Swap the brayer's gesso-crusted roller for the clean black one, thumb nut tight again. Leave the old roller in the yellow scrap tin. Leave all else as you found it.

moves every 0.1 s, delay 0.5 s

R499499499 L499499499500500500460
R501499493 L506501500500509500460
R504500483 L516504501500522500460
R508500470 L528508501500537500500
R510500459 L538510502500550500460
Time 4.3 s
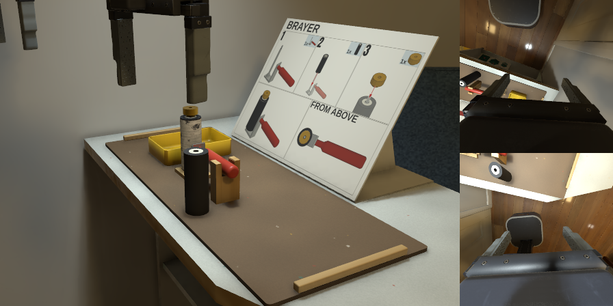C520 R484532385500600500572500430110e459441318 L413529463500600500428500570110e351442425

R510499458 L543511502500557500460
R509499462 L545511502500560499464
R506500473 L544511503500559499500
R504500481 L545512503500560499500
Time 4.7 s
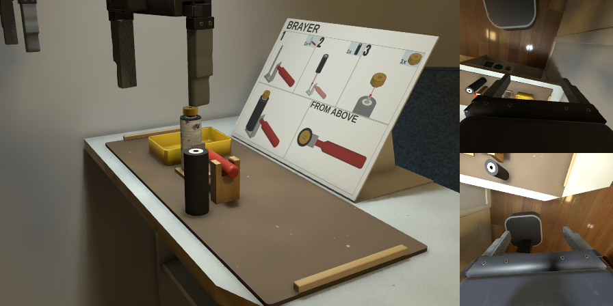C520 R485532381500600500572500430110e458441316 L418531463500600500444500583100e353442427

R502499490 L545512503500560499500
R501499495 L544512503500560499500
L545512503501561499500
L545512502501560499500
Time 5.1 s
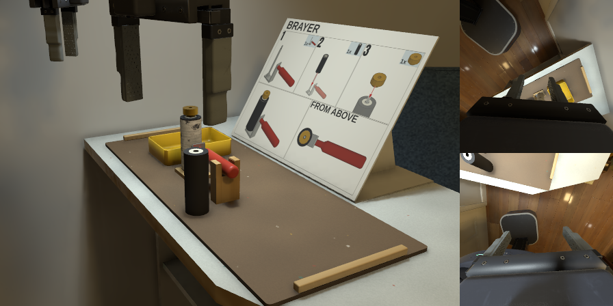C520 R489532365500600500572500430110e451440306 L436535464500600499522501598043e366448436

L544511502500559499500
L544511503500560500500
L541511503500557499500
L537510502500550499500
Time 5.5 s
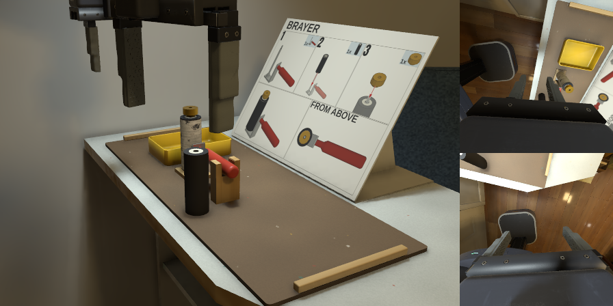C520 R490532361500600500572500430110e449440303 L455541466499600499588501547043e380459445

L527507502501538499500
L517504501501525499500
L509502500501515499500
hold
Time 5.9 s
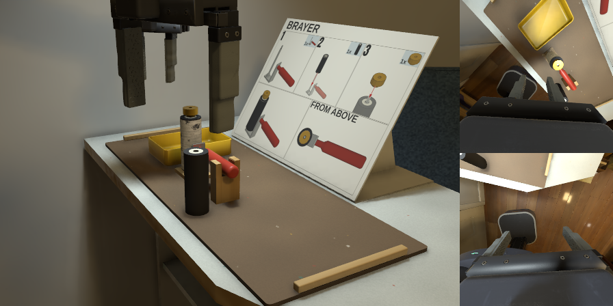C520 R490532361500600500572500430110e449440303 L473546467499600499593501464043e396474449

L500499500500501500500
hold
hold
hold
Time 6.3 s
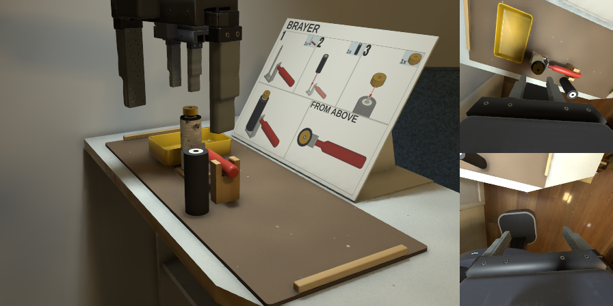C520 R490532361500600500572500430110e449440303 L484549468500600500565500424043e408485447

hold
R498499500
L498498500
R498499499
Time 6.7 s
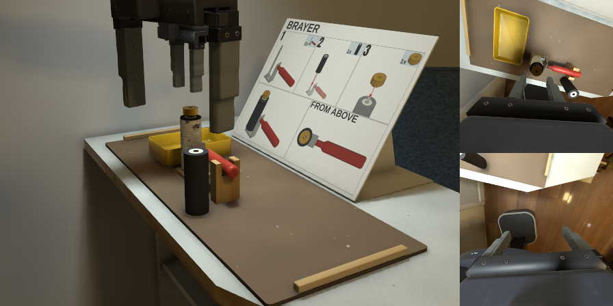C520 R490532361500600500572500430110e449440303 L485549468499600500563500423043e410486446

R498499499
L498499499
hold
L499502500
L501511501
L503520502
L502524502
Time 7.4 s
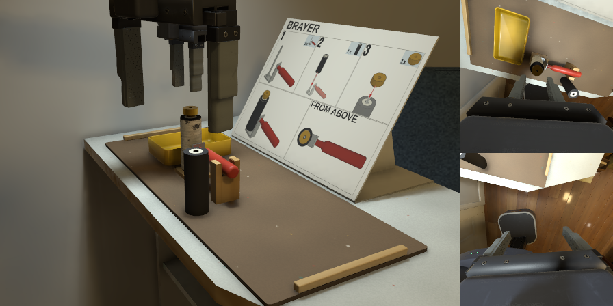C520 R490532361500600500572500430110e449440303 L484548468500600500563500423043e409486446

L500522500
L499516500
L498510499
L499504500
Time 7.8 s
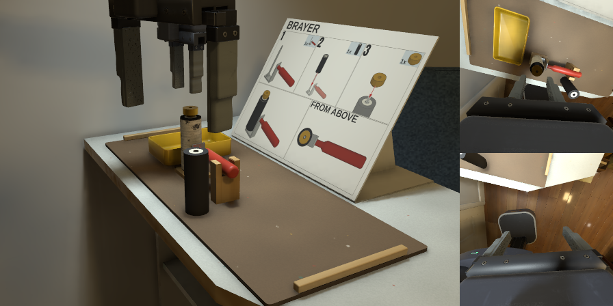C520 R490532361500600500572500430110e449440303 L485550468500600500563500423043e410487446

hold
hold
L499499499500500500460
L498499499500500500460
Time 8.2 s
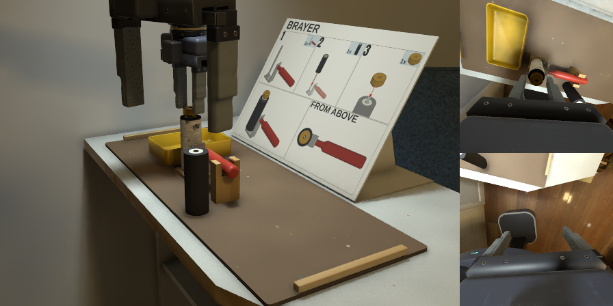C520 R490532361500600500572500430110e449440303 L485559469499600500563500423043e411491447

L498499500500500499460
hold
L499499500500500500500
L499500499500500500469
hold
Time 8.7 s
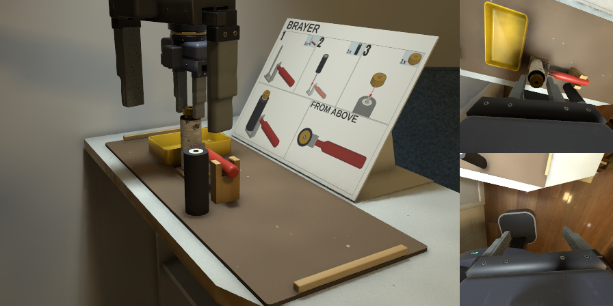C520 R490532361500600500572500430110e449440303 L486560469499600500563500423043e411491447

hold
R499499500
hold
hold
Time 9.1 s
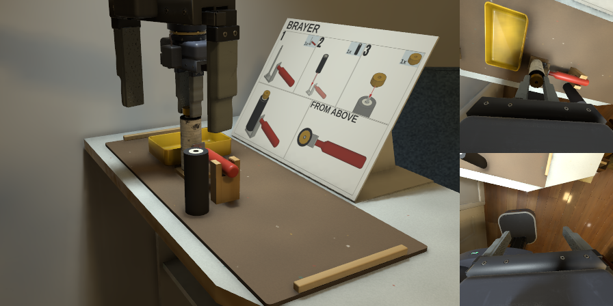C520 R490532361500600500572500430110e449440303 L485560469500600500563500423027e410491448

L499499500500481500500
L499499500500461500500
L499499500500447500500
L499499500500443500500e502500498
L499499500500441500500
L499499500500443500500
L498499500501441500500
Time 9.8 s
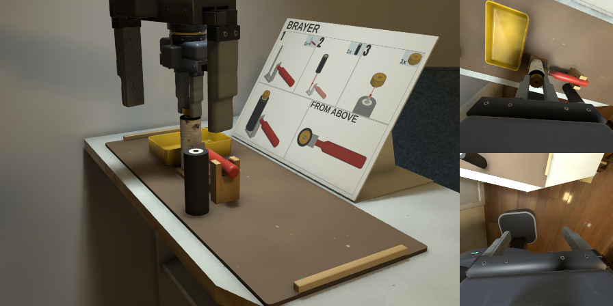C520 R490532361500600500572500430110e449440303 L485560469500600500570500428027e411490447

L498499500501441501500
L498499500500441501500
L498499500500442501500
L498499500500442500500
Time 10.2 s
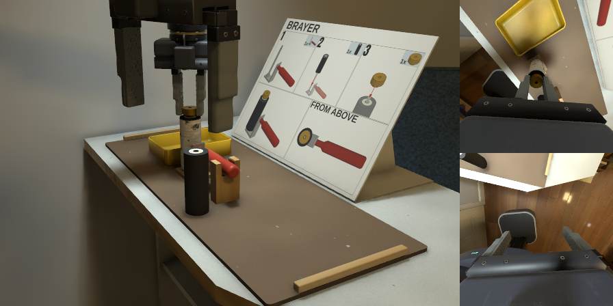C520 R490532361500600500572500430110e449440303 L486560469500600499600500499026e411490446

L498499500500442500500
L498499499500442501500
L498499499500441501500
L498500499500442500500
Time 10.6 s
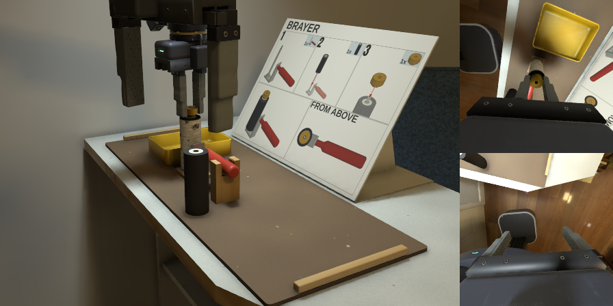C520 R490532361500600500572500430110e449440303 L486560469500600500568500574026e412487444

L498500499500442500500e503500497
L498500499500442500500
L499500500500442501500
L499500499500441501500
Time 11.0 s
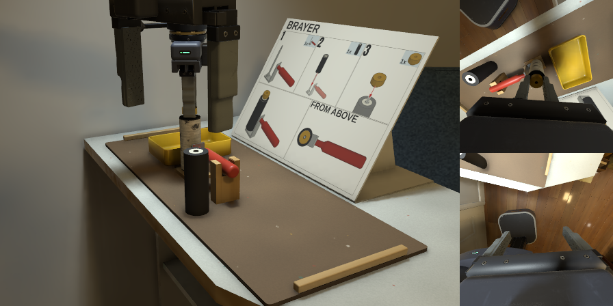C520 R490532361500600500572500430110e449440303 L486560469501600500490500600026e413486442

L498500499500442501500
L498500499500443500500
L498500499500443500500
L499500499500442501500
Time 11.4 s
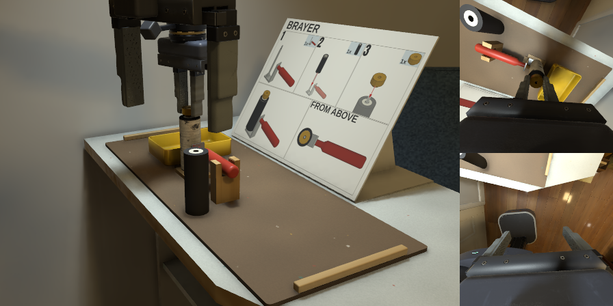C520 R490532361500600500572500430110e449440303 L485560469501600500420500560026e414484440

L499500499500443501500
L499500499500447500500
L498500499500453500510
L499500499500471500509
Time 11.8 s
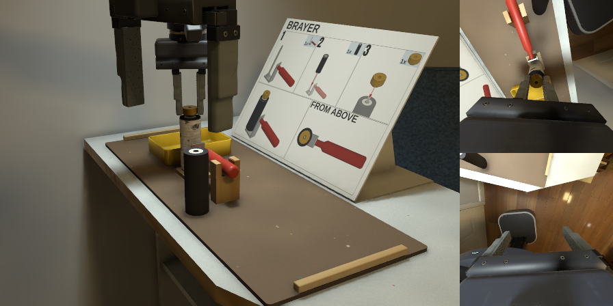C520 R490532361500600500572500430110e449440303 L485560469500600500402500481026e416483437

L499500499500489501500
hold
L499498500500503500500
L499498500500520499500
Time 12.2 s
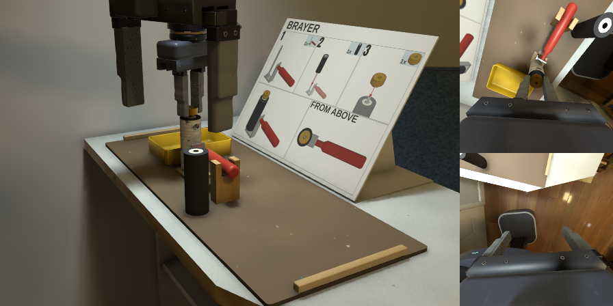C520 R490532361500600500572500430110e449440303 L485560469500600500447500415026e417483434

L498499500500538499500
L498499501500550500500
L499499500500555500500
L499499500500559500500
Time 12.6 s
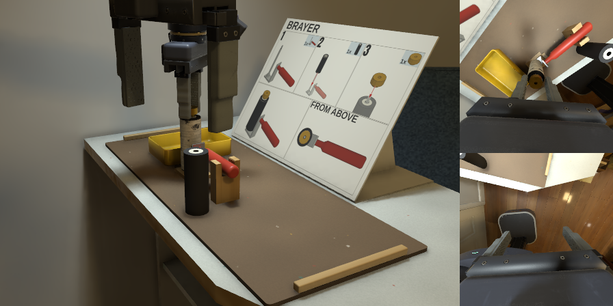C520 R490532361500600500572500430110e449440303 L485561469499600500471500404036e418483433

L499499499500559500500e495504510
L499499500500558500500
L498500500500559500500
L498500500500558500500
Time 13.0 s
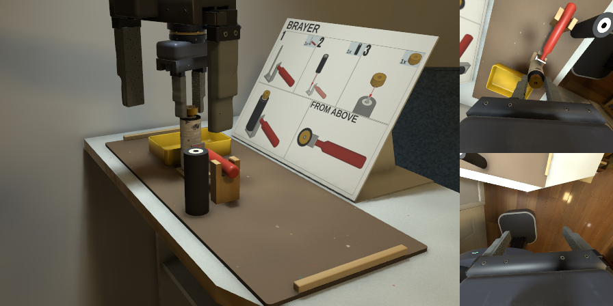C520 R490532361500600500572500430110e449440303 L485560469500600500432500427035e417483434

L499499499499558500500
L499499499499558500500
L499499500500557500500
L499499500500559500500
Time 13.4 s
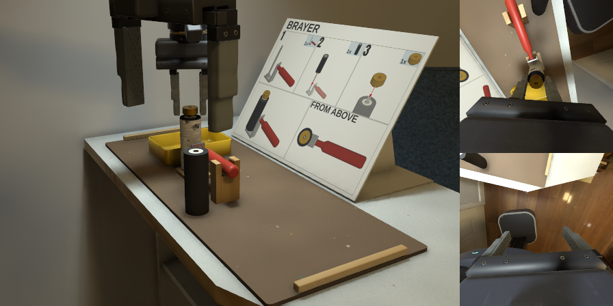C520 R490532361500600500572500430110e449440303 L486560469500600500400500502035e415484438

L499499499500558500500
L499500499500558500500
L498499500500559499500
L498499500500559500500
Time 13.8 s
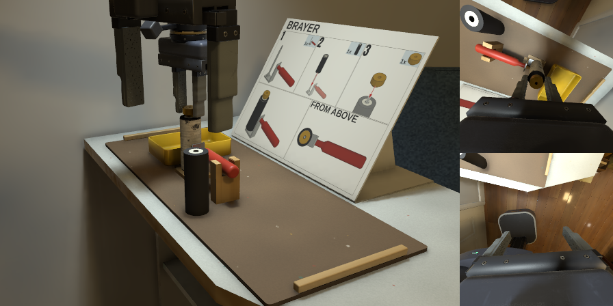C520 R490532361500600500572500430110e449440303 L485560469500600500434500575035e414485440

L499499500500558500500
L499500499500557500500
L499499500500558500500
L499499500500558500500
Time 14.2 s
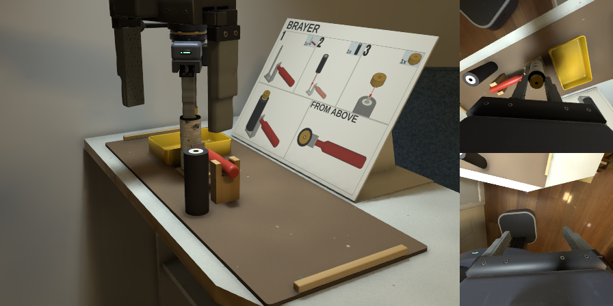C520 R490532361500600500572500430110e449440303 L486560469500600500512500599035e413486442

L499499499500558500500
L499499499500558500500e497508507
L499499500500558500500
L499500500499554500500
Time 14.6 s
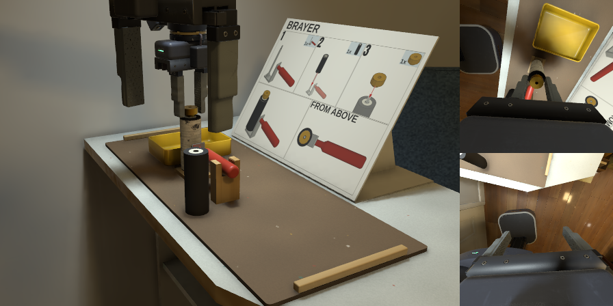C520 R490532361500600500572500430110e449440303 L485560469500600500582500558035e412488444

L499499500500548500500
L498499500500529499500
L499499500500511499500
hold
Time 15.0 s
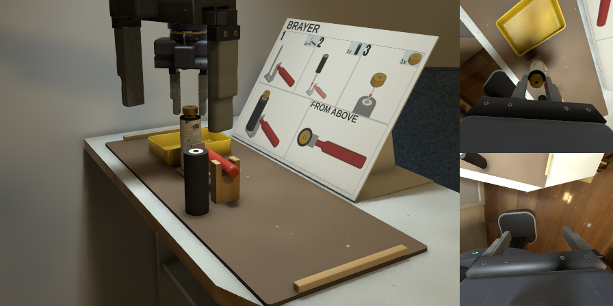C520 R490532361500600500572500430110e449440303 L485560469500600500599501488035e411490446

L499500499500500500465
hold
hold
hold
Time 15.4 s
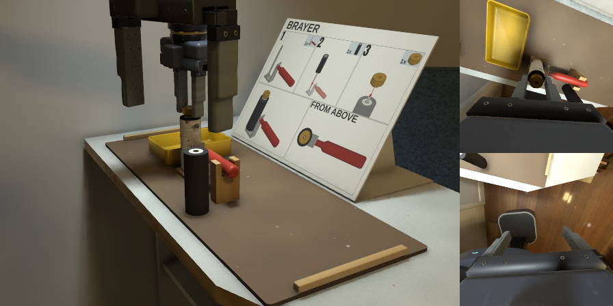C520 R490532361500600500572500430110e449440303 L485560469500600500565500424035e410491448

hold
hold
L499499500500480500500
L499499500500460500500
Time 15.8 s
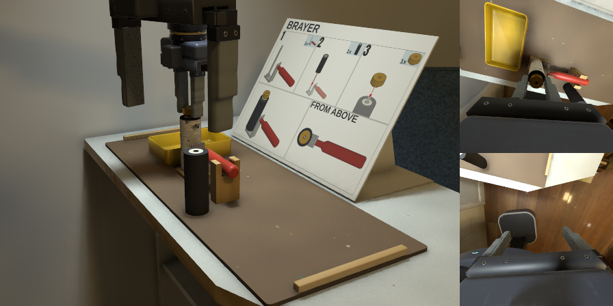C520 R490532361500600500572500430110e449440303 L485560469500600500563500422027e410491448

L499499500500449500500
L499499500500445500500
L498499500500442500500
L498499499500441500500
L498499499500443500500
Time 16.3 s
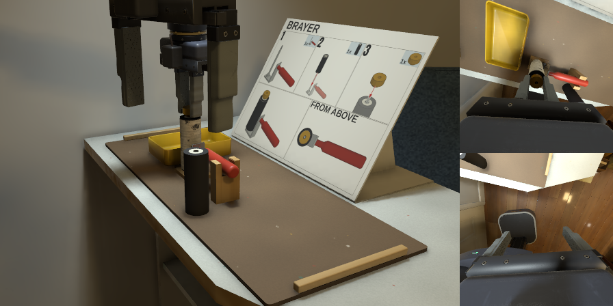C520 R490532361500600500572500430110e449440303 L485560469500600500571500429026e410491448

L499499500500443500500
L499499500500441501500
L498499500500442501500
L498499500500442500500e502499498
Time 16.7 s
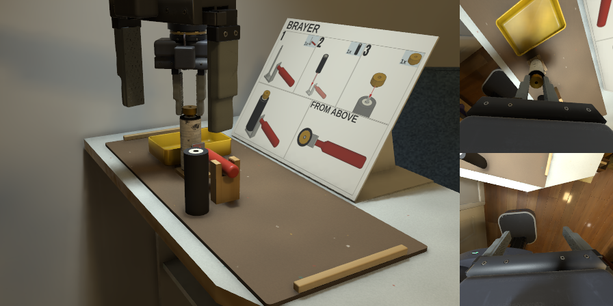C520 R490532361500600500572500430110e449440303 L486560469500600500600500500026e411489446

L498499499500443500500
L498499499500442500500
L498499499500442500500
L499499500500443500500
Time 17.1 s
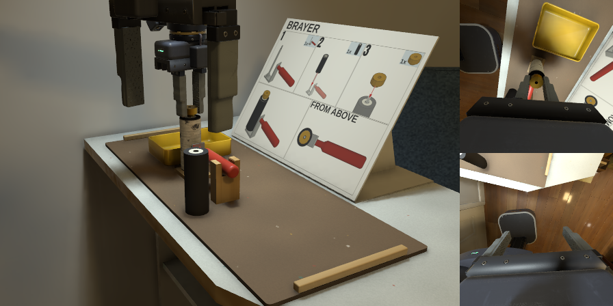C520 R490532361500600500572500430110e449440303 L486560469500600500568500573026e412487444

L499499500499442500500
L499499499500441500500
L498499499500441500500
L498499499500441500500
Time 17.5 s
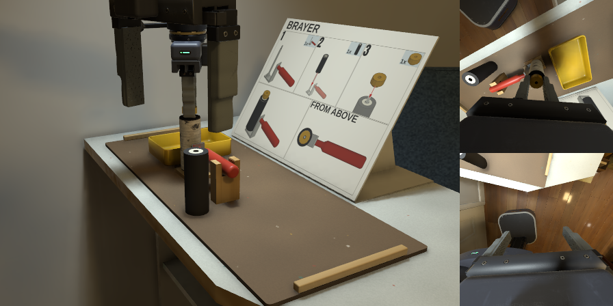C520 R490532361500600500572500430110e449440303 L486560469501600500490500600026e413486442

L499499500500443500500
L499499500500442501500
L499499499500442501500
L498499499500442500500
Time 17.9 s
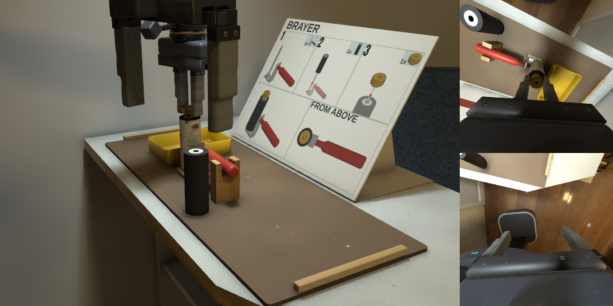C520 R490532361500600500572500430110e449440303 L486560469500600500420500560026e414484440

L498499499500443500500e503500496
L499499499500446500500
L499499499500453501510
L499499499500470500509
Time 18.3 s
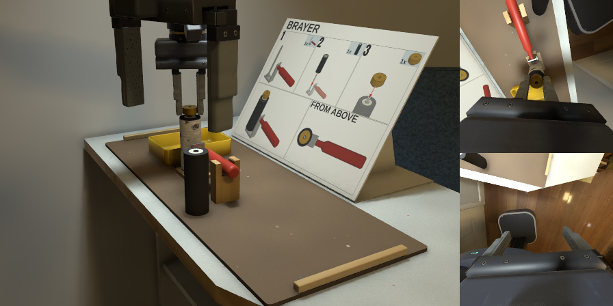C520 R490532361500600500572500430110e449440303 L486560469500600500402500481026e416483437

hold
hold
hold
hold
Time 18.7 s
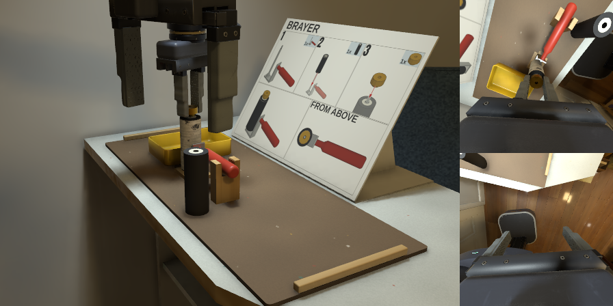C520 R490532361500600500572500430110e449440303 L485560469500600500447500415026e417483434

L498499500500503500500
L498499500500519500500
L498499500500538500500
L499499500500551500500
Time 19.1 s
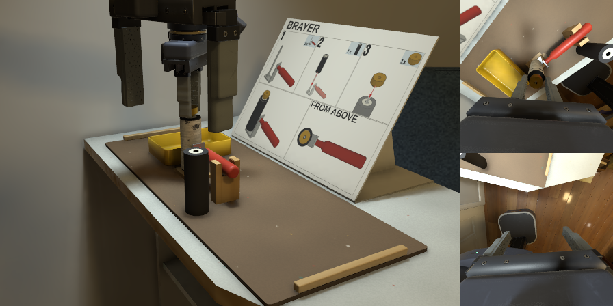C520 R490532361500600500572500430110e449440303 L486560469500600500471500404036e418482433

L499499500500555500500
L499500500500557500500
L498500500500558500500
L498499500500559500500
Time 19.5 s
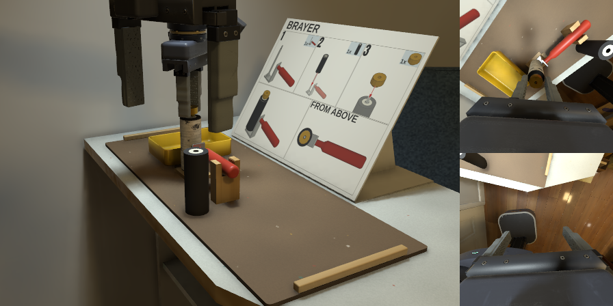C520 R490532361500600500572500430110e449440303 L485560469500600500461500408035e417482434

L499499500500558500500
L499499499500557500500
L499500499500558500500
L499499500500558500500
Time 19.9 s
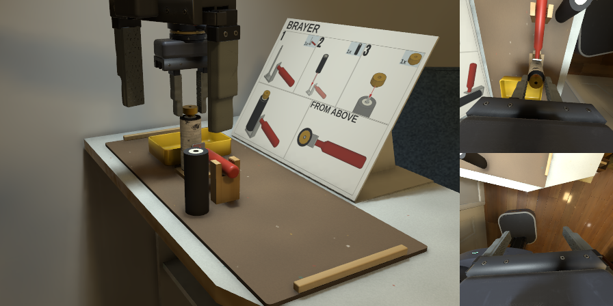C520 R490532361500600500572500430110e449440303 L486560469500600500408500461035e416483436

L499499500500558500500e496507510
L498499500500559500500
L498500500500559500500
L499499499500557500500
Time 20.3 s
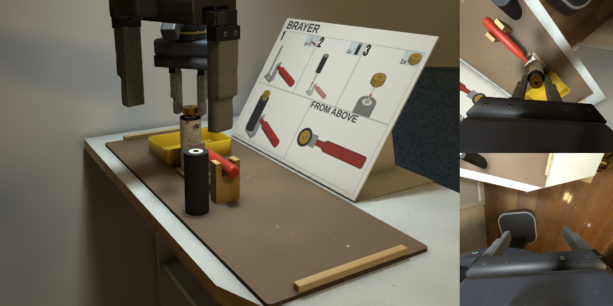C520 R490532361500600500572500430110e449440303 L485560469500600500409500543035e415484438

L499499499500558500500
L499499499500558500500
L499500500500558500500
L499499500500559500500
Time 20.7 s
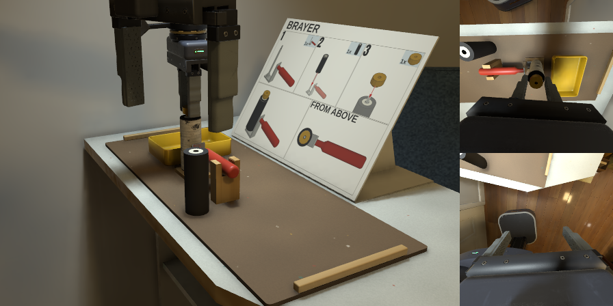C520 R490532361500600500572500430110e449440303 L485560469500600500472500596035e413486442

L499499500500558500500
L499499499500558500500
L499499500500558500500
L498499500500558500500
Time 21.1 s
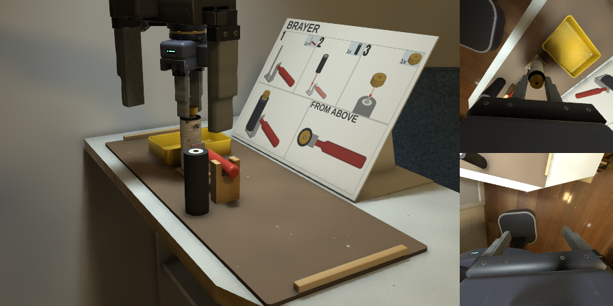C520 R490532361500600500572500430110e449440303 L485560469500600500551500586035e412487444

L499500500500558500500
L499500499500555500500
L499499499500547500500
L499499500500530500500
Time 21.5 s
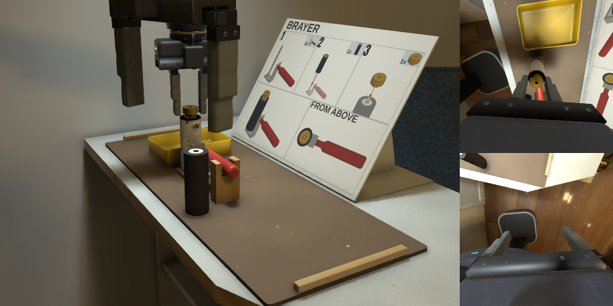C520 R490532361500600500572500430110e449440303 L486560469500600500598500520035e411489446

L499499500
hold
L499499499499500499465
hold
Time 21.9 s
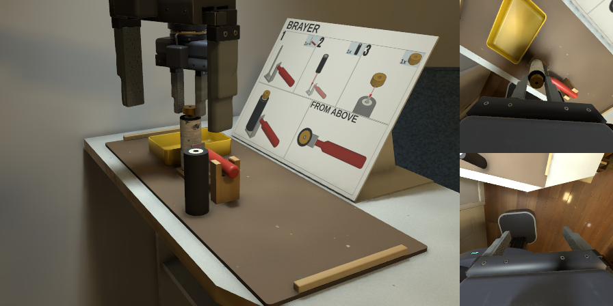C520 R490532361500600500572500430110e449440303 L485560469499600500586501450035e411490447

L498499500500500500500
hold
hold
hold
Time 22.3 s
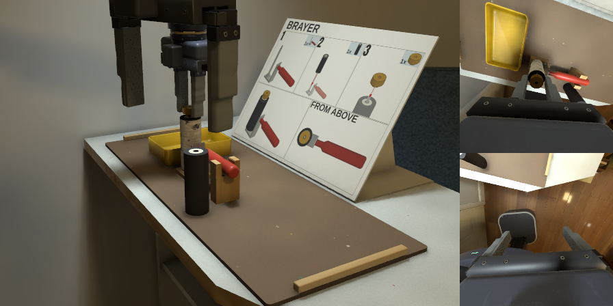C520 R490532361500600500572500430110e449440303 L486560469499600500563501423035e411491447

hold
hold
L499499500500480500500
L499499500500460500500e501501499
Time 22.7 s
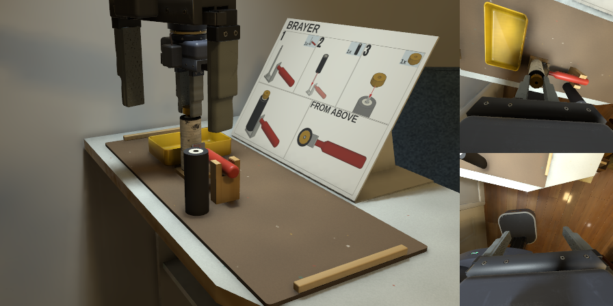C520 R490532361500600500572500430110e449440303 L485560469500600500563500422027e411491448

L499499500501448500500
L498499500501444500500
L498499500500443500500
L498499500500443501500
L499499500500442501500
L498499499500442501500
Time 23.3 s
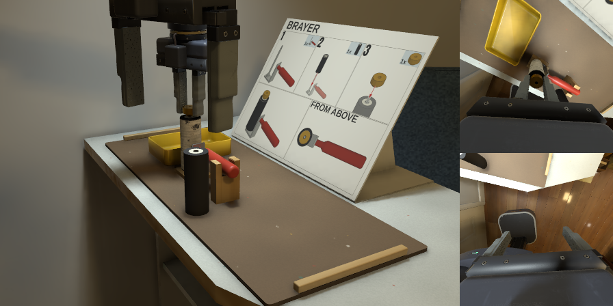C520 R490532361500600500572500430110e449440303 L486560469500600499587500450027e411491447

L498499499500441500500
L498499499500442500500
L498499500500443501500e503501497
L498499500499443501500
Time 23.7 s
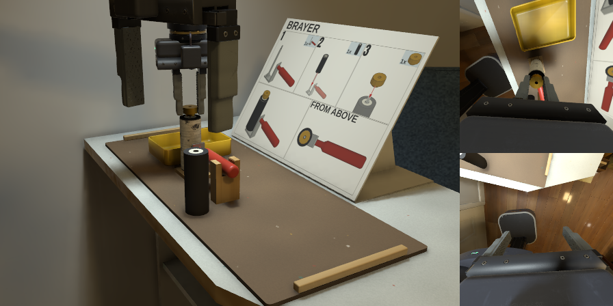C520 R490532361500600500572500430110e449440303 L486560469500600500596500530027e411489446

L498499499499442500500
L498499499500442500500
L498499499500443500500
L499499500499442500500
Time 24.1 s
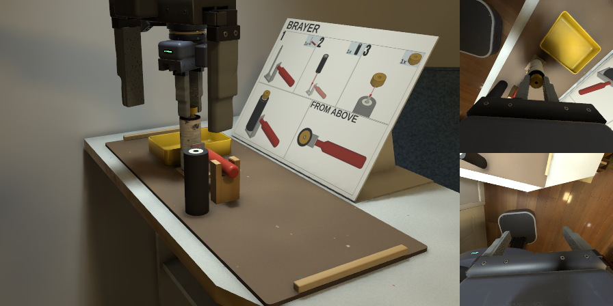C520 R490532361500600500572500430110e449440303 L486560469501600500541499591027e412486443

L499499499500442500500
L499499499500442500500
L499499499500442500500
L499499500500443500500
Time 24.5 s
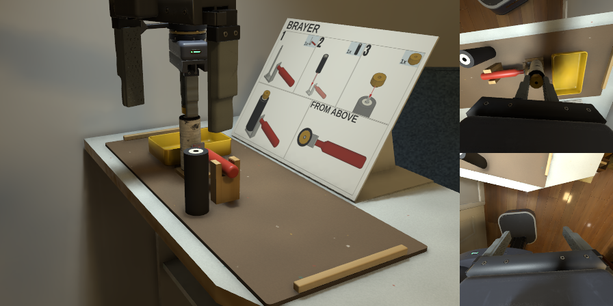C520 R490532361500600500572500430110e449440303 L485560469500600500460500592027e413485442

L498499500500442500500
L498499499500441500500
L498499499500442500500
L499499500500443501500
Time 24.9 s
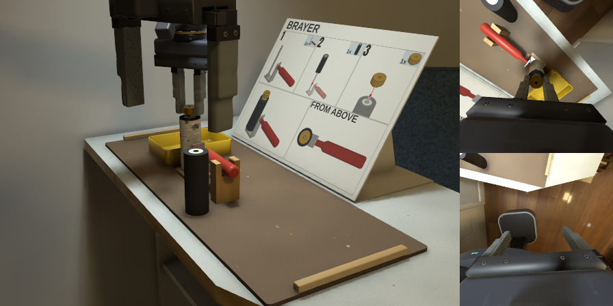C520 R490532361500600500572500430110e449440303 L485560469500600500405500532027e414484439

L499499500500446501500
L498499499500452501510
L498499499501471500508
L498499499500488500500
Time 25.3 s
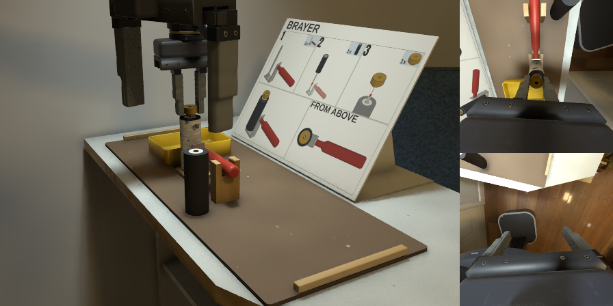C520 R490532361500600500572500430110e449440303 L485560469501600500413500452027e416483436

hold
L499499500
hold
L499499500500503500500
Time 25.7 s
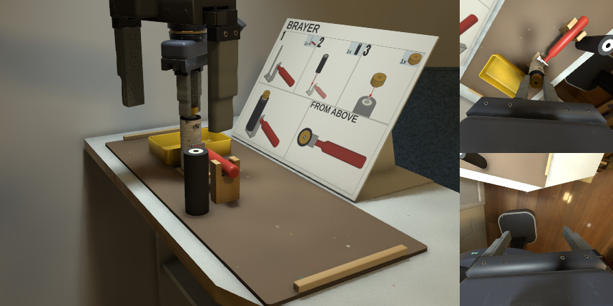C520 R490532361500600500572500430110e449440303 L486560469500600500466500406027e418482433

L499499500500519500500e498503505
L499499500500538500500
L498499500500550500500
L498499500500555500500
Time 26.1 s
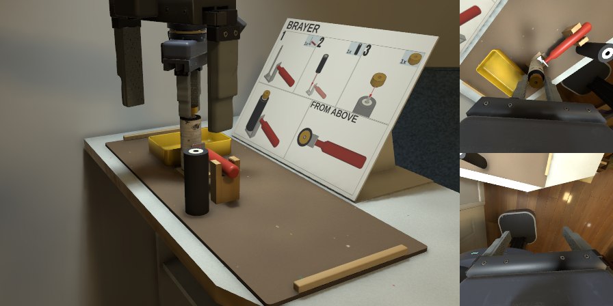C520 R490532361500600500572500430110e449440303 L485560469500600500471500404035e418482433

L499499500500557499500
L499500500500559499500
L499500500500557500500
L499499499500557500500
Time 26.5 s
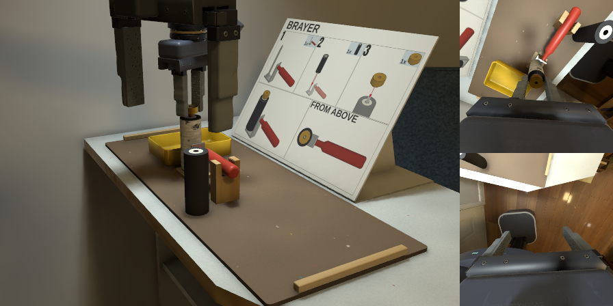C520 R490532361500600500572500430110e449440303 L486560469500600500438500421035e417483434

L499499499500558500500
L498499500500558500500
L498500500500559500500
L499500499500558500500
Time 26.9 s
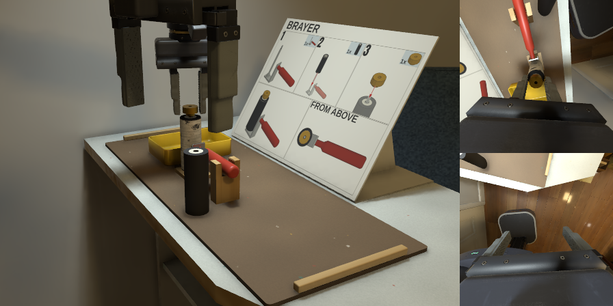C520 R490532361500600500572500430110e449440303 L485560469500600500400500492035e416483437

L499499499500558500500e497507508
L499499500500558500500
L498499500500557500500
L498499500500558500500
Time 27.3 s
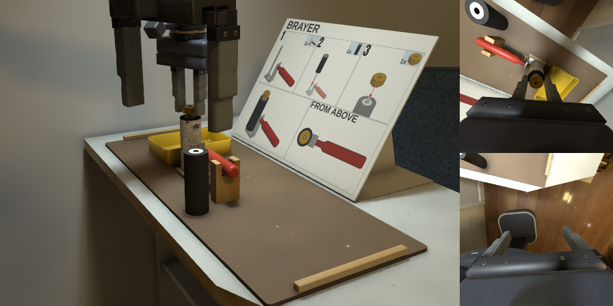C520 R490532361500600500572500430110e449440303 L486560469500600500420500560035e414484439

L499499499500557500500
L499500499500557500500
L499499500500557500500
L499499500500559500500
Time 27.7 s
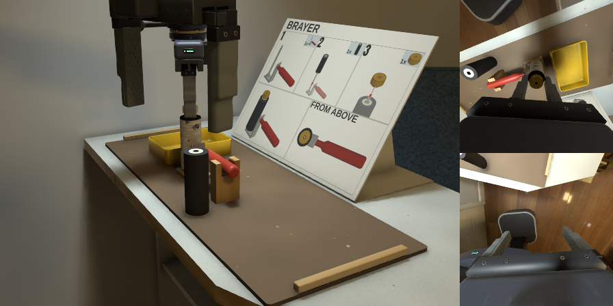C520 R490532361500600500572500430110e449440303 L485560469500600500502500600035e413486442

L499499500500558499500
L499500500500559499500
L499499500500558500500
L499499499500557500500
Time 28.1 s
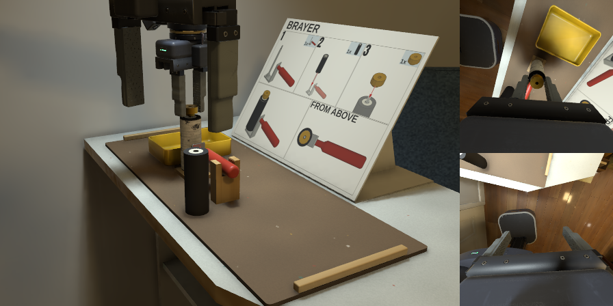C520 R490532361500600500572500430110e449440303 L485560469500600500575500566035e412487444

L499499499500554500500
L498499500500548500500e498507505
L499500499500529500500
L499500500500512500500
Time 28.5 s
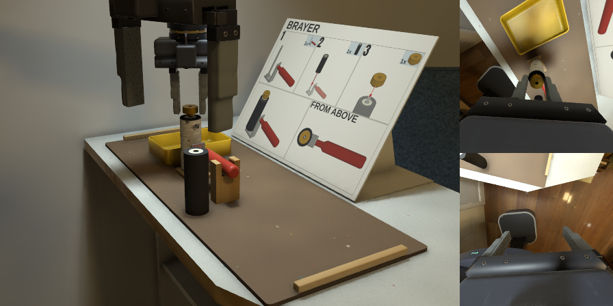C520 R490532361500600500572500430110e449440303 L485560469500600500599500488035e411489446

hold
L499499500500500500465
hold
hold
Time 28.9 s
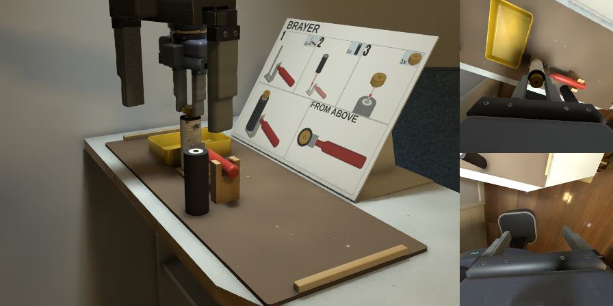C520 R490532361500600500572500430110e449440303 L485560469500600500571500430035e411491448

hold
hold
hold
L498499500500480499500
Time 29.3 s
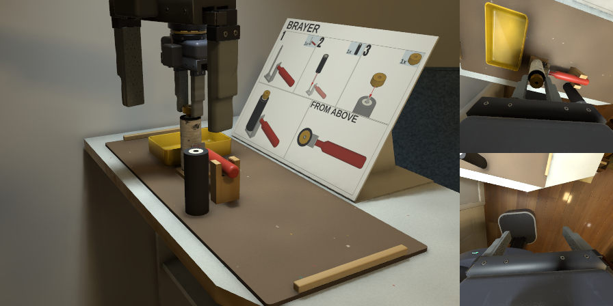C520 R490532361500600500572500430110e449440303 L485560469499600500563500422033e411492448

L498499500500460499500
L499499500500448500500
L499499500500445500500
L499499499500443500500
L499499500501442500500
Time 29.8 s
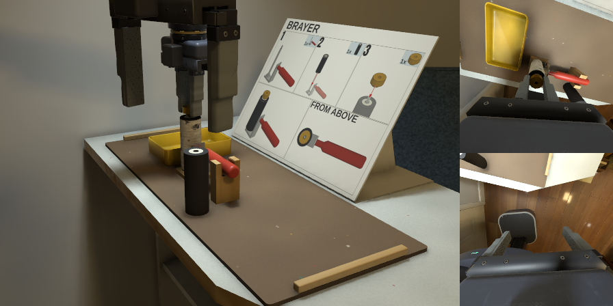C520 R490532361500600500572500430110e449440303 L486560469499600500563501422027e411492448

L499499500501442500500
L499499500500441500500
L498499500500442500500
L498499500500441500500
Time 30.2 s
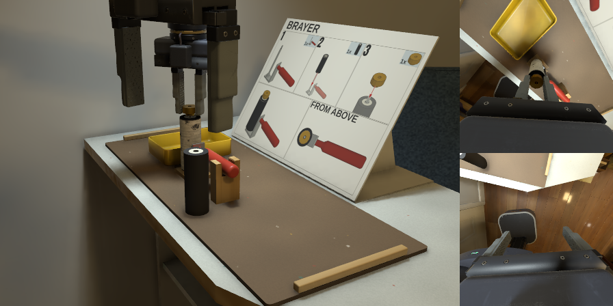C520 R490532361500600500572500430110e449440303 L485560469500600500598500478027e411490447

L498499500500442500500e502498497
L498499500500442500500
L498499500500442501500
L498499499500442501500
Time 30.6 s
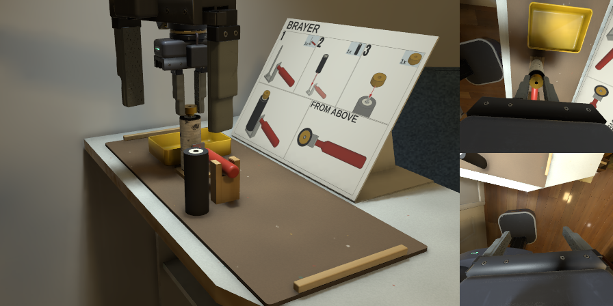C520 R490532361500600500572500430110e449440303 L486560469500600500582500557027e412488445

L499499499500443501500
L499499499500442500500
L499499499500441500500
L498499499500441500500
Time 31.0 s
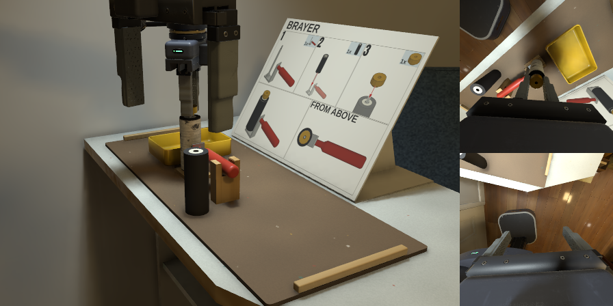C520 R490532361500600500572500430110e449440303 L486560469501600500511500599027e412486443

L498499500500442500500e503499496
L499499500500442501500
L499499499500442501500
L498499499501442501500
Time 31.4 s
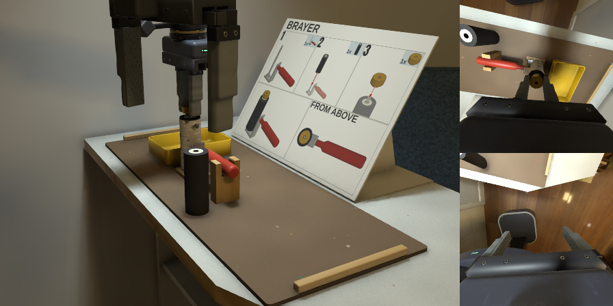C520 R490532361500600500572500430110e449440303 L486560469500600500435500576027e414485440

L498499499501441501500
L498499499500443501500
L498499499500447500500
L498499499500452500510
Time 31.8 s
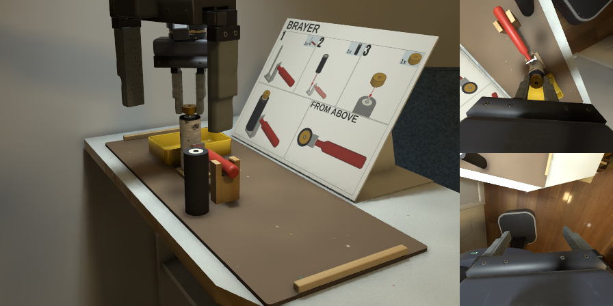C520 R490532361500600500572500430110e449440303 L485560469501600500401501512027e415484438

L499499499500470500508
L499499499500488500500
hold
hold
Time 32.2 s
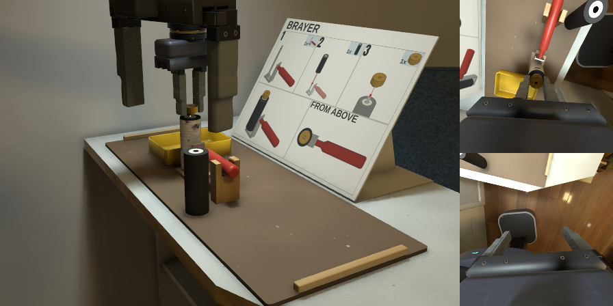C520 R490532361500600500572500430110e449440303 L486560469500600500424500435027e417483435

hold
L498499500500503500500
L498499500500520500500
L499499500500538500500
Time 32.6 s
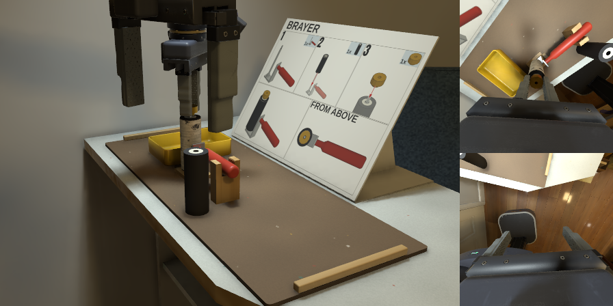C520 R490532361500600500572500430110e449440303 L485560469500600500471500404027e418482433

L499500500500550500500
L499500501500555500500e496505511
L498499500500558500500
L499499500500558500500
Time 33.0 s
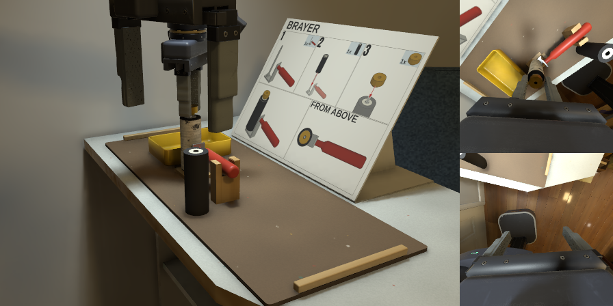C520 R490532361500600500572500430110e449440303 L485560469500600500469500405035e418482433

L499499499500558500500
L499499500500558500500
L498499500500557500500
L498499500500558500500
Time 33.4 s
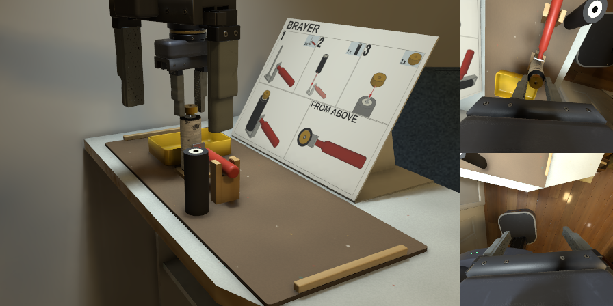C520 R490532361500600500572500430110e449440303 L485560469500600500424500435035e416483436

L499499499500557500500
L499500500500557500500
L499500500500559500500
L499499499500558500500
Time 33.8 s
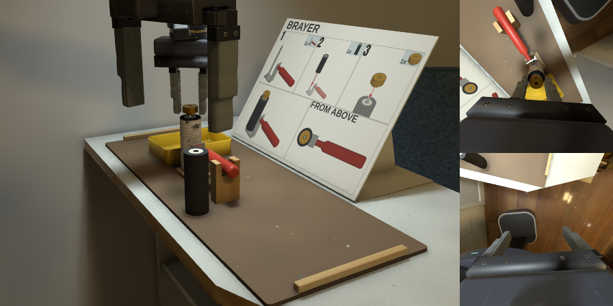C520 R490532361500600500572500430110e449440303 L486560469500600500403500523035e415483439

L499499499500558500500
L498499500500558500500
L498499500500559500500
L499499499500558500500
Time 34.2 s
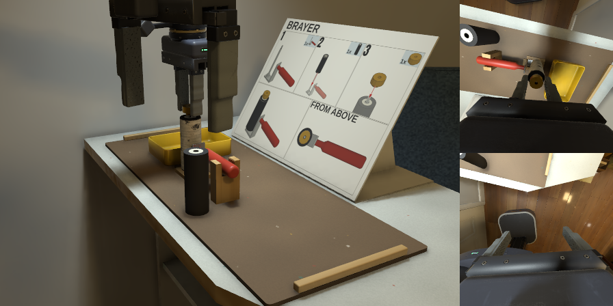C520 R490532361500600500572500430110e449440303 L485560469500600500452500587035e413485441

L499500499500557500500e498508506
L499499500500558500500
L499499500500558500500
L499499500500559499500
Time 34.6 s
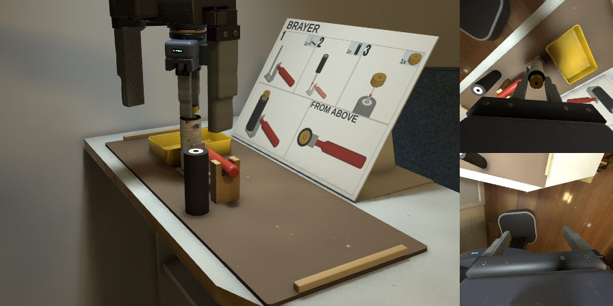C520 R490532361500600500572500430110e449440303 L485560469500600500532500595035e412486443

L499500500500557499500
L499499500500556500500
L499499499500555500500
L499499499500549500500
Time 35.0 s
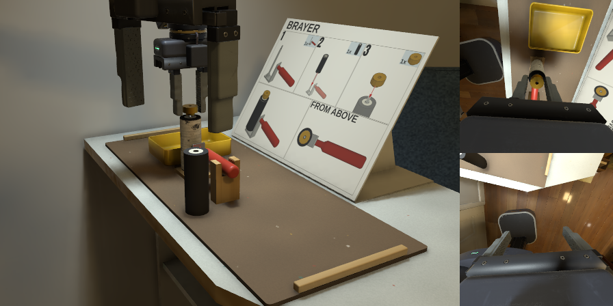C520 R490532361500600500572500430110e449440303 L485560469500600500592501540035e411489445

L499499500500529500500
L499500500500511500500
hold
L498499500500500499465
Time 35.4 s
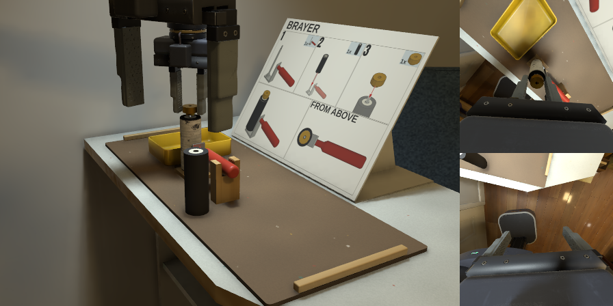C520 R490532361500600500572500430110e449440303 L485560469500600500591500459035e411490447

hold
hold
hold
hold
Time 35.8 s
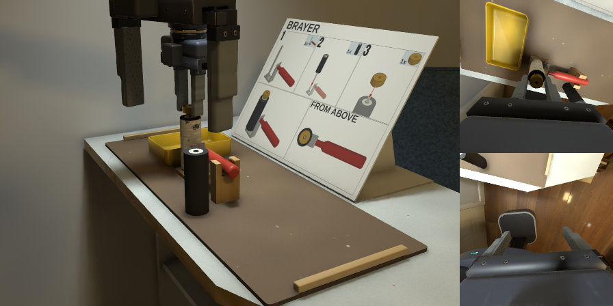C520 R490532361500600500572500430110e449440303 L486560469499600500563500423035e411491447

hold
hold
hold
L499499499500480500500
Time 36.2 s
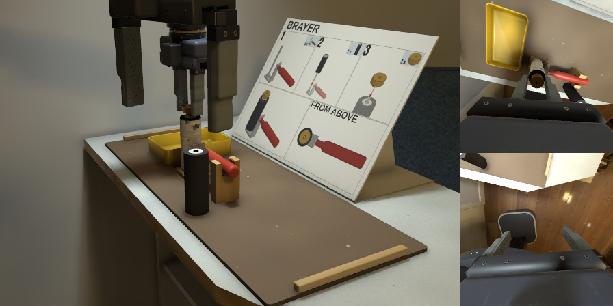C520 R490532361500600500572500430110e449440303 L485560469500600500563500423035e410491448

L499499499500460500500
L499499500500449500500e502501498
L499499500500445500500
L499499500500443500500
L499499500500442500500
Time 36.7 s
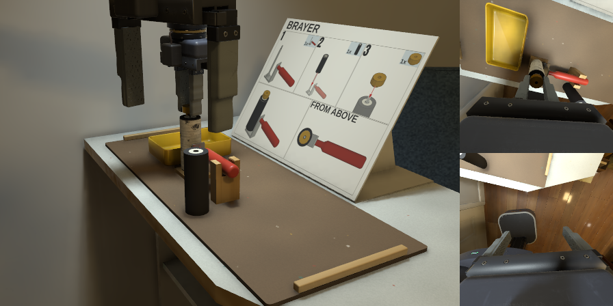C520 R490532361500600500572500430110e449440303 L485560469500600500563500423027e410491448

L498499500500441500500
L498499500500441500500
L498499500500442500500
L498499500500442500500
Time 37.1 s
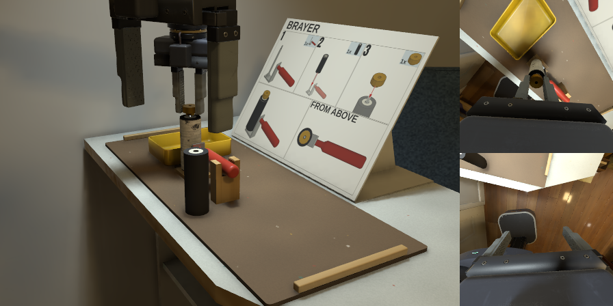C520 R490532361500600500572500430110e449440303 L486560469500600500598500478027e411490447

L498499500500442500500
L498499500500443501500
L499500500500442501500
L499500499500442501500
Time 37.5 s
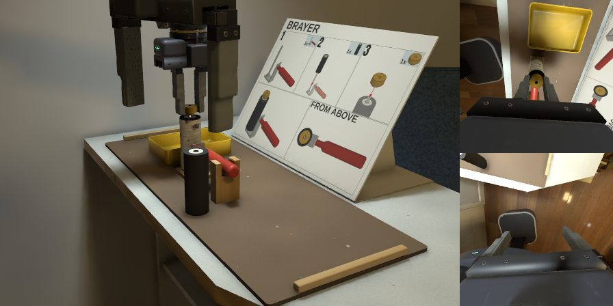C520 R490532361500600500572500430110e449440303 L486560469500600500581500558027e412488445

L498499499500443500500e502498497
L498499499500443500500
L498500499500443500500
L498500499500442501500
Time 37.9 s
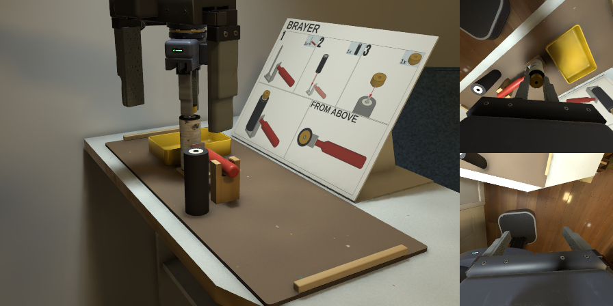C520 R490532361500600500572500430110e449440303 L486559469501600500511500599027e413486443

L498500499500441501500
L498500499500441501500
L498500499500442501500
L498500499500442501500
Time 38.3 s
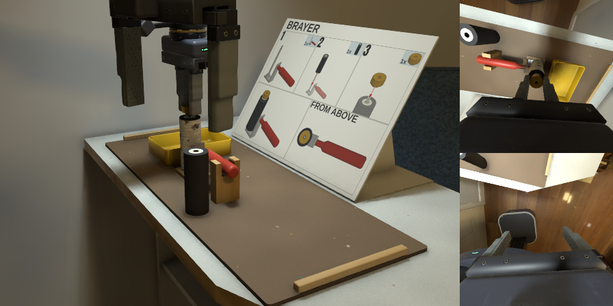C520 R490532361500600500572500430110e449440303 L486559469501600500442500582027e413484441

L499500500500441500500
L499500500500442500500
L499500500500445500500
L499499499501452500500
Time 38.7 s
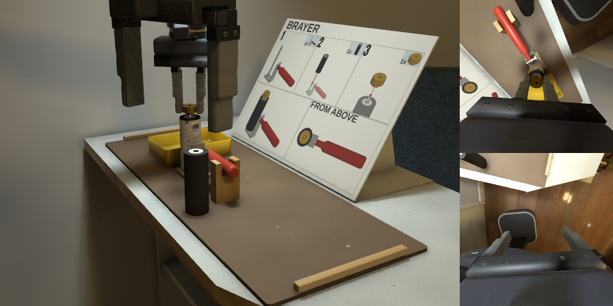C520 R490532361500600500572500430110e449440303 L485559469500600500400500502027e415483438

L499497499501470500500
L499495500500489500500
L499495500
hold
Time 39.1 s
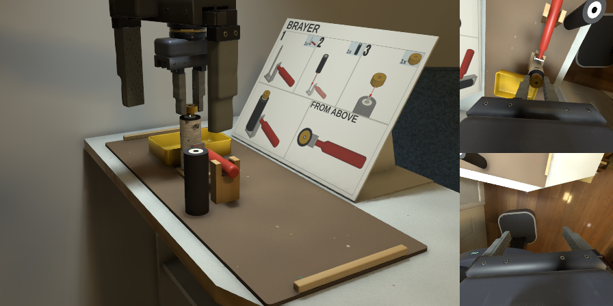C520 R490532361500600500572500430110e449440303 L485559469500600500432500427027e417483435

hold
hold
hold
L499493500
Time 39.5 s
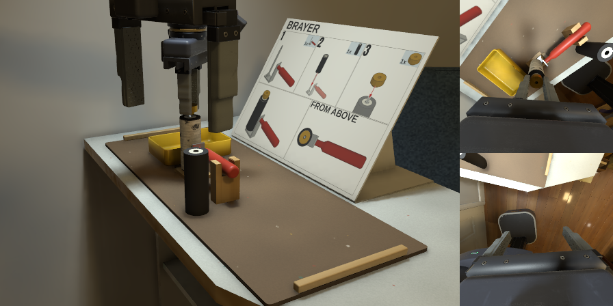C520 R490532361500600500572500430110e449440303 L485559469500600500471500404027e418482433

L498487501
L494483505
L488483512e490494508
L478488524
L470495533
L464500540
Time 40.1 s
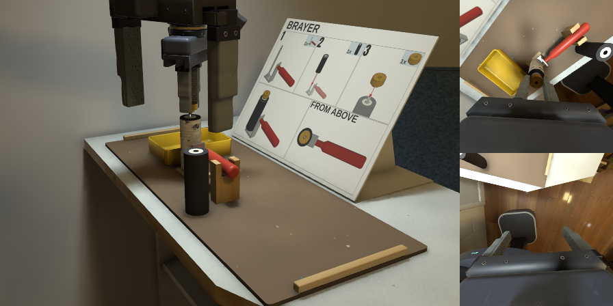C520 R490532361500600500572500430110e449440303 L485558469500600500470500405027e418482433

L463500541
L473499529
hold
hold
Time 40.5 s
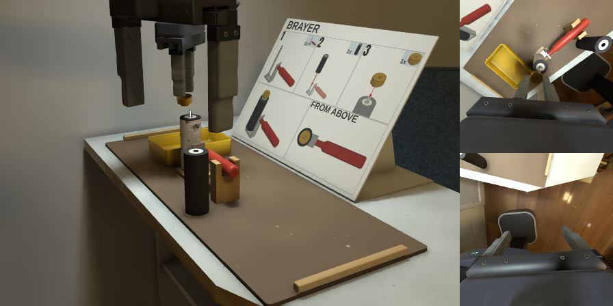C520 R490532361500600500572500430110e449440303 L481551474500600500470500405028e414479436

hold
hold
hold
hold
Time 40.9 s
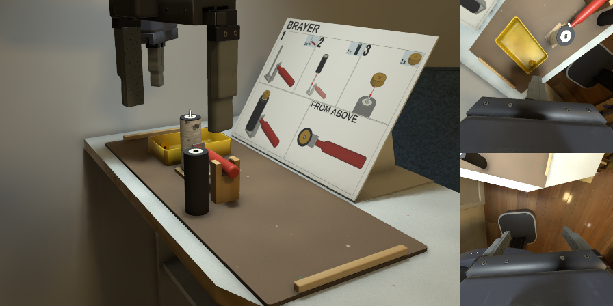C520 R490532361500600500572500430110e449440303 L468551490500600500470500404000e406477443

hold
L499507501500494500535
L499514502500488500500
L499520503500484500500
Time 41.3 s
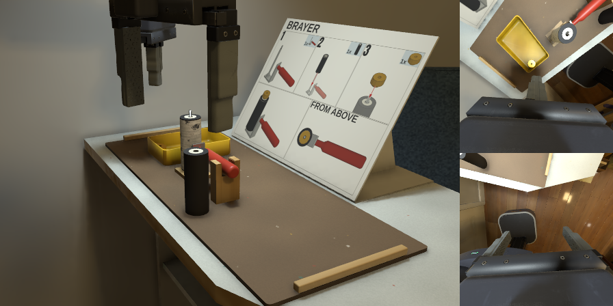C520 R490532361500600500572500430110e449440303 L468551490500600500470500405000e406477443

L500521503500482499500
L499522503500481499500
L499521504500482500500
L500521504500482500500
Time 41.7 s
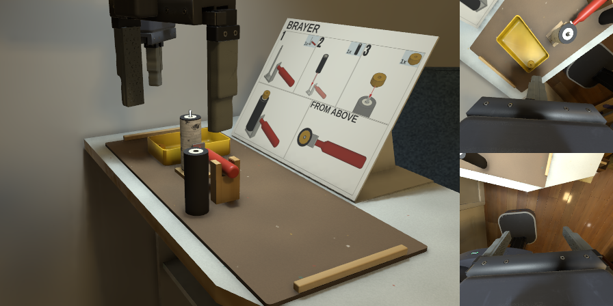C520 R490532361500600500572500430110e449440303 L468552490500600500473500404000e407478443

L500522503501482500500
L500522503501481500500
L500520503500482500500
L499517503500485500500
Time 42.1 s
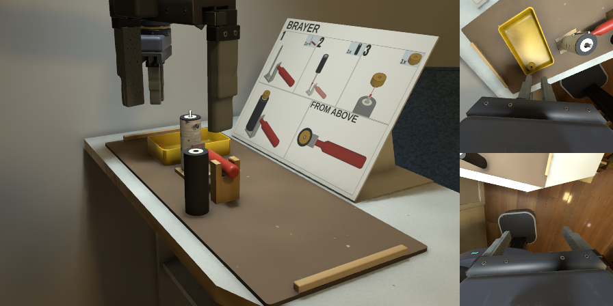C520 R490532361500600500572500430110e449440303 L468561491500600500498500400026e408481444

L500512502500490499500
L499506500500495499500
hold
hold
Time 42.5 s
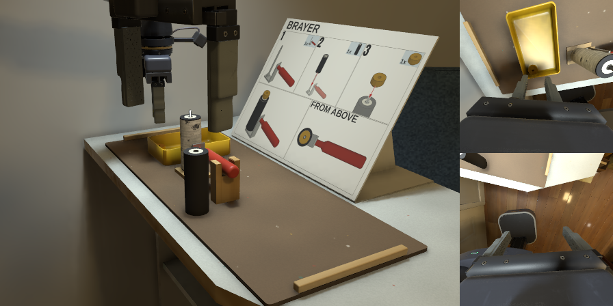C520 R490532361500600500572500430110e449440303 L468571493500600500524500403035e411487445

hold
hold
L504503503500497500500
L508508505500495500500
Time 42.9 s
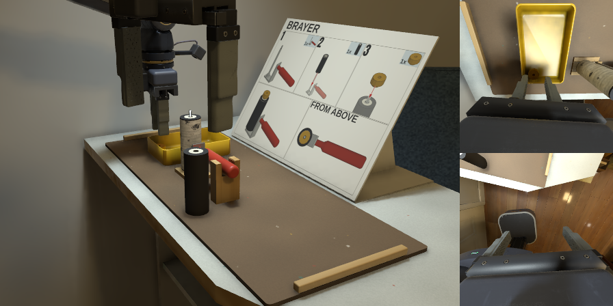C520 R490532361500600500572500430110e449440303 L468577494500600500540499408035e412490446

L508515506500494500500
L506517504501495500500
L503517502
L500513500500499500500
L496509498
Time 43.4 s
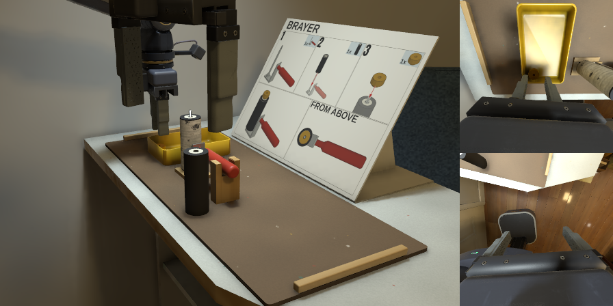C520 R490532361500600500572500430110e449440303 L469577494500600500541500409035e413491446

L494504497
L492501496
L491499496
L492499496
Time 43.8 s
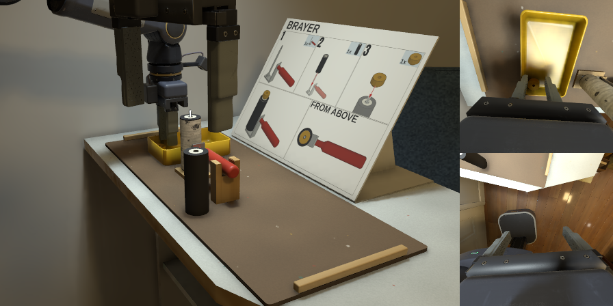C520 R490532361500600500572500430110e449440303 L472583496500600500547500412035e416501446

L493499497
L495499498
hold
hold
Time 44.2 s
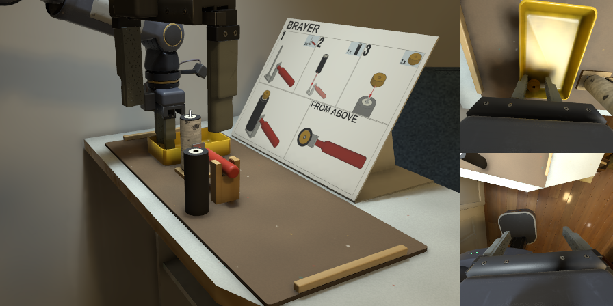C520 R490532361500600500572500430110e449440303 L470586495500600500547500412035e415499447

L499499499500500500465
hold
hold
hold
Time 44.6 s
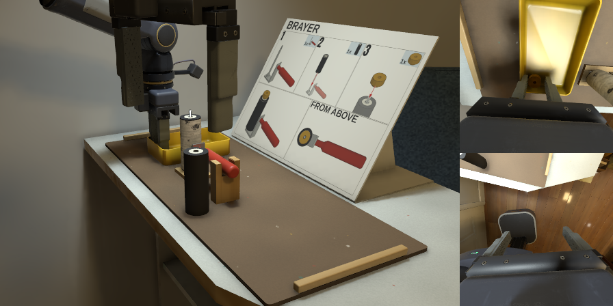C520 R490532361500600500572500430110e449440303 L467586494500600500547500412035e414496446

hold
hold
hold
L500494500
L500488500
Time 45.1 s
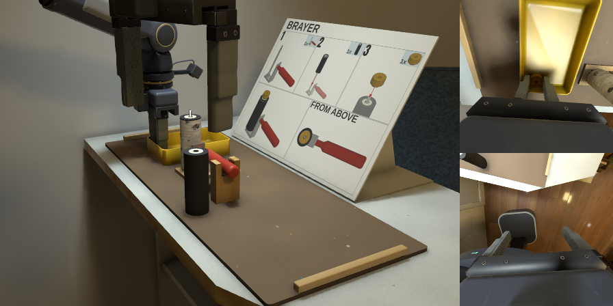C520 R490532361500600500572500430110e449440303 L467586494500600500547500412027e414495446

L501478501
L500473501500502500500
L496475504500508500500
L492480507500514500500
L486488511500517500500
L483494513500518500500
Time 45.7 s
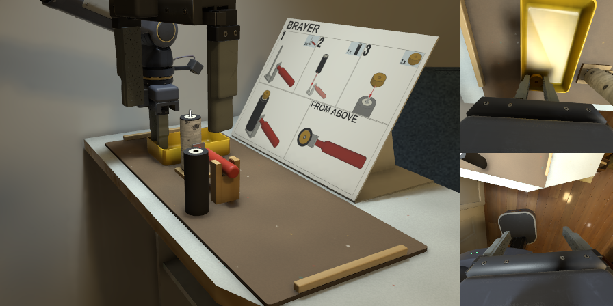C520 R490532361500600500572500430110e449440303 L468583494500600500547500412027e414494446

L481499514500518500500
L481499514500517500500
L481500514500518500500
L482502513500517500500
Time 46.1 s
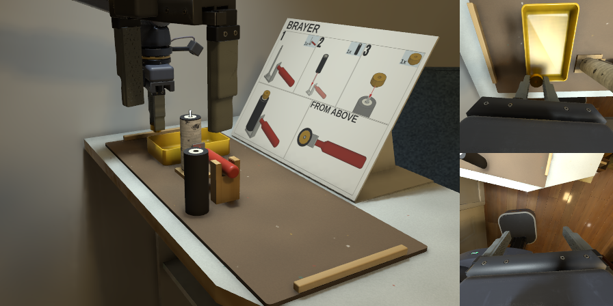C520 R490532361500600500572500430110e449440303 L466574496500600500534500406027e412490446

L484507512500517500500
L487512510500517500500
L492518505500518500500
L496520502500517499500
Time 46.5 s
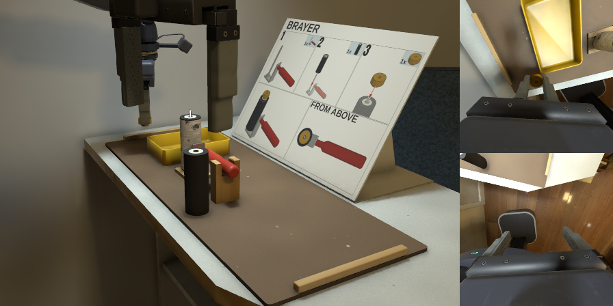C520 R490532361500600500572500430110e449440303 L459573502500600500510500400027e407488450

L498520500500511500500
L499518500500505500500
L499513499
L499508499
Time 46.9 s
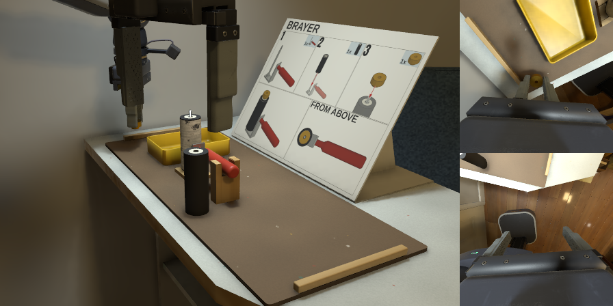C520 R490532361500600500572500430110e449440303 L453577507500600500484500401027e403489453

L499503499
hold
hold
L500500499500500500513
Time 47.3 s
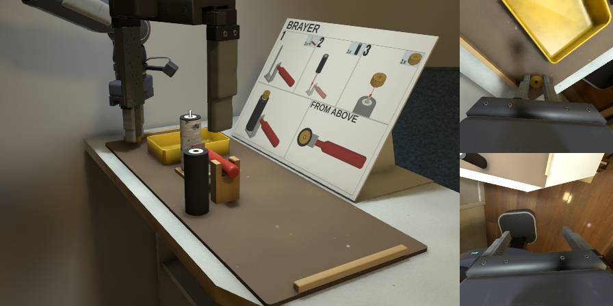C520 R490532361500600500572500430110e449440303 L452586508500600500471500404027e403494455

hold
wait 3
L499499500
L499493500500500500514
L499484500
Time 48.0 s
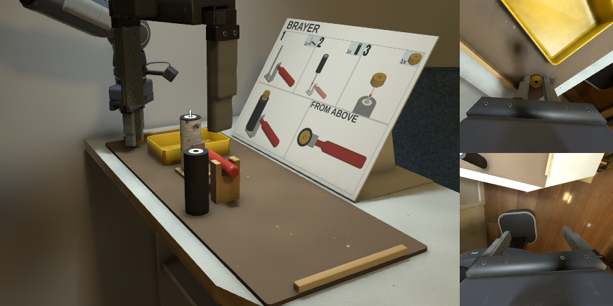C520 R490532361500600500572500430110e449440303 L452587508500600500471500404027e404495456

L499470500
L499455499
L499447498
L500444498
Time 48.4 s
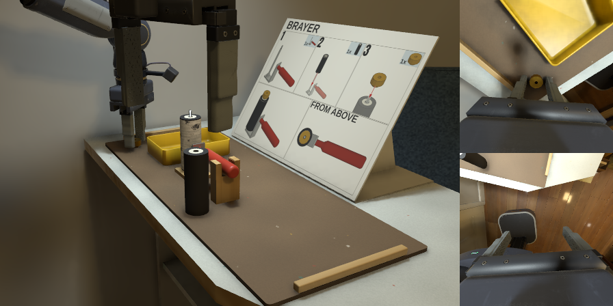C520 R490532361500600500572500430110e449440303 L452587508500600500471500404047e404495456

L505451493
L511461486
L520474475e505490489
L528486466
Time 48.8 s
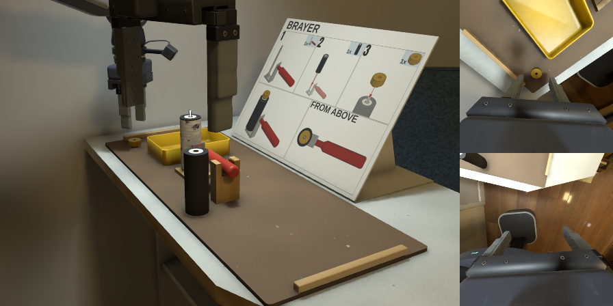C520 R490532361500600500572500430110e449440303 L452573508500600500471500404054e402489454

L533496460
L535499458
L535499457
L535499457
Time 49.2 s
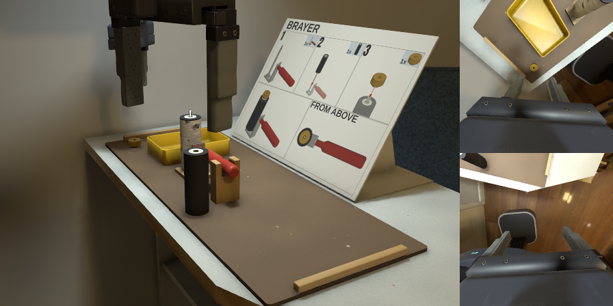C520 R490532361500600500572500430110e449440303 L456555504500600500471500404054e401480450

L532500461
L528503466
L520511475
L512522485
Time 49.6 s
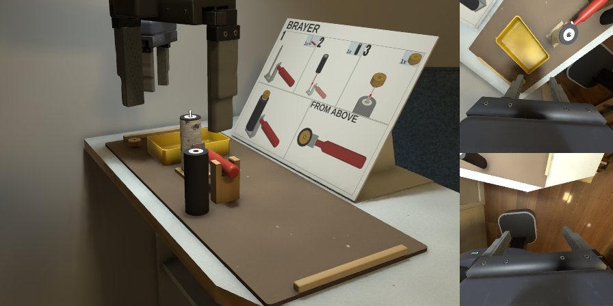C520 R490532361500600500572500430110e449440303 L470553487499600500471500404054e407478443

L505529492
L501529497
L499522500
L498515500
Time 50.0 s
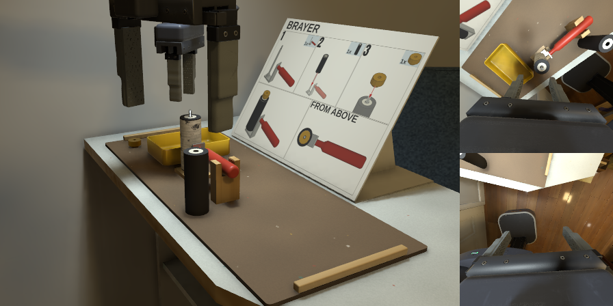C520 R490532361500600500572500430110e449440303 L483554472499600500471500404054e415480435

L498507500
hold
L499500500
L499499500500500499460
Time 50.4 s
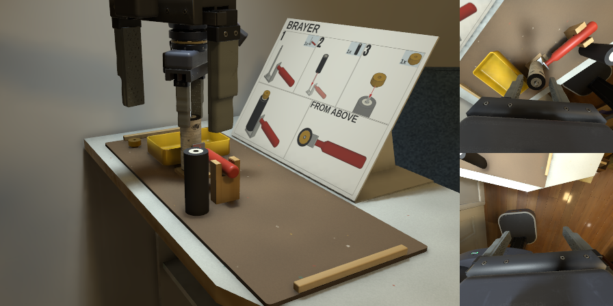C520 R490532361500600500572500430110e449440303 L486565469499600500471500404054e419485434

L499499500500500499460
L499499500500500500460
L499499499500500500460
L499499499500500500463
hold
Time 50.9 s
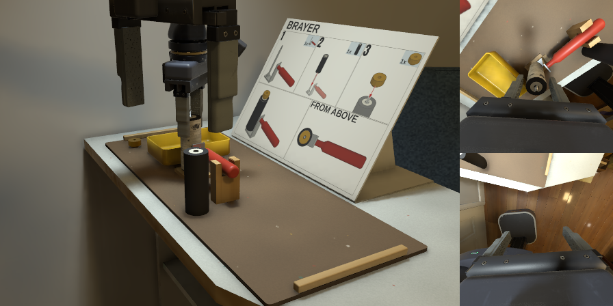C520 R490532361500600500572500430110e449440303 L486569469500600500471500404054e419486434

hold
L499499500
hold
hold
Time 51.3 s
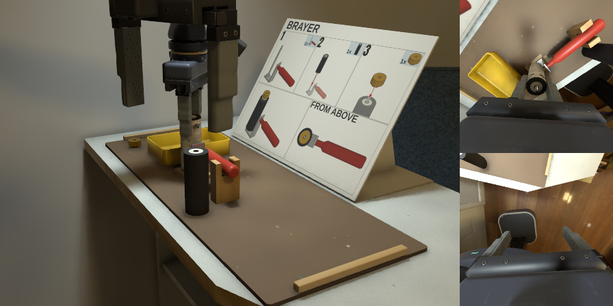C520 R490532361500600500572500430110e449440303 L486569469500600500471500404037e419486434

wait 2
L499494500
L499487500
L499473500
L499461499
L499453499
L498452500
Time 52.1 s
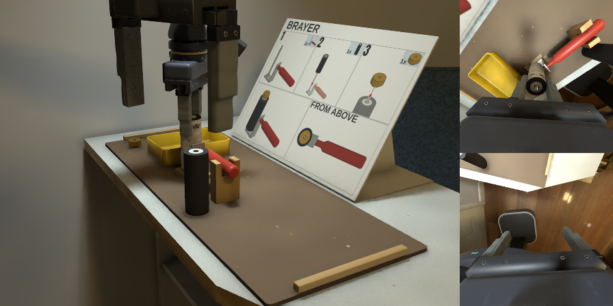C520 R490532361500600500572500430110e449440303 L486568469500600500471500404037e419486434

L498452500
L498458501
L496466506
L492476513
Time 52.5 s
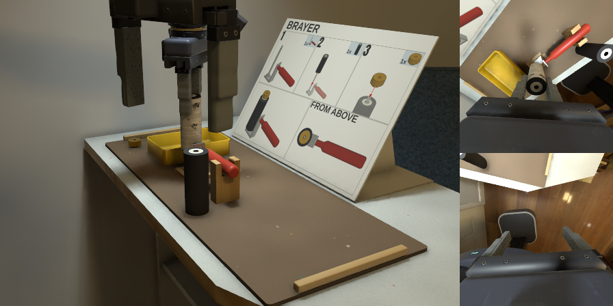C520 R490532361500600500572500430110e449440303 L486557469500600500471500404037e418482433

L486488525
L483499533
L482514534
L484526530
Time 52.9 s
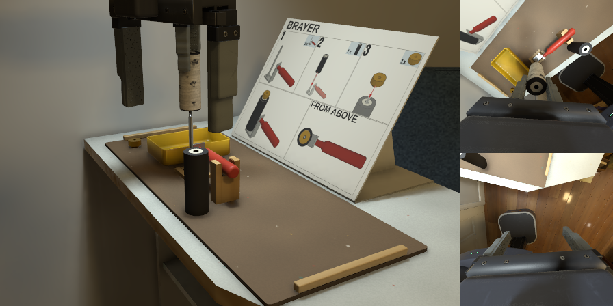C520 R490532361500600500572500430110e449440303 L486538469500600500471500404036e416479432

L488536522
L491540516
L493537510
L495529508
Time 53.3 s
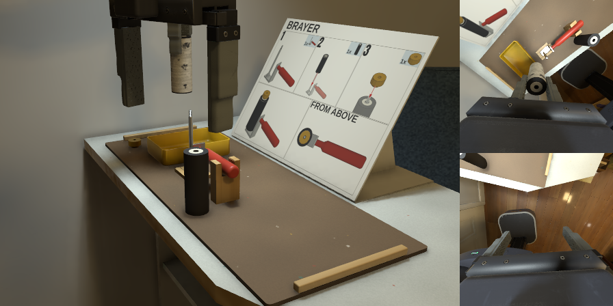C520 R490532361500600500572500430110e449440303 L480535480500600499471499404036e415482436

L497519505
L497512502
L498505500
L498500500
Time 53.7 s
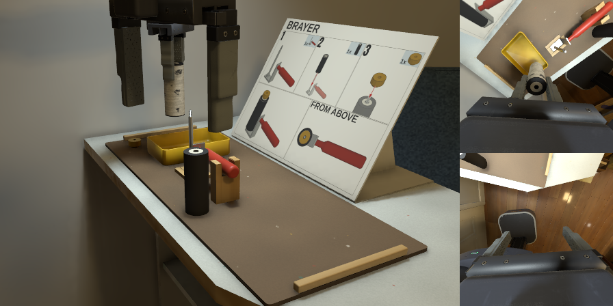C520 R490532361500600500572500430110e449440303 L476550489500600499471499404037e414486442

hold
hold
hold
L497505502
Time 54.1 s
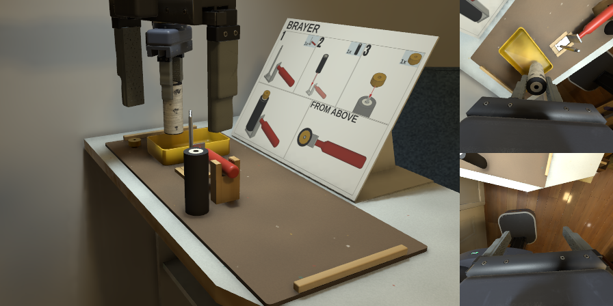C520 R490532361500600500572500430110e449440303 L475558491500600500471500404037e413489444

L495511504
L495519503
L498522501
L499520499
L499515499
L499509500
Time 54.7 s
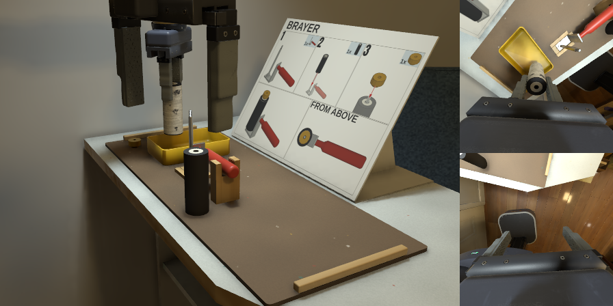C520 R490532361500600500572500430110e449440303 L475559491500600500471500404037e413489444

L499506500
hold
hold
hold
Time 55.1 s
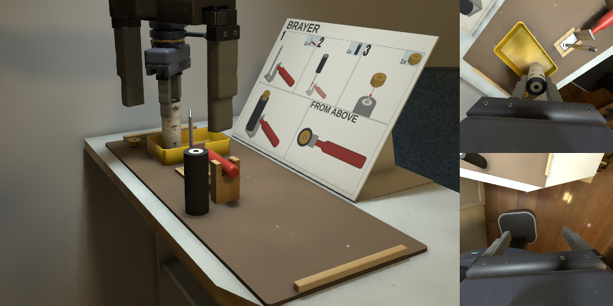C520 R490532361500600500572500430110e449440303 L474567492500600500471499404037e414492445

hold
L498500499500500500518
hold
hold
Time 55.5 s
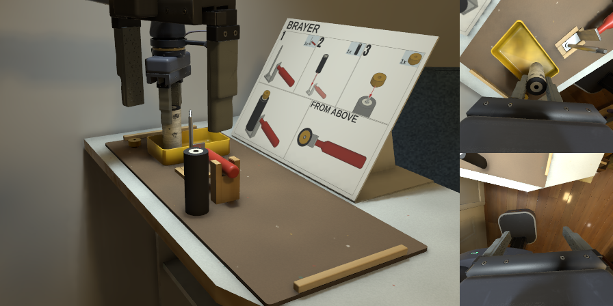C520 R490532361500600500572500430110e449440303 L474570492500600500471500404036e414494446

hold
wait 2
L499493500
L499483500
L499474499500502500500
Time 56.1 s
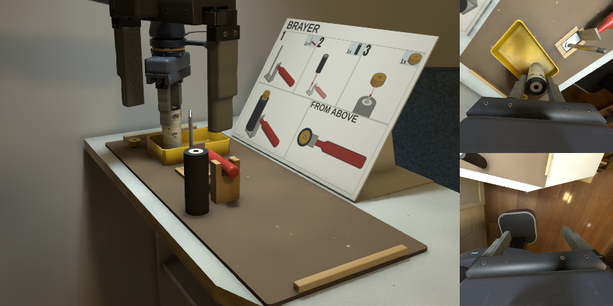C520 R490532361500600500572500430110e449440303 L474570492500600500471500404049e414493445

L499470499500505500500
L500470497500509500500
L501472493500514500500
L502477488500518500500
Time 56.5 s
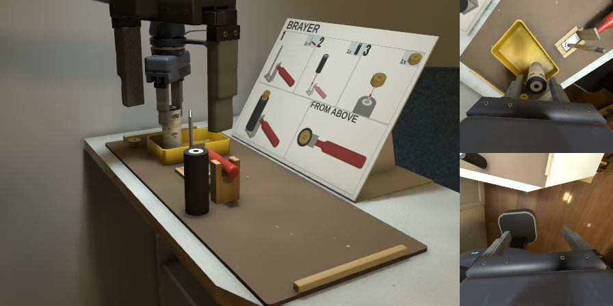C520 R490532361500600500572500430110e449440303 L474569493500600500471500404054e414493445

L503484482500519500500
L505489477500520500500
L505495475500519500500
L505499474500519500500
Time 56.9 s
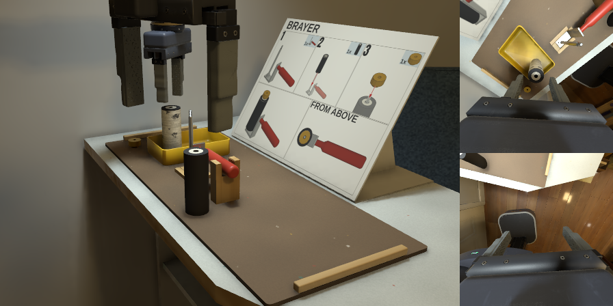C520 R490532361500600500572500430110e449440303 L474557492500600500462500408055e413489444

L505500474500519500500e497490494
L506500474500519500500e498492495
L505501475500519500500e500492494
L506501473499520500500
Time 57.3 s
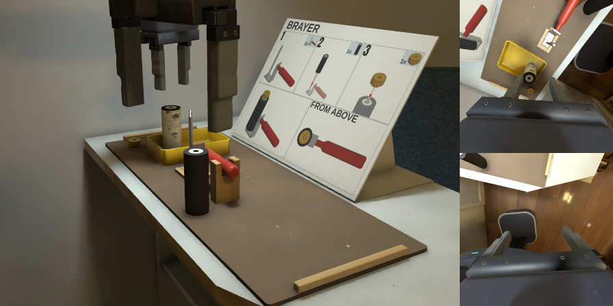C520 R490532361500600500572500430110e449440303 L476551484500600500438500422055e412483441

L506501474499519500500
L505501475500519500500
L505500475500519499500
L505500474500519499500
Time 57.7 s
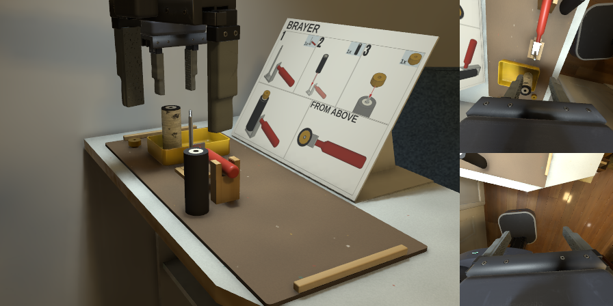C520 R490532361500600500572500430110e449440303 L479551474500600500419500442055e411477438

L505501474500519500500
L506501474500519500500
L506501474500519500500
L505501474500519500500
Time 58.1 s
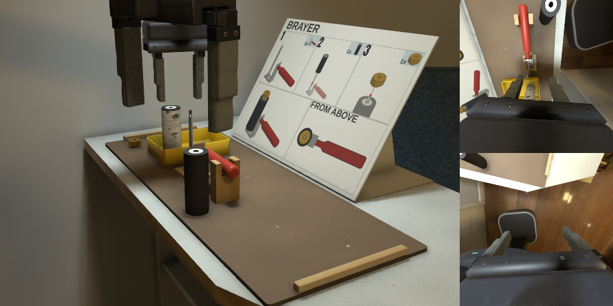C520 R490532361500600500572500430110e449440303 L482552463500600500406500467055e411474435

L505501475500519500500
L506501474499520500500
L506500475500519500500
L505500475500519500500
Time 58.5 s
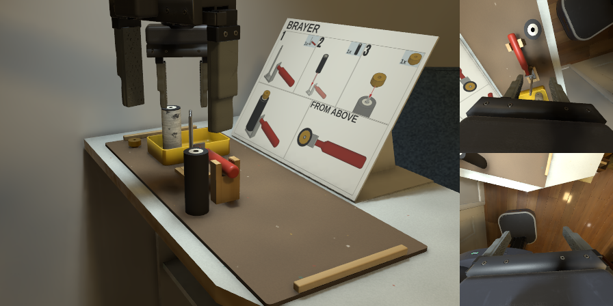C520 R490532361500600500572500430110e449440303 L485553452500600500400500495055e412472431

L505500474500519500500
L504501478500516500500
L503501483500512500500
L501500490500508500500
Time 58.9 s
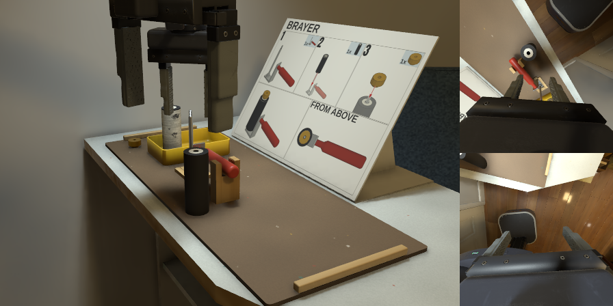C520 R490532361500600500572500430110e449440303 L487554441500600500403500522055e413471428

L500499495
hold
hold
hold
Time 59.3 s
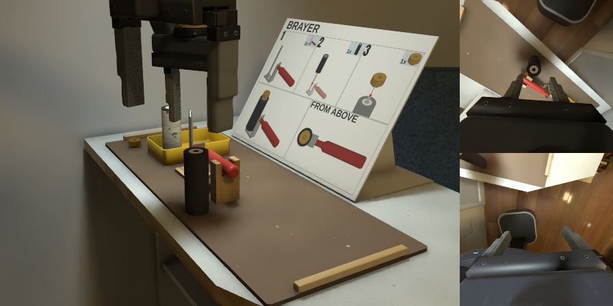C520 R490532361500600500572500430110e449440303 L490554432500600500411500546054e415471425

hold
L499507500
L499516500
L499526501
L499530501
L499528500
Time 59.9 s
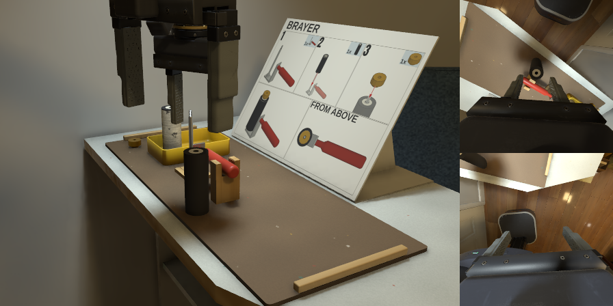C520 R490532361500600500572500430110e449440303 L490554430500600500414499550054e416471424

L498522500
L498514500
L499508500
L499503500
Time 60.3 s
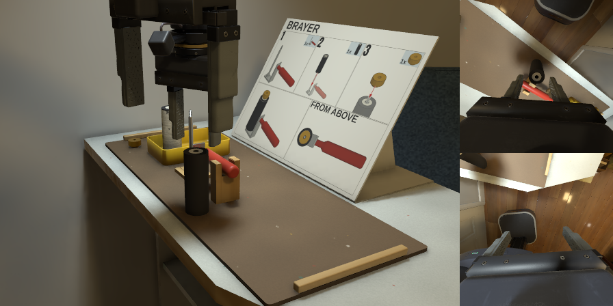C520 R490532361500600500572500430110e449440303 L491562430499600500414499550054e417474424

hold
hold
L499499500499500500460
L499499500499500500460
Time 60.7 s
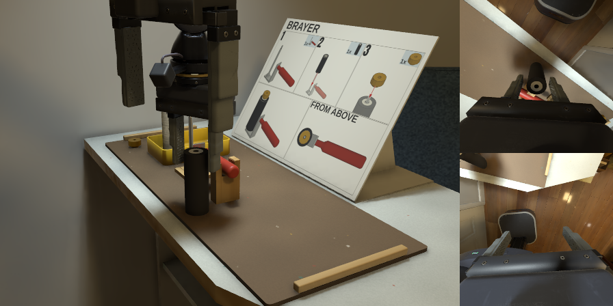C520 R490532361500600500572500430110e449440303 L491571430500600500414499550054e420478425

L499499500500500500460
hold
L499499499500500499460
L499499500500500499463
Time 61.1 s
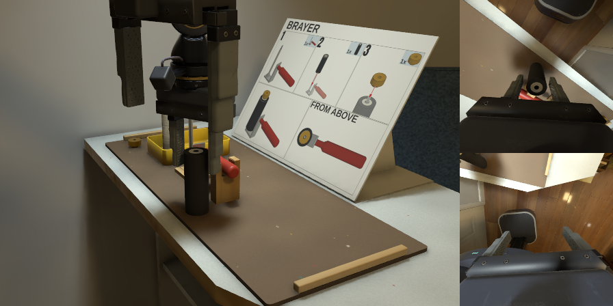C520 R490532361500600500572500430110e449440303 L490571430500600500414499550054e420478425

hold
hold
hold
hold
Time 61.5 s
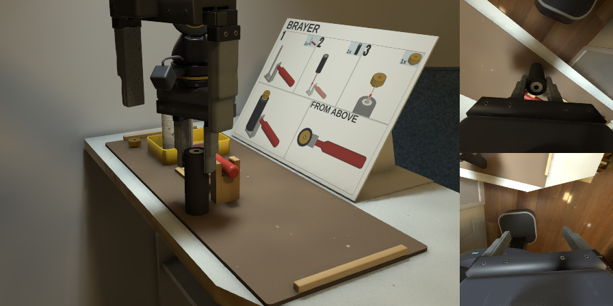C520 R490532361500600500572500430110e449440303 L491571430499600500414500550037e420478425

L499490500
L498481500
L498476501500497500500
L498477502500493500500
L499479503500488500500
L499481503500484500500
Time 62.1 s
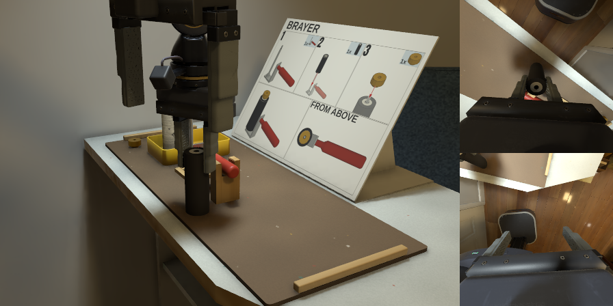C520 R490532361500600500572500430110e449440303 L491571430500600500414500550037e420478425

L498482505500482500500
L498482507500481500500
L497482508500481500500e496497501
L497484508500482500500e497498502
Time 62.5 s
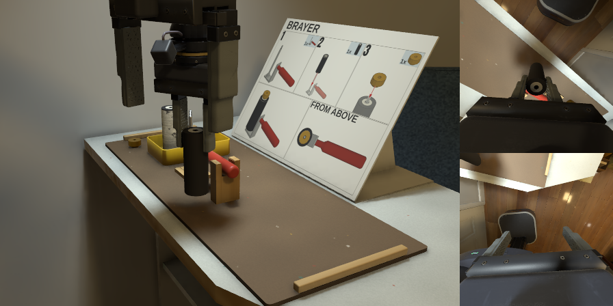C520 R490532361500600500572500430110e449440303 L490562431500600500410500544037e418474425

L497484510500481500500
L498485511500481500500
L497486511500482500500
L497486512500482500500
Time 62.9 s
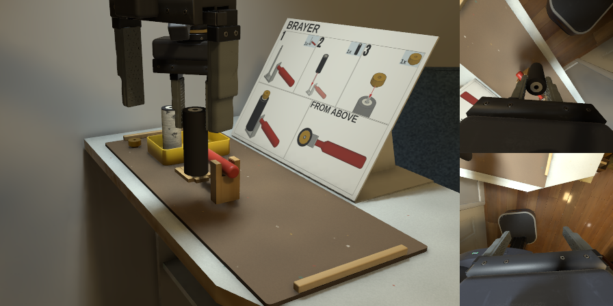C520 R490532361500600500572500430110e449440303 L490555433500600500402500520037e416471423

L497487513500482500500
L497488514501482500500
L497488514501482500500
L497488514500482499500
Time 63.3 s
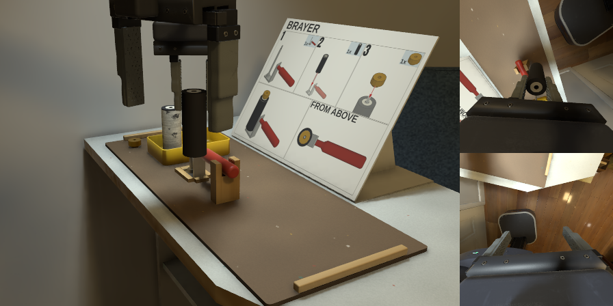C520 R490532361500600500572500430110e449440303 L490549437500600500400500493037e415470424

L497489514500482500500
L497490515500482500500
L497491515500481500500
L496492516500482500500
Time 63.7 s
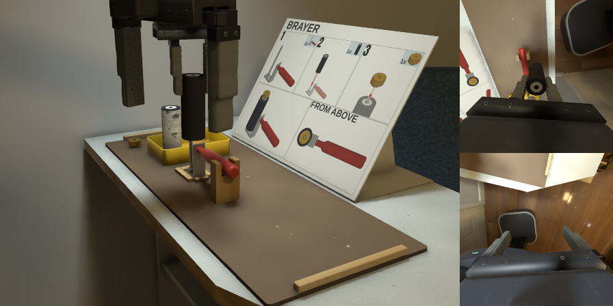C520 R490532361500600500572500430110e449440303 L489544443500600500406500467037e414470424

L496493516500481500500
L497494516500482500500
L497495517500482500500
L496496517501482499500
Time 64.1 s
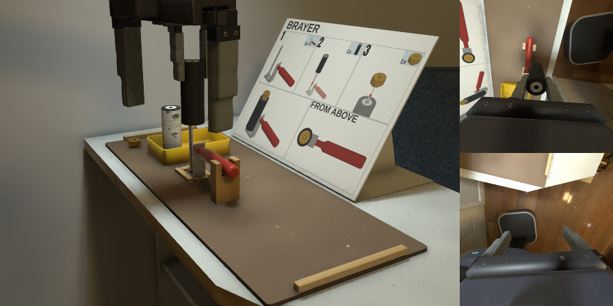C520 R490532361500600500572500430110e449440303 L488540449500600500418500443037e414470424

L496498518501481500500
L496498517500482500500
L497500518500482500500
L496500517500483499500
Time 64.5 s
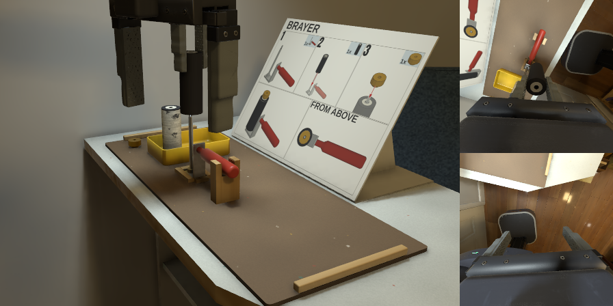C520 R490532361500600500572500430110e449440303 L488537455500600500436499423037e415472426

L497501514500490500500
L497501511
L498501506
hold
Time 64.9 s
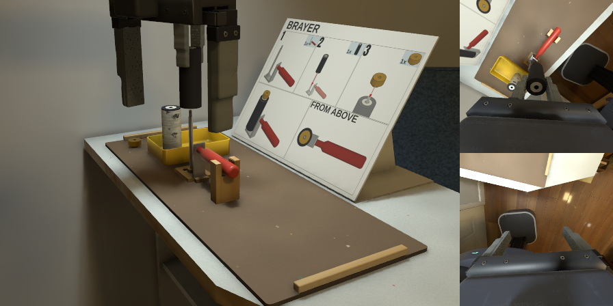C520 R490532361500600500572500430110e449440303 L487537463500600500459500409037e416475428

hold
hold
L498502500
L498505500
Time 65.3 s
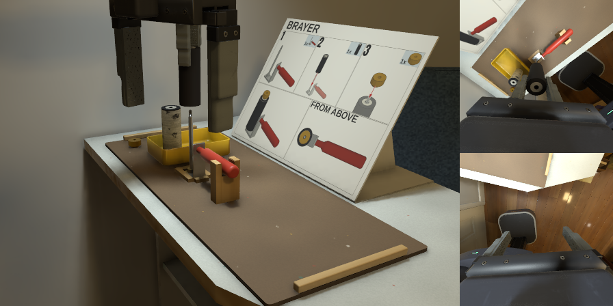C520 R490532361500600500572500430110e449440303 L486538469500600500470500405037e417479431

L498506500
L499506499
L499507499
L499507499
L498504500
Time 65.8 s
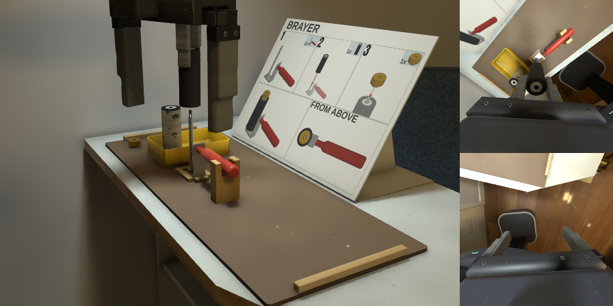C520 R490532361500600500572500430110e449440303 L486538469500600500470500405037e417479431

hold
hold
hold
L499508500
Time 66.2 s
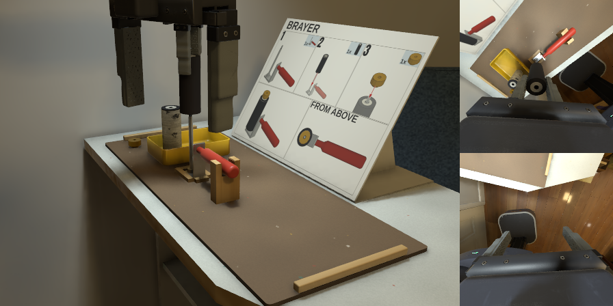C520 R490532361500600500572500430110e449440303 L486542469500600500470500405037e417479431

L499519500
L498529499500499500500
L498533499
L498535499
L499534500
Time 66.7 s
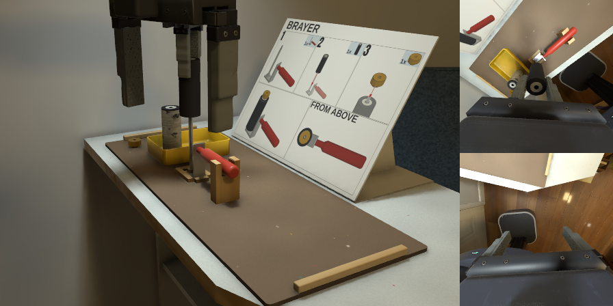C520 R490532361500600500572500430110e449440303 L486543469500600500470500405037e417479432

L499528500
L499522500
L498514499
L498509499
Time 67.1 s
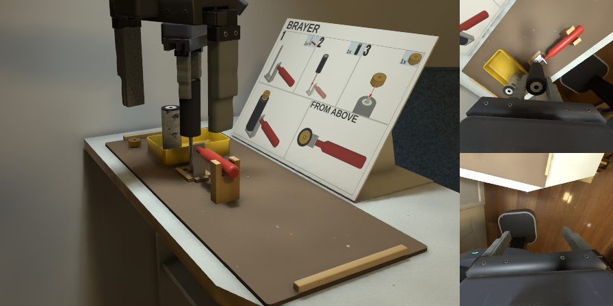C520 R490532361500600500572500430110e449440303 L486554469500600500471500404037e417481432

L499503500
L499501500500500500518
hold
hold
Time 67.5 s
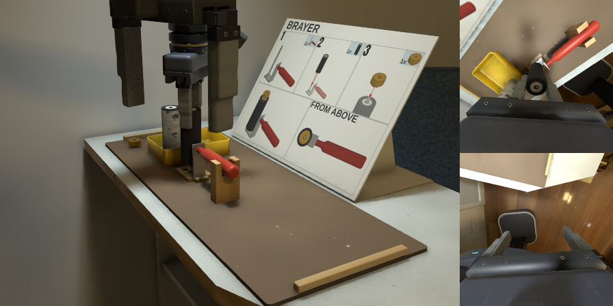C520 R490532361500600500572500430110e449440303 L486566469500600500471500404037e419485433

hold
hold
hold
hold
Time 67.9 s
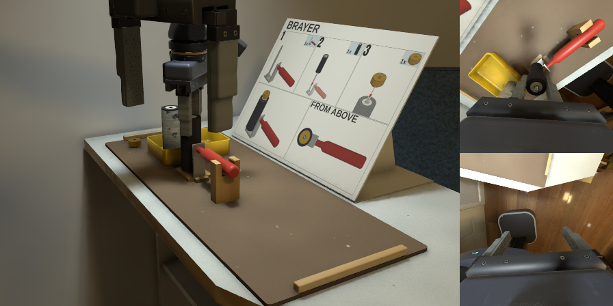C520 R490532361500600500572500430110e449440303 L486568469500600500471500404037e420486434

hold
L499489500
L499477500
L498467501
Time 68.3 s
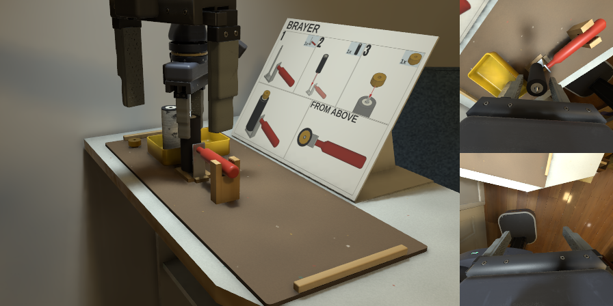C520 R490532361500600500572500430110e449440303 L486569469500600500471500404055e420486434

L495464503500500500488
L488471511
L480481521
L470492532
L464497539
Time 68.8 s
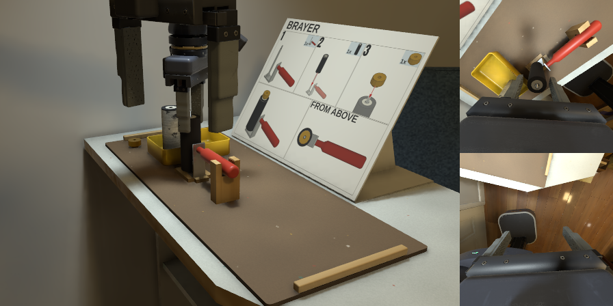C520 R490532361500600500572500430110e449440303 L486565469500600500471500404055e419485433

L462499542
L462499542e479501524
L462500542
L463502541
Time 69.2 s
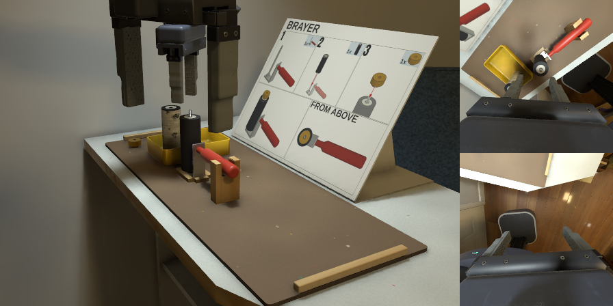C520 R490532361500600500572500430110e449440303 L482553473500600500471500404054e415479434

L468511536
L475521528
L484534517
L491543508
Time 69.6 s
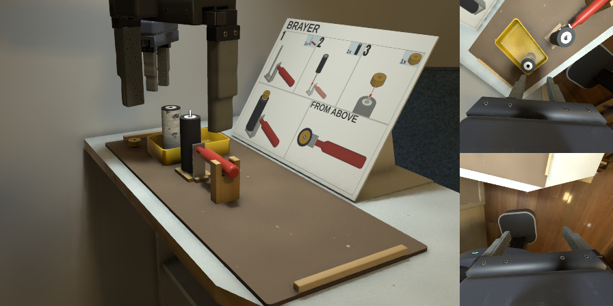C520 R490532361500600500572500430110e449440303 L467553490500600500471500404043e407477443

L496541502
L498534500
L499523499
L500514499
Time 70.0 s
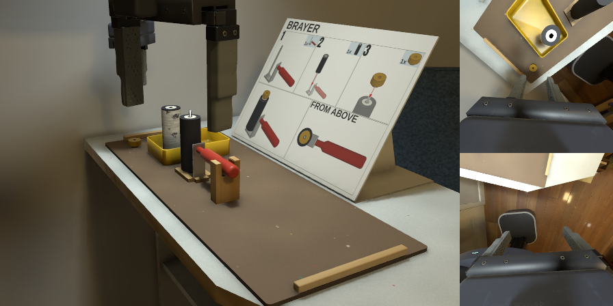C520 R490532361500600500572500430110e449440303 L454557505500600500471500404043e400481451

L499506500
hold
hold
hold
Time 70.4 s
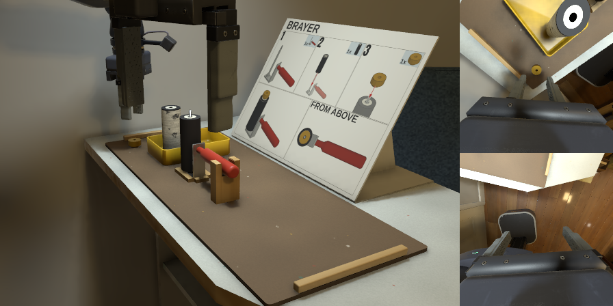C520 R490532361500600500572500430110e449440303 L452572508500600500471500404043e401488454

L500499499
hold
hold
hold
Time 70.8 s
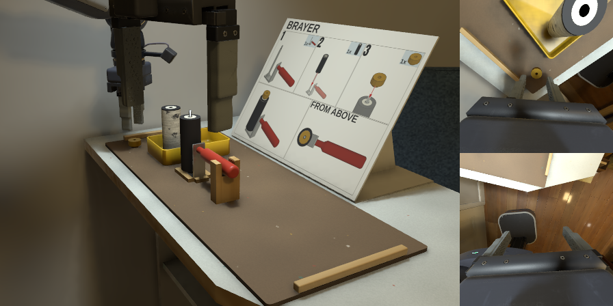C520 R490532361500600500572500430110e449440303 L452578508500600500471500404043e402490455

hold
L499508499
L500517499
L500522499
L500520499
L499515499
L499509499
L499503500
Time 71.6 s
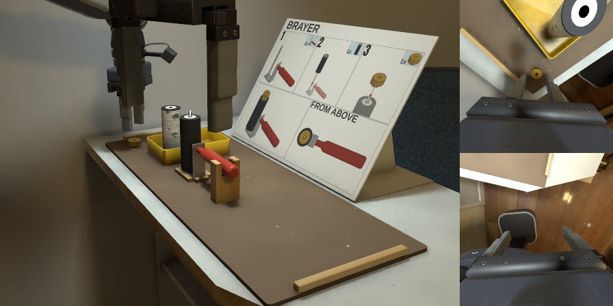C520 R490532361500600500572500430110e449440303 L452579508500600500471500404043e402490455

hold
hold
L499499499500500500460
L499499499500500500460
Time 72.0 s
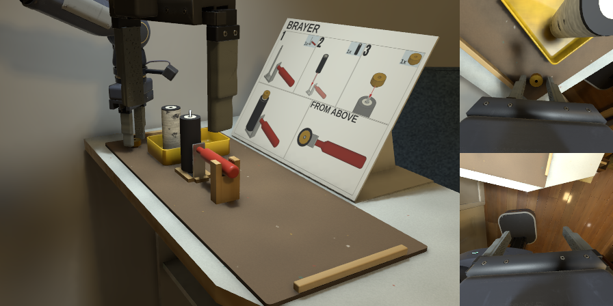C520 R490532361500600500572500430110e449440303 L452587508500600500471500404043e404495456

L500499499500500500460
L500499499500500500460
hold
hold
hold
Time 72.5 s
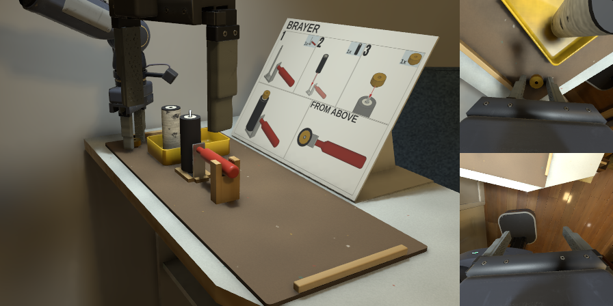C520 R490532361500600500572500430110e449440303 L452588508500600500471500404043e404496456

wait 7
L500491499
L500480499
L499465499
L499454499
L499448500
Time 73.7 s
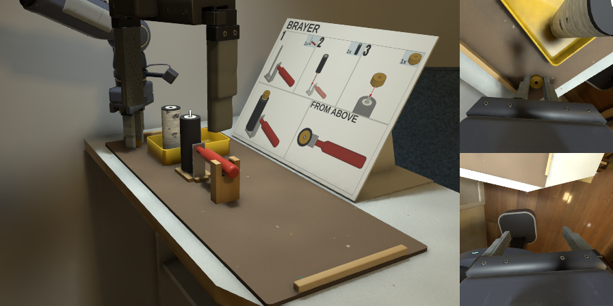C520 R490532361500600500572500430110e449440303 L452588508500600500471500404027e404496456

L500448499
L503452495
L508460489
L516470480
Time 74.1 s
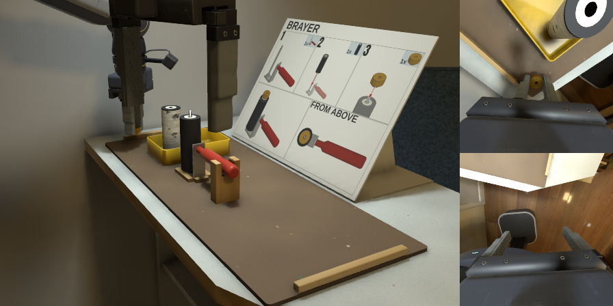C520 R490532361500600500572500430110e449440303 L452578507500600500471500404027e403491455

L523482471
L529493464
L532499461
L533502460
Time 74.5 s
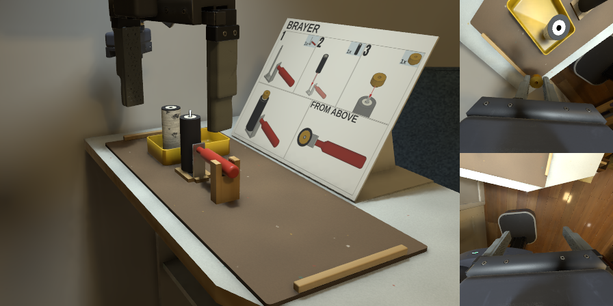C520 R490532361500600500572500430110e449440303 L453558506500600500471500404027e401482451

L533502460
L531502462
L528502466
L524502470
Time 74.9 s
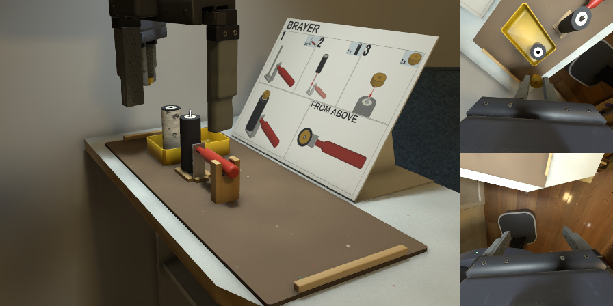C520 R490532361500600500572500430110e449440303 L464552494499600500471500404027e404478445

L519501475
L513500483
L507500490
L503500496
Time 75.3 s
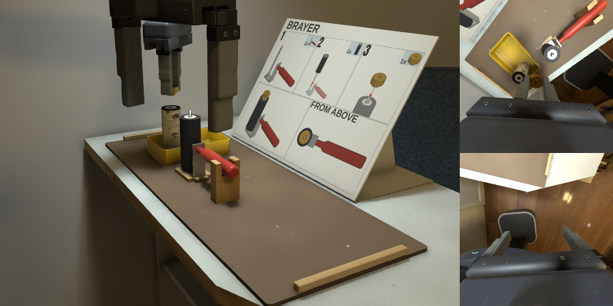C520 R490532361500600500572500430110e449440303 L477553478499600500471500404027e412478437

hold
L499499500
hold
hold
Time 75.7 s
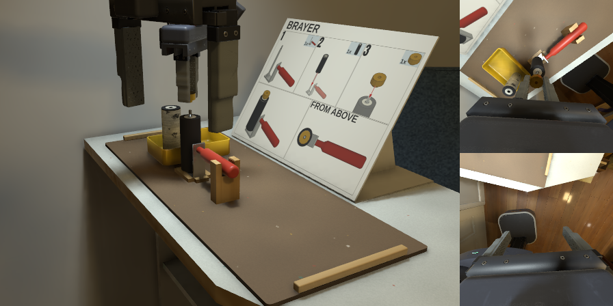C520 R490532361500600500572500430110e449440303 L485554470499600500471500404027e417481432

hold
hold
L498499500
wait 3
L498503500
L498507500
L498509500
L499507500e499504504
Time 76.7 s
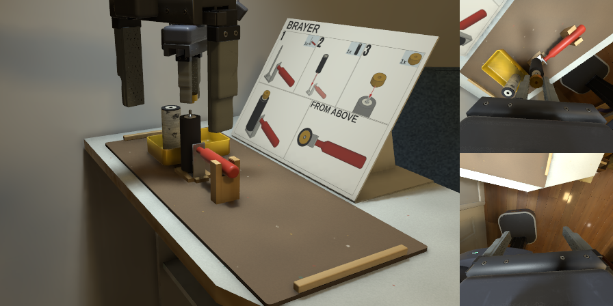C520 R490532361500600500572500430110e449440303 L486554469500600500471500404027e418481432

L499506500
L499505499
L499505499
L499503499
L498501500
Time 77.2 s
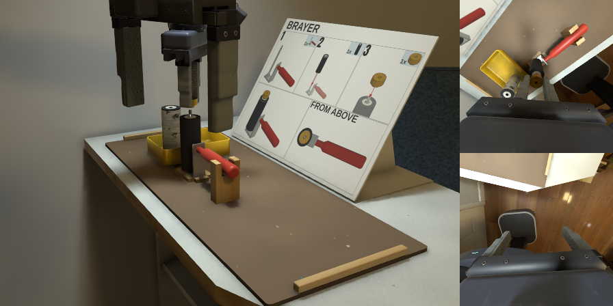C520 R490532361500600500572500430110e449440303 L485556469500600500471500404027e418482432

hold
hold
L498501500500520500500
L498501500500540500500
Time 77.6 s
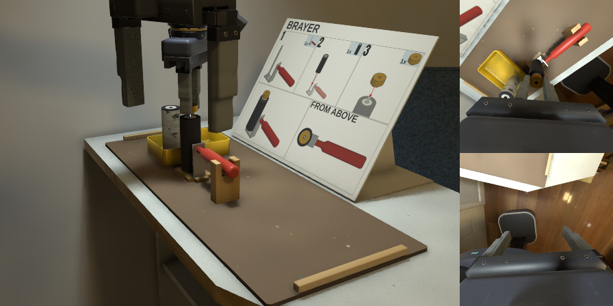C520 R490532361500600500572500430110e449440303 L486559469500600500471500404027e418483433

L498501500500552500500
L498501500500557500500
L499501500500558500500
L499501500499559500500
L498501500499560500500
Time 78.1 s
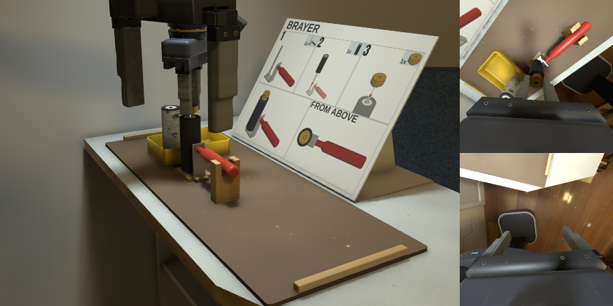C520 R490532361500600500572500430110e449440303 L486559469500600500462500408027e418482434

L498501500500559500500
L498501499500558500500
L498501500500559500500
L498501500500559500500
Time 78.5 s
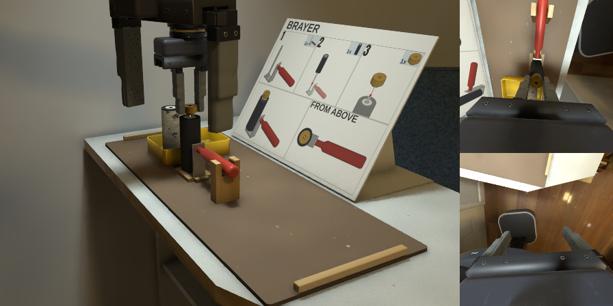C520 R490532361500600500572500430110e449440303 L486559469500600500408500460027e416483436

L498501500500558500500
L498501500500559500500
L498501500500558500500
L499501500500559501500
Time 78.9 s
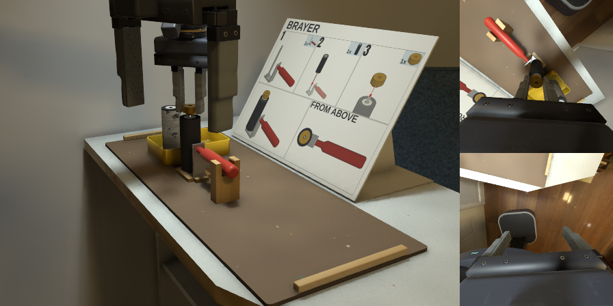C520 R490532361500600500572500430110e449440303 L486559469500600500409500542027e415484438

L499501500500559501500
L498501500500558500500e497507509
L498501500500558500500
L498501500500558500500
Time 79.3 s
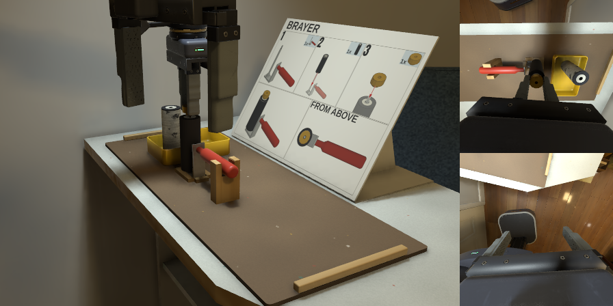C520 R490532361500600500572500430110e449440303 L486559469500600500470500595027e413485441

L498500500500559500500
L498500500500558500500
L498500500500558500500
L498500500500557500500
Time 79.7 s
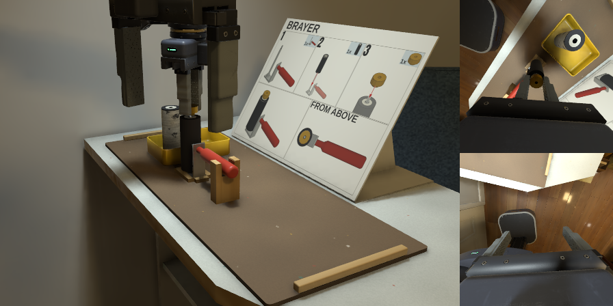C520 R490532361500600500572500430110e449440303 L486559469500600500551500586027e412487443

L498500500500558500500
L499500500500554500500
L499500500500547500510
L499500500500529500508
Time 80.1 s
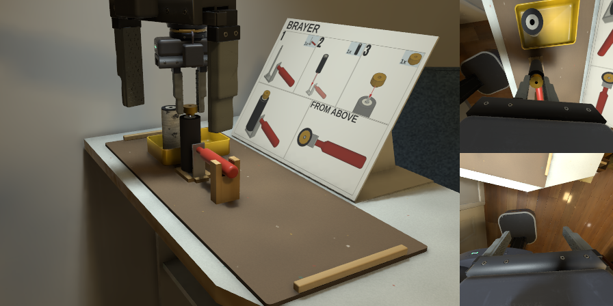C520 R490532361500600500572500430110e449440303 L486559469500600500598500519027e411488446

L498500500500512500500
hold
hold
L499499499
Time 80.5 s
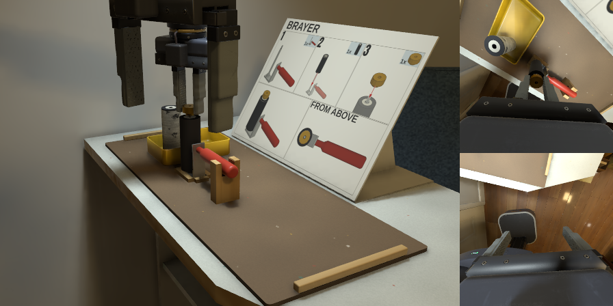C520 R490532361500600500572500430110e449440303 L486559469500600500581500442027e411490447

L499499499500496500500
L499499499500480500500
L499499499500462500500
L499499500500451500500e502500498
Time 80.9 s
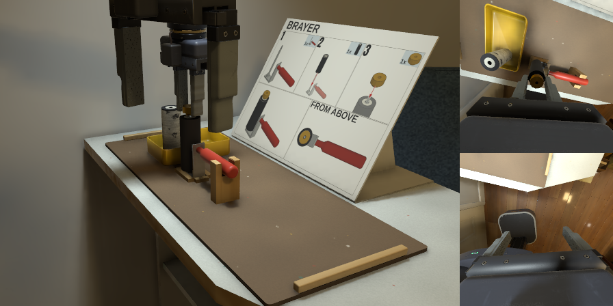C520 R490532361500600500572500430110e449440303 L485560469500600500563500422035e410490448

L499499500500445500500
L499500500500443500500
L499499499501442500500
L499499499500442500500
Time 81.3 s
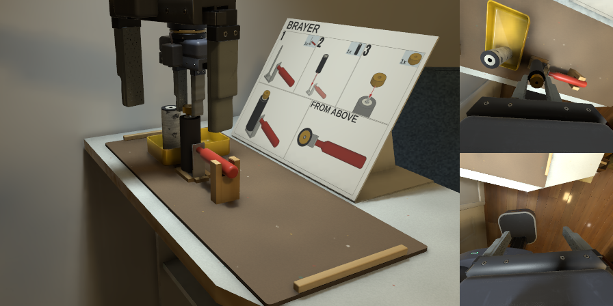C520 R490532361500600500572500430110e449440303 L485560469500600500572500430035e410490447

L499499499500442500500
L499499500500442500500
L499499499500442500500
L499499500500442500500
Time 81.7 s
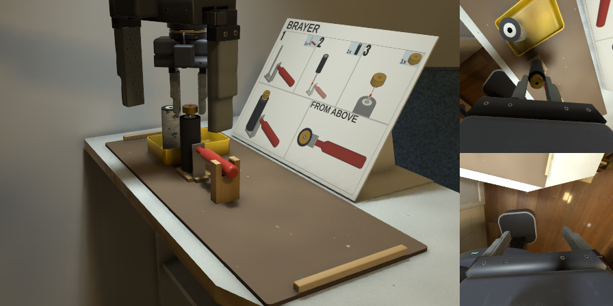C520 R490532361500600500572500430110e449440303 L485560469500600500600500499035e411489446

L499499499500441500500e503500497
L499499499500441500500
L498499500500443500500
L498499500500442500500
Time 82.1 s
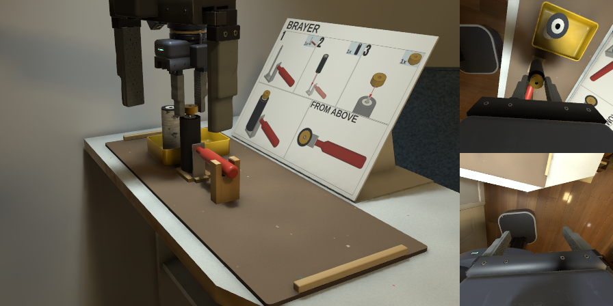C520 R490532361500600500572500430110e449440303 L485560469500600500575500566035e412487444

L499499500500441500500
L499499499500442500500
L499500500500442500500
L499499500500441500500
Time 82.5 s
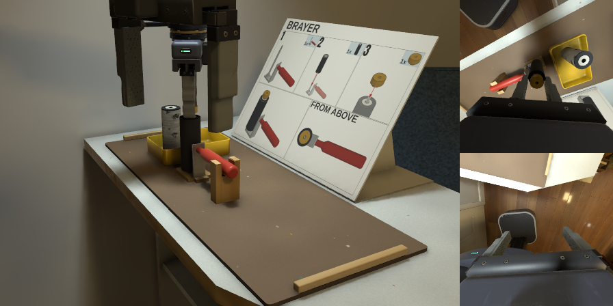C520 R490532361500600500572500430110e449440303 L486560469500600500491500600035e413486442

L499499499500442500500
L499499499500442500500
L498499500500442500500
L499499500501442500500
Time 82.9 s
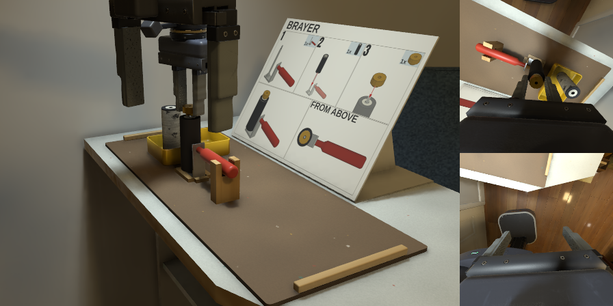C520 R490532361500600500572500430110e449440303 L486560469500600500420500561035e414484439

L499499500501443500500
L499500499500445500500
L498499500500453500500
L498499500500471500500
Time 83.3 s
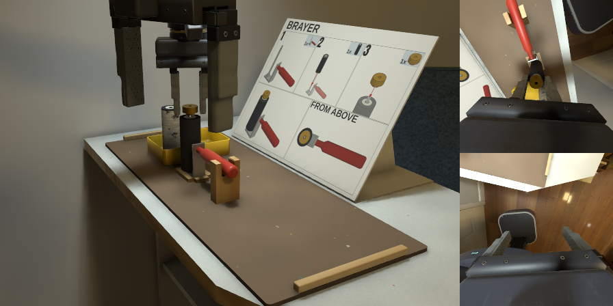C520 R490532361500600500572500430110e449440303 L486560469500600500402500481035e416483437

L499499500
L499499500500498499500
L499499500500500499465
hold
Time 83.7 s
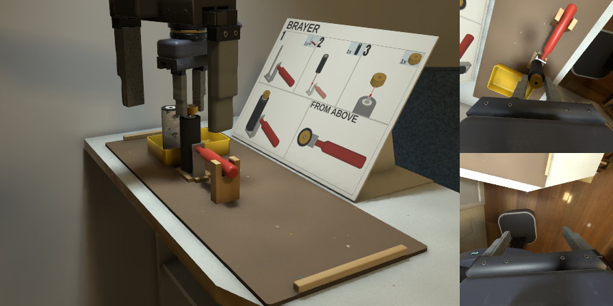C520 R490532361500600500572500430110e449440303 L486560469500600500447500415035e418483434

hold
hold
hold
hold
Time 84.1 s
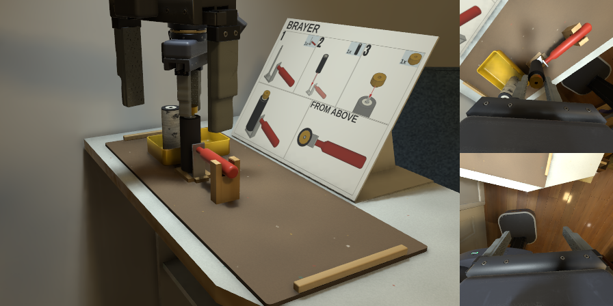C520 R490532361500600500572500430110e449440303 L486560469500600500471500404035e418482433

hold
hold
L499500499500519500500
L499500499500539500500e497504508
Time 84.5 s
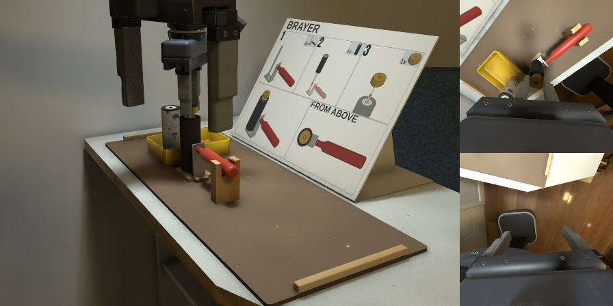C520 R490532361500600500572500430110e449440303 L486560469500600500470500404026e418482433

L499500499500553500500
L498500500500556500500
L498500500500558500500
L498500500500557500500
L499500500500558500500
L499500500500558500500
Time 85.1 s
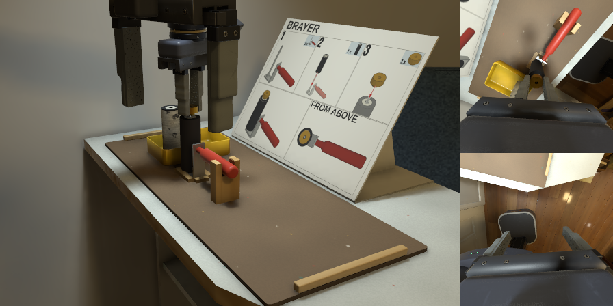C520 R490532361500600500572500430110e449440303 L486560469500600500439500421026e417483434

L498500499500558500500
L498500499500558500500
L499500500500559500500
L499500500500558500500
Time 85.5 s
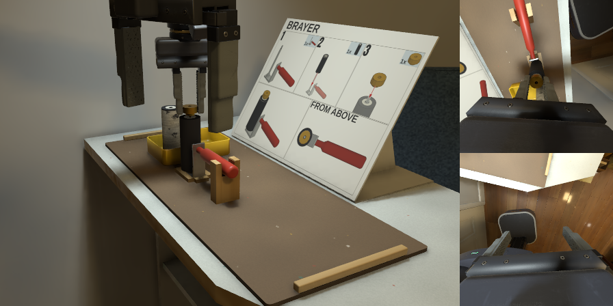C520 R490532361500600500572500430110e449440303 L486560469500600500400500491026e416483437

L498500500500558500500
L498500500500559500500
L499500500500557500500
L499500500500557501500
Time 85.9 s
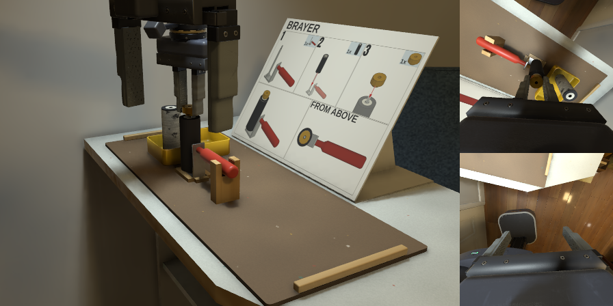C520 R490532361500600500572500430110e449440303 L486560469500600500427500568026e414484439

L498500500500559500500
L498500500500559500500e497507508
L498500500500558500500
L498500500500557500500
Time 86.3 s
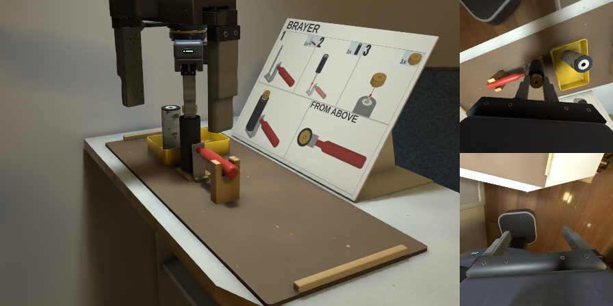C520 R490532361500600500572500430110e449440303 L486560469500600500502500600026e413485442

L498500500500558500500
L499500500500558500500
L499500500500558501500
L498500500500558500500
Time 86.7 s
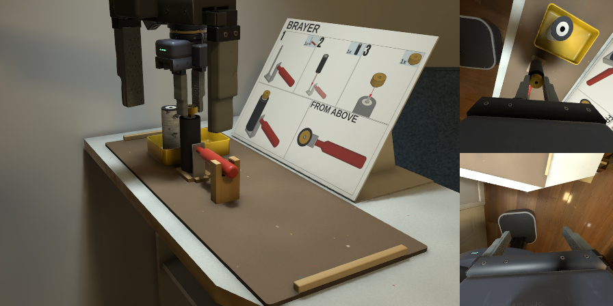C520 R490532361500600500572500430110e449440303 L486560469500600500576500565026e412487444

L498500500500554500500
L498500500500547500510
L499500499500529500509
L499500499500511500500
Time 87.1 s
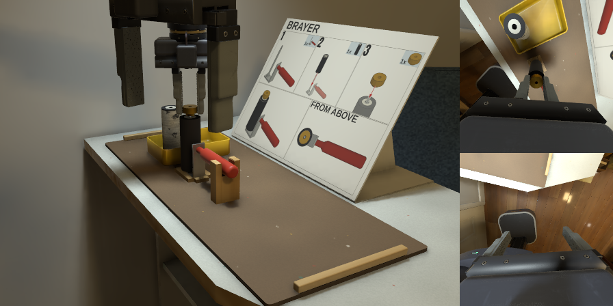C520 R490532361500600500572500430110e449440303 L486560469500600500600500499026e411489446

hold
hold
hold
L499498500500497500500
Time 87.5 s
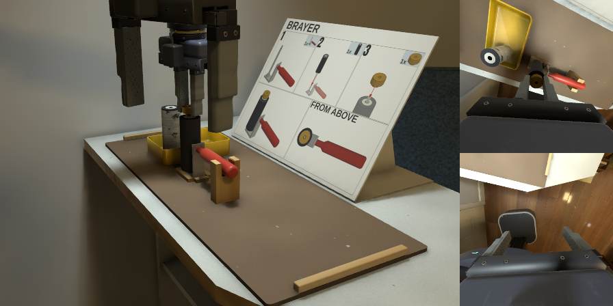C520 R490532361500600500572500430110e449440303 L486560469500600500571500429026e410490448

L499498500500481500500
L499499500500462500500
L499499500500450500500
L499499499500445500500e502499498
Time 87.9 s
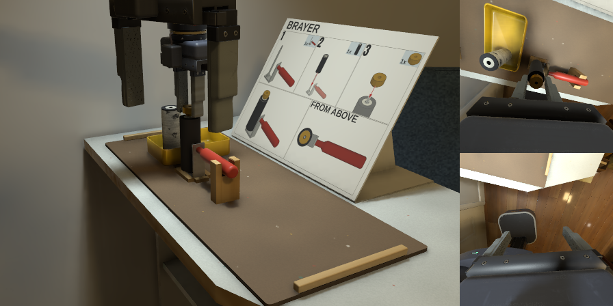C520 R490532361500600500572500430110e449440303 L486560469500600500563500423035e410491448

L499499499500442500500
L498500500500442500500
L499499500501442500500
L499499499500443500500
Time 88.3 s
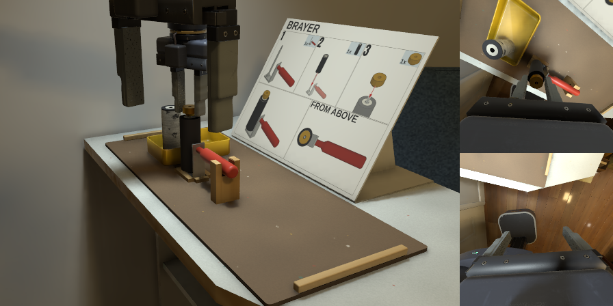C520 R490532361500600500572500430110e449440303 L485560469500600500587500450035e411490447

L499499499500441500500
L498499500500442500500
L499499500500441500500
L499499500500442500500
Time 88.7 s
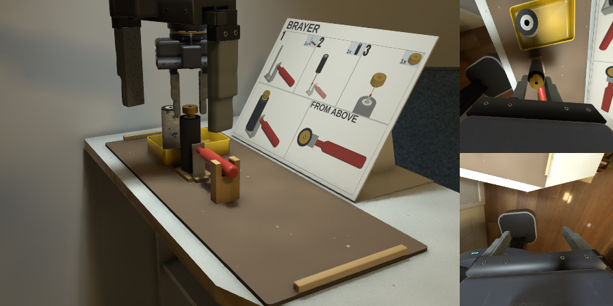C520 R490532361500600500572500430110e449440303 L485560469500600500596500529035e411489446

L499499499500442500500
L498499499500442500500e502499497
L498499500500441500500
L499499500500442500500
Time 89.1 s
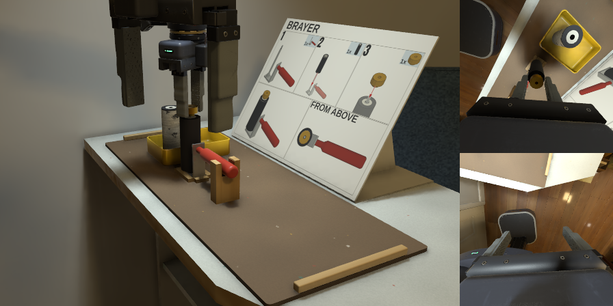C520 R490532361500600500572500430110e449440303 L485560469500600500542500591035e412487443

L499499500500442500500
L499500499500441500500
L499499500500442500500
L499499500500443500500
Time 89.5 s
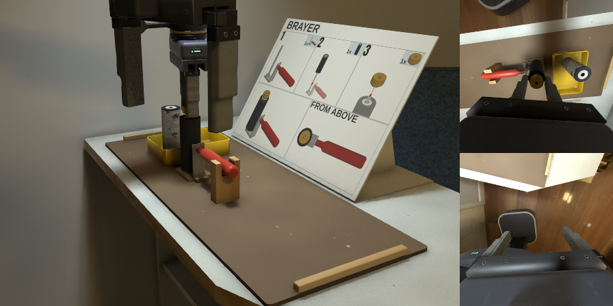C520 R490532361500600500572500430110e449440303 L485560469500600500461500592035e413485441

L498499500500442500500
L498500499500442500500
L499499499501442500500
L499499500501443500500
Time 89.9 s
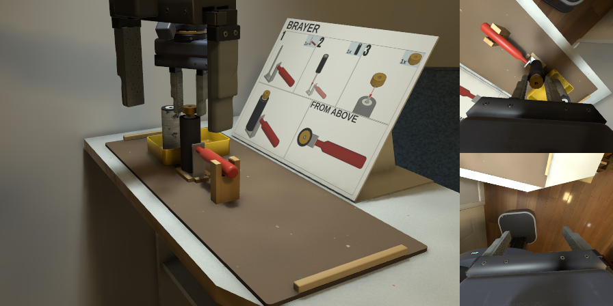C520 R490532361500600500572500430110e449440303 L486560469500600500405500532035e415484439

L499499500500445500500
L499499500500452500500
L499499500500470500500
hold
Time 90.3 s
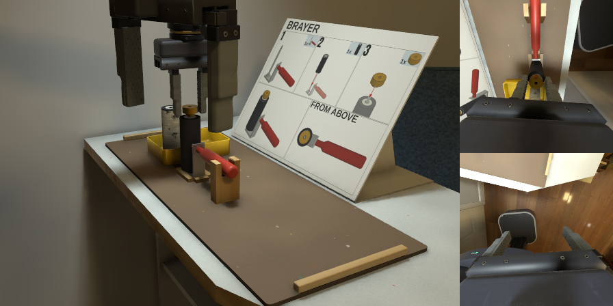C520 R490532361500600500572500430110e449440303 L485560469500600500412500452035e416483436

hold
L498499500500500500465
hold
hold
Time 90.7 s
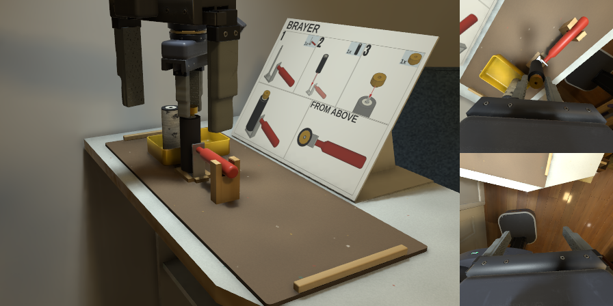C520 R490532361500600500572500430110e449440303 L486560469500600500466500406035e418483433

hold
hold
hold
hold
hold
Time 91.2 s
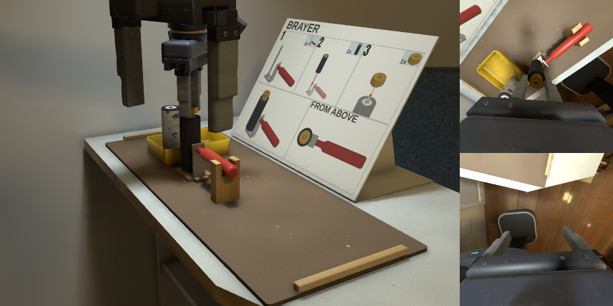C520 R490532361500600500572500430110e449440303 L485560469500600500471500404035e418483433

L499500499500520499500
L499500499500540499500e496502508
L499500499500553500500
L499500499500556500500
L499500499499557500500
L499500499499558500500
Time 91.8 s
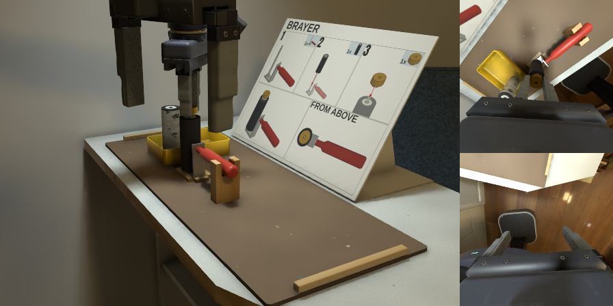C520 R490532361500600500572500430110e449440303 L485560469500600500469500405026e418483433

L499500499499558500500
L498500499499557500500
L498500499499559500500
L498500499499559500500
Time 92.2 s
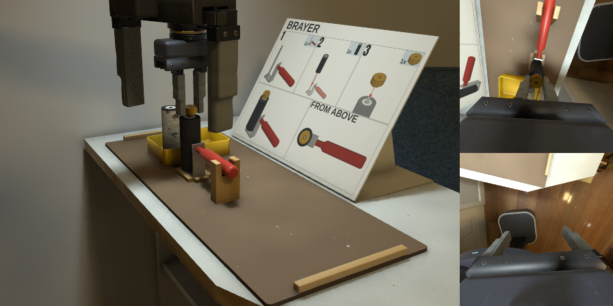C520 R490532361500600500572500430110e449440303 L485560469500600501412500452026e417483435

L498500499500559500500
L498500500500559500500
L499500500499558500500
L499500500499558501500
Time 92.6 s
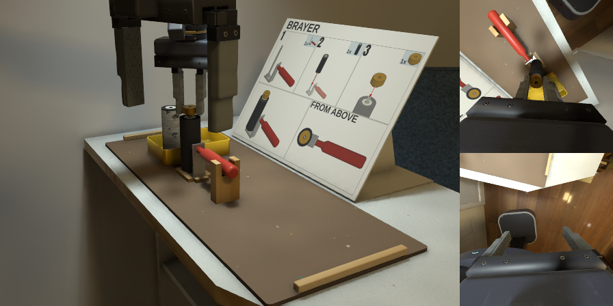C520 R490532361500600500572500430110e449440303 L486560469500600500405500532026e415484438

L498500499500558500500
L498499499500557500500
L498499500499557500500e497507508
L498500500499559501500
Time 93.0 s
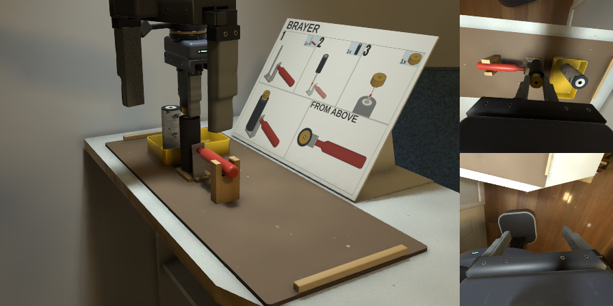C520 R490532361500600500572500430110e449440303 L486560469500600500462500592026e414485440

L498499500500559500500
L498500500500558500500
L498499500500558500500
L498499500500558500500
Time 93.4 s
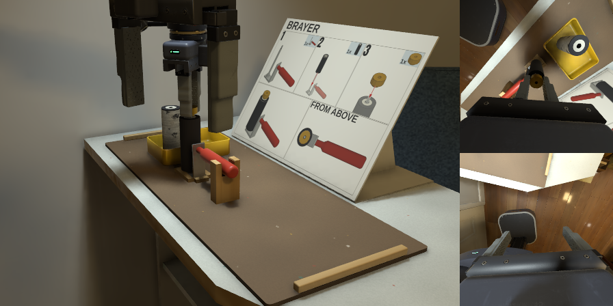C520 R490532361500600500572500430110e449440303 L486560469500600501541499591026e413486442

L498499500500559500500
L499499500500558500500
L499499499500554500500
L499499499500547500510
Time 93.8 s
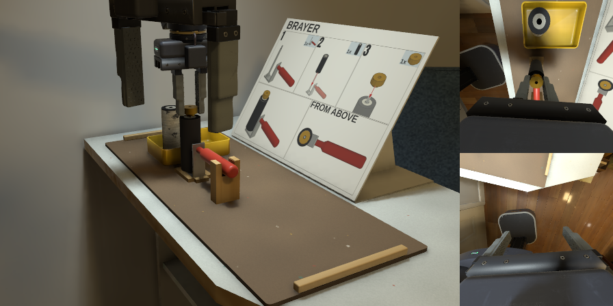C520 R490532361500600500572500430110e449440303 L486560469500600500595500530026e411488445

L499499499500530500509
L499499499500512500500
hold
hold
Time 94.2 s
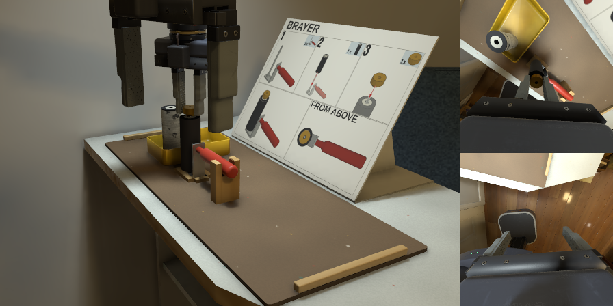C520 R490532361500600500572500430110e449440303 L486560469500600500587500450026e411490447

hold
L499500500500496500500
L499500500500480500500e501504501
L498499500500462500500
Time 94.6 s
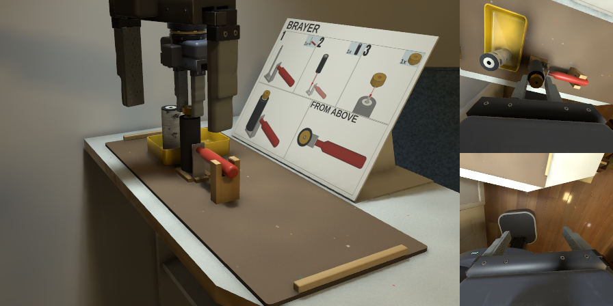C520 R490532361500600500572500430110e449440303 L486560469500600500563500423036e410490448

L498499500500449500500
L499499500500445500500
L499499499500444500500
L499499499500443500500
L499499499500442500500
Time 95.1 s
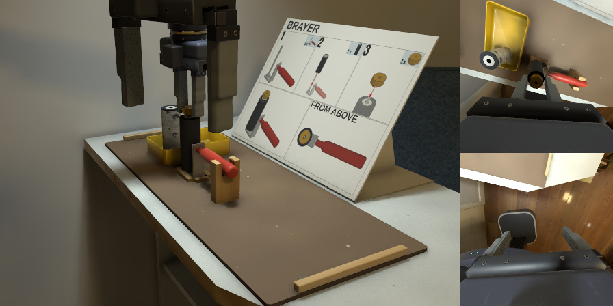C520 R490532361500600500572500430110e449440303 L486560469500600500566500425035e411491448

L499499500500443500500
L499499500500442500500
L499499500500442500500
L499499500500442500500
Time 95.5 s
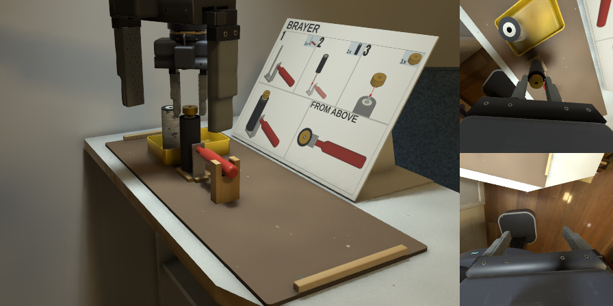C520 R490532361500600500572500430110e449440303 L485560469500600500600500499035e411489446

L498499500500442500500
L498499499500441500500e504498496
L499499499500442500500
L499499500500442500500
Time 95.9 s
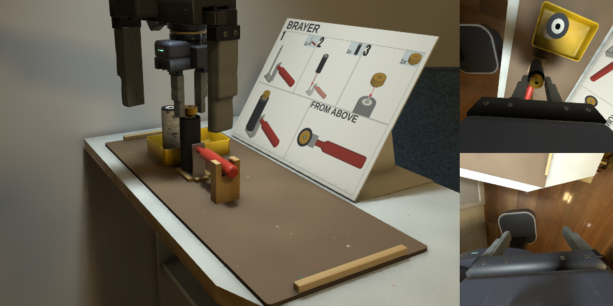C520 R490532361500600500572500430110e449440303 L486560469500600500575500566035e412487444

L499499500500442500500
L499499499500441500500
L499500499500441500500
L499499499500441500500e503500497
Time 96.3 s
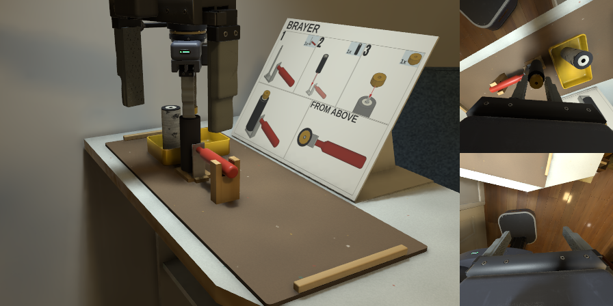C520 R490532361500600500572500430110e449440303 L485560469500600500491500600035e413486442

L498499500500443500500
L498499500500442500500
L499499500500442500500
L499499499500442500500
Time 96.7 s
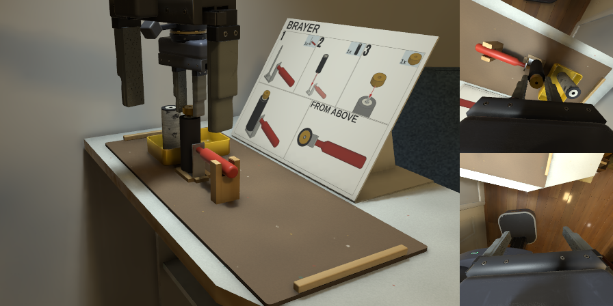C520 R490532361500600500572500430110e449440303 L486560469500600500420500560035e415484439

L499500499500442500500
L499499500500445500500
L499499500501452500500
L499499500501470500500
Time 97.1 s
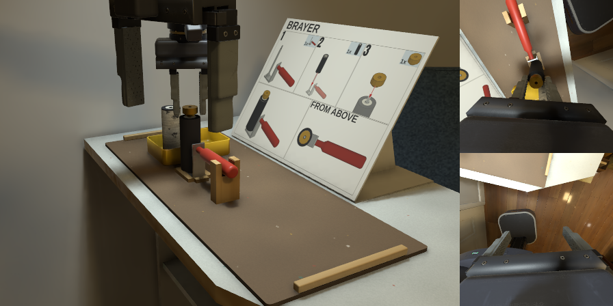C520 R490532361500600500572500430110e449440303 L485560469500600500400500491035e416484437

hold
hold
L498499500500500499465
hold
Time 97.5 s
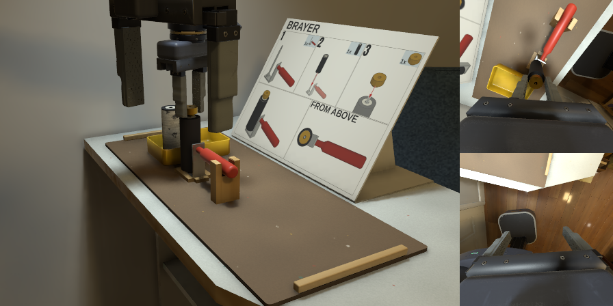C520 R490532361500600500572500430110e449440303 L486560469500600499447499415035e417483434

hold
hold
hold
hold
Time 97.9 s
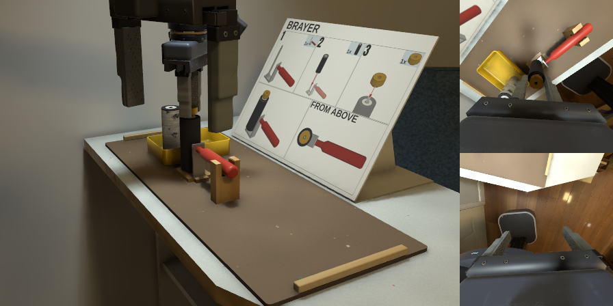C520 R490532361500600500572500430110e449440303 L486560469500600500471500404035e418483433

hold
hold
L499500499500520500500
L499500499500540500500
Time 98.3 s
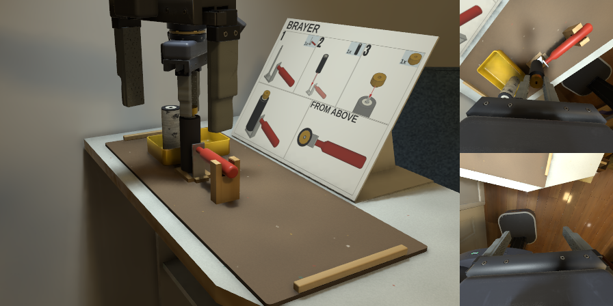C520 R490532361500600500572500430110e449440303 L485560469500600500471500404027e418482433

L499500499500552500500
L499500499500555500500
L499500499500558500500
L499500499500558500500
L499500499500558501500
L499500499500558501500
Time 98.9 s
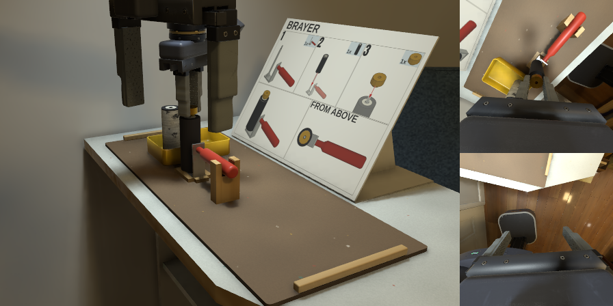C520 R490532361500600500572500430110e449440303 L485560469500600500454500411026e417482434

L499500499499558500500
L498500499499558500500
L498500499500558500500
L498500499500557500500e497506508
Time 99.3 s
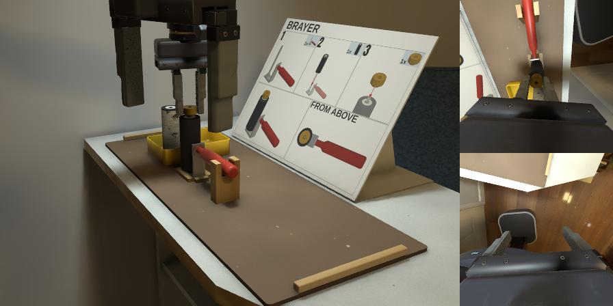C520 R490532361500600500572500430110e449440303 L485560469500600500402501481026e416483437

L499500499500559500500
L499500500500559501500
L499500500500559500500
L498500500500558500500
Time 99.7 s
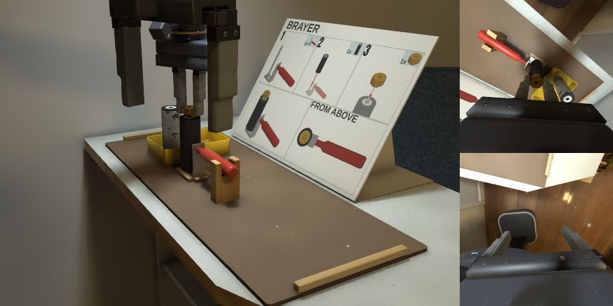C520 R490532361500600500572500430110e449440303 L486560469500600500421500561026e414484439

L498500500500559500500
L499500500500558500500
L499500500500559500500
L498500500500558500500
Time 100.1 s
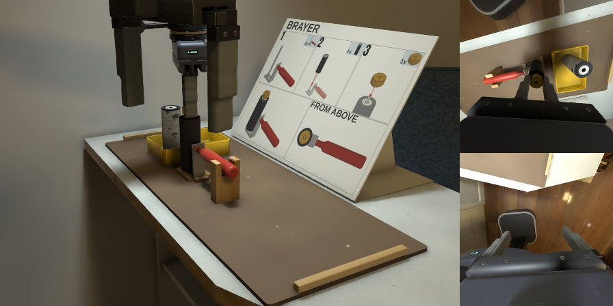C520 R490532361500600500572500430110e449440303 L486560469500600500491500600026e413486442

L498500500500559500500
L498500500500559500500
L499500500500559500500
L499500500500558500500e499509506
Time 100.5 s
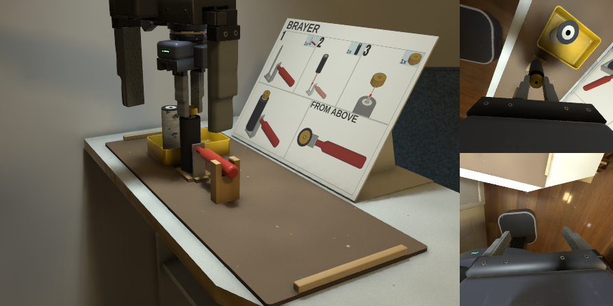C520 R490532361500600500572500430110e449440303 L486560469500600500568500573026e412487444

L499500500500555500500
L499499500500547500510
L499499500500529500509
hold
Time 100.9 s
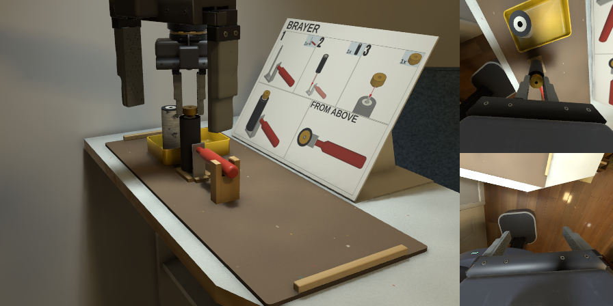C520 R490532361500600500572500430110e449440303 L486560469500600500600500499026e411489446

hold
L498499499500500500500
hold
L499499500500497500500
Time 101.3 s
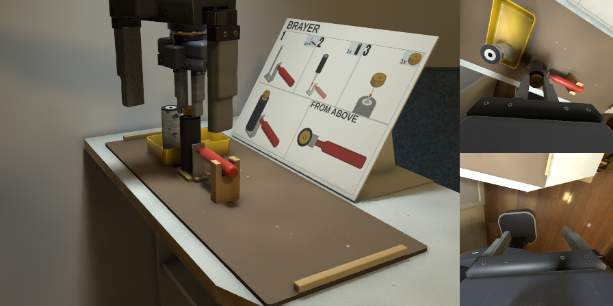C520 R490532361500600500572500430110e449440303 L486560469500600500570500429026e410491448

L499500500500480500500
L499500499500462500500
L499499499500450500500
L499498500500445500500
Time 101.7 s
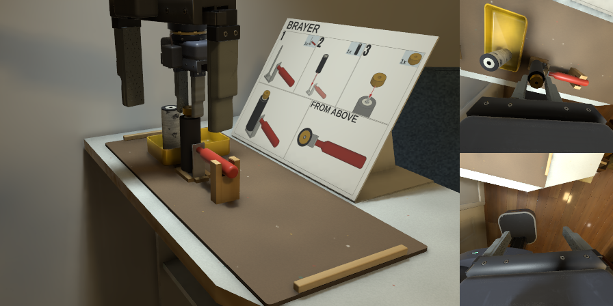C520 R490532361500600500572500430110e449440303 L485560469500600500563500423035e410491448

L499499500500443500500
L499499499500441500500
L499499499501442500500
L499499500501442500500e502499498
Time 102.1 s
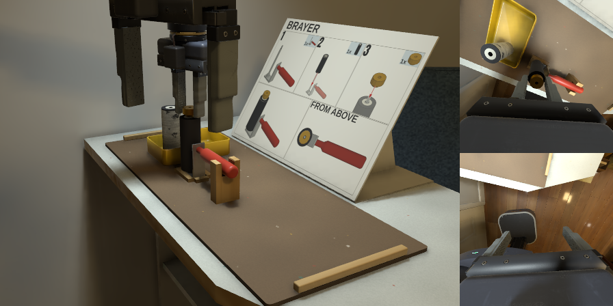C520 R490532361500600500572500430110e449440303 L485560469500600500582500443035e411491447

L499499500500443500500
L498500500500442500500
L499500499500442500500
L499499499500442500500
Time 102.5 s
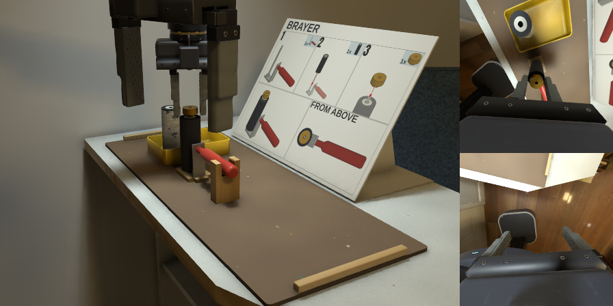C520 R490532361500600500572500430110e449440303 L486560469500600500598500520035e412489445

L499499500500441500500
L499499500500443500500
L498499500501443500500
L498499500501442500500
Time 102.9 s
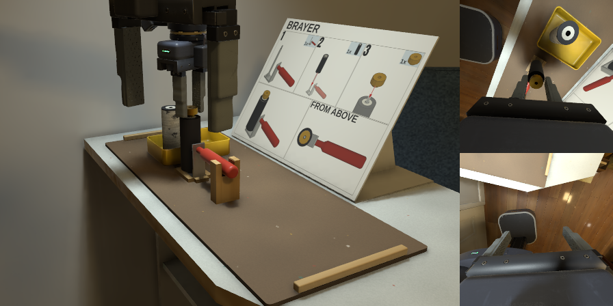C520 R490532361500600500572500430110e449440303 L485560469500600500551500586035e412488444

L499499499500441500500
L499499500500441499500
L499499500500441500500
L499499500500442500500
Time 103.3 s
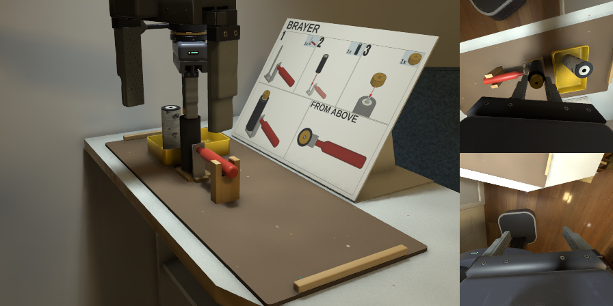C520 R490532361500600500572500430110e449440303 L486560469500600500480500598035e414486442

L498500499500442500500
L498499500500442500500
L499498499500441500500
L499499499500443500500e503500496
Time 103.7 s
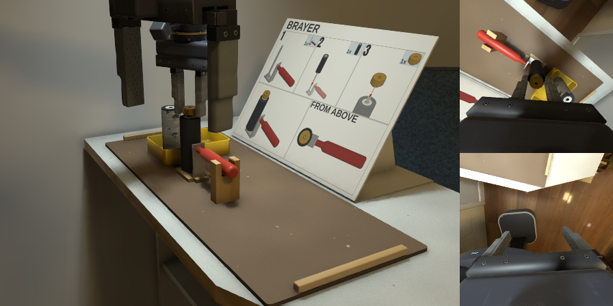C520 R490532361500600500572500430110e449440303 L486560469500600500409500542035e415484439

L499500500501446500500
L499499500501453500500
L499499500500470500500
hold
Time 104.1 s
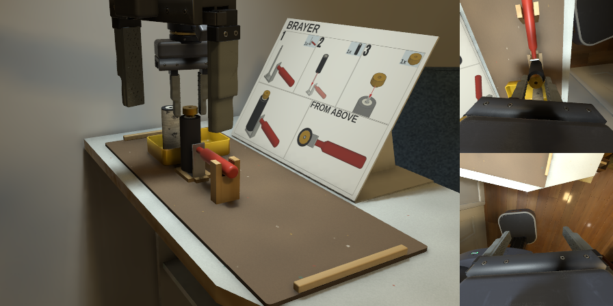C520 R490532361500600500572500430110e449440303 L485560469500600500408500461035e416483436

L498500500500498500500
L499500499500500500465
L499499500
L499499500
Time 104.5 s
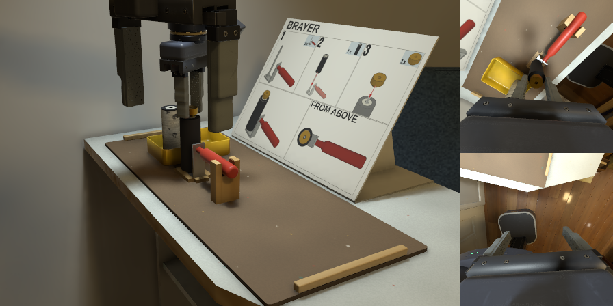C520 R490532361500600500572500430110e449440303 L486560469500600500461500408035e418483434

hold
hold
hold
hold
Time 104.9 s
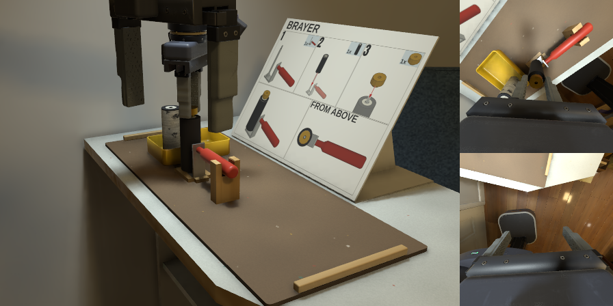C520 R490532361500600500572500430110e449440303 L486560469500600500471500404035e418483433

hold
L498499499500520499500
L498499499500540499500
L499499500500551500500
L499499500500556500500
L499499499500558500500
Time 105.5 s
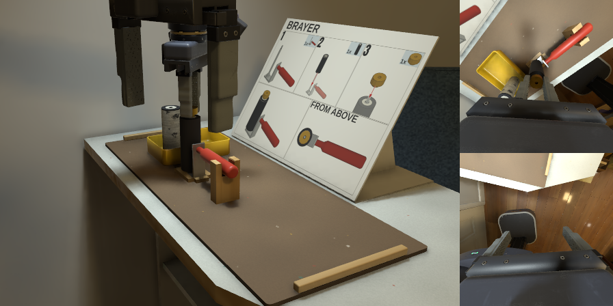C520 R490532361500600500572500430110e449440303 L486560469500600500471500404027e418483434

L499499499500557500500
L499499499499557500500
L499499500499558500500
L498499500500558500500
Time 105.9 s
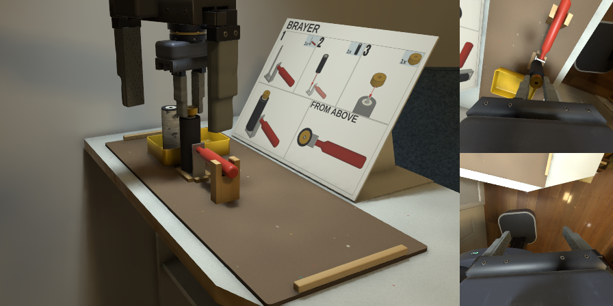C520 R490532361500600500572500430110e449440303 L486560469500600500424500435027e417483435

L498499500500558500500
L498499500500559500500e496506509
L499499499500557500500
L499499499500557500500
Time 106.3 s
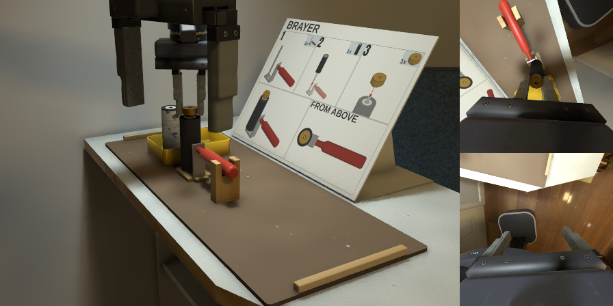C520 R490532361500600500572500430110e449440303 L486560469500600500400500502027e416484437

L499499499500559500500
L498499500499558500500
L498499500499558500500
L498499499500557500500
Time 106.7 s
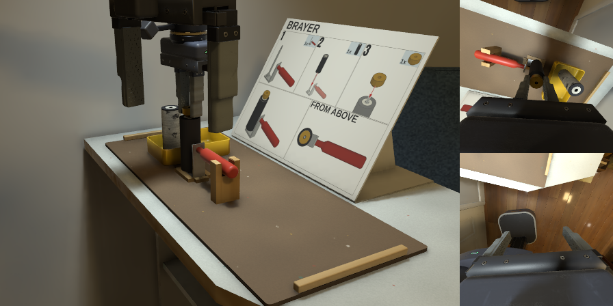C520 R490532361500600500572500430110e449440303 L486560469500600500443500582027e414485440

L499499499500559500500
L499499499500559500500
L498499500500557500500
L498499500500556500500
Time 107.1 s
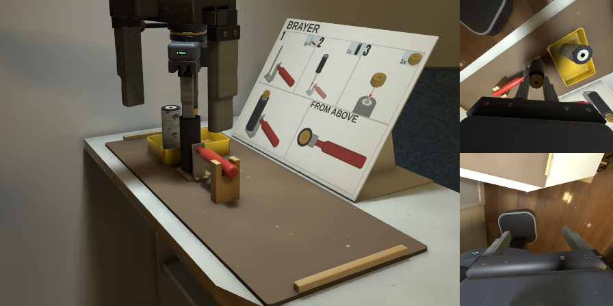C520 R490532361500600500572500430110e449440303 L486560469500600500522500597027e413486443

L498499499500554500500
L499500499500550500500
L499500499500543500500
L498500500500534500500
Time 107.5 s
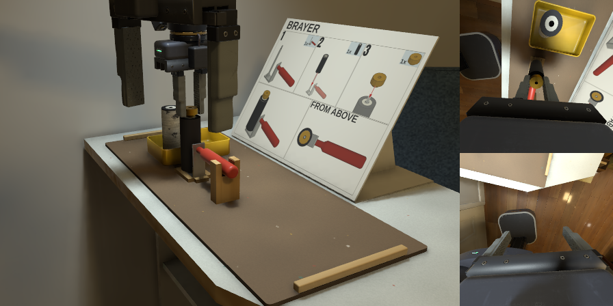C520 R490532361500600500572500430110e449440303 L486560469500600500587500549027e412488445

L498500499500527501500
L498500500500516500500
hold
L498499500500501500500
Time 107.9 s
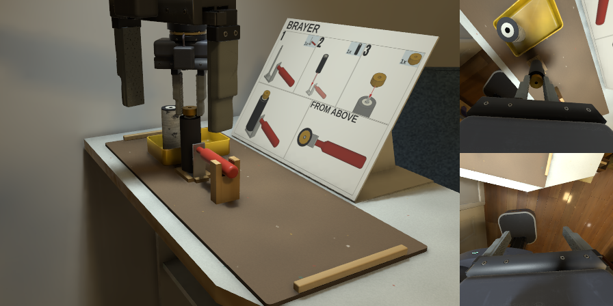C520 R490532361500600500572500430110e449440303 L486560469501600500598500479027e411489446

hold
hold
L499499500500501500518
hold
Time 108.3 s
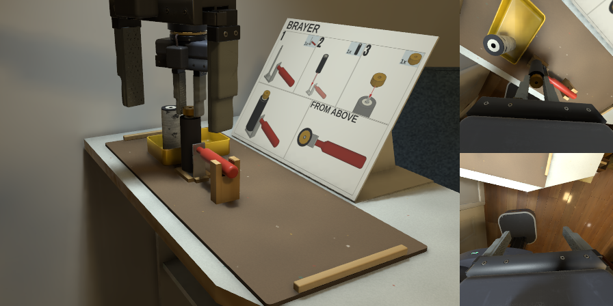C520 R490532361500600500572500430110e449440303 L486560469500600500587500450027e411490447

hold
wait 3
L499498499500500500525
L499490499
L499480499
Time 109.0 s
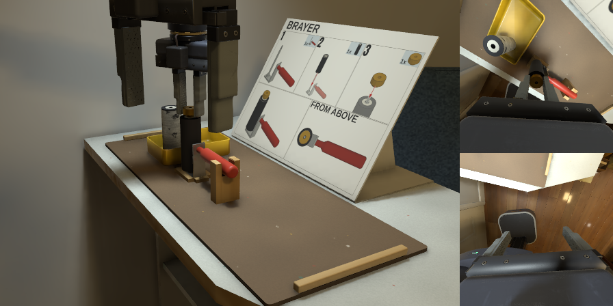C520 R490532361500600500572500430110e449440303 L486560469500600500586500450027e411490447

L499467500e498492496
L498460500e500491495
L498461500e502492493
L499467499
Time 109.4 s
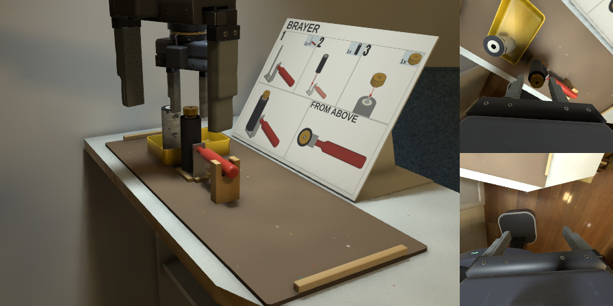C520 R490532361500600500572500430110e449440303 L486560469500600500586500449059e411490447

L499478499
L498486500
L498493500
hold
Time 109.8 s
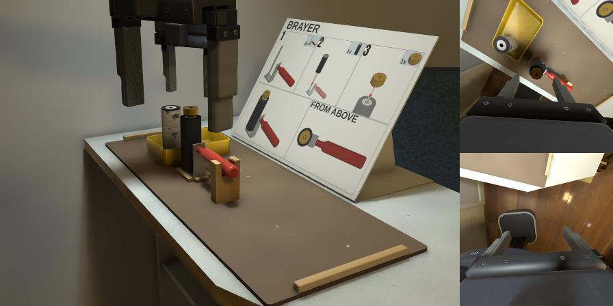C520 R490532361500600500572500430110e449440303 L485549469500600500586500449070e410487445

L499499499
hold
hold
hold
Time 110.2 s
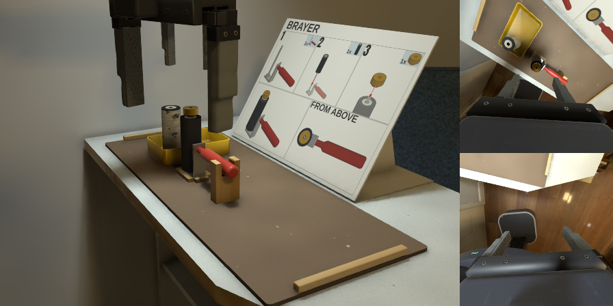C520 R490532361500600500572500430110e449440303 L486539469500600500586500449070e411484443

hold
hold
hold
hold
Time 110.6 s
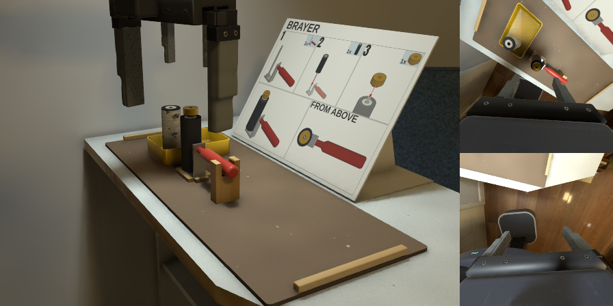C520 R490532361500600500572500430110e449440303 L486538469500600500586500449070e412484443

hold
hold
hold
hold
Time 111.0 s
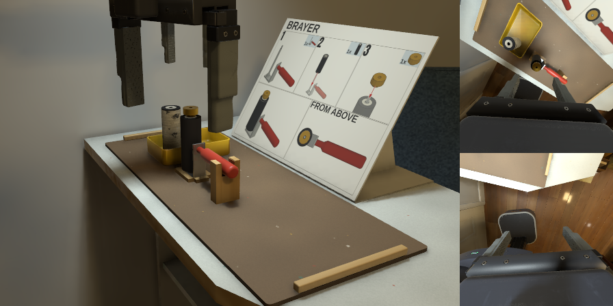C520 R490532361500600500572500430110e449440303 L486538469500600500586500449070e412484443

hold
hold
hold
hold
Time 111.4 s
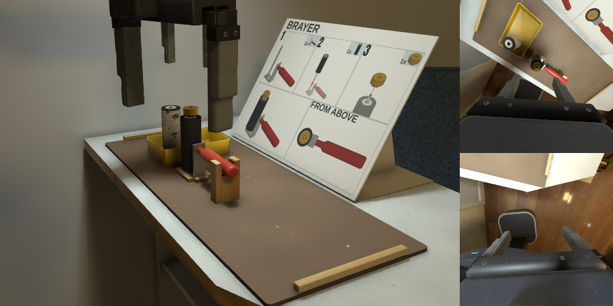C520 R490532361500600500572500430110e449440303 L486538469500600500586500449070e412484443

done
